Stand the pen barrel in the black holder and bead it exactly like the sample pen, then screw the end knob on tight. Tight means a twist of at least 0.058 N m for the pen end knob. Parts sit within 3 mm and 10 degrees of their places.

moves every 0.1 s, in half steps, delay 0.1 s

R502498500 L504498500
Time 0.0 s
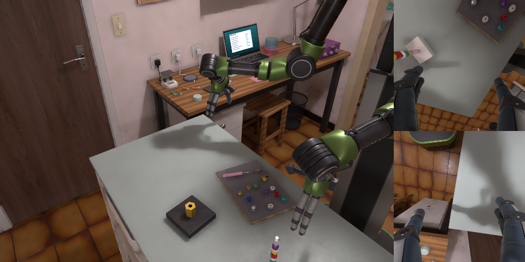C535 R519675544501600500435500424126t500425646i512574647m488574647e592611511 L572664385500600500565500576126t500575645i512426647m488426647e636582404

hold
hold
hold
R504498500
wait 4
L504500498500502502500t500499500i500501500m500501500
R500496498 L510508476498512512500t500491500i500509500m500509500
R498496496500498502500 L518520448494528524500t500488500i500512500m500512500
R494492490500496502500 L534530414488548536500t500489500i500511500m500511500
R492490484500494504500 L552534392484564544500t500489500i500511500m500511500
R486486478502492506500 L578530384480578542500t500489500i500511500m500511500
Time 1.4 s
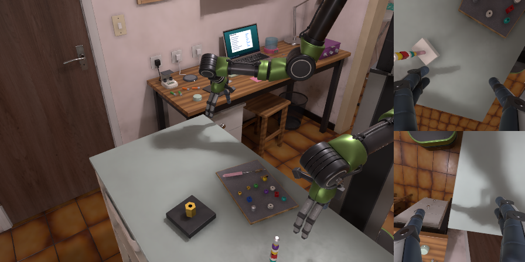C535 R519674543500600500436500423126t500425646i512574647m488574647e592611511 L573666378490599498573508568109t500564646i512438647m488438647e642587404

R480482472502492506500 L600524388476586536500t500489500i500511500m500511500
R476480464502490508500 L626512402474590526500t500489500i500511500m500511500
R472476458500488508500 L644504416472590516500t500489496i500511495m500511495
R468474450500484510500 L660494434474586504500t500489492i500511491m500511491
R464470444500482510500 L668488447474582492500t500487485i500513485m500513485
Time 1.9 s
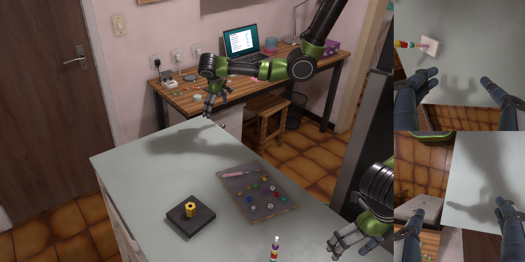C535 R514671537496600501441499419126t500425646i512574647m488574647e592611509 L591671357465594498592535516074t500546645i512455646m488455646e665603406

R464468436502480512500 L672480463478574484500t500488487i500512488m500512488
R462464430502480514500 L674476473480568478500t500489492i500511493m500511493
R462462422500478514500 L674470483484562472500t500490497i500510498m500510498
R464460414500478514500 L672466491486556468500t500494499i500505499m500505499
R466456408498476516500 L668460499488550464500t500495500i500505500m500505500
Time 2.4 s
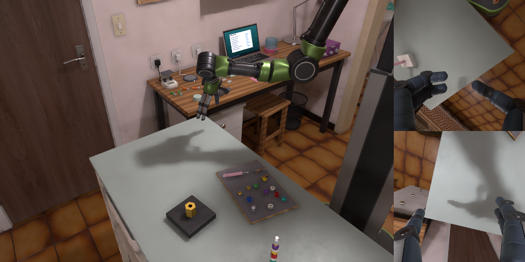C535 R506665525488599501452495412126t500425646i512574647m488574647e591611506 L625667349473596501589526463036t500528630i512474631m488474631e685612416

R468454404498476516500 L660458506490544464500t500498499i500502499m500502499
R472452400498474516500 L638460510494536466500t500493496i500506498m500506498
R474450396498474516500 L610468510496528472500t500497499i500502500m500502500
R480450392498474516500 L570478508t500494498i500504499m500504499
R484450388496474518500 Lt500500501i500500501m500500501
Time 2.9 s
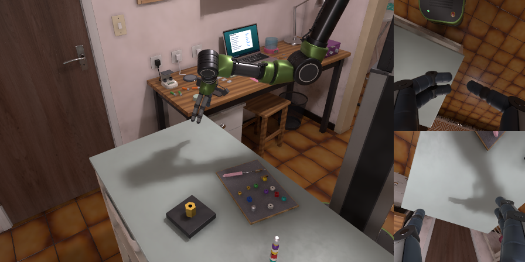C535 R499656506478598498468491406126t500425646i512574647m488574647e591611501 L655660349495600500578504437022t500520627i512481629m488481629e697615427

R490448388496472518500 L514496502500502496500t500502502i500499501m500499501
R494448388494472518500
R500448390494474516500 L502500500500500498500
R504448390494474516500
R510450394494474514500
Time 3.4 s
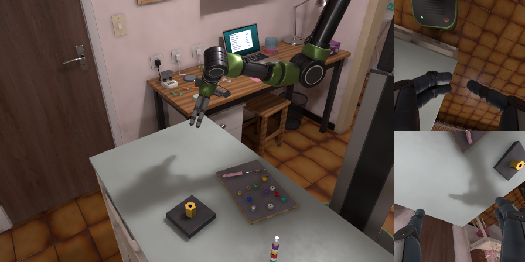C535 R496646483468594491488486402126t500425646i512574647m488574647e593611497 L659659350500600500576500435024t500521629i512480631m488480631e699615429

R514450396494476514500
R518452402494476514500
R520454408494478512500
R522458414492478512500 L502498502
R522460420492480510500
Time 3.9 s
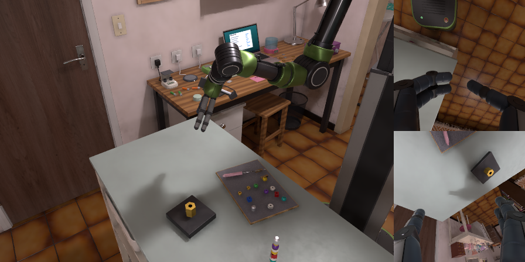C535 R498637463461590482505482402126t500425646i512574647m488574647e594611492 L659659350500600500576500435024t500521629i512480631m488480631e699615429

R524464428494482510500
R524466436494484508500
R524470444494486508500
R522474452494488506500
R518478460496490506500
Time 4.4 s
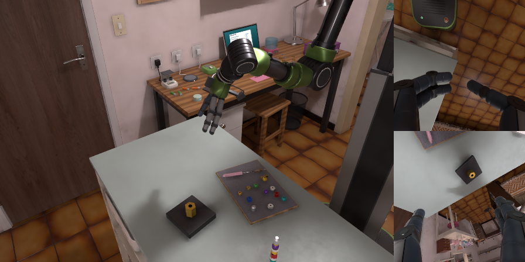C535 R503630448458587473518479404126t500425646i512574647m488574647e596611490 L659658350500600500576500435024t500521629i512480631m488480631e699615429

R516482470498492504500
R512486478498494504500
R508490486498496502500
hold
hold
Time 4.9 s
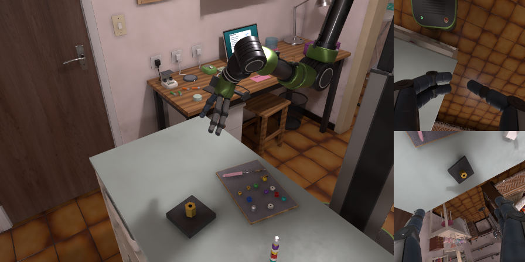C535 R505627441457585469524478405126t500425646i512574647m488574647e597611489 L659658350500600500576500435024t500521629i512480631m488480631e699615429

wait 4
R504496502
L502498502
hold
hold
hold
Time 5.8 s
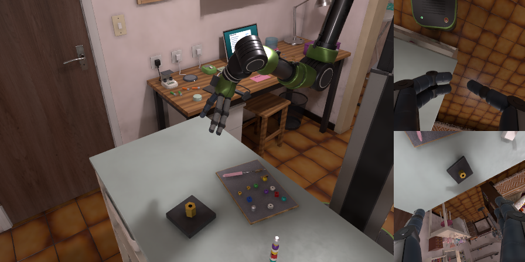C535 R506626441457585469525478406126t500425646i512574647m488574647e597611489 L659658350500600500576500435024t500521629i512480631m488480631e699615429

B500498497
B500491490
B501481478
B501471466
B500462455
B499453446
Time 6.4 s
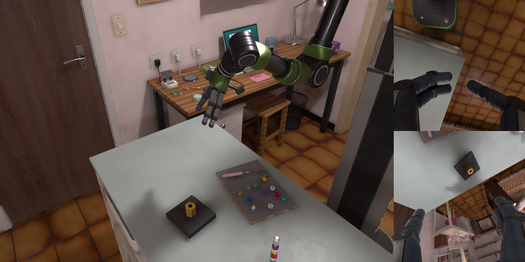C535 R501625450455585471521478405126t500425646i512574647m488574647e592611497 L651659353499600500573501431024t500521629i512480631m488480631e690615432

B499446438
B499441431
B499438426
B498435423
B498434422
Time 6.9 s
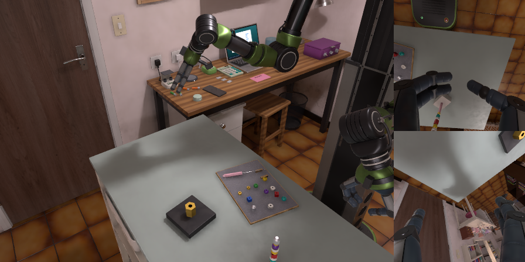C535 R476626515450585482497478403126t500425646i512574647m488574647e577611535 L598658384500600500554500416024t500521629i512480631m488480631e658615449

B498435424
R504498504 B499438427
B499443432
B499448438
B500455447
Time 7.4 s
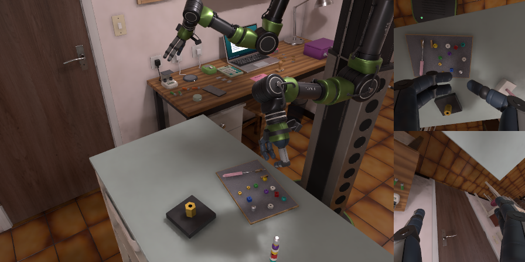C535 R468626591447585496471477407126t500425646i512574647m488574647e571611582 L551658432500600500530500405024t500521629i512480631m488480631e627615478

B500464457
B500473468
B500483479
B501493491
hold
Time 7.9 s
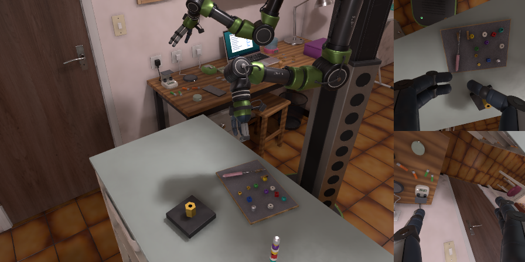C535 R473626631447585503458477412126t500425646i512574647m488574647e574611608 L532658462500600500516500401024t500521629i512480631m488480631e613615496

hold
hold
hold
hold
hold
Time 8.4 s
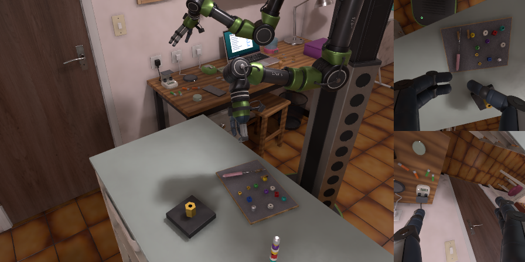C535 R473626630447585504458478412126t500425646i512574647m488574647e573611608 L531659461500600500515500401024t500521629i512480631m488480631e613615496

R502506502e498506500 L502506502e498506500
R502518498e498518500 L502518498e498520500
R502534496e498536500 L502536496e498536500
R502550498e500548500 L502552498e498548500
R502564500e504556500 L502564500e500554500
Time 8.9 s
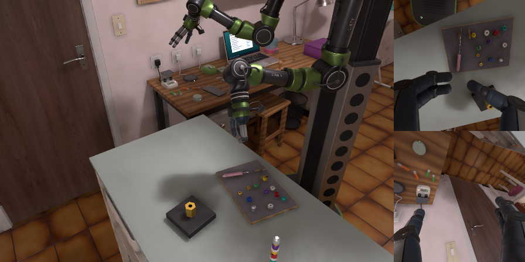C535 R473628631447585504458478412126t500425646i512574647m488574647e573614608 L531660462500600500515500401024t500521629i512480631m488480631e613617496

R502564500e502556500 L502564502e500556500
R502560500e500556500 L502560502e498556500
R502554500e498556500 L502554500e498556500
R502552500e498556500 L502554498e498556500
R502552500e498556500 L502554498e498556500
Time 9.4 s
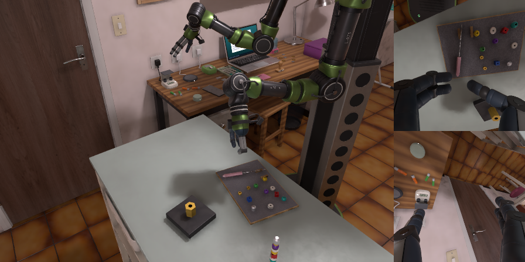C535 R473641630447585504458478412126t500425646i512574647m488574647e574625608 L531673462500600500515500401024t500521629i512480631m488480631e613628496

R502556500e500556500 L502556500e498556500
R502554500e498556500 L502556500e498556500
R502556500e498556500 L502554500e498556500
R502554500e498556500 L502554500e498556500
R502554500e498556500 L502554500e498556500
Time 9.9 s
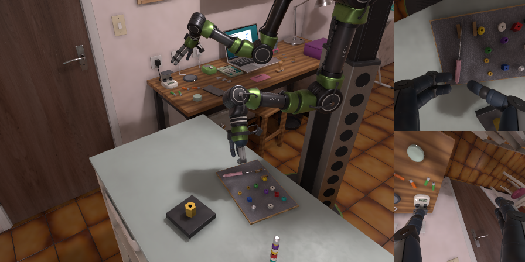C535 R473651630447585504458478412126t500425646i512574647m488574647e574636608 L531683462500600500515500401024t500521629i512480631m488480631e613639496

R502548500e496556500 L502550500e496556500
R502538500e494552500 L502540500e496554500
R502522500
hold
hold
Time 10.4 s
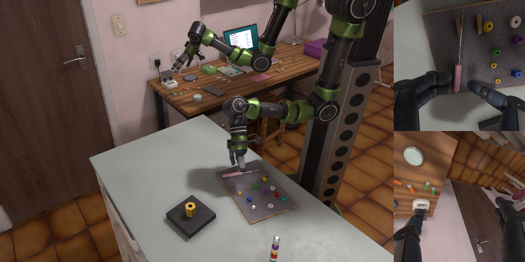C535 R473661630447585504458478412126t500425646i512574647m488574647e573646608 L532693462500600500515500401024t500521629i512480631m488480631e613650496

L502502500
hold
hold
hold
L502518504500498496500
L502536506500498494500
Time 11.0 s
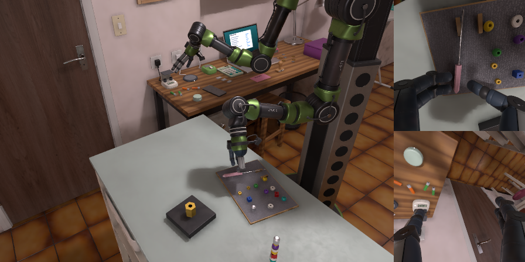C535 R473662630447585504458478412126t500425646i512574647m488574647e573647608 L531694462500600500515500401024t500521629i512480631m488480631e613651496

L502550506
L502550504
L502536502
hold
hold
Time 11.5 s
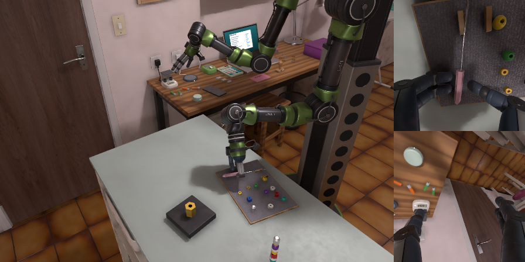C535 R473662630447585504458478412126t500425646i512574647m488574647e573647608 L532702463503600500516500401024t500521629i512480631m488480631e612651496

hold
hold
Lt500495500i500505500m500505500
hold
Lt500495500i500505500m500505500
Lt500495500i500505500m500505500
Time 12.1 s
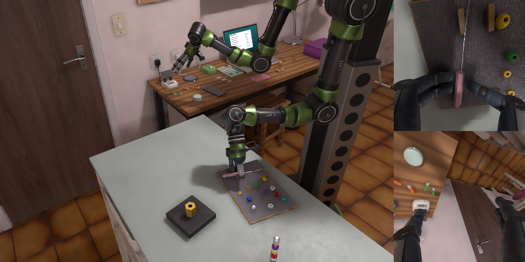C535 R473662630447585504458478412126t500425646i512574647m488574647e573647608 L532703463503600500516500401017t500518629i512483631m488483631e612651496

Lt500495500i500505500m500505500
Lt500495500i500505500m500505500
Lt500495500i500505500m500505500
Lt500499499i500501499m500501499
Lt500497497i500502498m500502498
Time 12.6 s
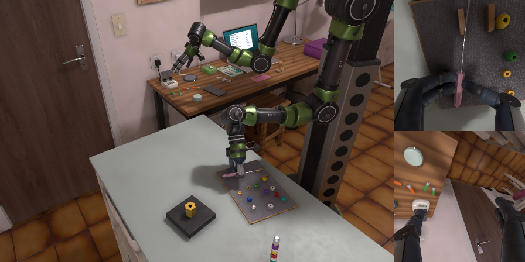C535 R473662631447585504458478412126t500425646i512574647m488574647e573647608 L532703463503600500516500401006t500512630i512489631m488489631e612651496

hold
L502482500t500496498i500503499m500503499
L500450500i500503499m500503499
L488436508512494506500
L466450520530482518500
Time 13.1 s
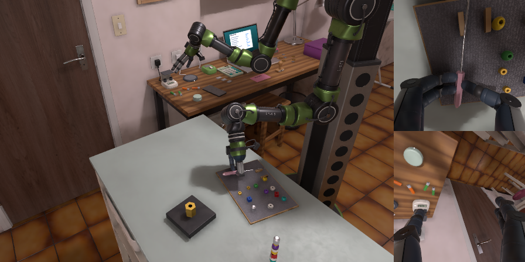C535 R473662630447585504458478412126t500425646i512574647m488574647e573647608 L531699463503600500516500401006t500511629i512489631m488489631e612651496

L446478530546470530500
L430498536558460538500
L424502536562454538500
L422498534564450538500
L424488528564448536500
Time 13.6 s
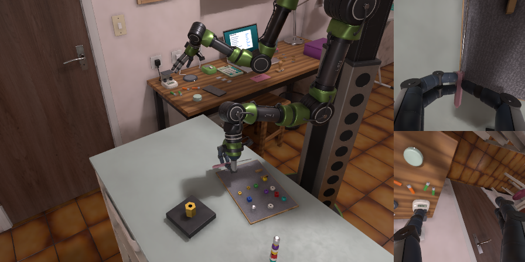C535 R473662630447585504458478412126t500425646i512574647m488574647e573647608 L519695469479593530534536413005t500511629i512489631m488489631e607650494

L426480520564444534500
L428472510564442530500
L430464500566442528500
L434460490566442524500
L436456480566440522500
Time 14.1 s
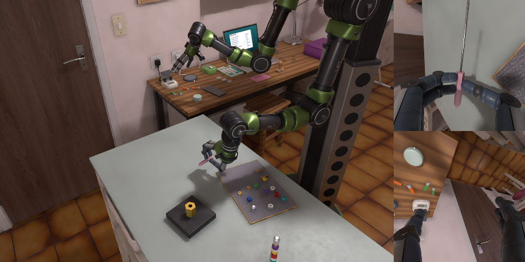C535 R473662630447585504458478412126t500425646i512574647m488574647e573647608 L503690473445566551548575455005t500511629i512489631m488489631e603649490

L440454468566440520500
L444454460566440518500
L450454450566440518500
L456454440568442516500
L462456430568442514500
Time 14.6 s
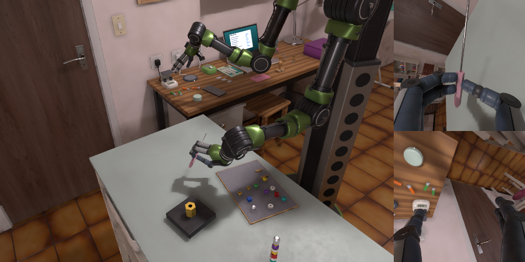C535 R473662630447585504458478412126t500425646i512574647m488574647e573647608 L492682467420538547546589507005t500511629i512489631m488489631e601649487

L468458420570444512500
L474462414572444512500
L482466406572446510500
L488468400574448510500
L496472394574450510500
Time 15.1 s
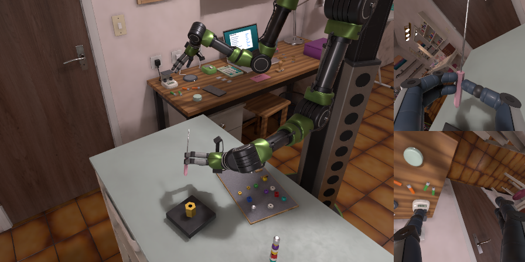C535 R473662630447585504458478412126t500425646i512574647m488574647e573647608 L484673451404513523525574562005t500511629i512489631m488489631e600648482

L502476390576452512500
L510482386576452512500
L516486384576454514500
L524492384576458514500
L526508400566464514500
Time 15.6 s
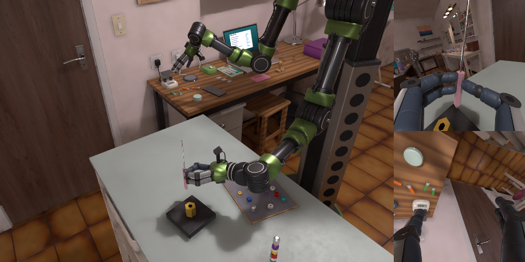C535 R473662630447585504458478412126t500425646i512574647m488574647e573647608 L484668426400501491491528596005t500511629i512489631m488489631e599647477

L522528426550474510500
L514536454530484506500
L508528478
hold
hold
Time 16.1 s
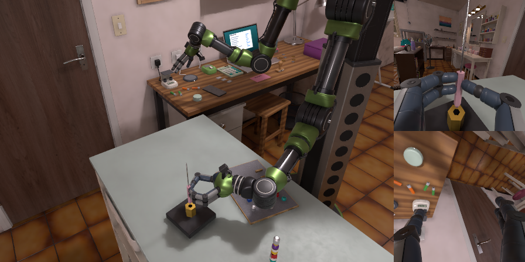C535 R473662630447585504458478412126t500425646i512574647m488574647e573647608 L487673413403500477477500597005t500511629i512489631m488489631e598645473

hold
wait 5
L500500504500498502500
L500504504498492502500t500498499i500503498m500504498
L500510506498490502500
L502512504498490500500
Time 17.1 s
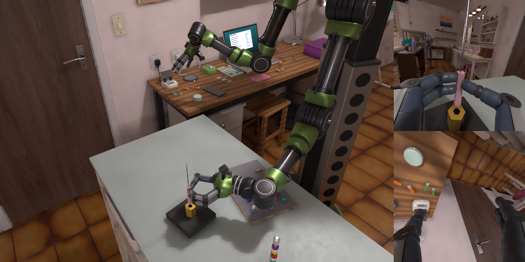C535 R473662630447585504458478412126t500425646i512574647m488574647e573647608 L487674414403500475475500597005t500511629i512489631m488489631e598645473

L504512504
L504512502
L502512502
L502512500
L500512502
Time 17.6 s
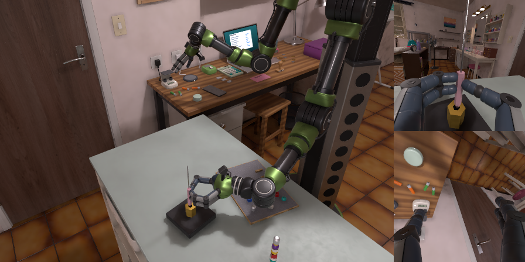C535 R473662630447585504458478412126t500425646i512574647m488574647e573647608 L487677414404500471471500596006t500512629i512489630m488489631e599646475

L502514502
L502514502
L502514502
L502514500
L502514500t500496498i500504498m500504497
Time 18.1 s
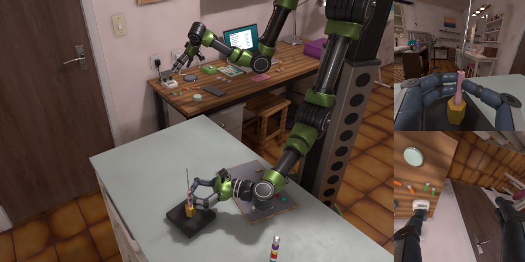C535 R473662630447585504458478412126t500425646i512574647m488574647e573647608 L487680414404500471471500596006t500512629i512489630m488489631e598645474

L502514500
L502514502
L502514502
L502514502
L502514502
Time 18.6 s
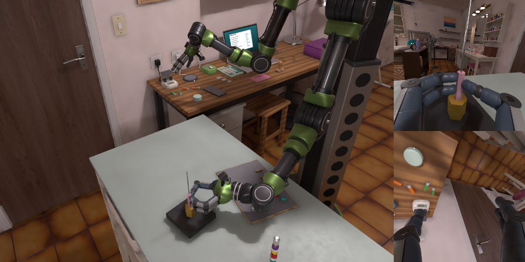C535 R473662630447585504458478412126t500425646i512574647m488574647e573647608 L487683414404500471471500596005t500512629i512489630m488489630e597645472

L502512502
hold
hold
hold
hold
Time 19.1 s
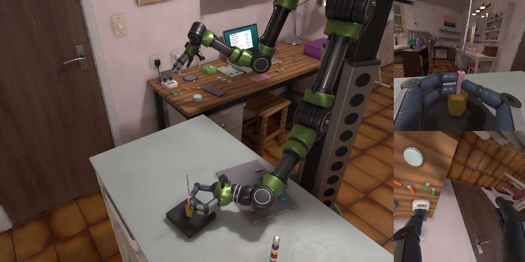C535 R473662630447585504458478412126t500425646i512574647m488574647e573647608 L487685414404500471471500596006t500512629i512489631m488489631e596644471

Lt500497499i500502499m500503499
Lt500499500i500501500m500501500
Lt500502500i500499500m500499500
Lt500503500i500497500m500497500
Lt500504500i500496500m500496500
L500498500t500506500i500494500m500494500
Li500495500
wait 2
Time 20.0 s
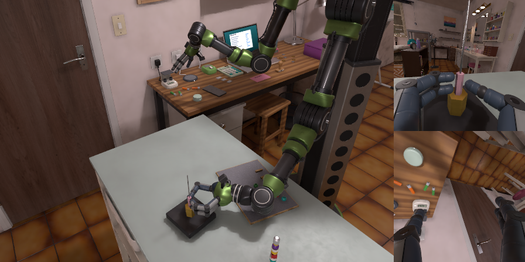C535 R473662630447585504458478412126t500425646i512574647m488574647e573647608 L487685414404500471471500596018t500518629i512483631m488483631e596644471

hold
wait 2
L516498506
L542498514
L564500522508494496500
L572502530524482488500
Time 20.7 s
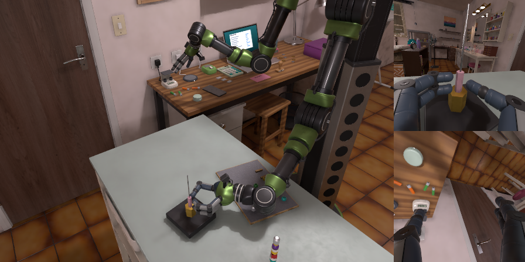C535 R473662630447585504458478412126t500425646i512574647m488574647e573647608 L490685415404500471471500596020t500519629i512482631m488482631e597645472

L568500534540468478500
L560500536552460472500
L554500536556454470500
L552500534558452468500
L550500532560452468500
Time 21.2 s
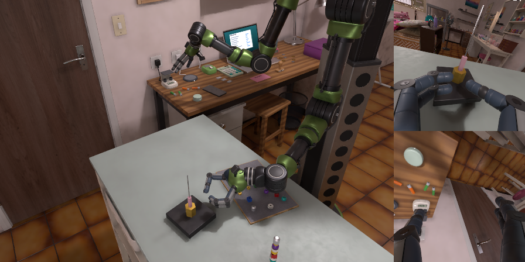C535 R473662631447585504458478412126t500425646i512574647m488574647e573647608 L503687421415527454449481584020t500519629i512482631m488482631e613650491

L552500530560452468500
L550500528560452468500
L550500528560452468500
L548500528560450468500
L548500526560450468500
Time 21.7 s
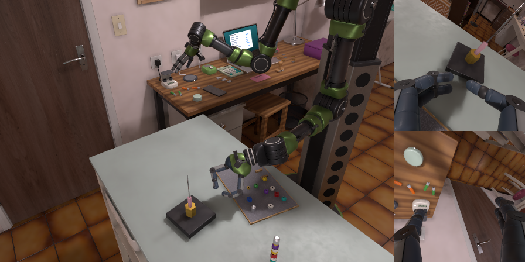C535 R473662630447585504458478412126t500425646i512574647m488574647e573647608 L513688426442564449420469552020t500519629i512482631m488482631e623650502

L550502526560450468500
L550502524560450466500
L550504524562450466500
L550504524562450466500
L548506522562450466500
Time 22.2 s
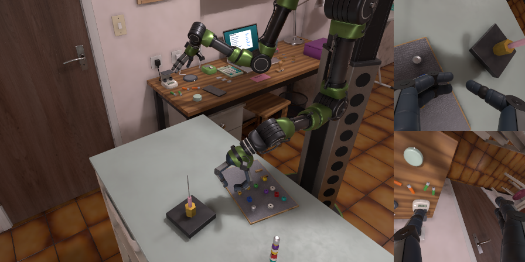C535 R473662630447585504458478412126t500425646i512574647m488574647e573647608 L523690432474591468403476510020t500519629i512482631m488482631e623651501

L546510520560452466500
L538520518552458470500
L530538514536472478500
L520544510520484488500
hold
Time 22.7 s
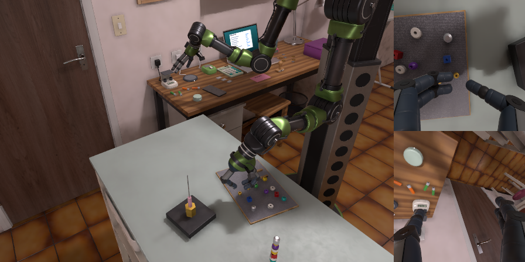C535 R473662630447585504458478412126t500425646i512574647m488574647e573647608 L531694436498600498403498478020t500519629i512482631m488482631e616651496

L506516502
hold
hold
hold
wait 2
L500506502500500498500
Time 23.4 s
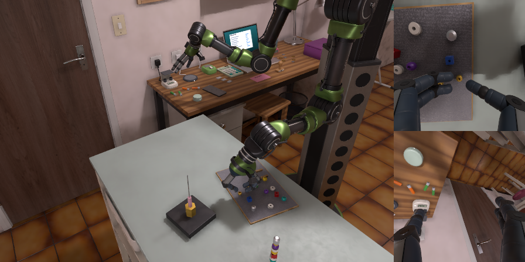C535 R473662630447585504458478412126t500425646i512574647m488574647e573647608 L532697437499600500403499476020t500519629i512482631m488482631e616651496

L500514500
L500522500
L502526500
L502522500
L502516500
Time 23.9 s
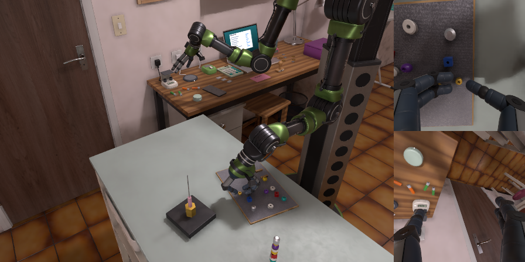C535 R473662630447585504458478412126t500425646i512574647m488574647e573647608 L532701437500600500403501476020t500519629i512482631m488482631e616651495

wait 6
L502500500
hold
hold
Lt500495500i500505500m500505500
hold
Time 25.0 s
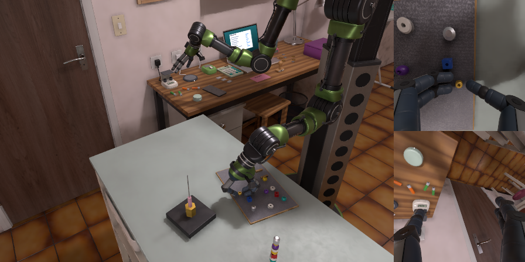C535 R473662630447585504458478412126t500425646i512574647m488574647e573647608 L532703437500600500403500476020t500519629i512482631m488482631e616651495

Lt500495500i500505500m500505500
Lt500495500i500505500m500505500
Lt500495500i500505500m500505500
Lt500495500i500505500m500505500
Lt500495500i500505500m500505500
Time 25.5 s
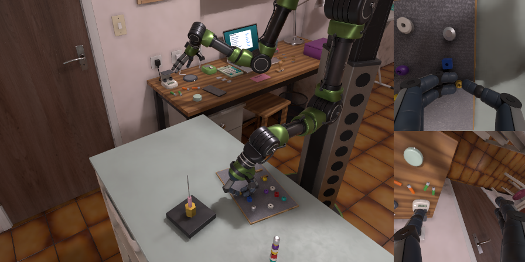C535 R473662630447585504458478412126t500425646i512574647m488574647e573647608 L532703437500600500403500476005t500511629i512489631m488489631e616651495

Lt500501500i500505500m500500499
Lt500499499i500501499m500503498
Lt500497497i500500498m500504497
Lm500503498
Lt500496498i500501499m500505498
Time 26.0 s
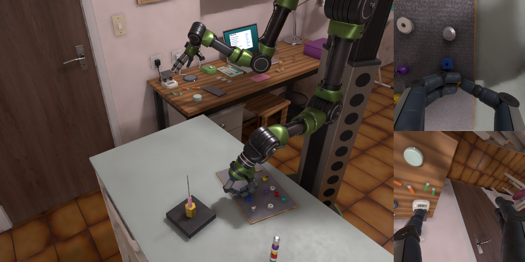C535 R473662630447585504458478412126t500425646i512574647m488574647e573647608 L532703437500600500403500476001t500510629i512494630m488490631e616651495

hold
hold
L502494500
L502484500
L500460498
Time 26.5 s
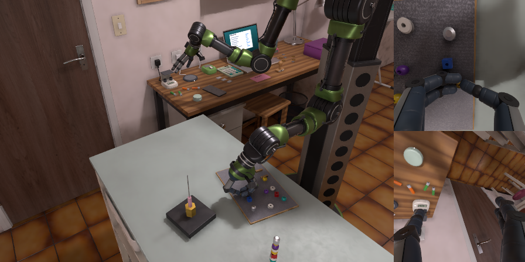C535 R473662630447585504458478412126t500425646i512574647m488574647e573647608 L532703437500600500403500476000t500509629i512495629m488490632e616651495

L496434498
L480406490
L462386480500502500500
L442374470500504500500
L428368462500506500500
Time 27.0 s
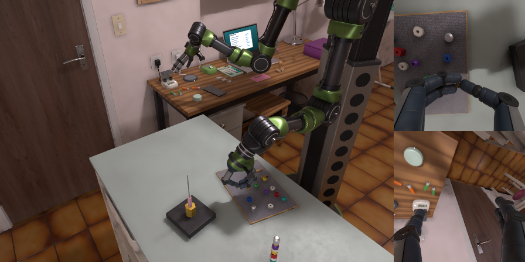C535 R473662630447585504458478412126t500425646i512574647m488574647e573647608 L529690435500600500403500476000t500509629i512495629m488489632e612650493

L422368460500508500500
L418368458500508500500
L416374456500508500500
L410382454500506500500m500506496
L400404448
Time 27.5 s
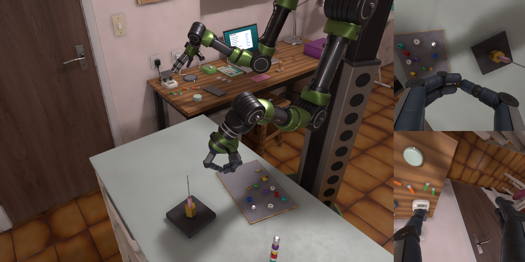C535 R473662630447585504458478412126t500425646i512574647m488574647e573647608 L514664427500600500402500481000t500509629i512495629m488489632e593645478

L390428444500504500500
L398458448
L416480458
L448494474
hold
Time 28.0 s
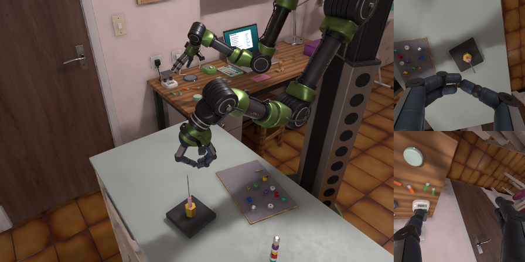C535 R473662630447585504458478412126t500425646i512574647m488574647e573647608 L495651418501600500401501483000t500509629i512495629m488490631e574633465

L494498496
hold
hold
hold
L492506492
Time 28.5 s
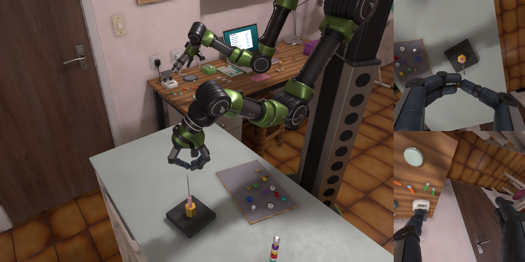C535 R473662630447585504458478412126t500425646i512574647m488574647e573647608 L490651415500600500401500484000t500509629i512495629m488490631e571631464

L484512484
L486518484
L492520490
L498522498
L502520500
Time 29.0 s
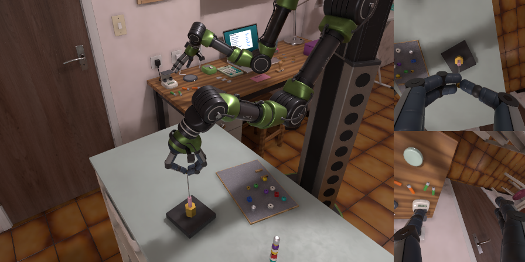C535 R473662630447585504458478412126t500425646i512574647m488574647e573647608 L488654413500600500401500484000t500509629i512495629m488490631e570630463

L502520502
L502524502
L502538500
L504554500
L504570498
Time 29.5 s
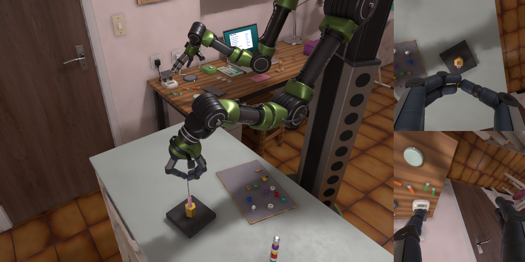C535 R473662630447585504458478412126t500425646i512574647m488574647e573647608 L488660413500600500401500484000t500509629i512495629m488490631e571631464

L504578498
L504578498
L504568500
L504546500
hold
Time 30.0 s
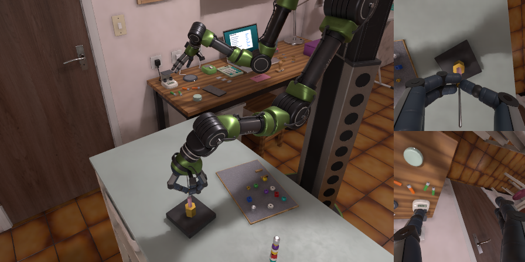C535 R473662630447585504458478412126t500425646i512574647m488574647e573647608 L488674412501600500401501484000t500509629i512495629m488490631e574634465

hold
L502502502
hold
hold
Lt500499499m500503498
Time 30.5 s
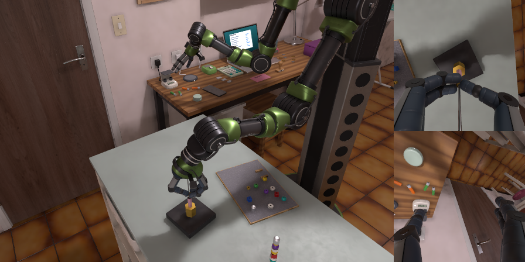C535 R473662630447585504458478412126t500425646i512574647m488574647e573647608 L488676412500600500401500483000t500509629i512495629m488490631e575634466

Lt500501500m500501500
Lt500502500i500498500m500498500
Lt500503500i500497500m500496500
Lt500507500i500491501m500492500
Lt500511500i500486501m500490499
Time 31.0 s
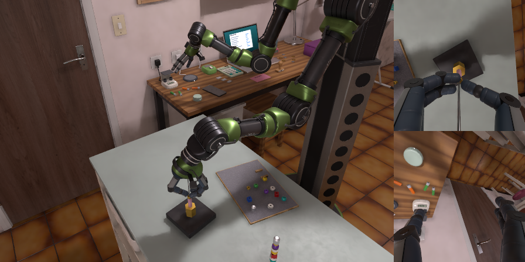C535 R473662630447585504458478412126t500425646i512574647m488574647e573647608 L488677412500600500401500484005t500512629i512493629m488487631e575634466

Li500488501
Lt500506500i500492501
Lm500498500
hold
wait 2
L502480500
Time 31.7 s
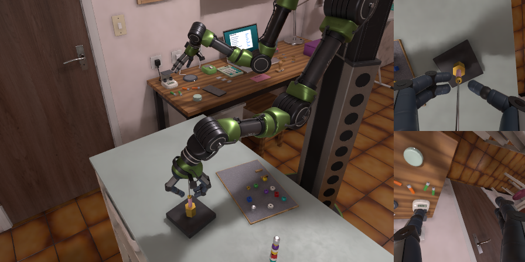C535 R473662630447585504458478412126t500425646i512574647m488574647e573647608 L488676412500600500401500484027t500523629i512479630m488478630e575634466

L502452500
L502412500
L502374502
L524366506
L560384514
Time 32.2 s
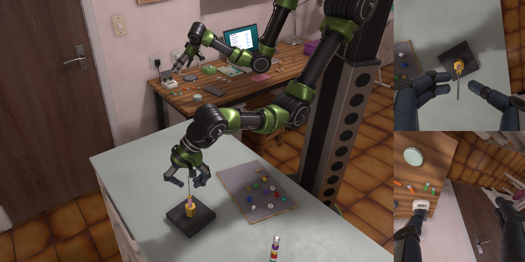C535 R473662630447585504458478412126t500425646i512574647m488574647e573647608 L488666412500600500401500484027t500523629i512479630m488478630e573633465

L604428524
L636476532
L650520534
L652558536502502500500
L646582534502504498500
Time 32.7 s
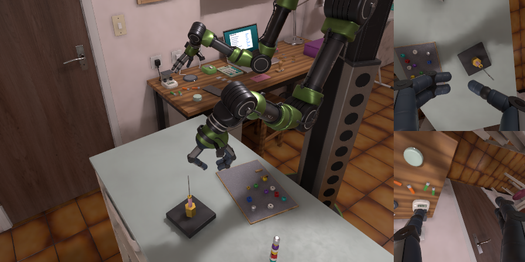C535 R473662630447585504458478412126t500425646i512574647m488574647e573647608 L510653417499600499401499483027t500523629i512479630m488478630e583639468

L642594534502506498500
L638596534
L638598534500504500500
L638598534500504500500
L640598532500504500500
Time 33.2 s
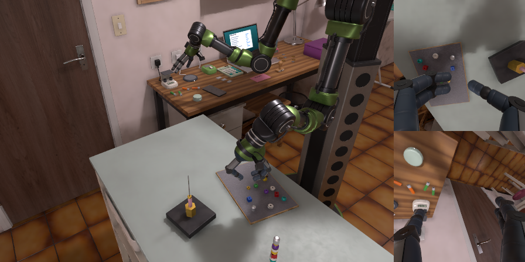C535 R473662630447585504458478412126t500425646i512574647m488574647e573647608 L537672423499600500401499487027t500523629i512479630m488478630e605649484

L636598532500504500500
L634598532500504500500
L616594528500504500500
L590586522
L558566514500502498500
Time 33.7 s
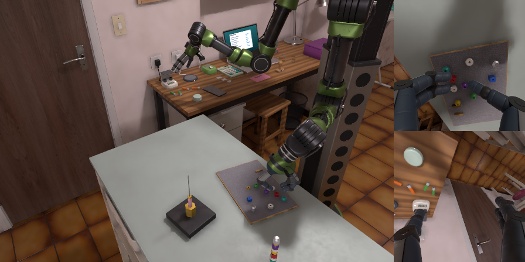C535 R473662630447585504458478412126t500425646i512574647m488574647e573647608 L563691429499600500401499489027t500523629i512479630m488478630e622650504

L532540508
hold
hold
hold
hold
L502506498
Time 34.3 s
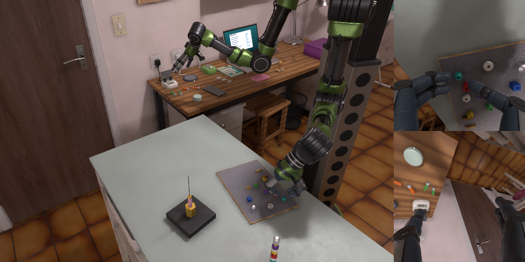C535 R473662630447585504458478412126t500425646i512574647m488574647e573647608 L568698430500600500400500490027t500523629i512479630m488478630e624650509

L502514496
L502522496
L502524496
L502522498
L502516500
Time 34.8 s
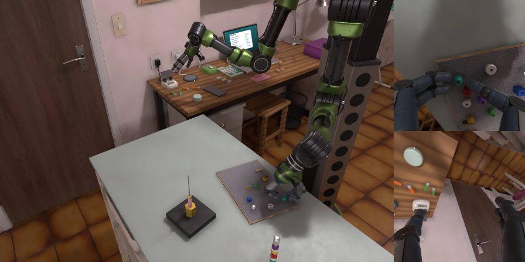C535 R473662630447585504458478412126t500425646i512574647m488574647e573647608 L568701430500600500401500490027t500523629i512479630m488478630e624650509

hold
hold
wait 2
Lt500495500i500505500m500505500
hold
Lt500495500i500505500m500505500
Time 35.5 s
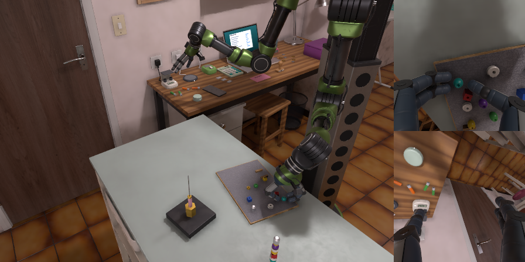C535 R473662630447585504458478412126t500425646i512574647m488574647e573647608 L568703430500600500401500490025t500522629i512480631m488479630e624650509

Lt500495500i500505500m500505500
Lt500495500i500505500m500505500
Lt500495500i500505500m500505500
Lt500495500i500505500m500505500
Lt500495500i500505500m500505500
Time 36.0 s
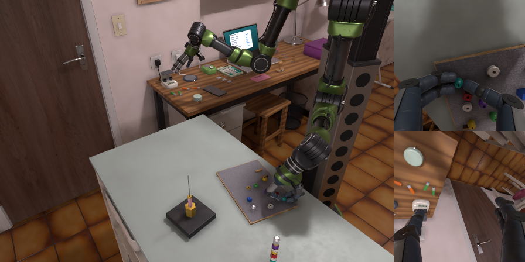C535 R473662630447585504458478412126t500425646i512574647m488574647e573647608 L568703430500600500401500490009t500513629i512488631m488487631e624650509

Lt500501500i500502500m500500499
Lt500498499i500501499m500502499
Lt500497497i500501498m500502498
Lt500497498i500501499m500502499
L502496500
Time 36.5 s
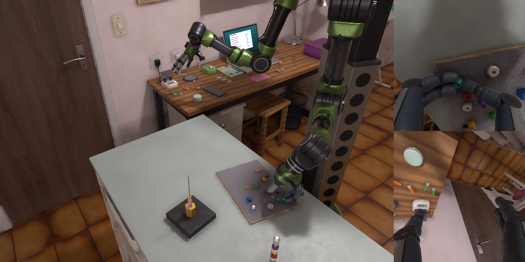C535 R473662630447585504458478412126t500425646i512574647m488574647e573647608 L568703430500600500401500490006t500512629i512490631m488488631e624650509

L502490500
L500470500
L496442500
L472416494
L436398488
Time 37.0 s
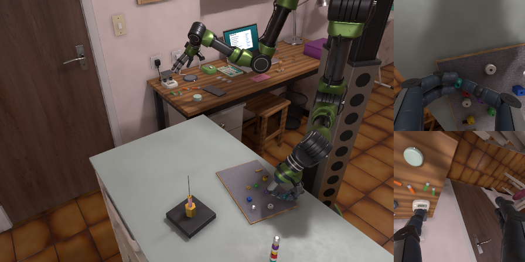C535 R473662630447585504458478412126t500425646i512574647m488574647e573647608 L568699430500600500401500490005t500511629i512489631m488488631e623650509

L400392480
L374392476
L362396474500500500500
L356398474
L356398476
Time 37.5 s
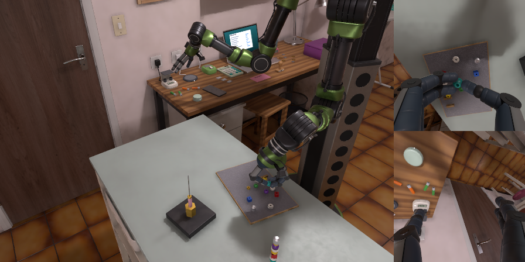C535 R473662630447585504458478412126t500425646i512574647m488574647e573647608 L550679426500600500400500490005t500511629i512489631m488488631e616651494

L356398476
L356398476
L354402474
L350414474
L344432472
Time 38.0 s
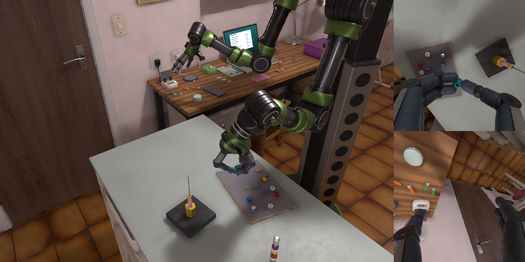C535 R473662630447585504458478412126t500425646i512574647m488574647e573647608 L521660421500600500401500490005t500511629i512489631m488488631e594645475

L352454474t500498500i500502499m500503499
L372474478
L408490484m500503498
L448496492
hold
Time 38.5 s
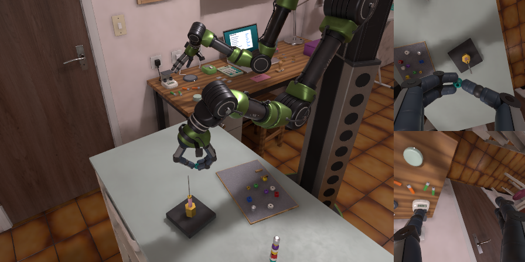C535 R473662630447585504458478412126t500425646i512574647m488574647e573647608 L495651416501600500400501490005t500512630i512490631m488489631e573632464

hold
hold
hold
L494508496
L488514490
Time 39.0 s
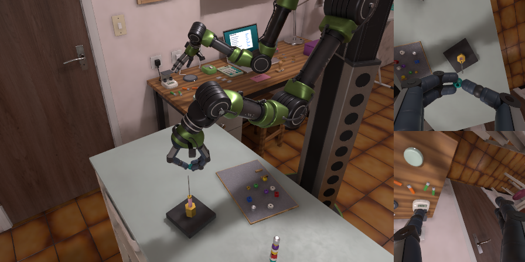C535 R473662630447585504458478412126t500425646i512574647m488574647e573647608 L490651415500600500400500490006t500512630i512490631m488489631e571631463

L488520490
L494522494
L500524498
L502522500
L502522502
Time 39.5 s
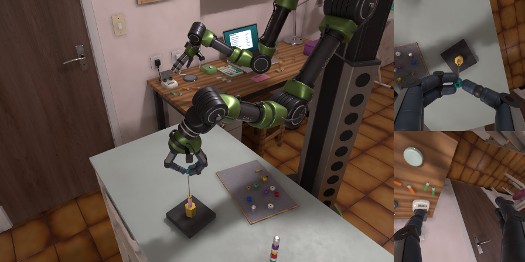C535 R473662630447585504458478412126t500425646i512574647m488574647e573647608 L488655414500600500400500490006t500512630i512490631m488489631e571631463

L502524502
L502536502
L500552500
L502568500
L502576500
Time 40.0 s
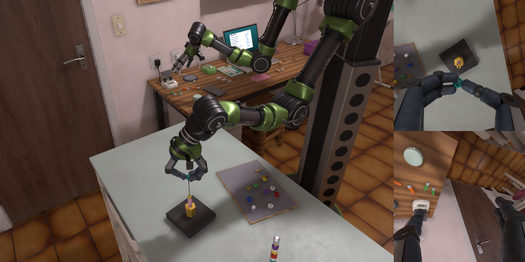C535 R473662630447585504458478412126t500425646i512574647m488574647e573647608 L488661414500600500400500490006t500512630i512490631m488489631e572632464

L502576500
L502568500
L502546502
hold
L502508502
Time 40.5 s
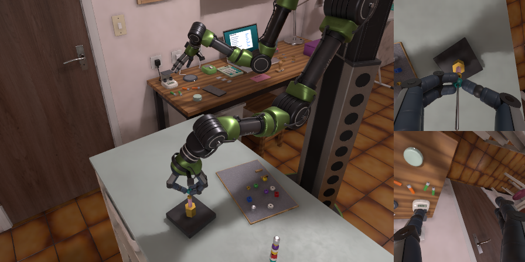C535 R473662630447585504458478412126t500425646i512574647m488574647e573647608 L488675413500600500400500490006t500512630i512490631m488489631e574634466

hold
hold
hold
Lt500499499i500501499m500502499
Lt500500501i500501500m500501500
Lt500502500i500498500m500498500
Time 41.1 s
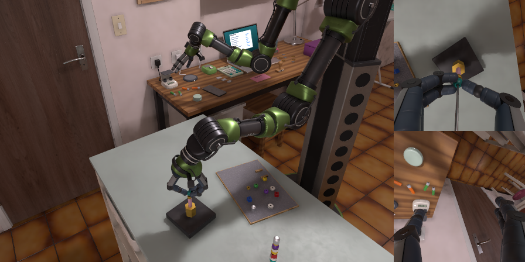C535 R473662630447585504458478412126t500425646i512574647m488574647e573647608 L488677414500600500400500490006t500512630i512490631m488489631e575634466

Lt500503500i500497500m500497500
Lt500504500i500495500m500496500
Lt500508500i500492500m500492500
Lt500508500i500492500m500493500
Li500494500
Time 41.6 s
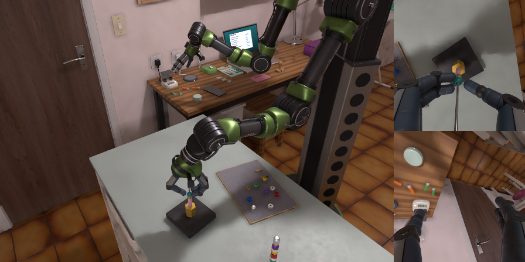C535 R473662630447585504458478412126t500425646i512574647m488574647e573647608 L488677414500600500400500490016t500517630i512484631m488484631e575634466

hold
hold
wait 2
L502480502
L502450502
L500408500
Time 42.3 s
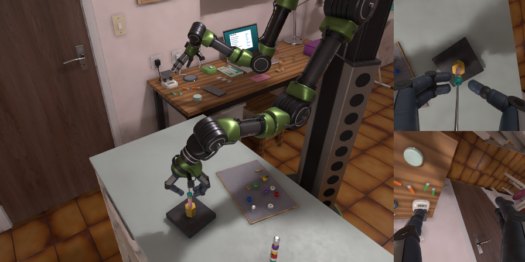C535 R473662630447585504458478412126t500425646i512574647m488574647e573647608 L488676414500600500400500490027t500523630i512479631m488479631e575634466

L500370500
L524364504
L566384508
L610432512500504498500
L642484516500508498500
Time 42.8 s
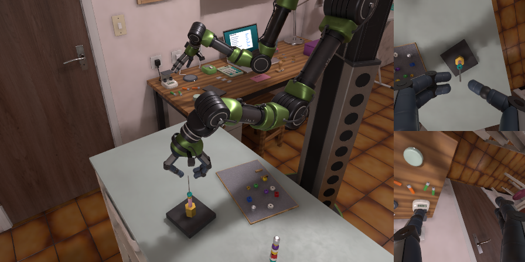C535 R473662630447585504458478412126t500425646i512574647m488574647e573647608 L490655414499600499400499490027t500523630i512479631m488479631e573632464

L652532516500516498500
L648572516502522498500
L640598516502528498500
L634612516502532498500
L632616516500532500500
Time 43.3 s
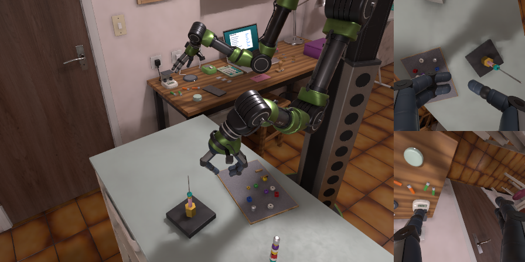C535 R473661630447585504458478412126t500425646i512574647m488574647e573647608 L515658416500600499400500499027t500523630i512479631m488479631e591643471

L630616516500532500500
L630616516500532500500
L626616516502532498500
L612610514502528498500
L588596512
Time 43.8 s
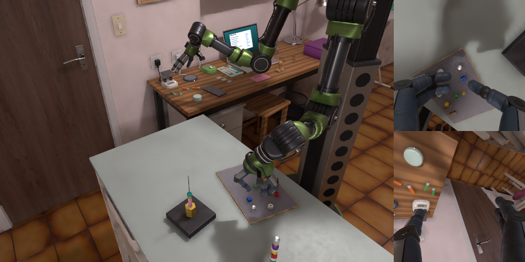C535 R473662630447585504458478412126t500425646i512574647m488574647e573647608 L544683419500600499403500523027t500523630i512479631m488479631e609649484

L558572508500510500500
L532542504
hold
hold
hold
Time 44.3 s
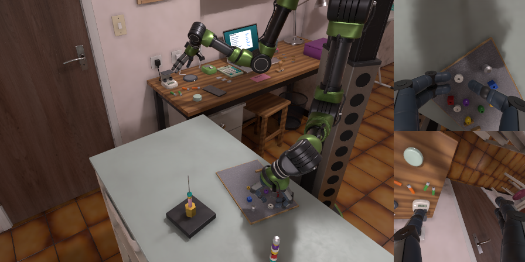C535 R473662630447585504458478412126t500425646i512574647m488574647e573647608 L555697421500600500405500531027t500523630i512479631m488479631e614650490

hold
L502508502
L502516504
L502524504
L502526502
L502524500
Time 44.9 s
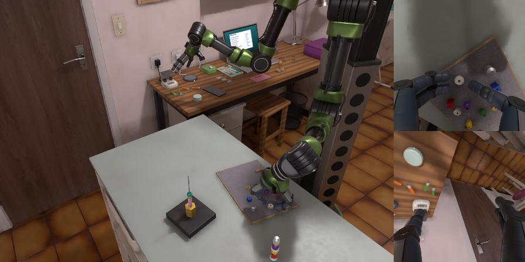C535 R473662630447585504458478412126t500425646i512574647m488574647e573647608 L556700421500600500405500531027t500523630i512479631m488479631e614650491

L502518500
hold
hold
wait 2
Lt500494500i500505500m500506500
hold
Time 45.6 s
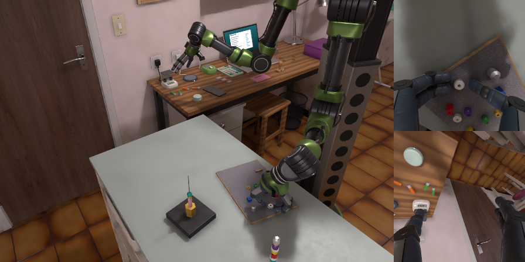C535 R473662630447585504458478412126t500425646i512574647m488574647e573647608 L556703421500600500405500531027t500523630i512479631m488479631e614650491

Lt500494500i500505500m500506500
Lt500494500i500505500m500506500
Lt500494500i500505500m500506500
Lt500494500i500505500m500506500
Lt500499499i500505500m500500499
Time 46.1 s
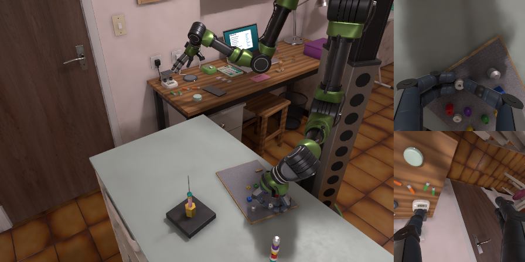C535 R473662630447585504458478412126t500425646i512574647m488574647e573647608 L556703421500600500405500531010t500514630i512486631m488487631e614650491

Li500505500
Li500505500
Li500505500m500501499
Lt500498499i500500499m500502499
Lt500496498i500501498m500504498
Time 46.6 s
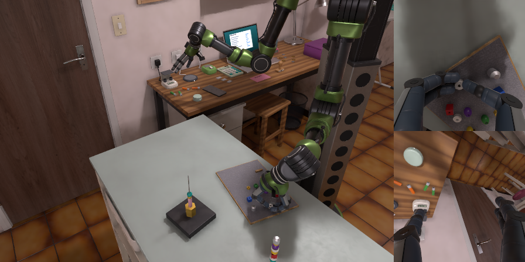C535 R473662630447585504458478412126t500425646i512574647m488574647e573647608 L556703421500600500405500531006t500513630i512493631m488486631e614650491

Lt500495497
Lt500496498m500504498
Lm500505498
hold
Lt500497499
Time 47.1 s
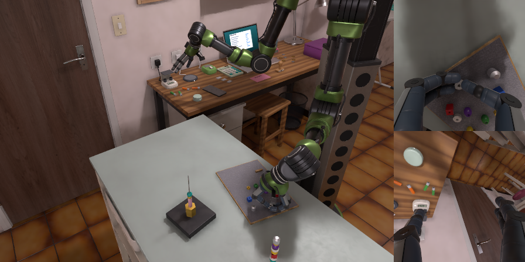C535 R473662630447585504458478412126t500425646i512574647m488574647e573647608 L556703421500600500405500531004t500512629i512494629m488486631e614650491

hold
hold
L502494502
L502484502
L498454500
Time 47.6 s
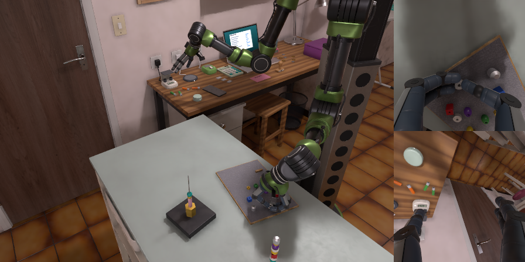C535 R473662630447585504458478412126t500425646i512574647m488574647e573647608 L556703421500600500405500531004t500512629i512494629m488486631e614650491

L488424500
L456396496
L422382492
L390376488
L374376488
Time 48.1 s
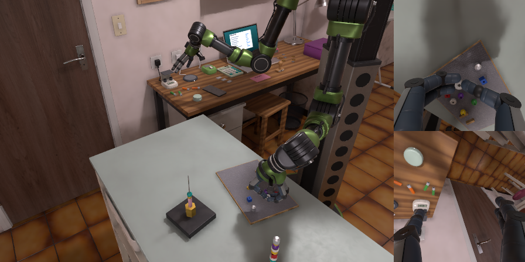C535 R473662630447585504458478412126t500425646i512574647m488574647e573647608 L550688420500600500405500531004t500512629i512494629m488486631e611650487

L366378488
L364378488
L364380488500502502500
L360384488
L352404486
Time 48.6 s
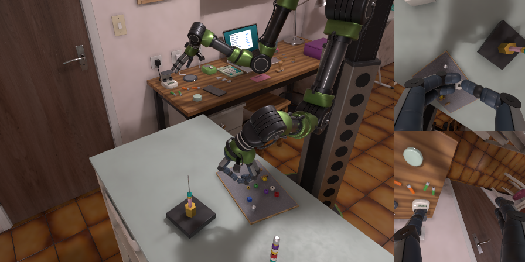C535 R473662630447585504458478412126t500425646i512574647m488574647e573647608 L524665417501600500405501531004t500512629i512494629m488486631e594644471

L346426486
L360456488
L384478490
L428492494m500506497
L464496498
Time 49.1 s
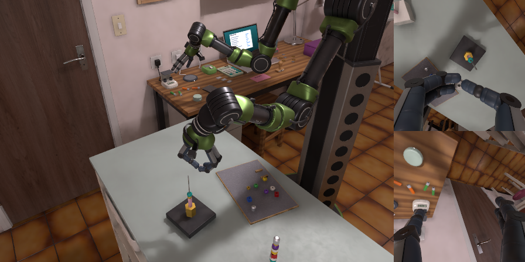C535 R473662630447585504458478412126t500425646i512574647m488574647e573647608 L495651415501600500405501532004t500512629i512494629m488486631e573630460

L490498500
hold
hold
hold
L490506494
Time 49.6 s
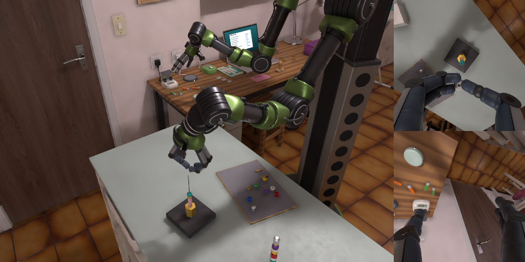C535 R473662630447585504458478412126t500425646i512574647m488574647e574647608 L491651414500600500405500532004t500512629i512494629m488487631e570628459

L482514486
L482518486
L490520492
L498520498
L502520500
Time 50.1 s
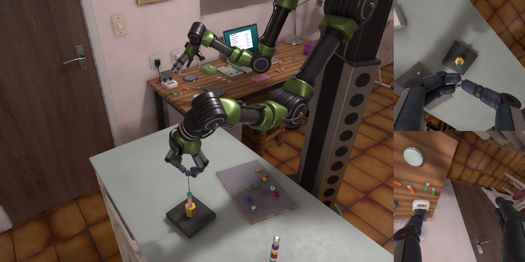C535 R473662630447585504458478412126t500425646i512574647m488574647e573647608 L488654412500600500405500532004t500512629i512494629m488487631e569626458

L504520502
L502522502
L502534502
L500548502
L502562502
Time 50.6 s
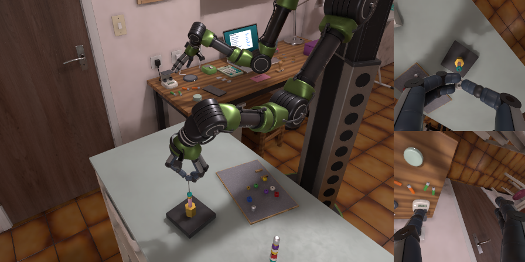C535 R473662630447585504458478412126t500425646i512574647m488574647e573647608 L488658412500600500405500532004t500512629i512494629m488487631e570628458

L502568500
L502566502
L502560502
L502540502
hold
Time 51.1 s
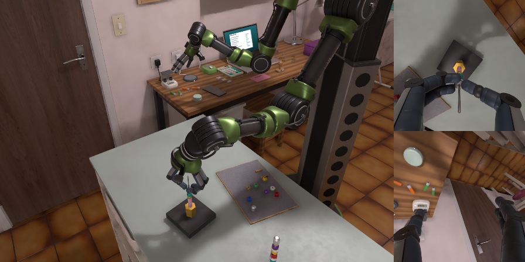C535 R473662630447585504458478412126t500425646i512574647m488574647e573647608 L488671412500600500405500532004t500512629i512494629m488487631e571630460

L502506500
hold
hold
hold
Lt500499499m500503498
Lt500499500m500501500
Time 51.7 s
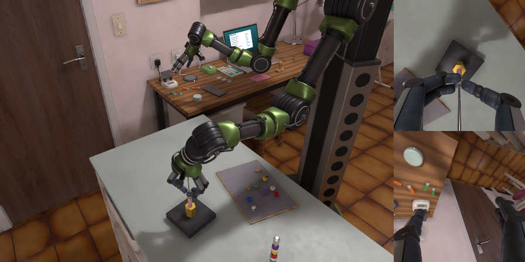C535 R473662630447585504458478412126t500425646i512574647m488574647e573647608 L488674412500600500405500532004t500512629i512494629m488487631e572630460

Lt500502500i500498500m500498500
Lt500503500i500497500m500497500
Lt500505500i500495500m500495500
Lt500508500i500488501m500493500
Lm500496499
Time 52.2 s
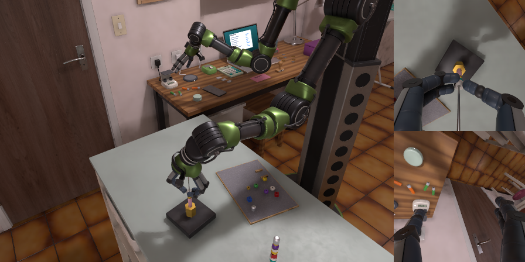C535 R473662630447585504458478412126t500425646i512574647m488574647e573647608 L488674412500600500405500532010t500515629i512491629m488484631e572630460

Li500492501
hold
hold
hold
L502496502
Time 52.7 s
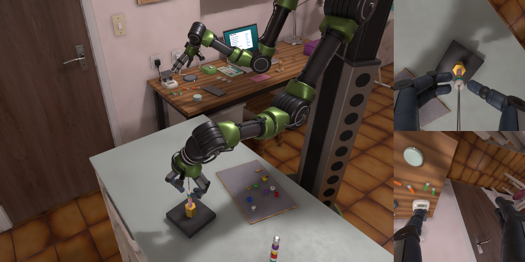C535 R473662630447585504458478412126t500425646i512574647m488574647e573647608 L488674412500600500405500532024t500521629i512480630m488480630e572630460

L502482502
L502454502
L500416502
L500380500
L524374508
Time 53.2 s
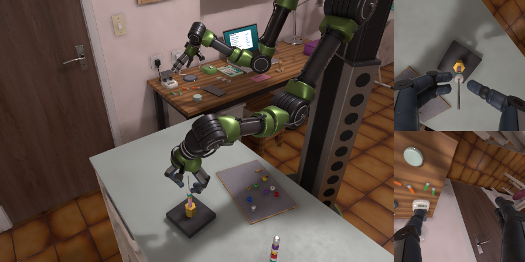C535 R473662630447585504458478412126t500425646i512574647m488574647e573647608 L488669412500600500405500532024t500521629i512480630m488480630e571629460

L564394520
L606438534500498498500
L634484542502494498500
L646526544502488498500
L644560544502482498500
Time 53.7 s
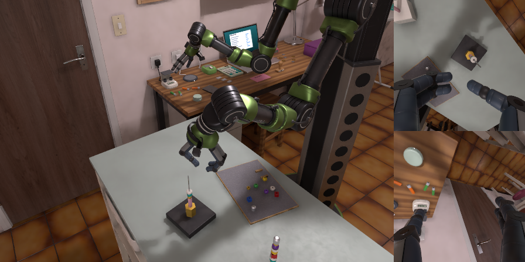C535 R473662630447585504458478412126t500425646i512574647m488574647e573647608 L503651417499600499405500530024t500521629i512480630m488480630e576633461

L638582542502478498500
L632594542500474498500
L630596542500474498500
L630598542500474500500
L630596540500474500500
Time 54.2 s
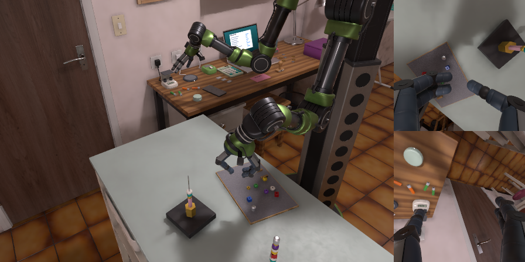C535 R473662630447585504458478412126t500425646i512574647m488574647e573647608 L529668425500600500401500515024t500521629i512480630m488480630e599647477

L630596540500474500500
L626596540500474498500
L624598540500474498500
L608594534500478498500
L584584526
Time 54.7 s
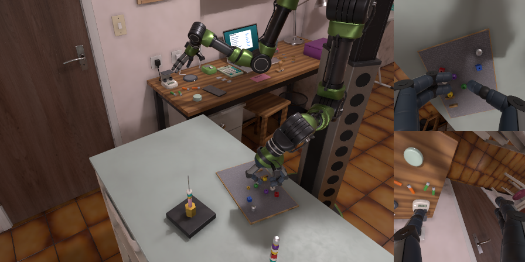C535 R473662630447585504458478412126t500425646i512574647m488574647e573647608 L554687432500600500400500497024t500521629i512480630m488480630e619651499

L554564518500492500500
L530538510
hold
hold
hold
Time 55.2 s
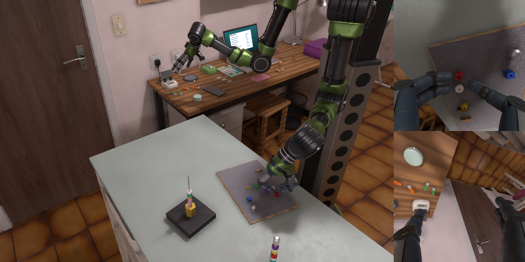C535 R473662630447585504458478412126t500425646i512574647m488574647e573647608 L563697435500600500400500492024t500521629i512480630m488480630e625650510

hold
L502508498
L502516498498500500500
L502524498
L502526500
L502524500
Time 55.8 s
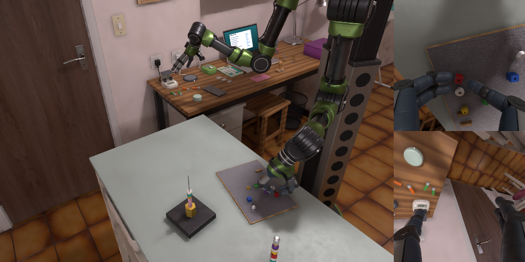C535 R473662630447585504458478412126t500425646i512574647m488574647e573647608 L563700435500600500400500492024t500521629i512480630m488480630e626650510

L502518500
hold
hold
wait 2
Lt500495500i500505500m500505500
hold
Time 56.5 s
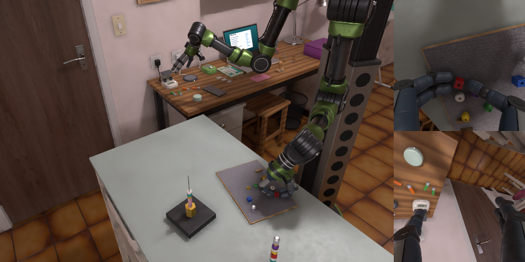C535 R473662630447585504458478412126t500425646i512574647m488574647e573647608 L563703435500600500400500492024t500521629i512480630m488480630e626649510

Lt500495500i500505500m500505500
Lt500495500i500505500m500505500
Lt500495500i500505500m500505500
Lt500495500i500505500m500505500
Lt500499499i500500499m500500499
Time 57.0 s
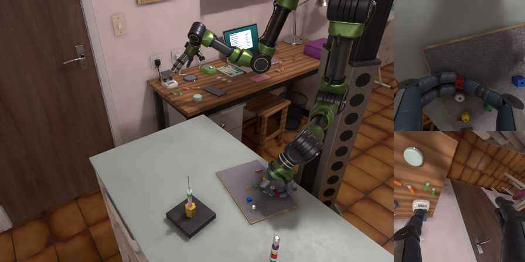C535 R473662630447585504458478412126t500425646i512574647m488574647e573647608 L563703435500600500400500492009t500514630i512487631m488487631e626649510

Lt500498498i500501499m500501499
L502498500
L502492500t500497498i500503499m500503499
L500472500t500497499
L496444500
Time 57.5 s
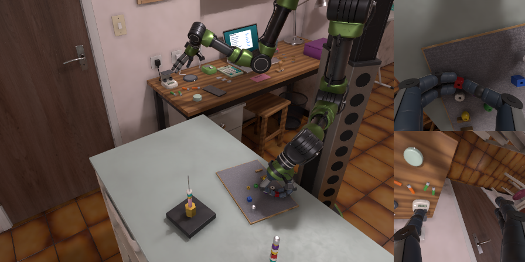C535 R473662630447585504458478412126t500425646i512574647m488574647e573647608 L563702435500600500400500492009t500513629i512487631m488487631e626649510

L476416492500506500500
L442398482500514500500
L408392472502522500500
L384392466502528500500
L372396464502530500500
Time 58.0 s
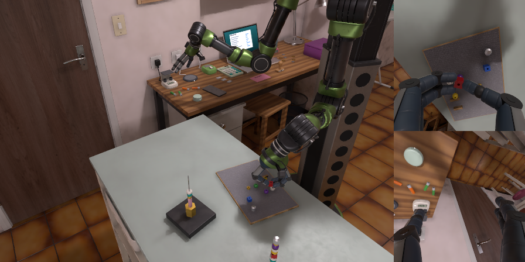C535 R473662631447585504458478412126t500425646i512574647m488574647e573647608 L554686432500600499400500500008t500513629i512487631m488488631e622650503

L368396464502532500500
L368396464500530500500
L368396462500530500500
L366398462500530502500
L362402462502532502500
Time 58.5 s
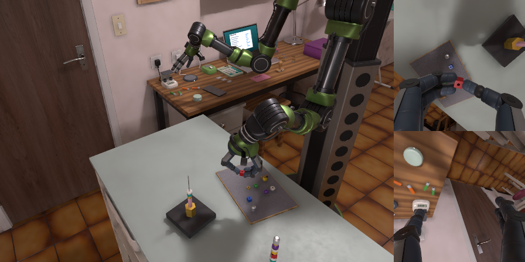C535 R473662630447585504458478412126t500425646i512574647m488574647e573647608 L530668425501600500402501519008t500513629i512487631m488488631e601648479

L358414460502528502500
L354432460500522502500
L362454462500514502500
L380476468
L414490478
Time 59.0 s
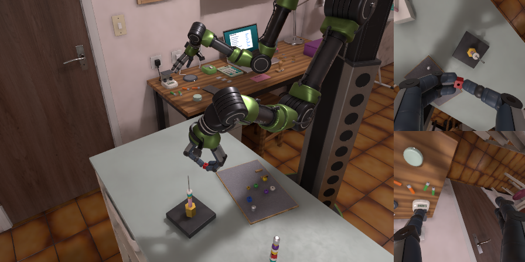C535 R473662630447585504458478412126t500425646i512574647m488574647e573647608 L499652417501600501407500536008t500513629i512488631m488488631e577634462

L452498488
hold
hold
hold
hold
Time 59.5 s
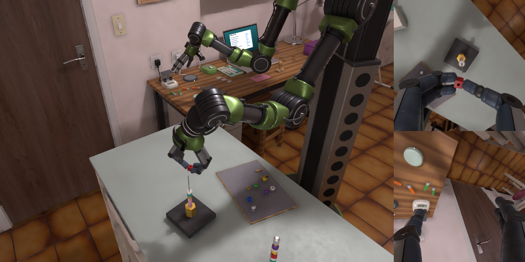C535 R473662630447585504458478412126t500425646i512574647m488574647e574647608 L490651414500600501407500537008t500513629i512487631m488488631e569627458

L494506500
L486512500
L486518500
L492520502
L498520502
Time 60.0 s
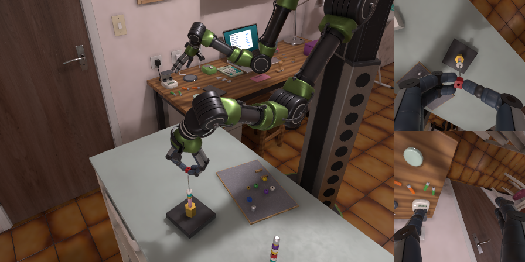C535 R473662630447585504458478412126t500425646i512574647m488574647e573647608 L488653414500600501407500537008t500513629i512487631m488488631e569627458

L502522502
L502520502
L502524502
L502540500
L502562500
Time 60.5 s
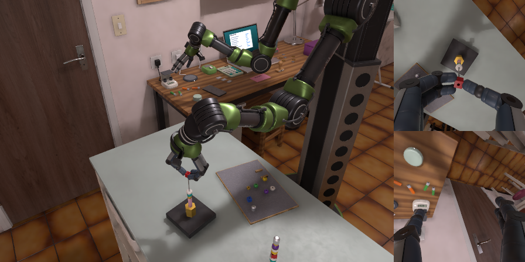C535 R473662630447585504458478412126t500425646i512574647m488574647e573647608 L488657414500600501407500537008t500513629i512487631m488488631e569628459

L502576500
L502578500
L502556502
L502532502
hold
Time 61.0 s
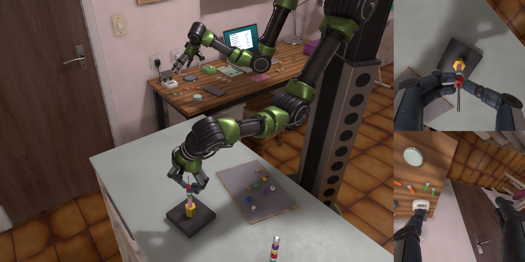C535 R473662630447585504458478412126t500425646i512574647m488574647e573647608 L488671414500600501407500537008t500513629i512488631m488488630e571630460

hold
hold
hold
Lt500499499i500502499m500501499
Lt500500501i500501500m500501500
Lt500502500i500498500m500498500
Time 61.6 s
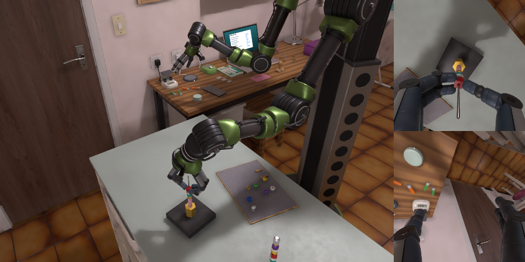C535 R473662630447585504458478412126t500425646i512574647m488574647e573647608 L488672414500600500407500537008t500513629i512487631m488488630e572630460

Lt500503500i500497500m500497500
Lt500504499i500495500m500496500
Lt500507500i500493500m500492500
Lt500506500i500494500
hold
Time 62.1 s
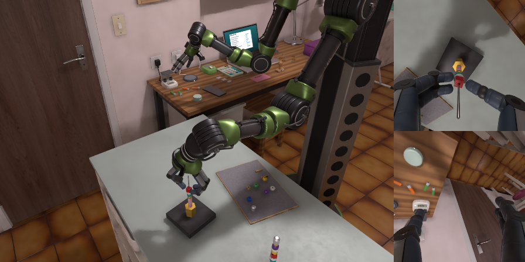C535 R473662630447585504458478412126t500425646i512574647m488574647e573647608 L488672414500600500407500537021t500520630i512481631m488481631e572630460

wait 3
L502496500
L502478502
L502446502
L506408504
L512372508
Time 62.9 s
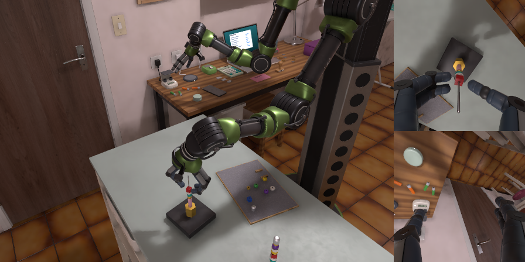C535 R473662630447585504458478412126t500425646i512574647m488574647e573647608 L488670414500600500407500537027t500522630i512479631m488478631e572630460

L542376524
L586414550
L624474570500498498500
L642526580500490498500
L644564580500484498500
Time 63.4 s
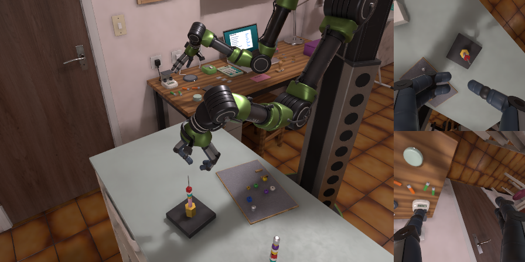C535 R473662630447585504458478412126t500425646i512574647m488574647e573647608 L498651420499600500407499537027t500522630i512479631m488478631e575633463

L638588578502478498500
L632602576502478498500
L630606576502476498500
L630608574500476498500
L630606574500476498500
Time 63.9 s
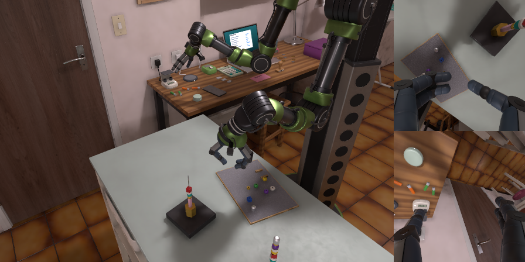C535 R473662630447585504458478412126t500425646i512574647m488574647e573647608 L522665433499600500403499526027t500522630i512479631m488478631e601648482

L628606572498476500500
L626606572500476500500
L612602564500480500500
L588592550500486498500
L560572532
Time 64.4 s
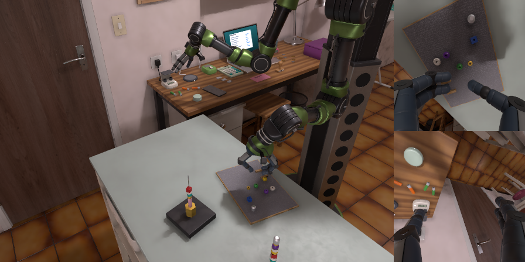C535 R473662630447585504458478412126t500425646i512574647m488574647e573647608 L547686448500600500400500509027t500522630i512479631m488478631e628650507

L532544516
hold
L506506502
hold
hold
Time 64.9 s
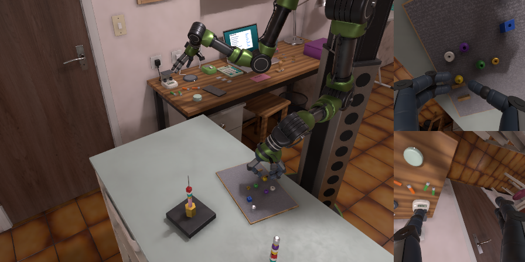C535 R473662630447585504458478412126t500425646i512574647m488574647e573647608 L557697453501600500400501505027t500522630i512479631m488478631e634648514

L502506502500500502500
L502516502
L500524502
L500528500
L500522500
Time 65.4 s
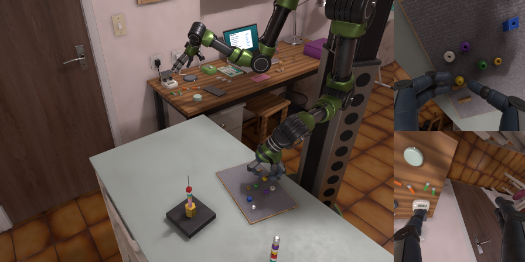C535 R473662631447585504458478412126t500425646i512574647m488574647e573647608 L557700453500600500400500505027t500522630i512479631m488478631e634648515

L502516500
L502508500
L502504500
hold
hold
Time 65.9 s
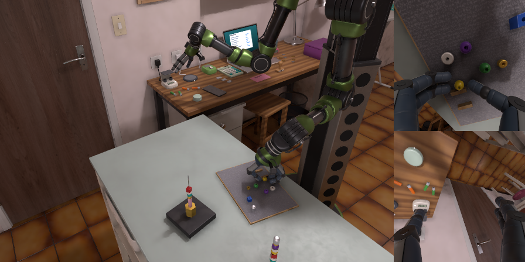C535 R473662630447585504458478412126t500425646i512574647m488574647e573647608 L557703453500600500400500505027t500522630i512479631m488478631e634648515

hold
Lt500495500i500505500m500505500
hold
Lt500495500i500505500m500505500
Lt500495500i500505500m500505500
Lt500495500i500505500m500505500
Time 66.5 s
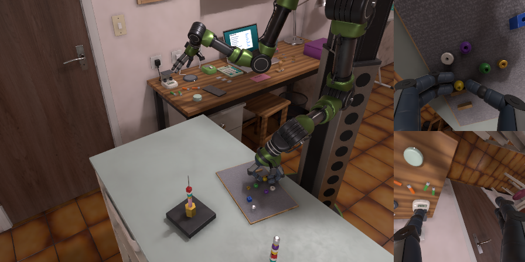C535 R473662630447585504458478412126t500425646i512574647m488574647e573647608 L557703453500600500400500505018t500518630i512483631m488483631e634648514

Lt500495500i500505500m500505500
Lt500495500i500505500m500505500
Lt500501500i500505500m500500499
Lt500501499i500505499
Li500505500m500500499
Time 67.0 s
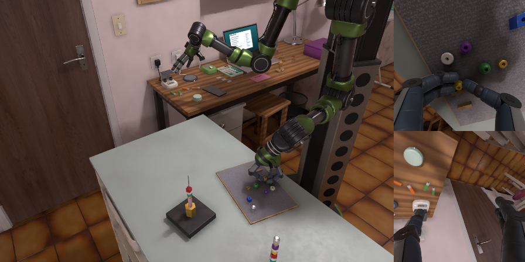C535 R473662631447585504458478412126t500425646i512574647m488574647e573647608 L557703453500600500400500505008t500513630i512491631m488487631e634648514

Lt500496498i500500499m500503499
Lt500494498i500500499m500504499
hold
Lt500497499
Lm500505498
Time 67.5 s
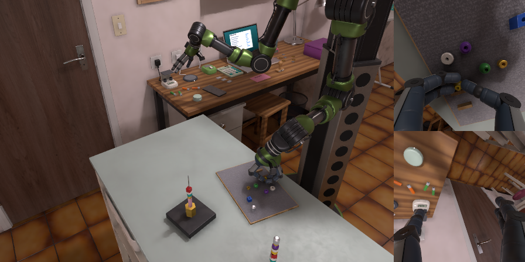C535 R473662630447585504458478412126t500425646i512574647m488574647e573647608 L557703453500600500400500505004t500511629i512493630m488486631e634648514

hold
hold
L502494500
L502490500
L502480498
L502474496
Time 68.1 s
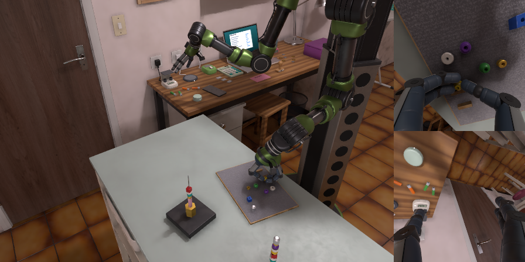C535 R473662630447585504458478412126t500425646i512574647m488574647e573647608 L557702453500600500400500505004t500511629i512493630m488486631e634648514

L502478494
L502486496
hold
hold
hold
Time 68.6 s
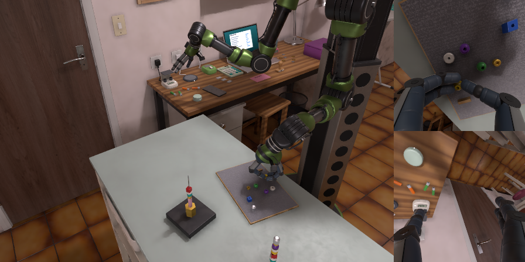C535 R473662630447585504458478412126t500425646i512574647m488574647e573647608 L557699453500600500400500505004t500511629i512493630m488486631e634648514

L496470496
L486440490
L456412474
L426402458
L400400442
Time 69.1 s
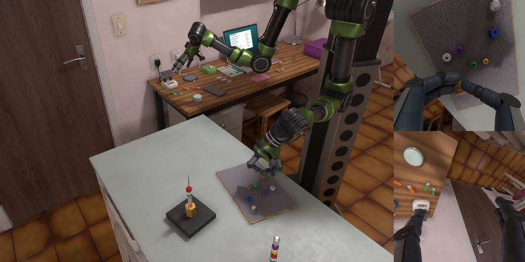C535 R473662631447585504458478412126t500425646i512574647m488574647e573647608 L555692451500600500400500505004t500511629i512493630m488486631e632649512

L386400434
L382400432
L382398432t500499500m500506497
L382396434
L382398432
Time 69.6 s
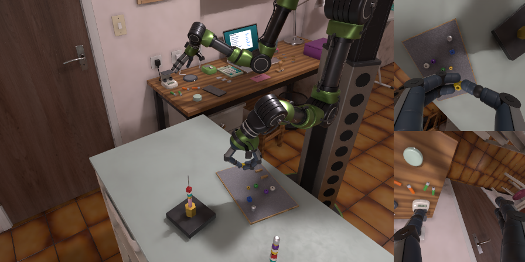C535 R473662630447585504458478412126t500425646i512574647m488574647e573647608 L530671438500600500400500505004t500511629i512493630m488487631e610650491

L380402432
L378408430
L372424428
L372444426
L386468436498498502500
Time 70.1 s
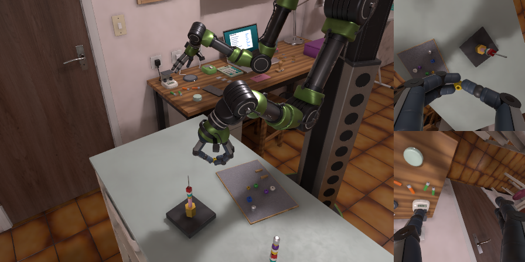C535 R473662630447585504458478412126t500425646i512574647m488574647e573647608 L506653423501600500400501505005t500512630i512493630m488487631e585641471

L408484448
L442496468
L472498484
hold
hold
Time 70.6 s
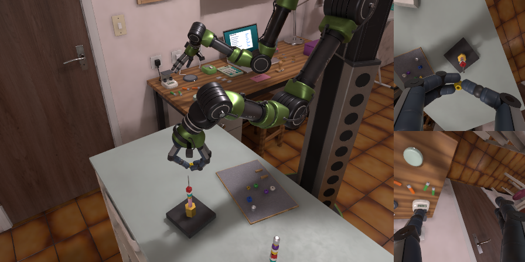C535 R473662630447585504458478412126t500425646i512574647m488574647e573647608 L491650415500600500400500504005t500512630i512493630m488487631e571630462

hold
hold
L492508492
L486516484
L486520484
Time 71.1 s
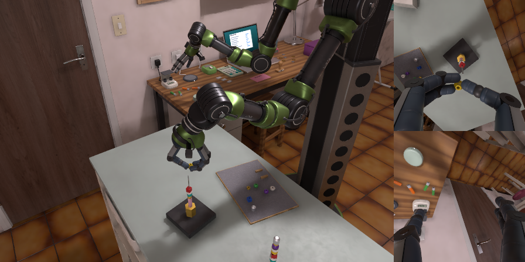C535 R473662630447585504458478412126t500425646i512574647m488574647e573647608 L490651414500600500400500504005t500512630i512493630m488487631e571630462

L492522490
L498522496
L502524500
L502522500
L502524500
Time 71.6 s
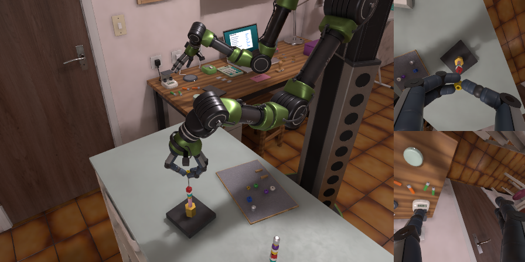C535 R473662630447585504458478412126t500425646i512574647m488574647e573647608 L488656413500600500400500504005t500512630i512493630m488487631e571630461

L502534500
L502550502
L502558502
L502558502
L500540502
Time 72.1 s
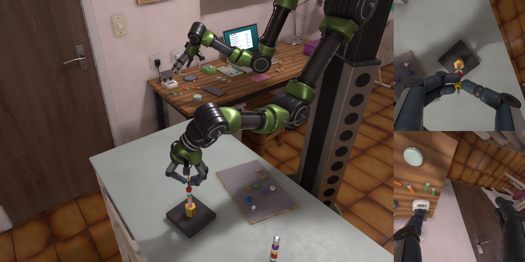C535 R473662630447585504458478412126t500425646i512574647m488574647e573647608 L488663413500600500400500504005t500512630i512493630m488487631e572631462

hold
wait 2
L502500500
hold
hold
Lt500499500m500503498
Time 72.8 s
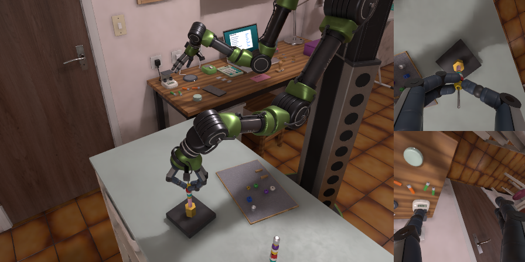C535 R473662630447585504458478412126t500425646i512574647m488574647e573647608 L488669413500600500400500504005t500512630i512493630m488487631e573632463

Lt500500499m500501500
Lt500502500i500498500m500498500
Lt500503500i500497500m500497500
Lt500504500i500495500m500496500
Lt500507500i500489501m500493500
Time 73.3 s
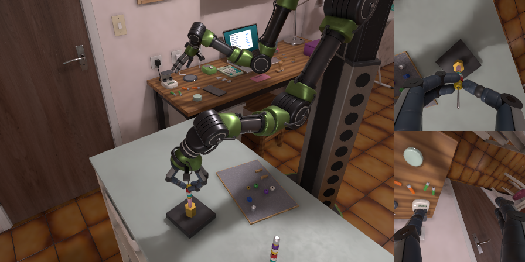C535 R473662630447585504458478412126t500425646i512574647m488574647e573647608 L488669412500600500400500504008t500514630i512492630m488485631e573632463

Lt500508500i500488501
hold
Lm500499499
hold
hold
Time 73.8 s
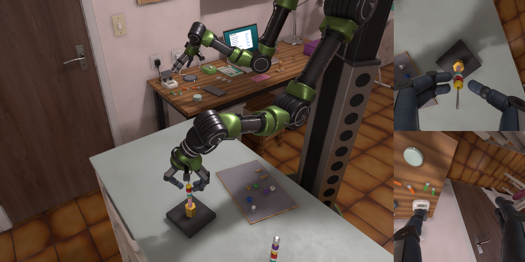C535 R473662630447585504458478412126t500425646i512574647m488574647e573647608 L488669412500600500400500504027t500523630i512479631m488479631e573632463

L502496502
L502480502
L502450502
L512416506
L530390512
L564400524
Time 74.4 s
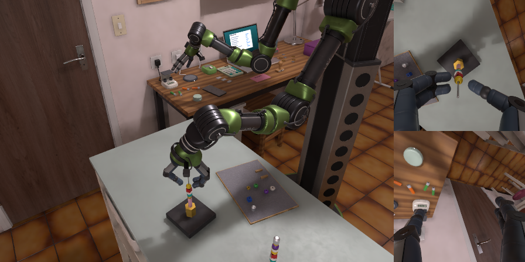C535 R473662630447585504458478412126t500425646i512574647m488574647e573647608 L488665413500600500400500504027t500523630i512479631m488479631e572631463

L604436540500502500500
L634490554502506498500
L648536560502514498500
L646570560502522498500
L642590556502526498500
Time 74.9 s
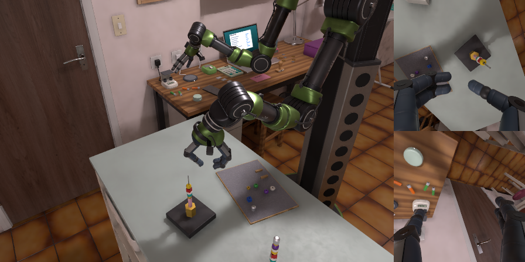C535 R473662630447585504458478412126t500425646i512574647m488574647e573647608 L507653420499600499400499507027t500523630i512479631m488479631e583639468

L638600556502528498500
L634604556502528498500
L634604556500528498500
L634602554500526500500
L632602554500526500500
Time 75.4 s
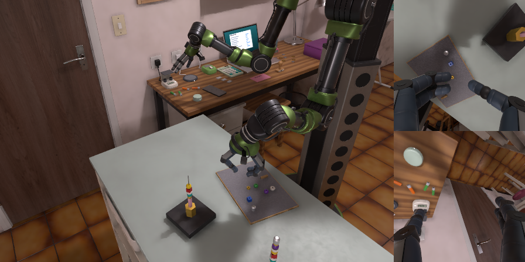C535 R473662630447585504458478412126t500425646i512574647m488574647e573647608 L534672431500600500403500525027t500523630i512479631m488479631e606649484

L630602552502526500500
L614598546502522498500
L588590536500516498500
L558570524
L532542514
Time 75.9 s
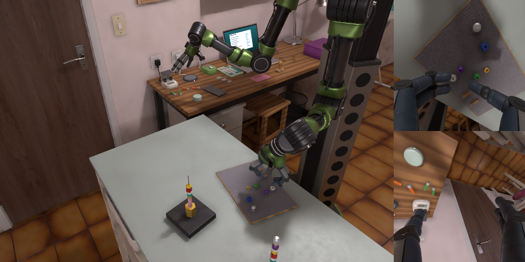C535 R473662630447585504458478412126t500425646i512574647m488574647e573647608 L556690439499600500408499539027t500523630i512479631m488479631e622650503

hold
hold
hold
L502500500
hold
L500508500
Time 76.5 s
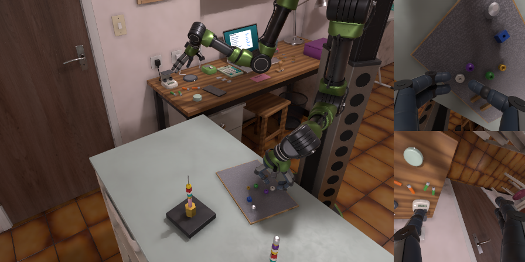C535 R473662630447585504458478412126t500425646i512574647m488574647e573647608 L562697442500600500409500542027t500523630i512479631m488479631e624650507

L500516502
L500524502
L500526502
L500522500
L502516500
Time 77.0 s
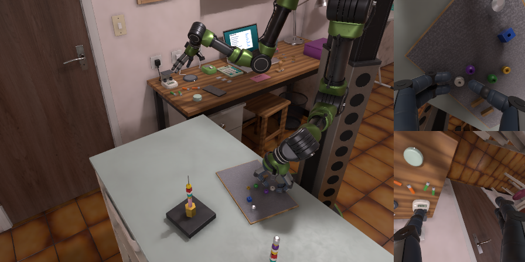C535 R473662630447585504458478412126t500425646i512574647m488574647e573647608 L561701442500600500409500542027t500523630i512479631m488479631e624650507

L502508500502500502500
hold
hold
L502500500500500500500
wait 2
Lt500494500i500505500m500505500
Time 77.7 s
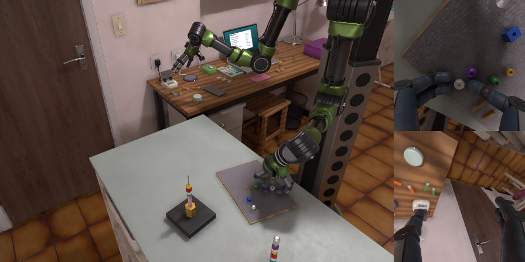C535 R473662630447585504458478412126t500425646i512574647m488574647e573647608 L561703442500600501409500542027t500523630i512479631m488479631e624650507

hold
Lt500494500i500505500m500505500
Lt500494500i500505500m500505500
Lt500494500i500505500m500505500
Lt500494500i500505500m500505500
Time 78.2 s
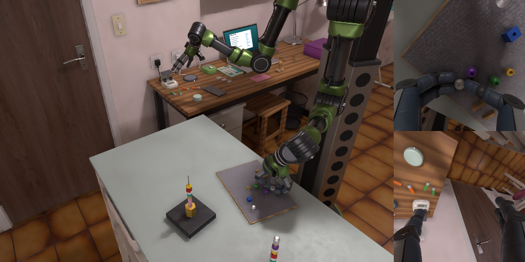C535 R473662630447585504458478412126t500425646i512574647m488574647e573647608 L561703442500600501409500542012t500515630i512485631m488485631e624650507

Lt500497500i500505500m500502500
Lt500500499i500505500m500500499
Li500505500m500500499
Li500505500
Lt500498499i500500499m500502499
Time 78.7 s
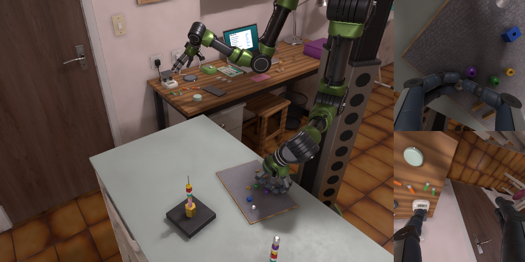C535 R473662630447585504458478412126t500425646i512574647m488574647e573647608 L561703442500600501409500542006t500513630i512492631m488486631e624650507

Lt500496498i500500499m500503499
Lt500496498i500500499
Lt500496498i500501499m500504498
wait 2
L502494500
L500484500
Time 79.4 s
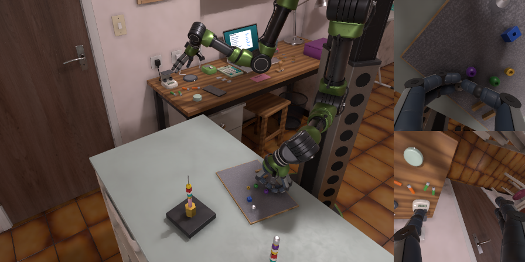C535 R473662630447585504458478412126t500425646i512574647m488574647e573647608 L561703442500600501409500542004t500511629i512494629m488486631e624650507

L498456500
L490430496
L462404484
L428394470
L398390458
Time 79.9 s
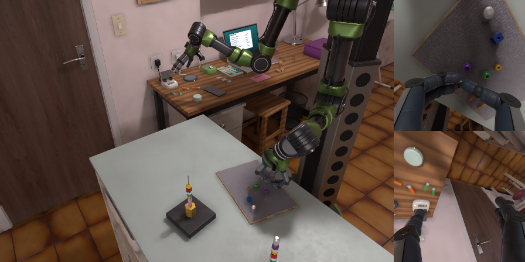C535 R473662630447585504458478412126t500425646i512574647m488574647e573647608 L560694441500600500409500542004t500511629i512494629m488486631e623650505

L380394452
L372396450500500500500
L370398450
L370396450
L372396450
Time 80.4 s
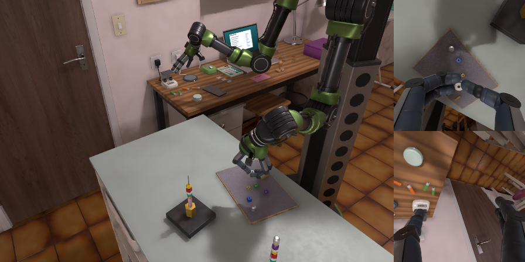C535 R473662630447585504458478412126t500425646i512574647m488574647e573647608 L537673432500600500409500542004t500511629i512494629m488486631e606649484

L370400450
L366406450
L360422446
L360442446
L374466452
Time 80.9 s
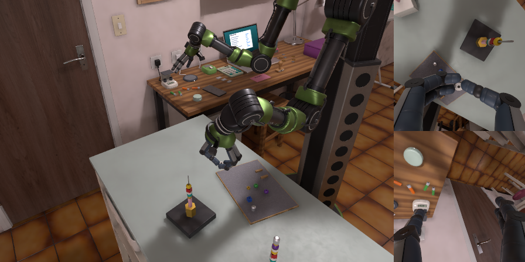C535 R473662630447585504458478412126t500425646i512574647m488574647e573647608 L510655422501600500409500542004t500511629i512494629m488486631e583638466

L400484462498500502500
L436494476
hold
hold
L500500500
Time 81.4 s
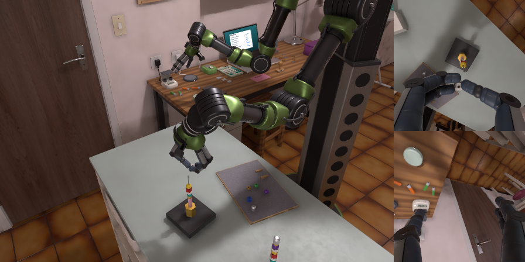C535 R473662630447585504458478412126t500425646i512574647m488574647e573647608 L491650414501600500409500542004t500511629i512494629m488486631e569627457

hold
hold
L490508492
L480514484
L480518484
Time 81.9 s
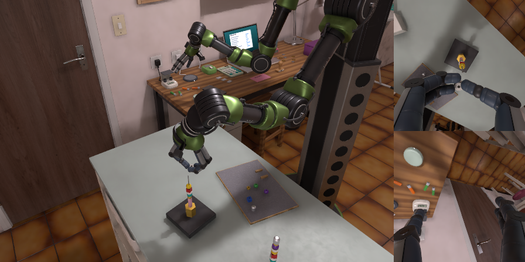C535 R473662630447585504458478412126t500425646i512574647m488574647e573647608 L490651414500600500409500542004t500511629i512494629m488486631e569627457

L488520490
L498522498
L502522500
L502522502
L502522502
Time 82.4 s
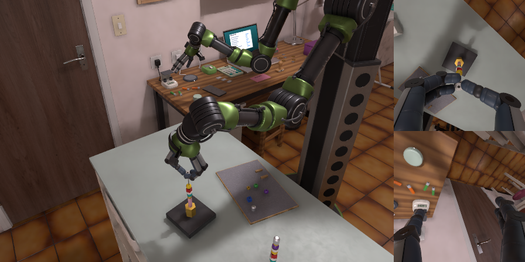C535 R473662630447585504458478412126t500425646i512574647m488574647e573647608 L487655412500600500409500542004t500511629i512494629m488486631e568625457

L502528502
L502534502
L502538502
L502538502
L502526500
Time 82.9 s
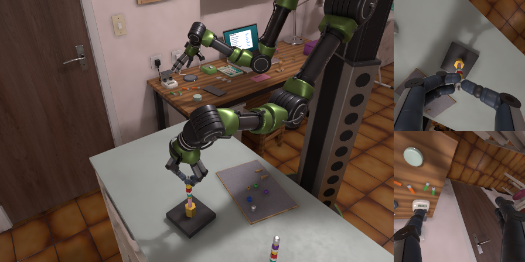C535 R473662630447585504458478412126t500425646i512574647m488574647e573647608 L487661412500600500409500542004t500511629i512494629m488486631e569626457

hold
hold
L502500502
hold
hold
hold
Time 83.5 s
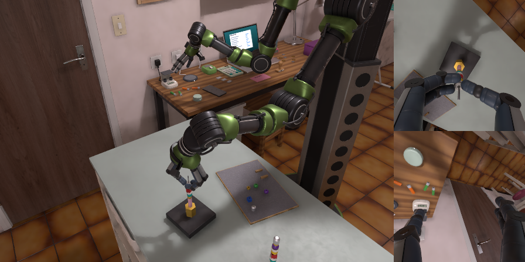C535 R473662630447585504458478412126t500425646i512574647m488574647e573647608 L487665412500600500409500542004t500511629i512494629m488486631e569627458

hold
L502496502
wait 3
Lt500498499m500504498
Lt500499500m500501499
Lt500501500i500499500m500499500
Lt500502500i500497500m500497500
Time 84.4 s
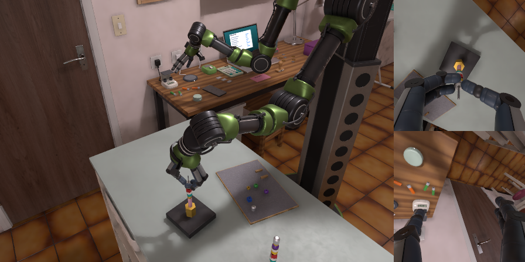C535 R473662630447585504458478412126t500425646i512574647m488574647e573647608 L487665412500600500409500542004t500511629i512494629m488486631e569627458

Lt500504500i500496500m500496500
Lt500510500i500486501m500490500
Lt500509500m500494500
Lm500497500
hold
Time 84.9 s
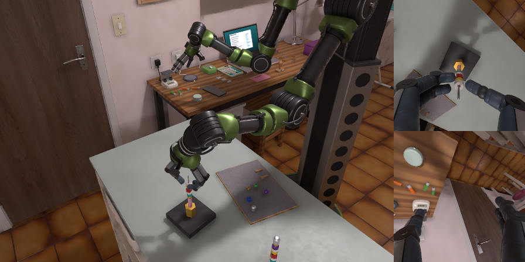C535 R473662630447585504458478412126t500425646i512574647m488574647e573647608 L487665412500600500409500542022t500520629i512483630m488478631e569627458

hold
Li500499500
hold
L502492502
L502468502
L506442504
L526420512
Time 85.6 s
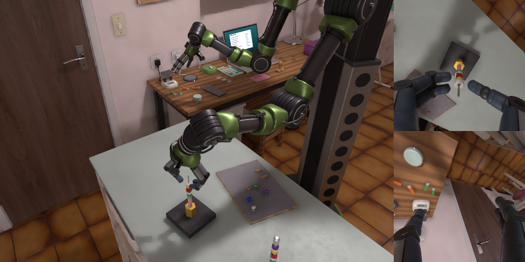C535 R473662630447585504458478412126t500425646i512574647m488574647e573647608 L487663412500600500409500542027t500522629i512479630m488478631e569627458

L554416522
L592440538
L620476548500498500500
L634524554500494498500
L634560556502490498500
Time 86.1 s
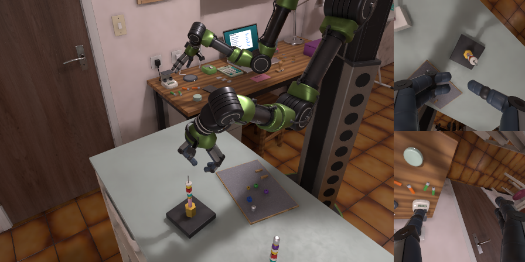C535 R473662630447585504458478412126t500425646i512574647m488574647e573647608 L501651417499600499409500541027t500522629i512479630m488478631e575632460

L628586554502488498500
L622598552502488498500
L620602550500488498500
L620602548500486500500
L620602548500486500500
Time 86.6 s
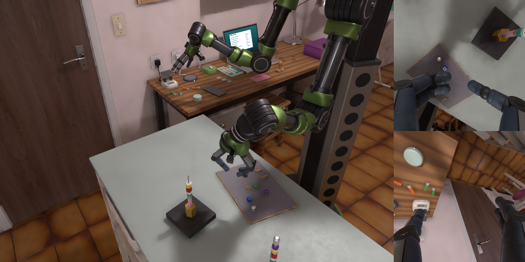C535 R473662630447585504458478412126t500425646i512574647m488574647e573647608 L526669427500600500406500534027t500522629i512479630m488478631e597646476

L618602548500486500500
L616604548500486498500
L608602544500488498500
L588592536
L564576526500494500500
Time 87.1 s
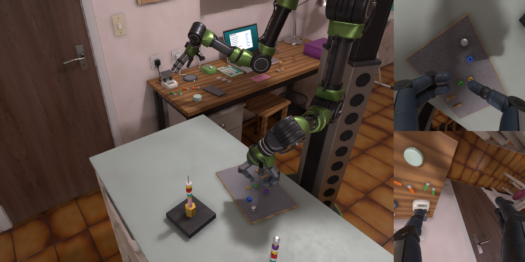C535 R473662630447585504458478412126t500425646i512574647m488574647e573647608 L546687436500600500403500525027t500522629i512479630m488478631e617651496

L538552516
hold
L508510502500500500500
hold
hold
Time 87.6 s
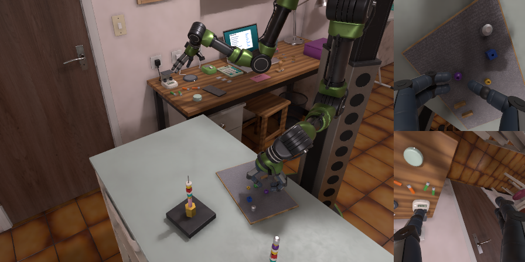C535 R473662630447585504458478412126t500425646i512574647m488574647e573647608 L555698439500600500403500523027t500522629i512479630m488478631e623650504

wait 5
L502508500
L502516500
L502524500
L502526500
L502522500
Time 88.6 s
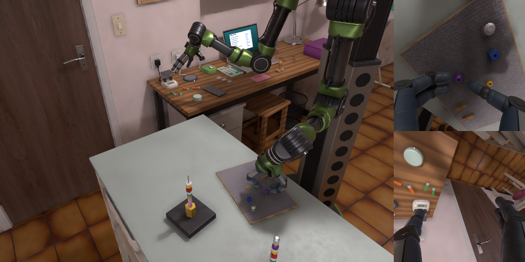C535 R473662630447585504458478412126t500425646i512574647m488574647e573647608 L555700439500600500403500523027t500522629i512479630m488478631e623650504

L502518500
hold
hold
hold
hold
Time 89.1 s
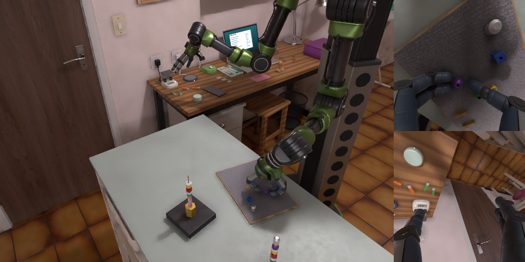C535 R473662630447585504458478412126t500425646i512574647m488574647e573647608 L555703439500600500403500523027t500522629i512479630m488478631e623650504

Lt500495500i500505500m500505500
hold
Lt500495500m500505500
Lt500495500i500505500m500505500
Lt500495500i500505500m500505500
Lt500495500i500505500m500505500
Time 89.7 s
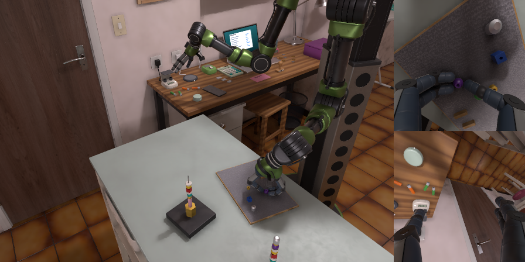C535 R473662630447585504458478412126t500425646i512574647m488574647e573647608 L555703439500600500403500523013t500515629i512485630m488485631e623650504

Lt500495500i500505500m500505500
Lt500495500i500505500m500505500
Lt500501500i500505500m500500499
Lt500498498i500501499m500502498
Lt500497498m500503498
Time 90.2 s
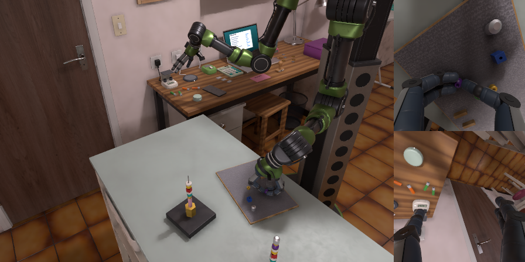C535 R473662630447585504458478412126t500425646i512574647m488574647e573647608 L555703439500600500403500523006t500512630i512491631m488488631e623650504

Lt500497498i500499499m500502499
L502496500t500498499
L502490500i500501499
L500472500
L498448498
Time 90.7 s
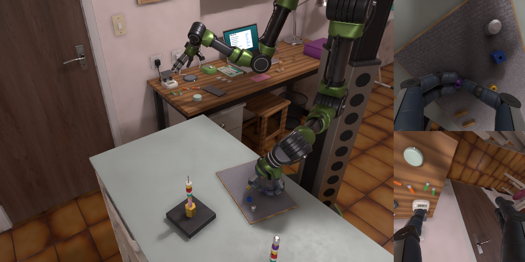C535 R473662630447585504458478412126t500425646i512574647m488574647e573647608 L555702439500600500403500523006t500511629i512489630m488488631e623650504

L480420492
L454400482
L424390472
L402390462
L390392458
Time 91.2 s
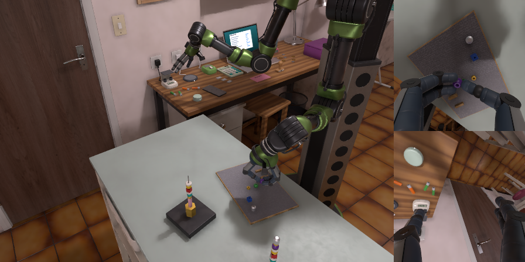C535 R473662631447585504458478412126t500425646i512574647m488574647e573647608 L547686436500600500403500523006t500511629i512489630m488488631e619651498

L384394456
L382394456
L382392456
L382396456
L378400456t500498499
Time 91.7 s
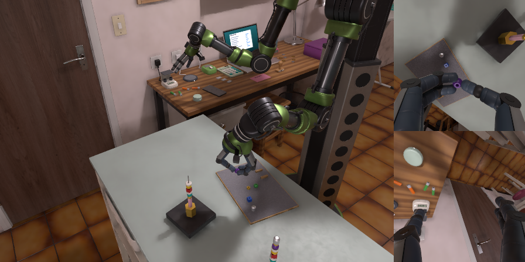C535 R473662630447585504458478412126t500425646i512574647m488574647e573647608 L524665427500600500403500523006t500511629i512489630m488488631e599647479

L374414454
L368432450
L376456454
L392476460
L424492472
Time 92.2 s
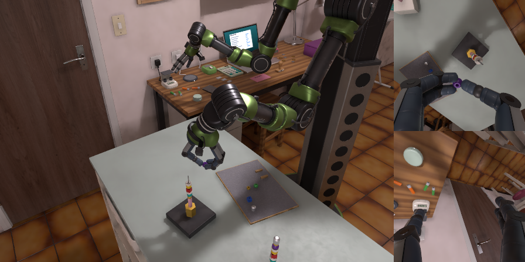C535 R473662630447585504458478412126t500425646i512574647m488574647e573647608 L498651417501600500403501523006t500511629i512489630m488488631e577634463

L458498484
hold
L496498500
hold
hold
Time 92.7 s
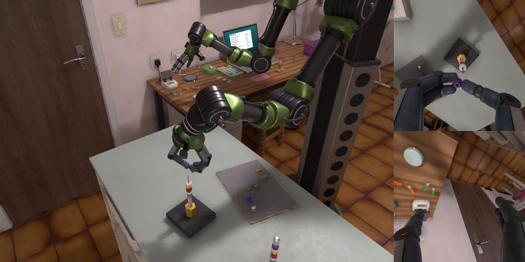C535 R473662630447585504458478412126t500425646i512574647m488574647e573647608 L491651415500600500403500523006t500511629i512489630m488488631e570629460

hold
hold
L492506498
L484514496
L484520496
L490522498
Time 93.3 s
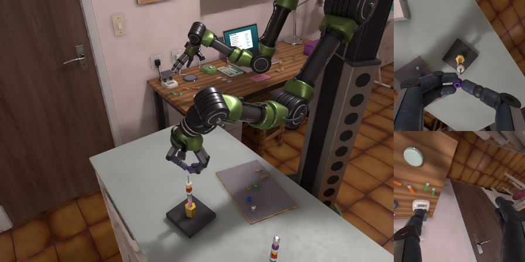C535 R473662630447585504458478412126t500425646i512574647m488574647e573647608 L489652414500600500403500523006t500511629i512489630m488488631e570628459

L498522500
L502522500
L502522502
L502522502
L502532502
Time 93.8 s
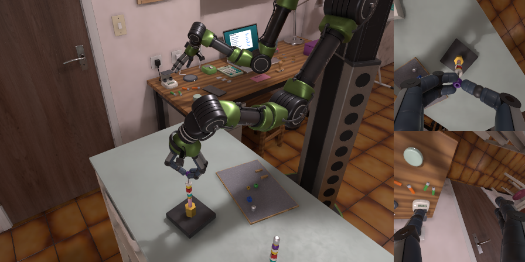C535 R473662630447585504458478412126t500425646i512574647m488574647e573647608 L488657414500600500403500523006t500511629i512489630m488488631e570628460

L502542502
L502536500
hold
L502506500
hold
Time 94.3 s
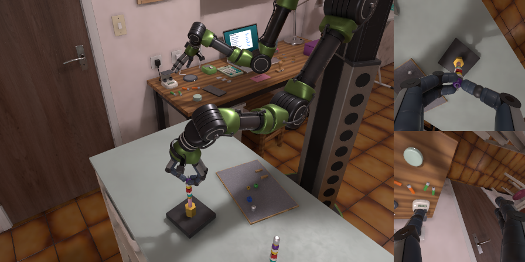C535 R473662630447585504458478412126t500425646i512574647m488574647e573647608 L488663414500600500403500523006t500511629i512489630m488488631e571630461

hold
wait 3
Lt500499500m500501500
Lt500501500i500499500m500499500
Lt500502500i500498500m500498500
Lt500504500i500496500m500496500
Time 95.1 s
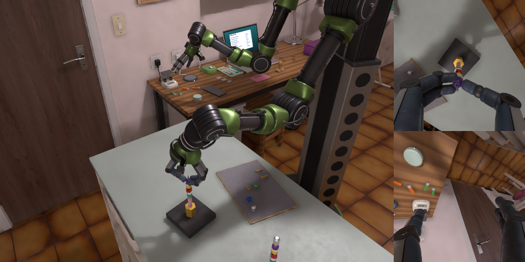C535 R473662630447585504458478412126t500425646i512574647m488574647e573647608 L488663414500600500403500523007t500512629i512489630m488487631e571630461

Lt500505500i500495500m500495500
Lt500506500i500495500m500495500
Li500496500
hold
hold
hold
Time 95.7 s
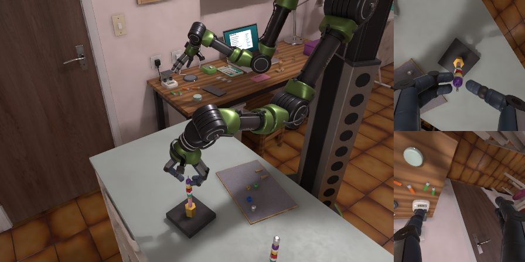C535 R473662630447585504458478412126t500425646i512574647m488574647e573647608 L488663414500600500403500523021t500519629i512482630m488481631e571630461

hold
L502492502
L502468502
L506440504
L532424518
L562426536500502500500
L598460556500506500500
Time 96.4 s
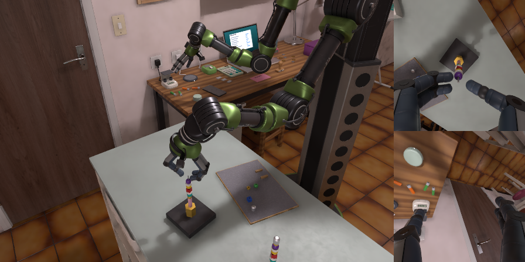C535 R473662630447585504458478412126t500425646i512574647m488574647e573647608 L488658414500600500403500523021t500519629i512482630m488481631e571629460

L618498568500512500500
L622546570500524498500
L616582566500534498500
L606608562502542498500
L602620560502546498500
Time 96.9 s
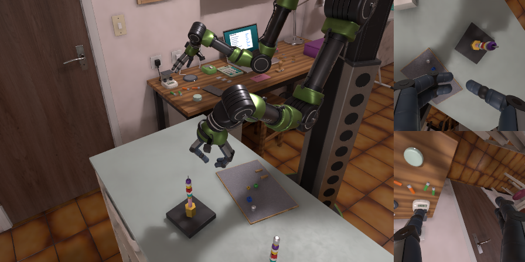C535 R473662630447585504458478412126t500425646i512574647m488574647e573647608 L509657426499600499406500533021t500519629i512482630m488481631e585641470

L598622558502548498500
L598622556500548500500
L596620556500548500500
L592618554500546500500
L576604544502534500500
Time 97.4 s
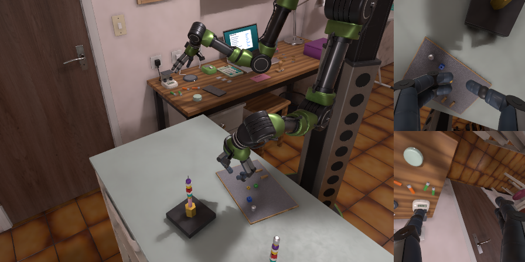C535 R473662630447585504458478412126t500425646i512574647m488574647e573647608 L528681437500600499421500561021t500519629i512482630m488481631e603649483

L556586532
L532554518
L516528510
hold
hold
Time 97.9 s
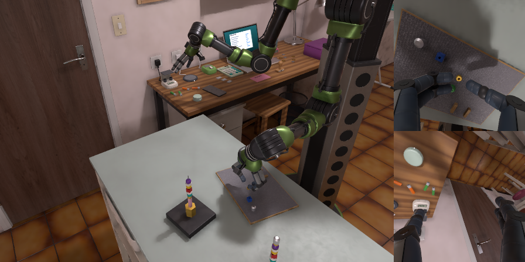C535 R473662630447585504458478412126t500425646i512574647m488574647e573647608 L539697443500600500431500573021t500519629i512482630m488481631e612650491

hold
L502498500
L502502500
L502510498
L502520498498500498500
L502524500
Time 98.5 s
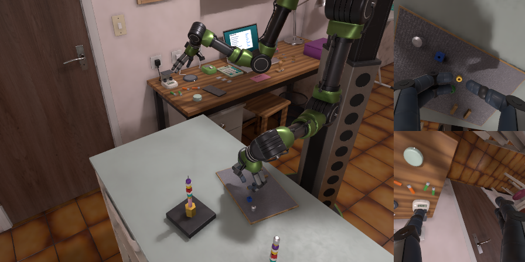C535 R473662630447585504458478412126t500425646i512574647m488574647e573647608 L539698443500600500431500572021t500519629i512482630m488481631e612650491

L502524500
L502520500
L502512500
hold
hold
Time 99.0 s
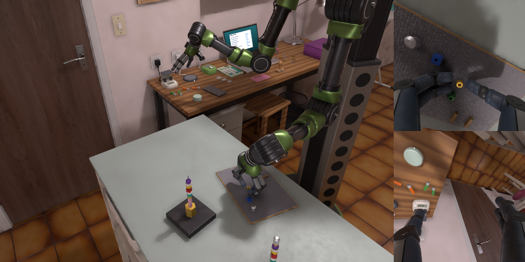C535 R473662630447585504458478412126t500425646i512574647m488574647e573647608 L539702443501600499431501572021t500519629i512482630m488481631e612650492

hold
L502500502
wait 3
Lt500496500i500504500m500505499
Lt500495500i500505500m500506499
Lt500495500
Lt500495500i500505500m500505500
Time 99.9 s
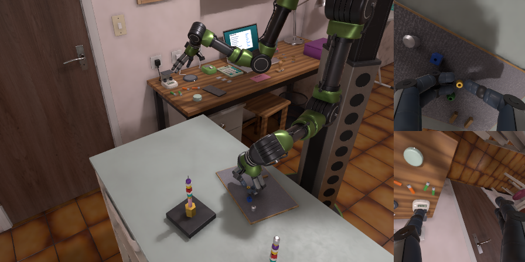C535 R473662630447585504458478412126t500425646i512574647m488574647e573647608 L539703443501600499431501572013t500516629i512485630m488485630e612650492

Lt500495500i500505500m500505500
Lt500495500i500505500m500505500
Lt500495500i500505500m500505500
Lt500501500i500505500m500500499
Li500505500m500500499
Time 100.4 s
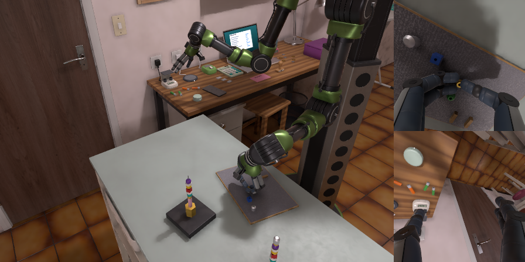C535 R473662630447585504458478412126t500425646i512574647m488574647e573647608 L539702443501600499431501572002t500510630i512492630m488490632e612650492

Lt500497498i500500499m500503498
Lt500495497i500500498m500504498
Lt500495498
Lm500505498
hold
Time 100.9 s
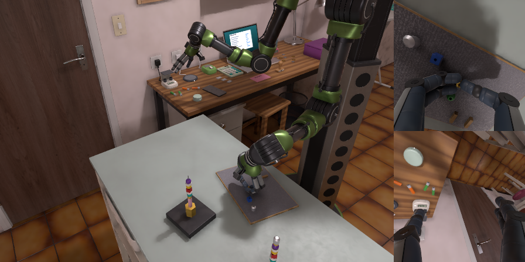C535 R473662630447585504458478412126t500425646i512574647m488574647e573647608 L539703443501600499431501572001t500510629i512494629m488489631e612650492

hold
L502494502
L502484500
L500458500
L494430496
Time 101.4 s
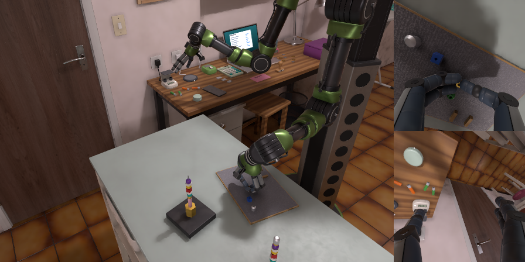C535 R473662630447585504458478412126t500425646i512574647m488574647e573647608 L539701443501600499431501572000t500509629i512494629m488489631e612650492

L472400482500496502500
L448382466502492502500
L424374452502490500500
L410374442502488500500
L402374440500488500500
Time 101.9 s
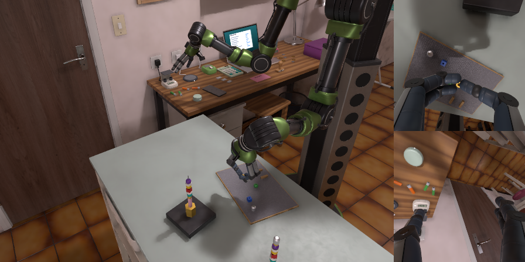C535 R473662630447585504458478412126t500425646i512574647m488574647e573647608 L531681438500600500428500570000t500509629i512494629m488489631e605649485

L402374438500488500500
L400376438500486500500
L396384436500486502500m500506496
L388404430500488502500
L382428428500492502500
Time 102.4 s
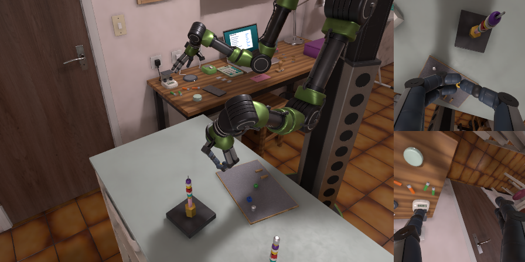C535 R473662630447585504458478412126t500425646i512574647m488574647e573647608 L513660427500600500423500564000t500509629i512494629m488489631e585640468

L392456432
L410478444
L444492466
L472498484
hold
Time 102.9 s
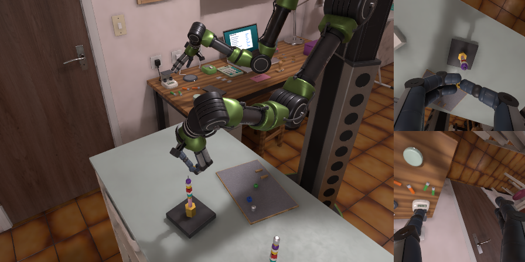C535 R473662630447585504458478412126t500425646i512574647m488574647e573647608 L492651414500600501421500561000t500509629i512494629m488489631e568625455

hold
hold
hold
L488506496
L478512494
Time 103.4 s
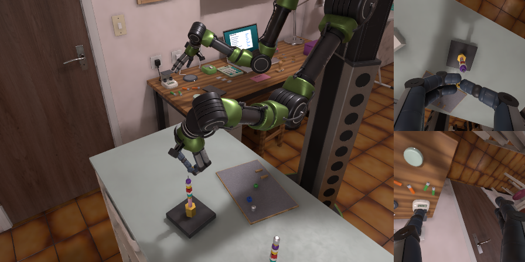C535 R473662630447585504458478412126t500425646i512574647m488574647e573647608 L491651414500600500421500561000t500509629i512494629m488489631e568624455

L478518494
L486518498
L496520500
L500520502
L502520502
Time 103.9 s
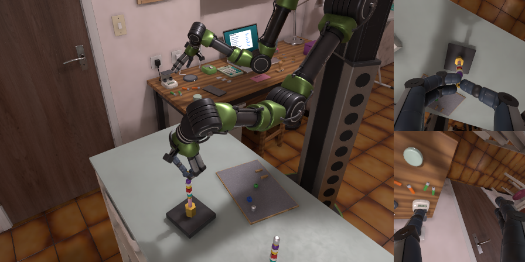C535 R473662630447585504458478412126t500425646i512574647m488574647e573647608 L487654412500600500421500561000t500509629i512494629m488489631e566622454

L502520502
L502518502
L502516502
L502510502
Lt500497499
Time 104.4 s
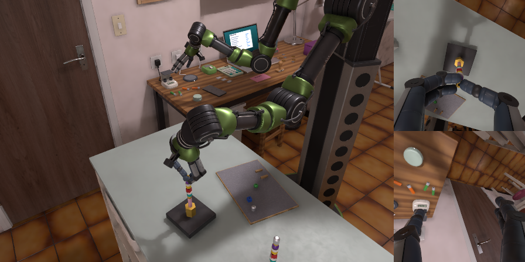C535 R473662630447585504458478412126t500425646i512574647m488574647e573647608 L487659413500600500421500561000t500509629i512494629m488489631e567623455

hold
hold
hold
hold
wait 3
Lt500498499m500503499
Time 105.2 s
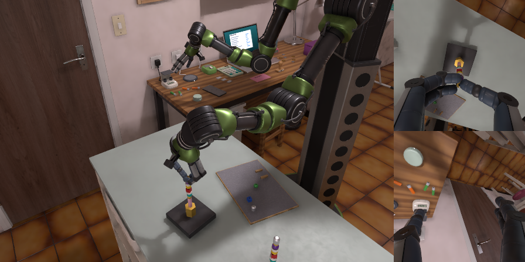C535 R473662630447585504458478412126t500425646i512574647m488574647e573647608 L487659413500600500421499561000t500510630i512494629m488490630e567624455

Lt500500499m500501500
Lt500502500i500498500m500498500
Lt500503500i500497500m500497500
Lt500506500i500493500m500494500
Lt500511500i500487501m500489500
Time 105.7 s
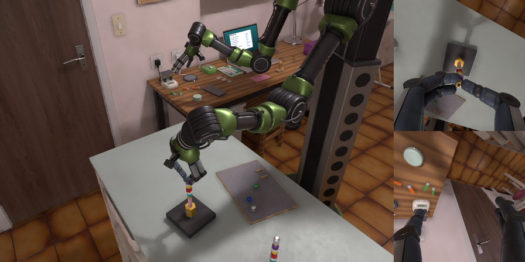C535 R473662630447585504458478412126t500425646i512574647m488574647e573647608 L487659413500600500421500561005t500512630i512492629m488488631e567624455

Li500488502m500492500
hold
hold
hold
hold
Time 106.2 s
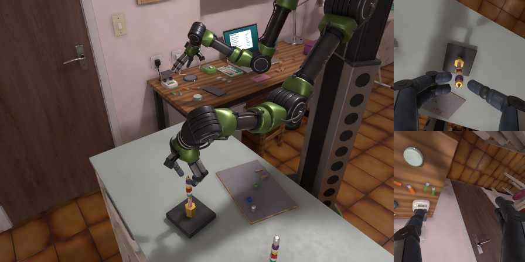C535 R473662630447585504458478412126t500425646i512574647m488574647e573647608 L487659413500600500421500561026t500522630i512480630m488479631e567624455

hold
L504480502
L508452502
L538438506
L586446514
L628486520500496500500
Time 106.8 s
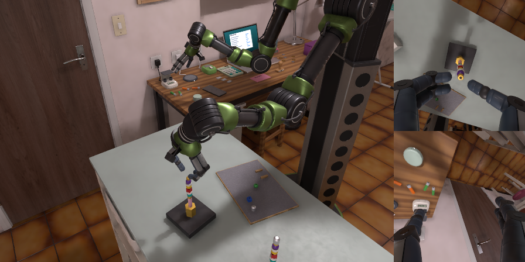C535 R473662630447585504458478412126t500425646i512574647m488574647e573647608 L490653413499600500421499561026t500522630i512480630m488479631e567623455

L646534522500488500500
L642578522500480498500
L628610520502476498500
L614628518502472498500
L608636518500470498500
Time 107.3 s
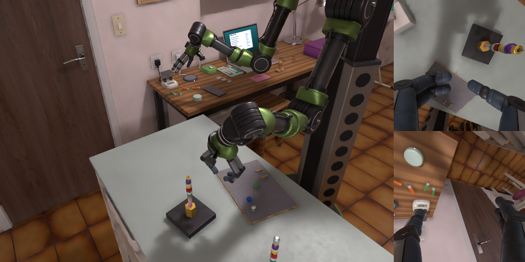C535 R473661630447585504458478412126t500425646i512574647m488574647e573647608 L516663416499600500415499553026t500522630i512480630m488479631e585638464

L606638516500470498500
L606636518500470498500
L596626516500476500500
L578608512498482500500
L552580508
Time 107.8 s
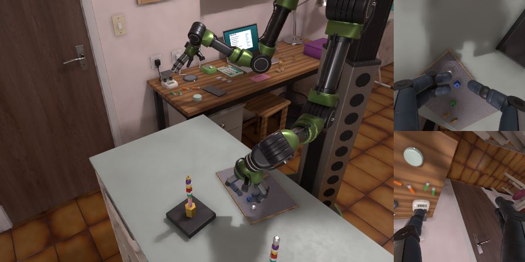C535 R473662630447585504458478412126t500425646i512574647m488574647e573647608 L534687419500600501407500536026t500522630i512480630m488479631e604648479

L528546506
hold
hold
hold
hold
L502508500
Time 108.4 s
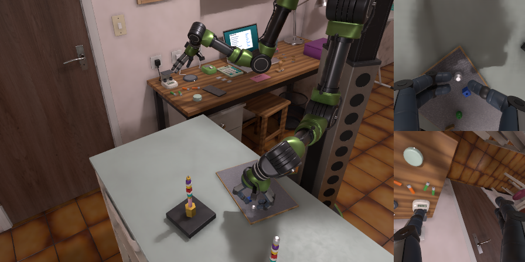C535 R473662630447585504458478412126t500425646i512574647m488574647e573647608 L541698420500600500405500532026t500522630i512480630m488479631e608649484

L500516500
L500524500
L500526500
L502522500
L502516502
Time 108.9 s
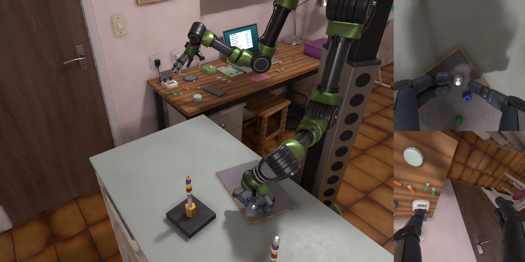C535 R473662630447585504458478412126t500425646i512574647m488574647e573647608 L540701420500600500405500532026t500522630i512480630m488479631e608649484

hold
hold
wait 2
Lt500494500i500505500m500505500
hold
Lt500494500i500505500m500505500
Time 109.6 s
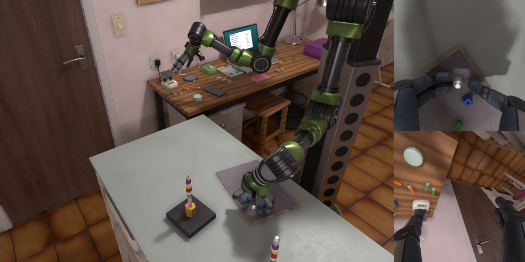C535 R473662630447585504458478412126t500425646i512574647m488574647e573647608 L541703420500600500405500532024t500521630i512480630m488480631e608649484

Lt500494500i500505500m500505500
Lt500494500i500505500m500505500
Lt500494500i500505500m500505500
Lt500499500i500505500m500502500
Lt500498498i500501499m500501499
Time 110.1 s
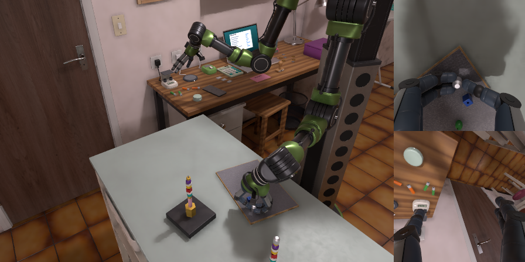C535 R473662630447585504458478412126t500425646i512574647m488574647e573647608 L541703420500600500405500532008t500512630i512488631m488487631e608649484

L502500500t500497497i500501498m500502498
hold
L502488500t500496498i500502499m500503499
L502468500
L502444500
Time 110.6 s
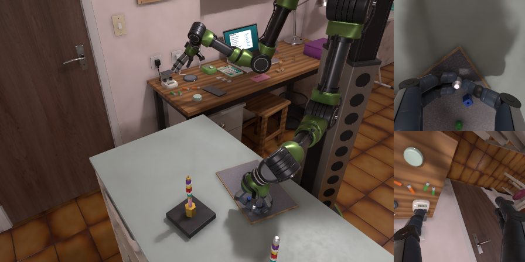C535 R473662630447585504458478412126t500425646i512574647m488574647e573647608 L541703420500600500405500532007t500511629i512488630m488487630e608649484

L502422500
L500416500
L500422500
L502442502502500498500
L502466502
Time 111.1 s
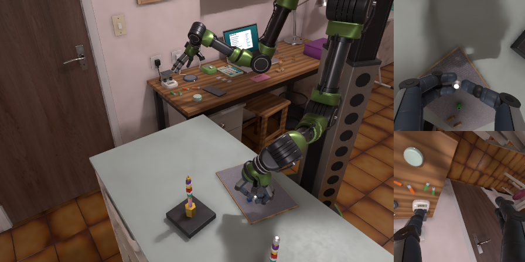C535 R473662630447585504458478412126t500425646i512574647m488574647e573647608 L540690420500600499405500532006t500511629i512488630m488487631e608649483

hold
hold
hold
L502498500
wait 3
Lt500498499m500503498
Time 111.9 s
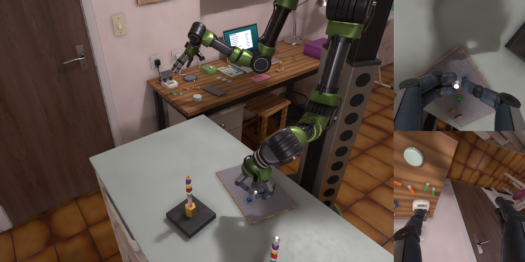C535 R473662630447585504458478412126t500425646i512574647m488574647e573647608 L541686420501600500405500532006t500511629i512488630m488487631e607649482

hold
hold
R502496502 L502496500
R502486500e498488500 L502486500e500488500
R502470500e498472500 L502470500e500472500
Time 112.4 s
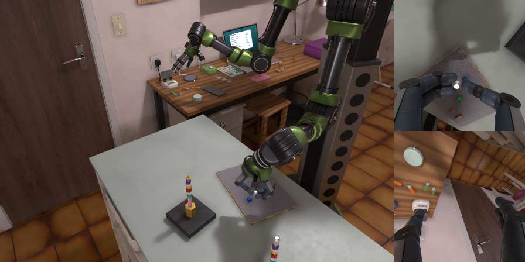C535 R473662630447585504458478412126t500425646i512574647m488574647e573647608 L541686420501600500405500532007t500511629i512488630m488487630e607649482

R502452500e498456500 L500452500e500456500
R502438502e496446500 L502438500e498446498
R504430502e494442500 L502430500e498442498
R502434502e496442500 L502434500e498442498
R502438500e496442500 L502438500e498442500
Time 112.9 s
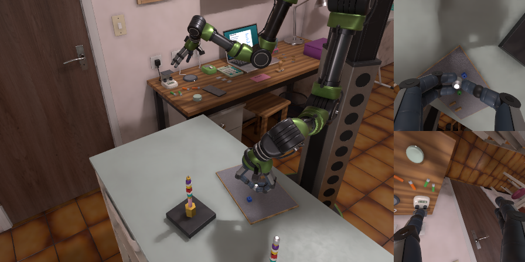C535 R473653630447585504458478412126t500425646i512574647m488574647e573639608 L541677420501600500405500532007t500511629i512488630m488487630e607641482

R502442500e498442500 L500442502e500444500
R502444500e498442500 L500444502e500444500
R502442502e498444500 L502442502e500444500
R502446502e500444500 L502444500e500444500
R502444502e498444500 L502442500e500444500
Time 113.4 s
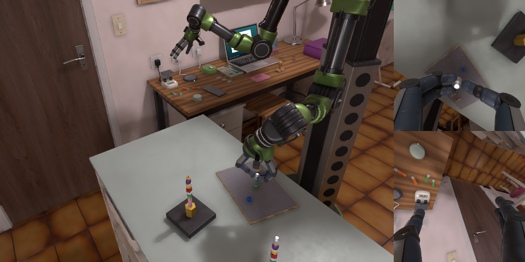C535 R473641630447585504458478412126t500425646i512574647m488574647e573628608 L540665420501600500405500532007t500511629i512488630m488487630e606630482

R502444502e498444500 L502444500e500444500
R502448500e500444500 L502448500e500444500
R502456500e504446500 L502458502e502446502
Re504462500 L502472502e502462502
Lt500498500i500503499
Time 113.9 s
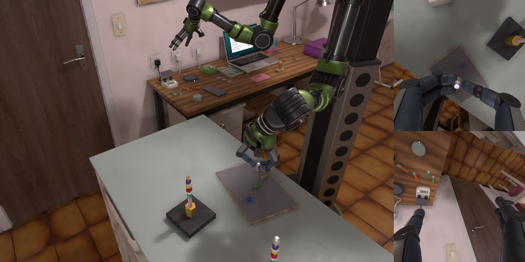C535 R473630630447585504458478412126t500425646i512574647m488574647e573617608 L540655420501600500405500532007t500511629i512488630m488487630e607619482

hold
hold
L480494498500490502500
L458492496498476502500
L428488494498460502500
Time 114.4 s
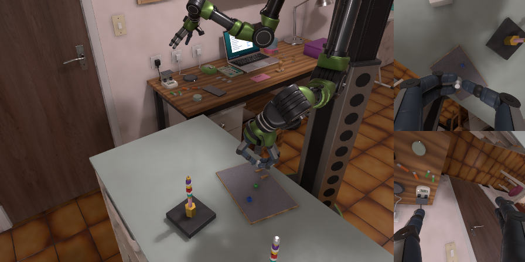C535 R473629630447585504458478412126t500425646i512574647m488574647e573614608 L540653420500600500405500531007t500512630i512488630m488488630e607616482

R502498502 L408486494498448500500
L392484492500442500500
L386486492500438502500
L382486492498436502500
L382488492498438502500
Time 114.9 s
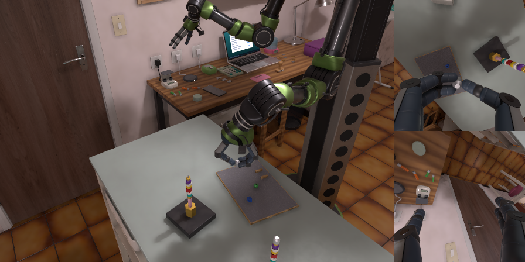C535 R473629630447585504458478412126t500425646i512574647m488574647e573614608 L522651418501600501400501499007t500512630i512488630m488488630e599614478

L376490490498452502500
L372494490498470502500
L384498492
L406500494
L440500498
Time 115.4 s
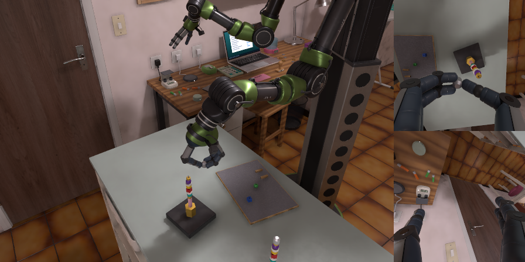C535 R473629630447585504458478412126t500425646i512574647m488574647e573614608 L498650416501600500405501469007t500512630i512488630m488488630e583608472

Lt500496498m500502499
hold
hold
hold
L502500500
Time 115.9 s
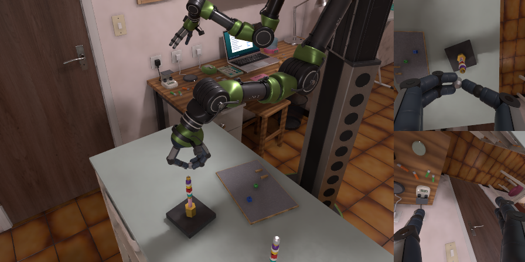C535 R473629630447585504458478412126t500425646i512574647m488574647e574614608 L490650416500600500405500468006t500511630i512488630m488487630e578605470

hold
L498504496
L490512488
L486520486
L490526488
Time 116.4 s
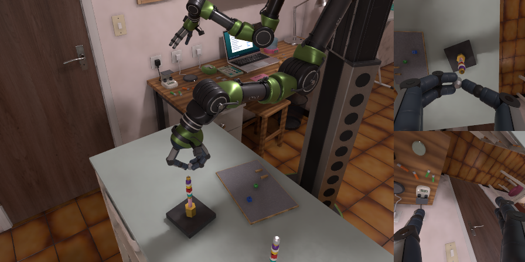C535 R473629630447585504458478412126t500425646i512574647m488574647e574614608 L489651415500600500405500468006t500511630i512488630m488487630e577604469

L494524494
L500522498
L502518500
L502514502
L504512502
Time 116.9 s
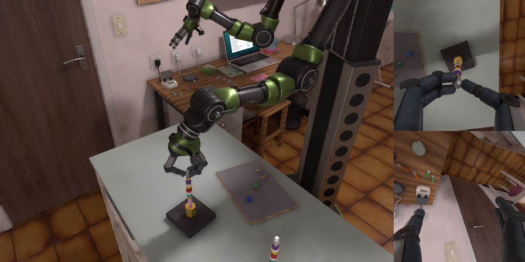C535 R473629630447585504458478412126t500425646i512574647m488574647e574614608 L487656413500600500405500468006t500511630i512488630m488487630e576603468

L502510502
L502510502
hold
hold
L504508502500500500500
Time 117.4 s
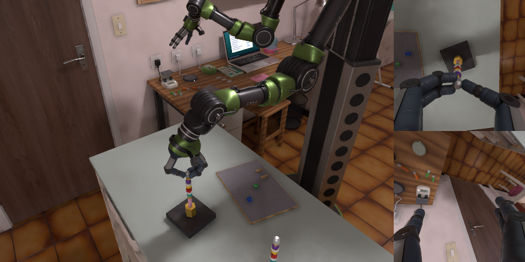C535 R473629631447585504458478412126t500425646i512574647m488574647e574614608 L487657413500600499405500468006t500511630i512489630m488487630e576603468

hold
hold
hold
hold
L504490502
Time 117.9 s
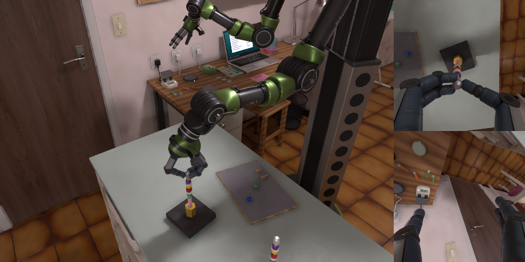C535 R473629631447585504458478412126t500425646i512574647m488574647e573614608 L487657413499600499405499468006t500511629i512489630m488487630e576603468

L506472504
L512458510
L518452514
L518464514
hold
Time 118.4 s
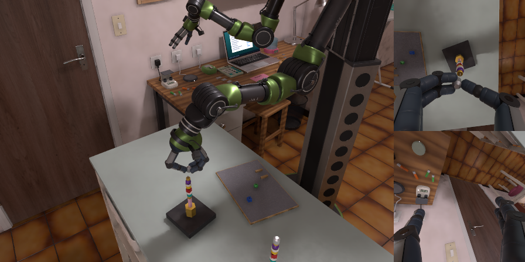C535 R473629630447585504458478412126t500425646i512574647m488574647e573614608 L489652415500600499405500468006t500511630i512488630m488487631e577604469

hold
hold
hold
L492508492
L486516486
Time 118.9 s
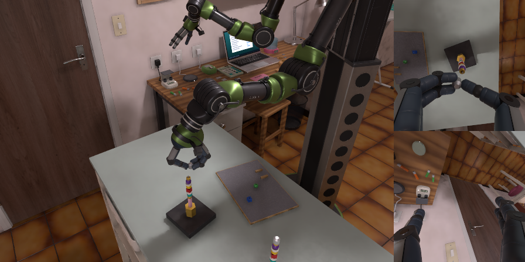C535 R473629630447585504458478412126t500425646i512574647m488574647e573614608 L490650415500600499405500468006t500511630i512488630m488487631e578605470

L486524486
L492526492
L498522496500500500500
L500520500
L502516500
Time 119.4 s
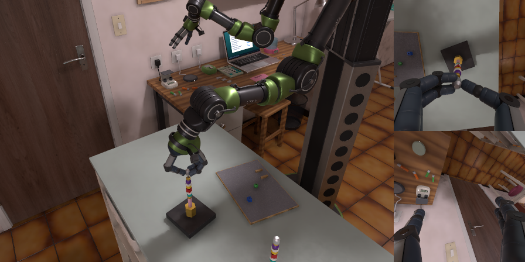C535 R473629630447585504458478412126t500425646i512574647m488574647e574614608 L487655413500600500405500468006t500511630i512488630m488487631e576603468

L502514502
L502512502
L502508502
L502508502
hold
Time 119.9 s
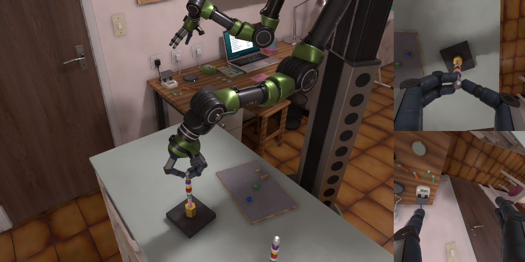C535 R473629631447585504458478412126t500425646i512574647m488574647e574614608 L487657413500600499405500468006t500511630i512488630m488487630e576603468

hold
hold
L506488502
L508472506
L514458512
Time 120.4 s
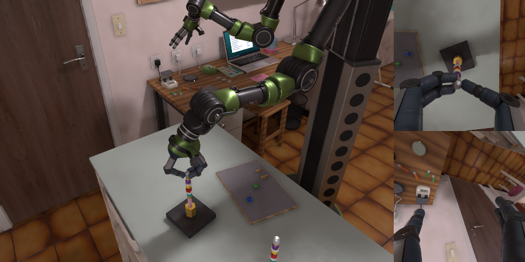C535 R473629630447585504458478412126t500425646i512574647m488574647e573614608 L487657413500600500405500468006t500511630i512488630m488487631e575603468

L518454516
L518466516
L514478510
hold
hold
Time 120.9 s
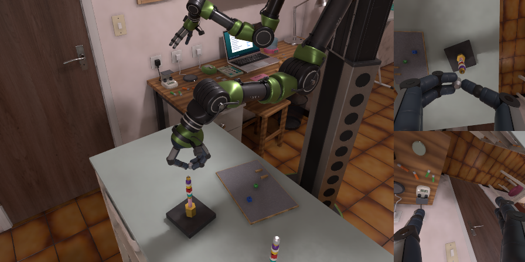C535 R473629630447585504458478412126t500425646i512574647m488574647e574614608 L490650416500600499405500468006t500511630i512488630m488487631e578605470

hold
hold
L492508492
L484518486
L484526486
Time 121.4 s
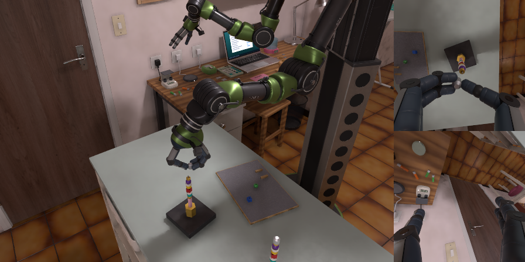C535 R473629630447585504458478412126t500425646i512574647m488574647e573614608 L490651415500600500405500468006t500511630i512488630m488487631e578605470

L490528492
L498524498
L502520500
L502516502
L502514502
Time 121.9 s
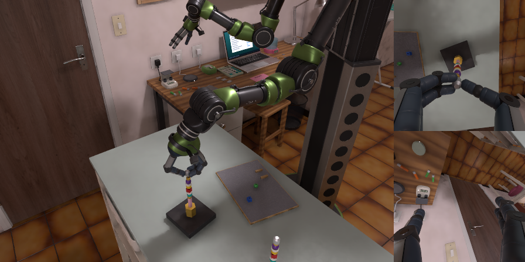C535 R473629630447585504458478412126t500425646i512574647m488574647e574614608 L487656413500600500405500468006t500511630i512488630m488487631e576603468

L502512502
L502508500
hold
hold
L502500502t500499500
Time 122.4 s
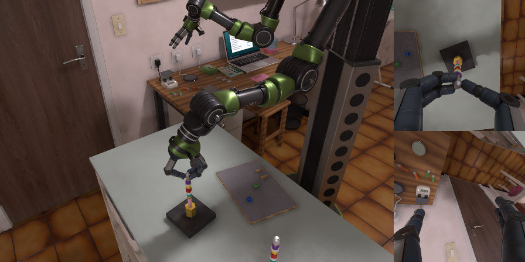C535 R473629630447585504458478412126t500425646i512574647m488574647e574614608 L487658413500600500405500468006t500511630i512488630m488487631e576603468

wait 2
L504502502500520500500t500496498i500503498m500504498
L504506504502542500500t500495497i500504498m500505498
L506506504502580500500
L504506504502610500500t500495497i500505498m500505498
L504504504500634500500t500494497i500505498m500506498
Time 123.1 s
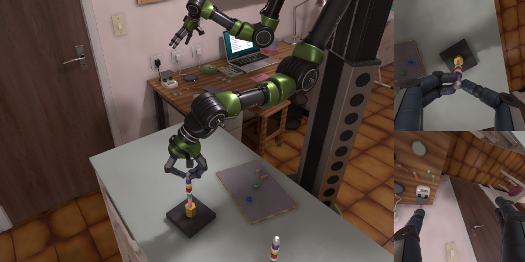C535 R473629631447585504458478412126t500425646i512574647m488574647e573614608 L488659414501600500401501486006t500511629i512489630m488487630e575602467

L502504504500644498500
L500504504496648492500
L502504504490648486500
L502504506482650486500
L506504506478650488500
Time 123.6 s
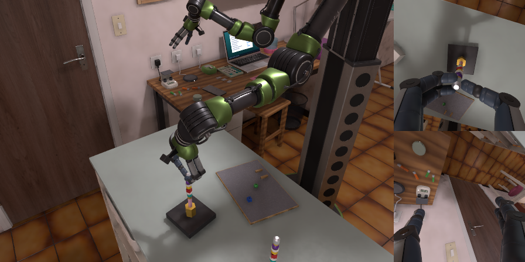C535 R473629630447585504458478412126t500425646i512574647m488574647e573614608 L488659414504600493438508578005t500510629i512489629m488488630e566591457

L506504506484648492500
L508502504490648496500
L508502502498648498500
L508502502500648498500
L508502502502648498500
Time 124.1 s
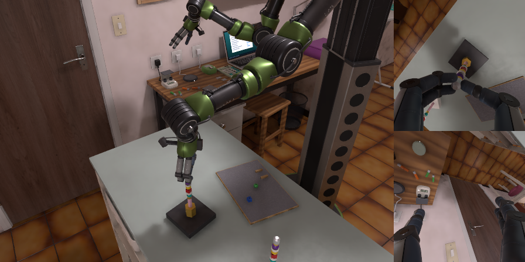C535 R473629631447585504458478412126t500425646i512574647m488574647e574614608 L488659414493598483533518593004t500509628i512489630m488488631e556581455

L508502502500648498500
L508502502500650496500t500496499m500506497
L506502502500650496500
L506502502500650496500
L506502500500648498500
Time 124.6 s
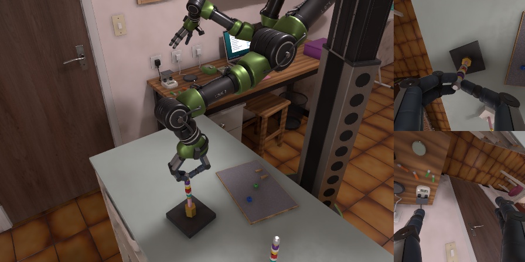C535 R473629630447585504458478412126t500425646i512574647m488574647e574614608 L488659414482598497596518521004t500510628i512489630m488488631e552577456

L506502500498648498500
L504502500498648500500
L504502500498648500500
L504502498498648500500
L502502498496650500500
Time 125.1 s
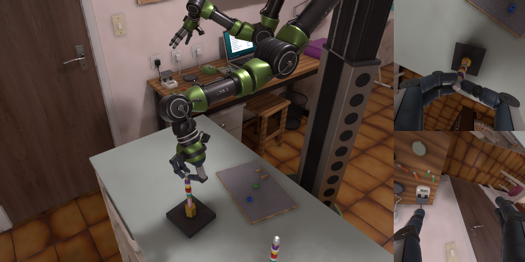C535 R473629630447585504458478412126t500425646i512574647m488574647e574614608 L488659414487598514569519430004t500510629i512489630m488488631e556585461

L502502498496650500500
L500502500496650500500
L500502500498648500500
L500502500498648502500m500507496
L500502498498640502500
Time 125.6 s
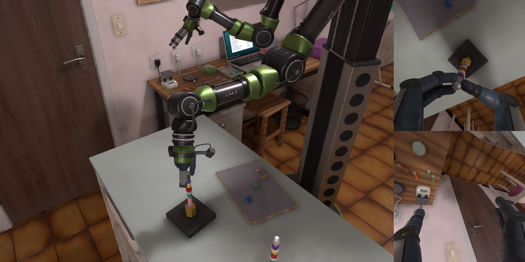C535 R473629630447585504458478412126t500425646i512574647m488574647e574614608 L488659414505598518477519404004t500510629i512489630m488488631e563593465

L500502498498602504500
L500500498498560504500
hold
hold
hold
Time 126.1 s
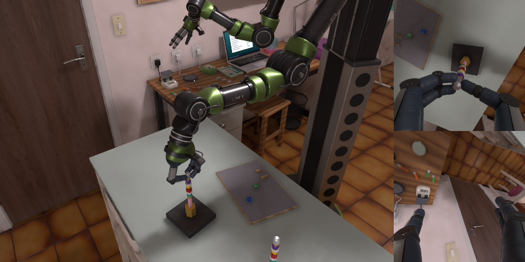C535 R473629630447585504458478412126t500425646i512574647m488574647e573614608 L488659414513599512430517431004t500510629i512489630m488488630e567596465

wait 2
L504502500502496500500t500498499i500503499m500503498
L504502500502486500500t500500499i500501500m500501500
L504502500502448500500t500502500i500499500m500499500
L506502500502406498500t500503500i500497500m500497500
L504500500500372498500t500504500i500495500m500496500
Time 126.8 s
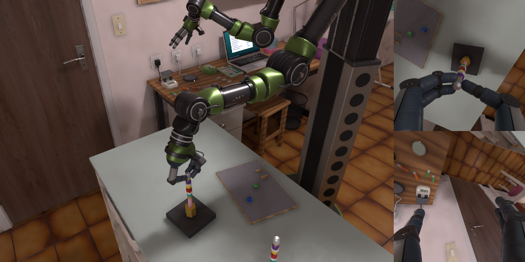C535 R473629630447585504458478412126t500425646i512574647m488574647e574614608 L488659414512598514435518426006t500511629i512488630m488487631e567596465

L504498500498354498500t500506501i500494501m500495500
L502496498496350500500m500497500
L504496500496348500500i500499501m500499500
L506496500498348498500t500501500
L506496500498348498500
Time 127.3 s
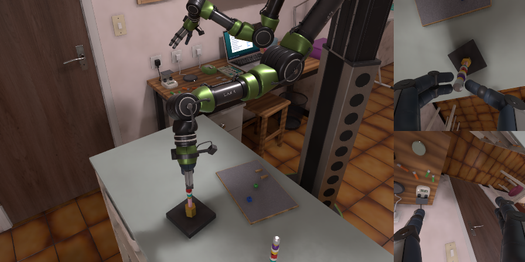C535 R473629630447585504458478412126t500425646i512574647m488574647e574614608 L488660414496598518522519404018t500518630i512482631m488482631e561592464

L504496500498348498500
L504496502498348498500
L506496502500348498500
L506496502500348498500
L506496504502348498500
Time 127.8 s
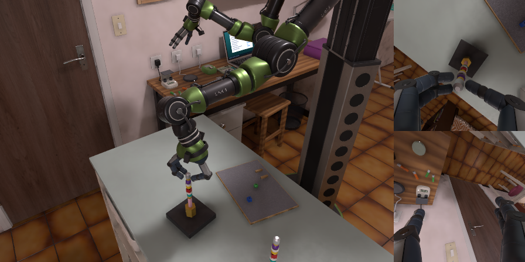C535 R473629630447585504458478412126t500425646i512574647m488574647e574614608 L488660414483598506594518471018t500518629i512483631m488482631e554582459

L506496504502348498500
L506496504502348498500
L504496504502348498500
L504496506502348498500
L502496506502348498500
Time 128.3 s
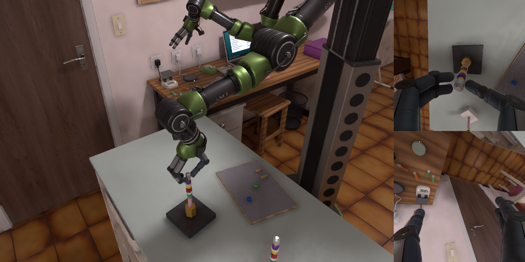C535 R473629630447585504458478412126t500425646i512574647m488574647e574614608 L488660414487598488573518566018t500518629i512483631m488482631e552576454

L502498504502348498500
L502496504502348500500
L502498504500348500500
L502498504500348500500
L502498502500348500500
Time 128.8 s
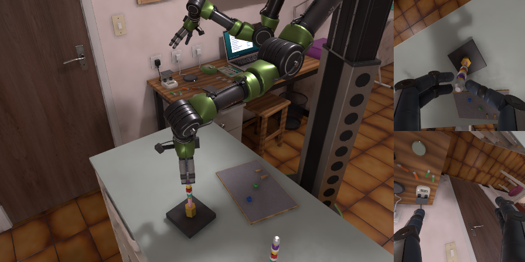C535 R473629630447585504458478412126t500425646i512574647m488574647e574614608 L488659414503598483490518598018t500518629i512483631m488482631e559584455

L502498500500348502500
L502498500500348502500
L500498500500348502500
L500498500500348502500
L500498500498356502500
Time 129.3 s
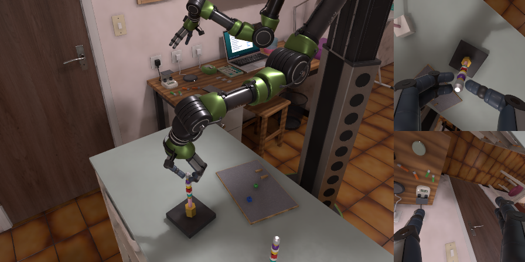C535 R473629630447585504458478412126t500425646i512574647m488574647e574614608 L488659413518598495407519530018t500518629i512483631m488482631e566593460

L500498502498396502500
L498496502498440502500
hold
hold
hold
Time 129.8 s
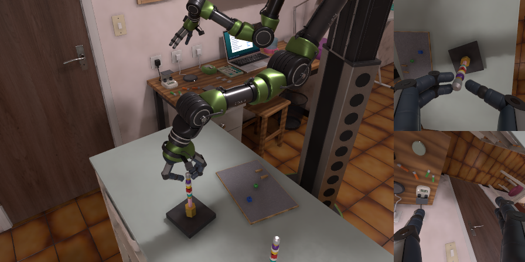C535 R473629630447585504458478412126t500425646i512574647m488574647e574614608 L488659414516598507408518466018t500518629i512483631m488482631e567596464

hold
hold
hold
hold
L504498504
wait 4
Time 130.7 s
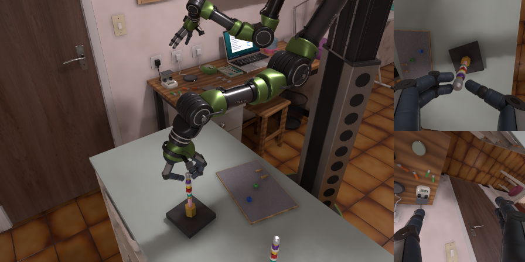C535 R473629630447585504458478412126t500425646i512574647m488574647e574614608 L488659414517598507408518465018t500518629i512483631m488482631e568596464

L502496500500506500500t500495500i500505500m500505500
L500496500500518502500
L500496502500556500500t500495500i500505500m500505500
L502498502498598500500t500495500i500505500m500505500
L502498504498630500500t500499500i500505500m500502500
L502500504500644502500t500499499i500501499m500501499
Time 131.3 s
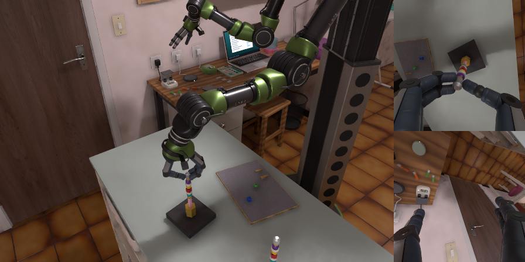C535 R473629630447585504458478412126t500425646i512574647m488574647e574614608 L488659414517598504404518480008t500513630i512488631m488487631e567596463

L502498504502650502500t500496497i500502498m500503498
L502500504502652502500t500493495i500504496m500505497
L502498504502652502500t500493495
L502498502502652502500t500493496i500505497m500505497
L504496502502650500500t500494497m500505498
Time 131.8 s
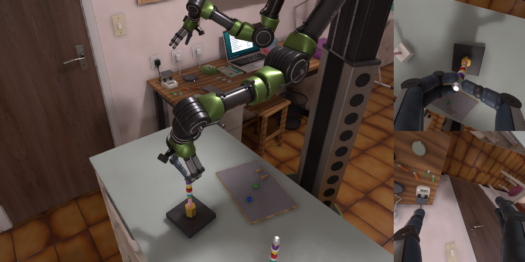C535 R473629630447585504458478412126t500425646i512574647m488574647e574614608 L488660414512598486438518576005t500511628i512490630m488489630e563590458

L504496502502650500500
L506496504502650500500
L506496504502652500500
L506496504502652498500
L506496504500652498500
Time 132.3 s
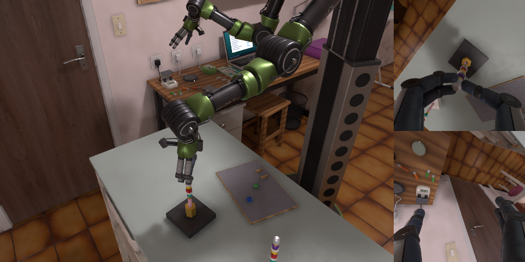C535 R473629630447585504458478412126t500425646i512574647m488574647e574614608 L488660414493598483534518592004t500511628i512490630m488489630e556580454

L506496502500652498500
L506496502500652498500
L506496502500652498500
L504496502500652498500
L504496500498650500500
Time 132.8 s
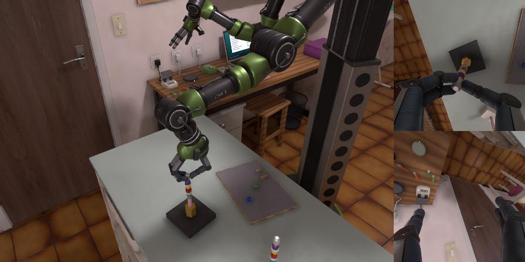C535 R473629630447585504458478412126t500425646i512574647m488574647e574614608 L488660414482598497597518517004t500511628i512490630m488489630e552578456

L504496500498650500500
L504496500498652500500
L502496500498652498500
L502496500498652498500
L502496500498650500500
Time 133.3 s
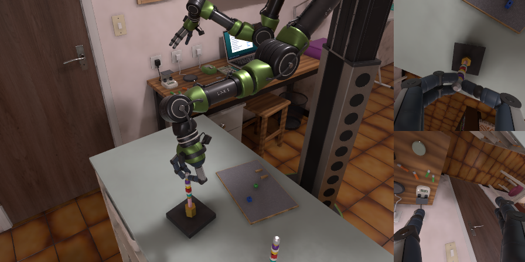C535 R473629630447585504458478412126t500425646i512574647m488574647e574614608 L488660414488598514564519425004t500511628i512490630m488489630e558587462

L502496500498650500500
L502498500498650502500
L500498500498652502500
L500498500498644502500t500495498m500506497
L500496500498606502500
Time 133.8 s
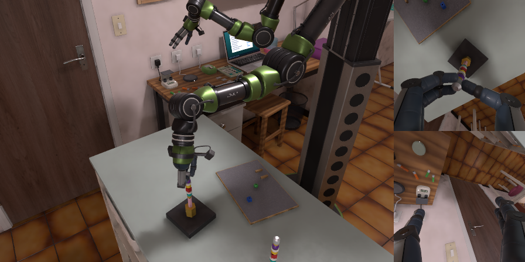C535 R473629630447585504458478412126t500425646i512574647m488574647e574614608 L488659414505598518478519404004t500511628i512490630m488489630e565595465

hold
L502498500498524502500
L502498500
hold
hold
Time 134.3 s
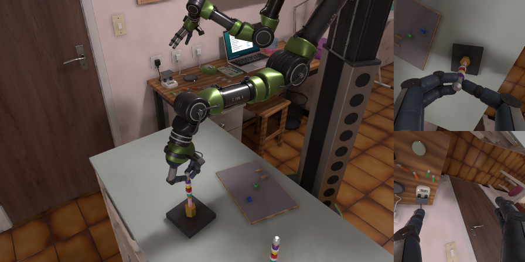C535 R473629630447585504458478412126t500425646i512574647m488574647e574614608 L488659414513598512430517431004t500511628i512490630m488489630e567596465

L504496500500496502500t500497499i500502499m500503499
L504496500502486502500t500500499i500501500m500501500
L506496500502448500500t500501500i500499500m500499500
L506496500502406500500t500503500i500497500m500497500
L506496500500372498500t500504500i500496500m500496500
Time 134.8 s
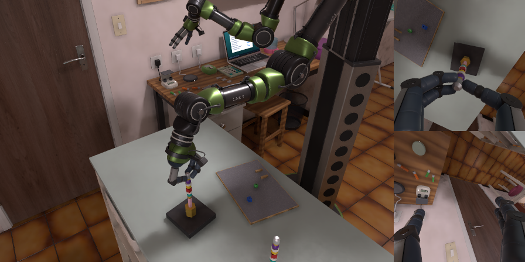C535 R473629630447585504458478412126t500425646i512574647m488574647e574614608 L488659414510598515440518422007t500513629i512489630m488488631e567597465

L504496500500356500500t500504500i500496500m500496500
L504496500498350498500
L504496500498348500500i500498500
L504498500498348498500t500501500i500498500m500499500
L504498500498348498500
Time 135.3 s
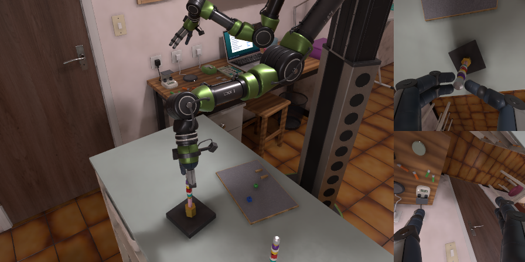C535 R473629630447585504458478412126t500425646i512574647m488574647e574614608 L489659414493598518531519407016t500517629i512484630m488484631e562592464

L504498502500348498500
L506496502500348498500
L506496502500348498500
L506496504502348498500
L506496504502348498500
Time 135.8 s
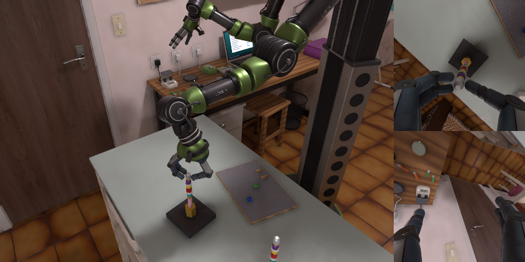C535 R473629630447585504458478412126t500425646i512574647m488574647e574614608 L488659414482598503596519481017t500517629i512483631m488483631e555583460

L506496504502348498500
L504496504502348498500
L504496504502348498500
L502496504502348498500
L502496504502348500500
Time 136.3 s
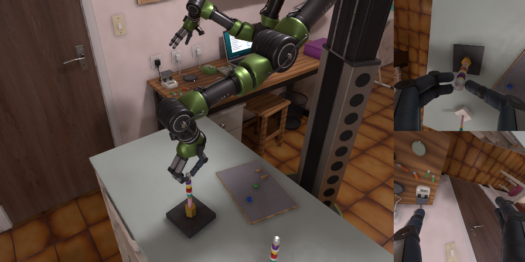C535 R473629630447585504458478412126t500425646i512574647m488574647e574614608 L488659414488598487565518573017t500517629i512483631m488483631e553577455

L504496504502348500500
L504498504502348500500
L502496504502348500500
L500498504502348502500
L500498502502348502500
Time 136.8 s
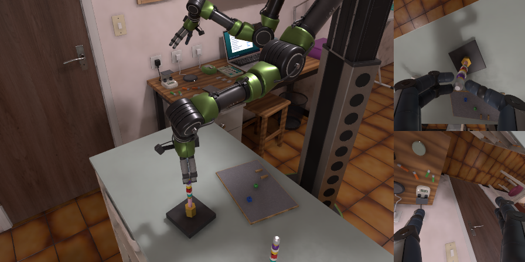C535 R473629630447585504458478412126t500425646i512574647m488574647e574614608 L488659414504598482479518596017t500517629i512483631m488483631e559585456

L502498502502348502500
L502498500500348502500
L502498500500348502500
L500498500500350502500
L498496500500356502500
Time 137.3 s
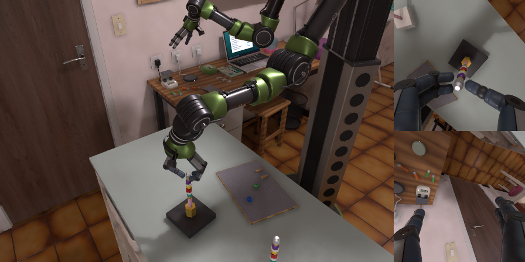C535 R473629630447585504458478412126t500425646i512574647m488574647e574614608 L489659413518598497404518520017t500517629i512483631m488483631e566594461

L498498502500396502500
L498496502498440502500
hold
hold
hold
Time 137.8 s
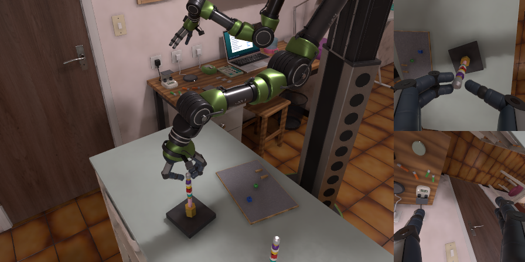C535 R473629630447585504458478412126t500425646i512574647m488574647e574614608 L488659414516598506408517466017t500517629i512483631m488483631e568596464

hold
L502500502500506500500t500496501i500505500m500505500
L502500502500518500500
L502500504500556500500t500495500i500505500m500505500
L504500504500598500500t500495500i500505500m500505500
L504500504500630500500t500499500i500505500m500503500
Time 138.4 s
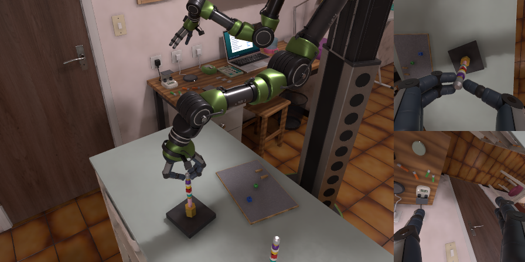C535 R473629630447585504458478412126t500425646i512574647m488574647e574614608 L488659414517598505405517474009t500514630i512487631m488488631e568596464

L502500504500644500500t500498499i500501499m500501499
L502500504500650502500t500495496i500502497m500503497
L500500504502652502500t500492495i500504497m500505497
L502498504502652502500i500505497m500505497
L502498502502652500500
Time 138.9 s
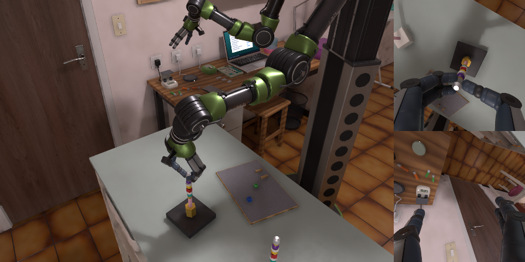C535 R473629630447585504458478412126t500425646i512574647m488574647e574614608 L488660414514598488424518562005t500511628i512489630m488489630e565592459

L504496502502650500500m500506498
L504496502502650500500
L506496504502650500500
L506496504502652500500
L506496504502652498500
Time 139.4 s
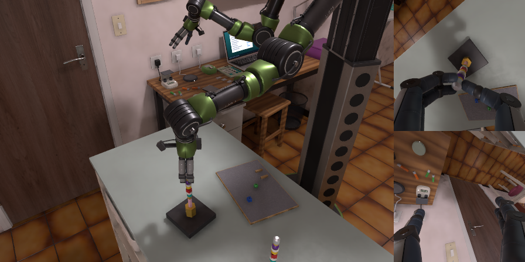C535 R473629630447585504458478412126t500425646i512574647m488574647e574614608 L488660414499598482504518598004t500511628i512489630m488490630e557582455

L506496502500652498500
L506496502500650498500
L506496502500650498500
L504496502500650498500
L504496500500652498500
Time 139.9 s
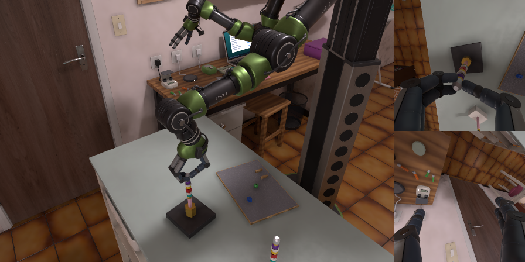C535 R473629630447585504458478412126t500425646i512574647m488574647e574614608 L488660413483598493591518537004t500511628i512489630m488490630e552577455

L504496500500652498500
L504496500498652498500
L504496500498652500500
L504496500498652500500
L502498500498652500500
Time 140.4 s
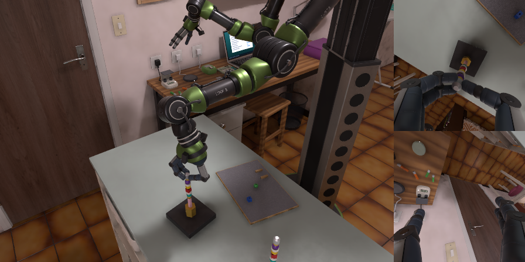C535 R473629630447585504458478412126t500425646i512574647m488574647e574614608 L488660414486598511578518440004t500511628i512489630m488490631e556585461

L502498500498650500500
L502498500498650500500t500495498m500506497
L502498500498650500500
L500498500498652502500
L500498500498644502500
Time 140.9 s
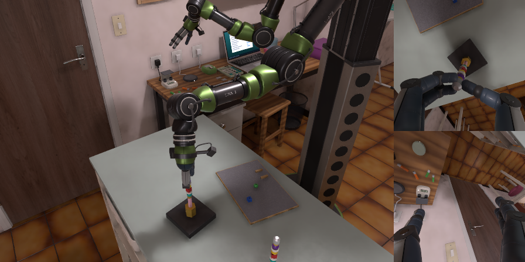C535 R473629630447585504458478412126t500425646i512574647m488574647e574614608 L488659414503598519488519402004t500511629i512489630m488490630e563594465

L500498500498604502500
L500496500498560502500
hold
hold
hold
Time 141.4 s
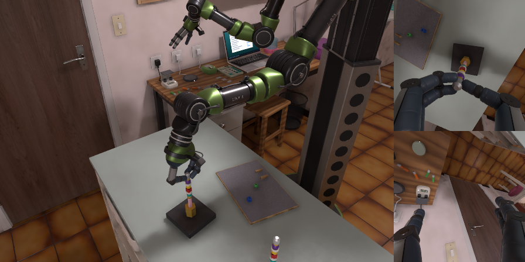C535 R473629630447585504458478412126t500425646i512574647m488574647e574614608 L488659414513598512430518430004t500511629i512489630m488490630e567596465

hold
hold
L504496500500496502500t500497499i500503499m500503499
L504494500500486502500t500500499i500501500m500501500
L506494500500448500500t500502500i500498500m500499500
L506496500500406500500t500503500i500497500m500497500
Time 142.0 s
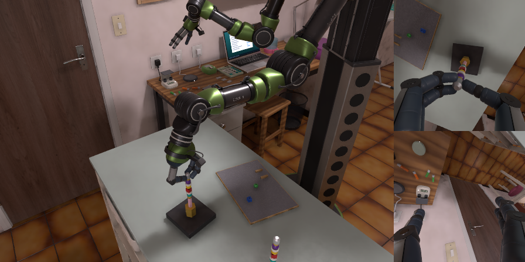C535 R473629630447585504458478412126t500425646i512574647m488574647e574614608 L488659414512598512430517430005t500511629i512489630m488490631e567597465

L506496500500372500500t500503500i500496500m500496500
L504498500500356500500t500504500i500495500m500494500
L504498500500350500500
L502496500498348500500i500498500
L504498500498348498500m500499500
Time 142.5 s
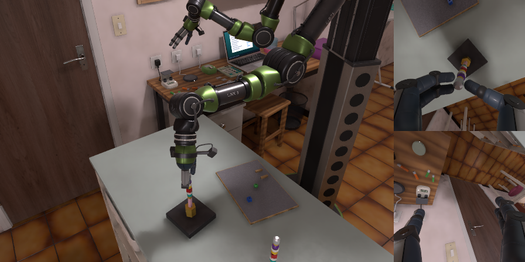C535 R473629630447585504458478412126t500425646i512574647m488574647e574614608 L489659414499598519501519402016t500517629i512484631m488484631e563594465

L504496500498348498500
L506498502500348498500
L506496502500348498500
L506496504500348498500
L506496504502348498500
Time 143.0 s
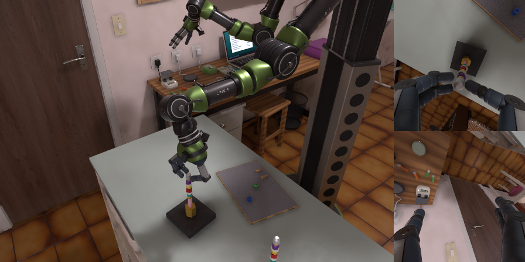C535 R473629630447585504458478412126t500425646i512574647m488574647e574614608 L488659414483598509586519452018t500518629i512483631m488483631e556585461

L506496504502348498500
L506496504502348498500
L504496504502348498500
L504496504502348500500
L504496504502348500500
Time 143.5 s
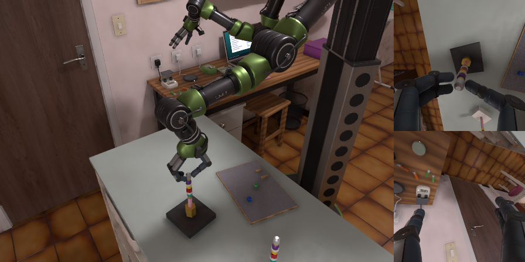C535 R473629630447585504458478412126t500425646i512574647m488574647e574614608 L488659414484598491585518550018t500518629i512483631m488483631e553578455

L502496504502348500500
L504498504502348500500
L502496502502348500500
L502498504502348500500
L500498502502348502500
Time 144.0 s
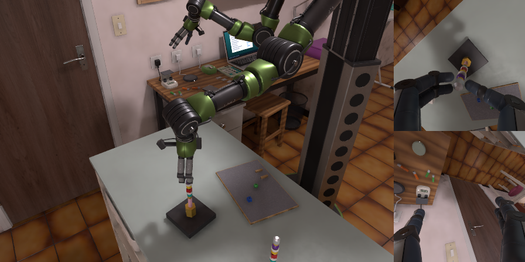C535 R473629630447585504458478412126t500425646i512574647m488574647e574614608 L488659414500598482499518598018t500518629i512483631m488483631e558584455

L500498502502348502500
L500498502502348502500
L502496502500348502500
L502498502500348502500
L502498500500348502500
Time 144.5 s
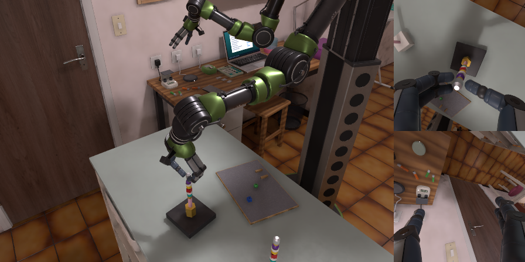C535 R473629630447585504458478412126t500425646i512574647m488574647e574614608 L488659414516598492415518549018t500518629i512483631m488483631e565592460

L500498500500356502500
L498498500498396502500
L498496502498440502500
L500498502498476502500
hold
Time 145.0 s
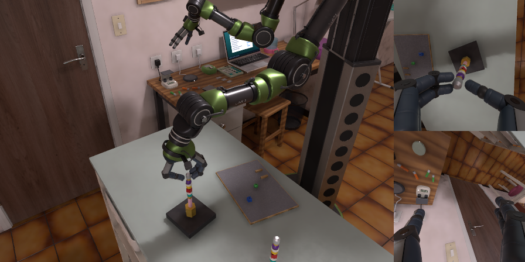C535 R473629630447585504458478412126t500425646i512574647m488574647e574614608 L488659414517598506407518468018t500518629i512483631m488483631e568596464

hold
hold
L502498502500506500500t500495500i500505500m500506499
L502500502500518500500
L502500504500558498500t500495500i500505500m500505500
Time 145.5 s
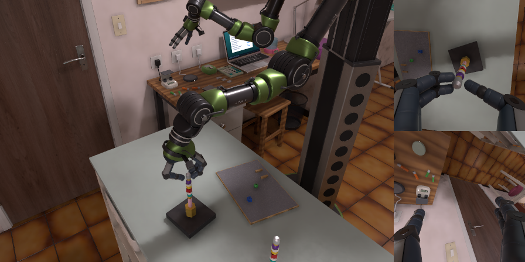C535 R473629630447585504458478412126t500425646i512574647m488574647e574614608 L488659414516599506407517466013t500515629i512485631m488485631e568597464

L502500504500598498500t500495500i500505500m500505500
L502498504500630500500t500499500i500501500m500500501
L502500504502644500500t500498498i500502498m500502498
L502500504502650502500t500495496i500504497m500504497
L502500504502652502500t500493495i500505497m500505497
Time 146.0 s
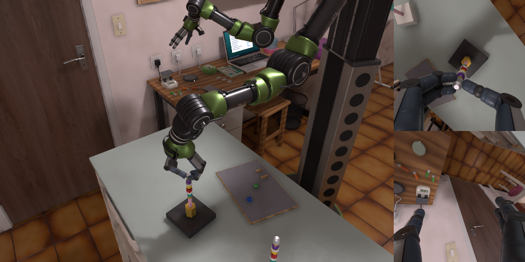C535 R473629630447585504458478412126t500425646i512574647m488574647e574614608 L488659414518598493408519535007t500512629i512488631m488489630e566594461

L502498504502652502500
L502498504502652502500t500494497i500505498m500505498
L504496504502652500500
L504496504502652500500
L506496502502650500500
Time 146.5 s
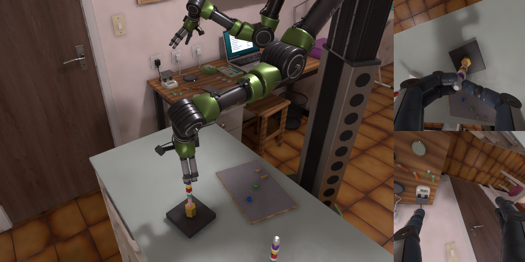C535 R473629630447585504458478412126t500425646i512574647m488574647e574614608 L488660414503598482484519597005t500511628i512489630m488489630e560586456

L504496502502650500500
L506496502502650498500
L506496502502652498500
L506496502500652498500
L506496502500652498500
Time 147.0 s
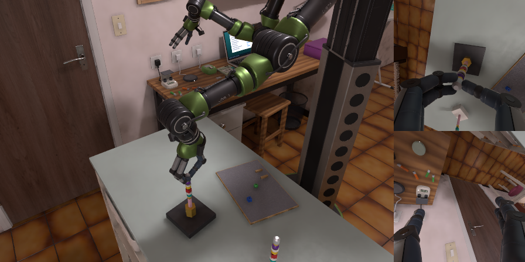C535 R473629630447585504458478412126t500425646i512574647m488574647e574614608 L488660413486598489575518563005t500511628i512489630m488489630e553577454

L506496502500652498500
L506496502500652498500
L504496500500652498500
L504496500498652498500
L502498500498652498500
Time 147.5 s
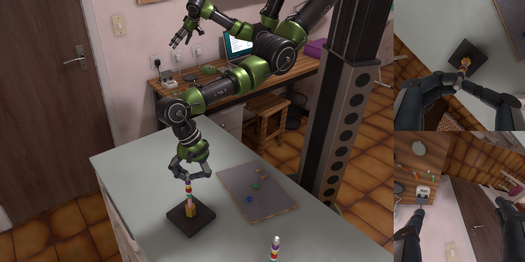C535 R473629630447585504458478412126t500425646i512574647m488574647e574614608 L488659413483598507593518467005t500511628i512489630m488489630e554581459

L502498500498650500500
L502498500498650500500
L502498500498650500500
L502496500498652500500
L502496500498652500500
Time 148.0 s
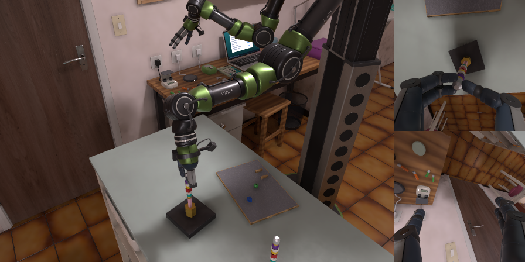C535 R473629630447585504458478412126t500425646i512574647m488574647e574614608 L488659414497598518519519404005t500511628i512489630m488489630e560591464

L502496500498652502500
L500496500498644502500
L500498500498604504500
L500498500498560502500
L502498500
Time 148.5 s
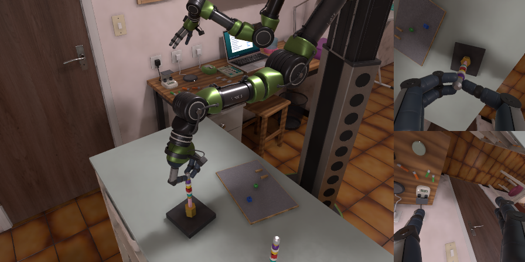C535 R473629630447585504458478412126t500425646i512574647m488574647e574614608 L488659414512598513434518427005t500511628i512489630m488489630e566596465

hold
hold
hold
L504496500500496502500t500497499i500503499m500503499
L504496500500486502500t500500501i500501500m500501500
L504496500500448502500t500501500i500498500m500498500
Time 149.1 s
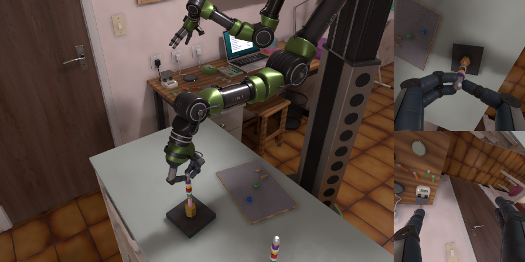C535 R473629630447585504458478412126t500425646i512574647m488574647e574614608 L488659414513598512430518431005t500511629i512489630m488489630e567596465

L506496500500406500500t500503499i500497500m500497500
L504496500500372500500t500504499i500496500m500496500
L504496500500356500500i500496500m500496500
L504498500498350500500
L504496500498348500500t500502501
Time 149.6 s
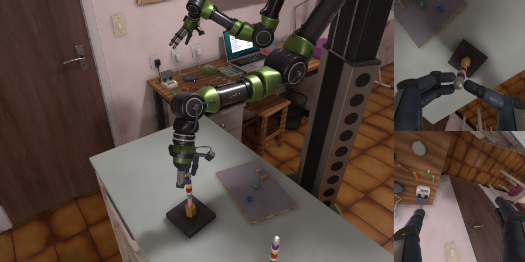C535 R473629630447585504458478412126t500425646i512574647m488574647e574614608 L489659414505598518471518406013t500515629i512485631m488486630e565595465

L504498500498348498500
L504496500500348498500
L506496500500348498500
L506496502500348498500
L506496502500348498500
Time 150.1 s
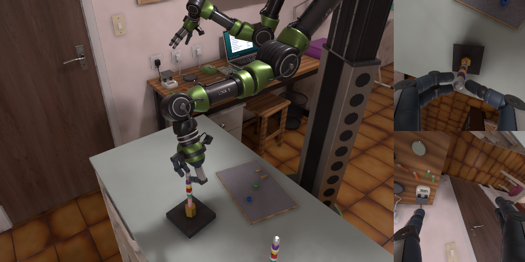C535 R473629630447585504458478412126t500425646i512574647m488574647e574614608 L488659414486598512574519435017t500518629i512483631m488484631e557587462

L506496504500348498500
L506496504502348498500
L504496504502348498500
L504496504502348500500
L504496504502348500500
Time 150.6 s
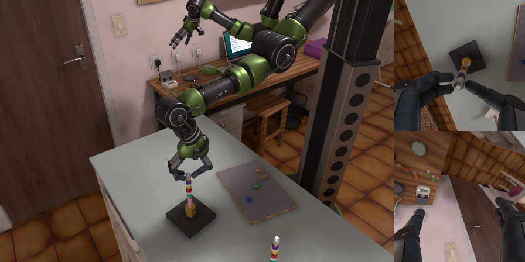C535 R473629630447585504458478412126t500425646i512574647m488574647e574614608 L488659414482598496596519521017t500518629i512483631m488484631e553578456

L504496504502348500500
L502496504502348500500
L504498504502348500500
L502498504502348500500
L502498504504348500500
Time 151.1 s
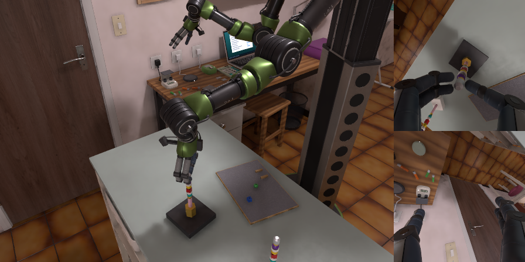C535 R473629630447585504458478412126t500425646i512574647m488574647e574614608 L488659414496598482520519596017t500518629i512483631m488484631e557582455

L500498504502348502500
L500496502502348502500
L502498502502348502500
L502496500500348502500
L502498500500348502500
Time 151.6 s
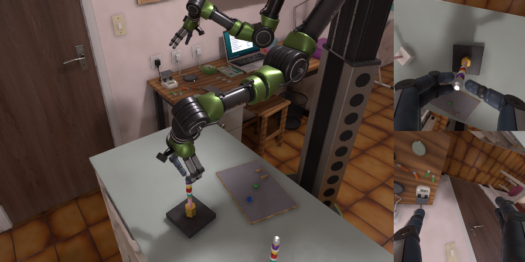C535 R473629630447585504458478412126t500425646i512574647m488574647e574614608 L488659414512598487434518573017t500518629i512483631m488484631e564591459

L500498500500348502500
L498498500500356504500
L498498502500396504500
L498496502498440502500
L502498502
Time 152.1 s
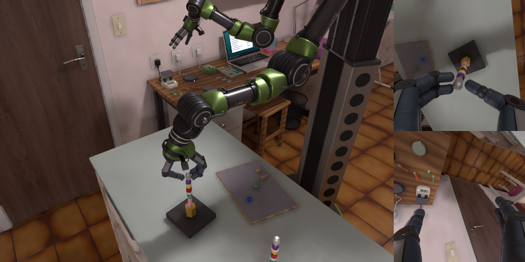C535 R473629630447585504458478412126t500425646i512574647m488574647e574614608 L488659413517598505405517475017t500518629i512483631m488484631e568596463

hold
hold
hold
hold
L502498502500506500500t500495500i500505500m500505500
L500500504500518500500
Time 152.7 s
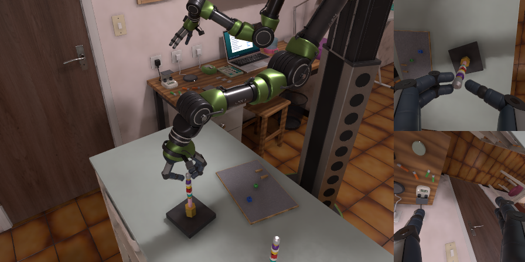C535 R473629630447585504458478412126t500425646i512574647m488574647e574614608 L488659414516599506408517465017t500518629i512483631m488484631e568597464

L502500504500558500500t500495500i500505500m500505500
L502500504500598500500t500495500i500505500m500505500
L502500504500630500500t500499500i500501500m500501500
L502500504500644502500t500497497i500502498m500502498
L502500504502650502500t500495496i500504497m500504497
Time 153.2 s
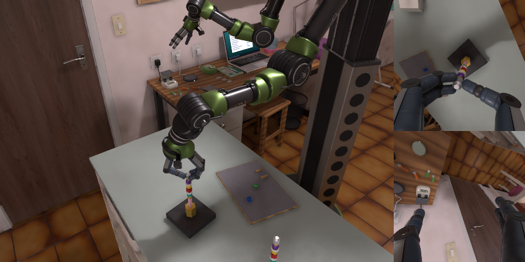C535 R473629630447585504458478412126t500425646i512574647m488574647e574614608 L488659414518598497403518516007t500512630i512488631m488489631e567595462

L502500504502652502500t500493495i500505496m500505497
L502498504502652502500i500505497
L502498504502652502500t500494497i500505498
L504496504502650500500
L504496502502650500500
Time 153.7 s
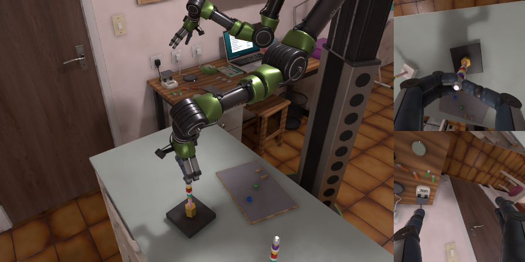C535 R473629630447585504458478412126t500425646i512574647m488574647e574614608 L488660414506598483465518592005t500511628i512489630m488489630e562588457

L506496502500650500500
L506496502502652500500
L506496504500652498500
L506496502500652498500
L506496502500652498500
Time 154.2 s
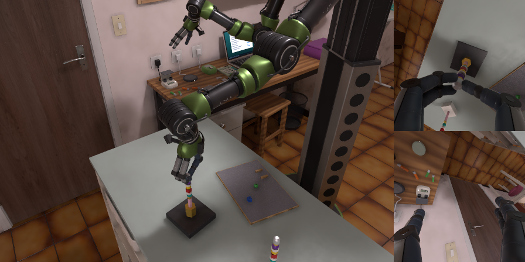C535 R473629630447585504458478412126t500425646i512574647m488574647e574614608 L488660414488598486561518577005t500511628i512489630m488489630e554579454

L506496502500652498500
L504496502500652498500
L504496502500652498500
L504496500498650498500
L504496500498650498500
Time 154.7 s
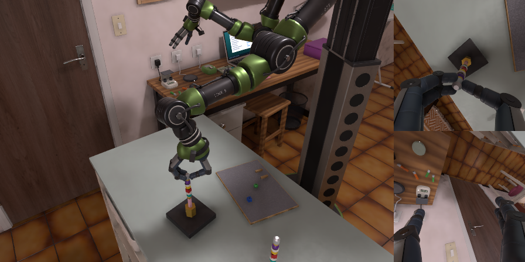C535 R473629630447585504458478412126t500425646i512574647m488574647e574614608 L488659414481598501598519497005t500511628i512489630m488489630e553580457

L504498500498652500500
L502498500498652500500
L502498500498652500500
L502496500496652500500
L502496500496652500500
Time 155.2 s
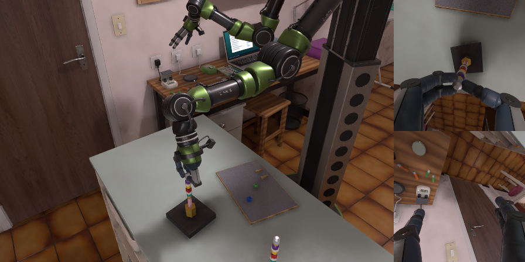C535 R473629630447585504458478412126t500425646i512574647m488574647e574614608 L488659414493598517538519409005t500511628i512489630m488489630e559589463

L500498500498652500500
L500498500498650502500
L500498500498642502500
L500496500496604504500
L500496500498560502500
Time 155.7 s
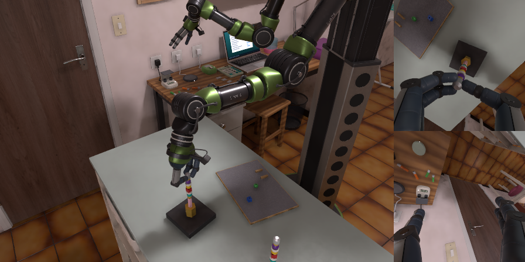C535 R473629630447585504458478412126t500425646i512574647m488574647e574614608 L488659414511598515443519420005t500511628i512489630m488490630e566595465

L502498500498526502500i500506496
hold
L502498502500498500500
hold
hold
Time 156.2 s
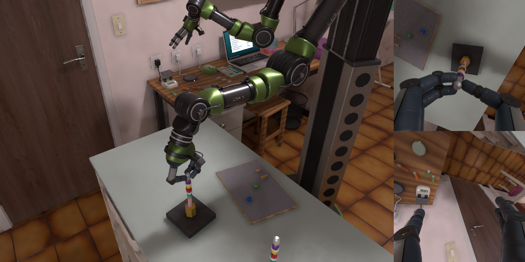C535 R473629630447585504458478412126t500425646i512574647m488574647e574614608 L488659414512599512430517431005t500511628i512488630m488490629e567597465

hold
hold
L502496500500498500500t500496498i500506497m500503499
L504494500500488500500t500498499i500502499m500501500
L504494500500446500500t500501500i500499500m500499500
L506494500500400500500t500502500i500498500m500498500
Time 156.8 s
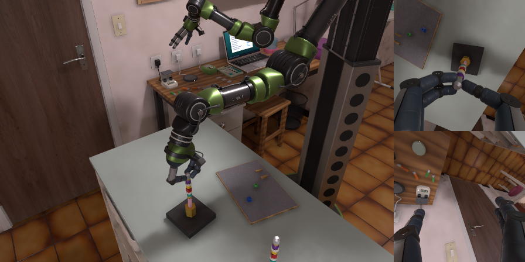C535 R473629630447585504458478412126t500425646i512574647m488574647e574614608 L488659414512598513432518429005t500511629i512488631m488490630e567596465

L506496500500364500500t500503500i500497500m500497500
L506496500500348500500t500504500i500496500m500496500
L504496500498340500500
L504496500498338498500
L504498500498338498500t500502500m500498500
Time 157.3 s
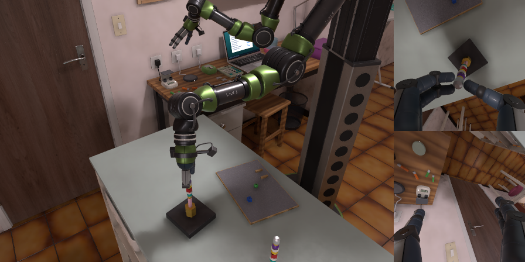C535 R473629630447585504458478412126t500425646i512574647m488574647e574614608 L488659414500598519496519402013t500515629i512484631m488486630e563593465

L504498500498338498500
L504498500498340498500
L506496502500340498500
L506496502500340498500
L506496504502338498500
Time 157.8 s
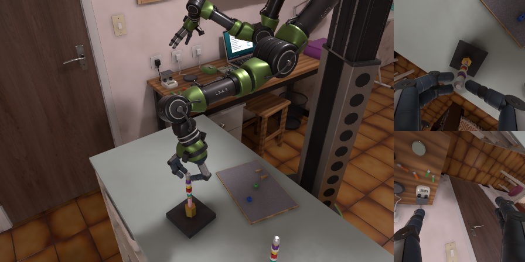C535 R473629630447585504458478412126t500425646i512574647m488574647e574614608 L488659414483598507591519463017t500518629i512483631m488484630e555583460

L506496504502338498500
L506496504502346498500
L508496504502388498500
L506494504502436498500
L506496504
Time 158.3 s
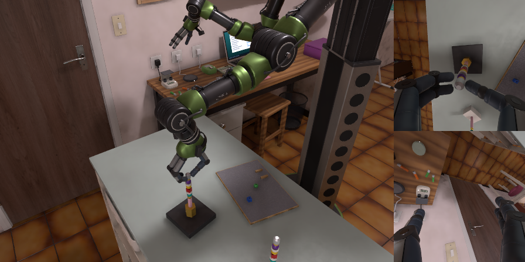C535 R473629630447585504458478412126t500425646i512574647m488574647e574614608 L488659414485598490582518555018t500518629i512483631m488483630e552577455

hold
hold
hold
L504498502498504502500t500496501i500505500m500505501
L504498502498514502500
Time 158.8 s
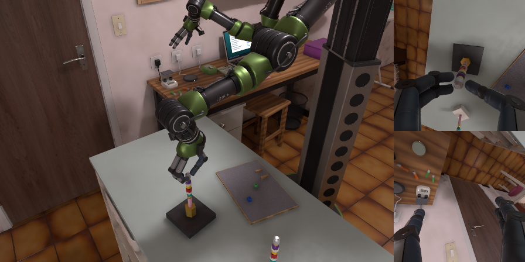C535 R473629630447585504458478412126t500425646i512574647m488574647e574614608 L488659414488599488571517569017t500518629i512483631m488484630e552576454

L506498502498556502500t500495500i500505499m500505500
L504498500498598500500t500495500i500506500m500506500
L504498500500620500500t500499500m500506500
L504498500500620498500t500498499i500501499m500501499
L506498498500614498500t500495496i500503497m500502497
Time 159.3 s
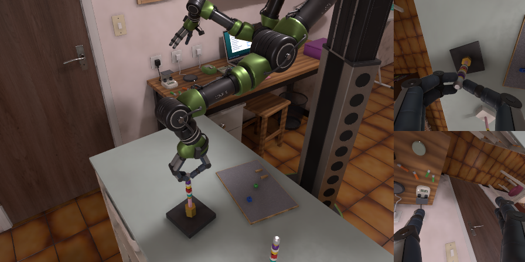C535 R473629630447585504458478412126t500425646i512574647m488574647e574614608 L488659414482598495594519527007t500514630i512489632m488491632e553578456

L506498498498610498500t500491494i500505496m500503497
L504498498498608500500t500491494i500507495m500504497
L502496500498608500500i500509495
L500496500498608500500t500493496m500503499
L500496500498604500500m500501500
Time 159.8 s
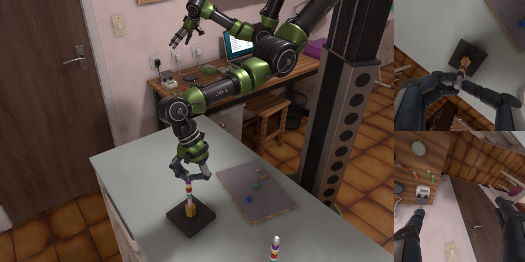C535 R473629630447585504458478412126t500425646i512574647m488574647e574614608 L488660413484598508587518455003t500511628i512488631m488493628e555583460

L500496500498586500500
L502496500498566500500
L502496500498548500500
L502496500498540500500i500510494
L500496500498536500500
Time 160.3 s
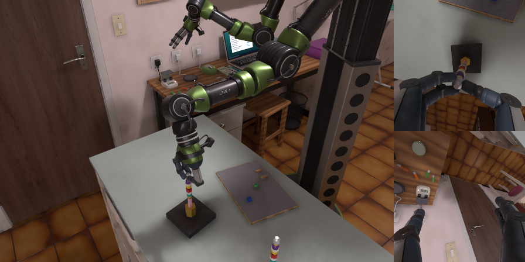C535 R473629630447585504458478412126t500425646i512574647m488574647e574614608 L488660413490598515554518418003t500511628i512487631m488494629e558588463

L500496502498536500500
L504498502500498500500
L504498502
Lt500494497i500511493m500500501
hold
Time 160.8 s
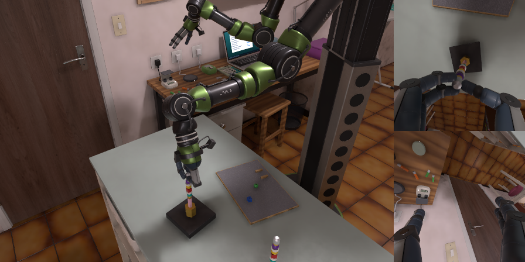C535 R473629630447585504458478412126t500425646i512574647m488574647e574614608 L488660413491598515547517413003t500510628i512488631m488494629e559590463

hold
Li500510494
Lt500497499i500505498
Lt500501500i500499500
Lt500502500i500498500m500498500
Lt500503500i500498500m500496500
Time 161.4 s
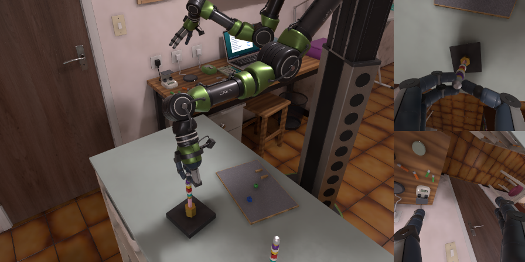C535 R473629630447585504458478412126t500425646i512574647m488574647e574614608 L488659413491598515548517414004t500511628i512486632m488494629e559589463

Lt500504500i500497499m500495500
Lt500507500i500494499m500488501
Lt500505501m500487501
Lt500504501i500498500m500492501
Lm500498501
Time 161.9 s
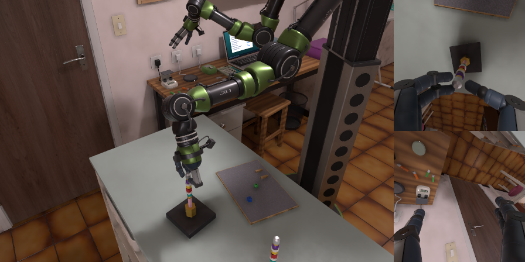C535 R473629630447585504458478412126t500425646i512574647m488574647e574614608 L488660413491598515548517414017t500517628i512481631m488485630e559589463

Li500501500
hold
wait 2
L504466504t500506500i500495500m500494500
L510434510t500514502i500487501m500486501
L534410534
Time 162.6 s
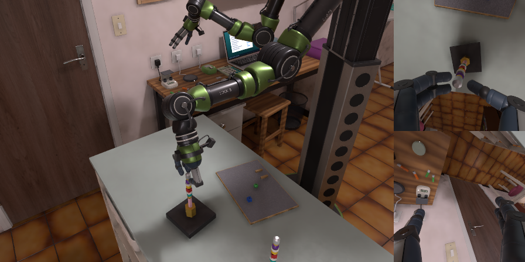C535 R473629630447585504458478412126t500425646i512574647m488574647e574614608 L488658413491598515548517414028t500523629i512478631m488478631e559589463

L562408560
L574422574
L570438570i500498500
L548462548
hold
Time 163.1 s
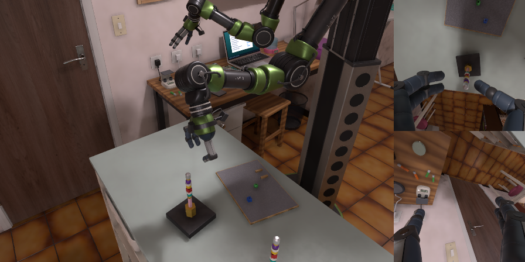C535 R473629630447585504458478412126t500425646i512574647m488574647e574614608 L498643423491599514548517414049t500534631i512468632m488467632e569600471

hold
hold
hold
hold
L504496502
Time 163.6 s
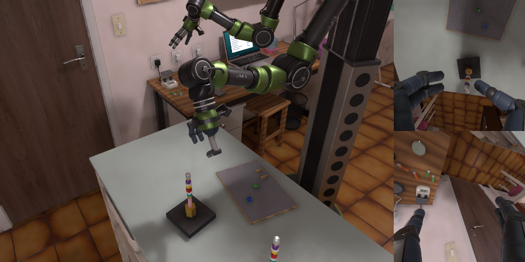C535 R473629630447585504458478412126t500425646i512574647m488574647e573614608 L500641426491598515548517414049t500534631i512467632m488467632e572602472

hold
hold
hold
hold
hold
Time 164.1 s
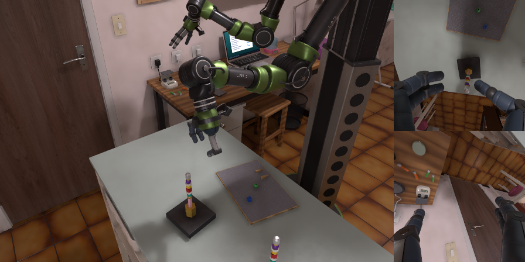C535 R473629630447585504458478412126t500425646i512574647m488574647e574614608 L501641426491598515548517414049t500534631i512467632m488467632e572602472

hold
hold
hold
hold
hold
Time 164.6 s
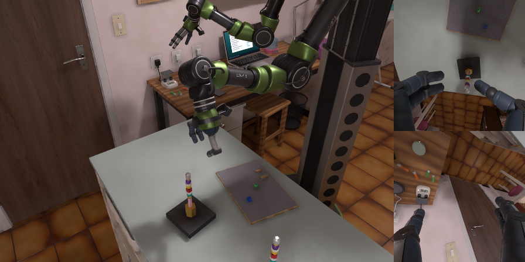C535 R473629630447585504458478412126t500425646i512574647m488574647e574614608 L501641426491598515548517414049t500534631i512467632m488467632e572602472

done
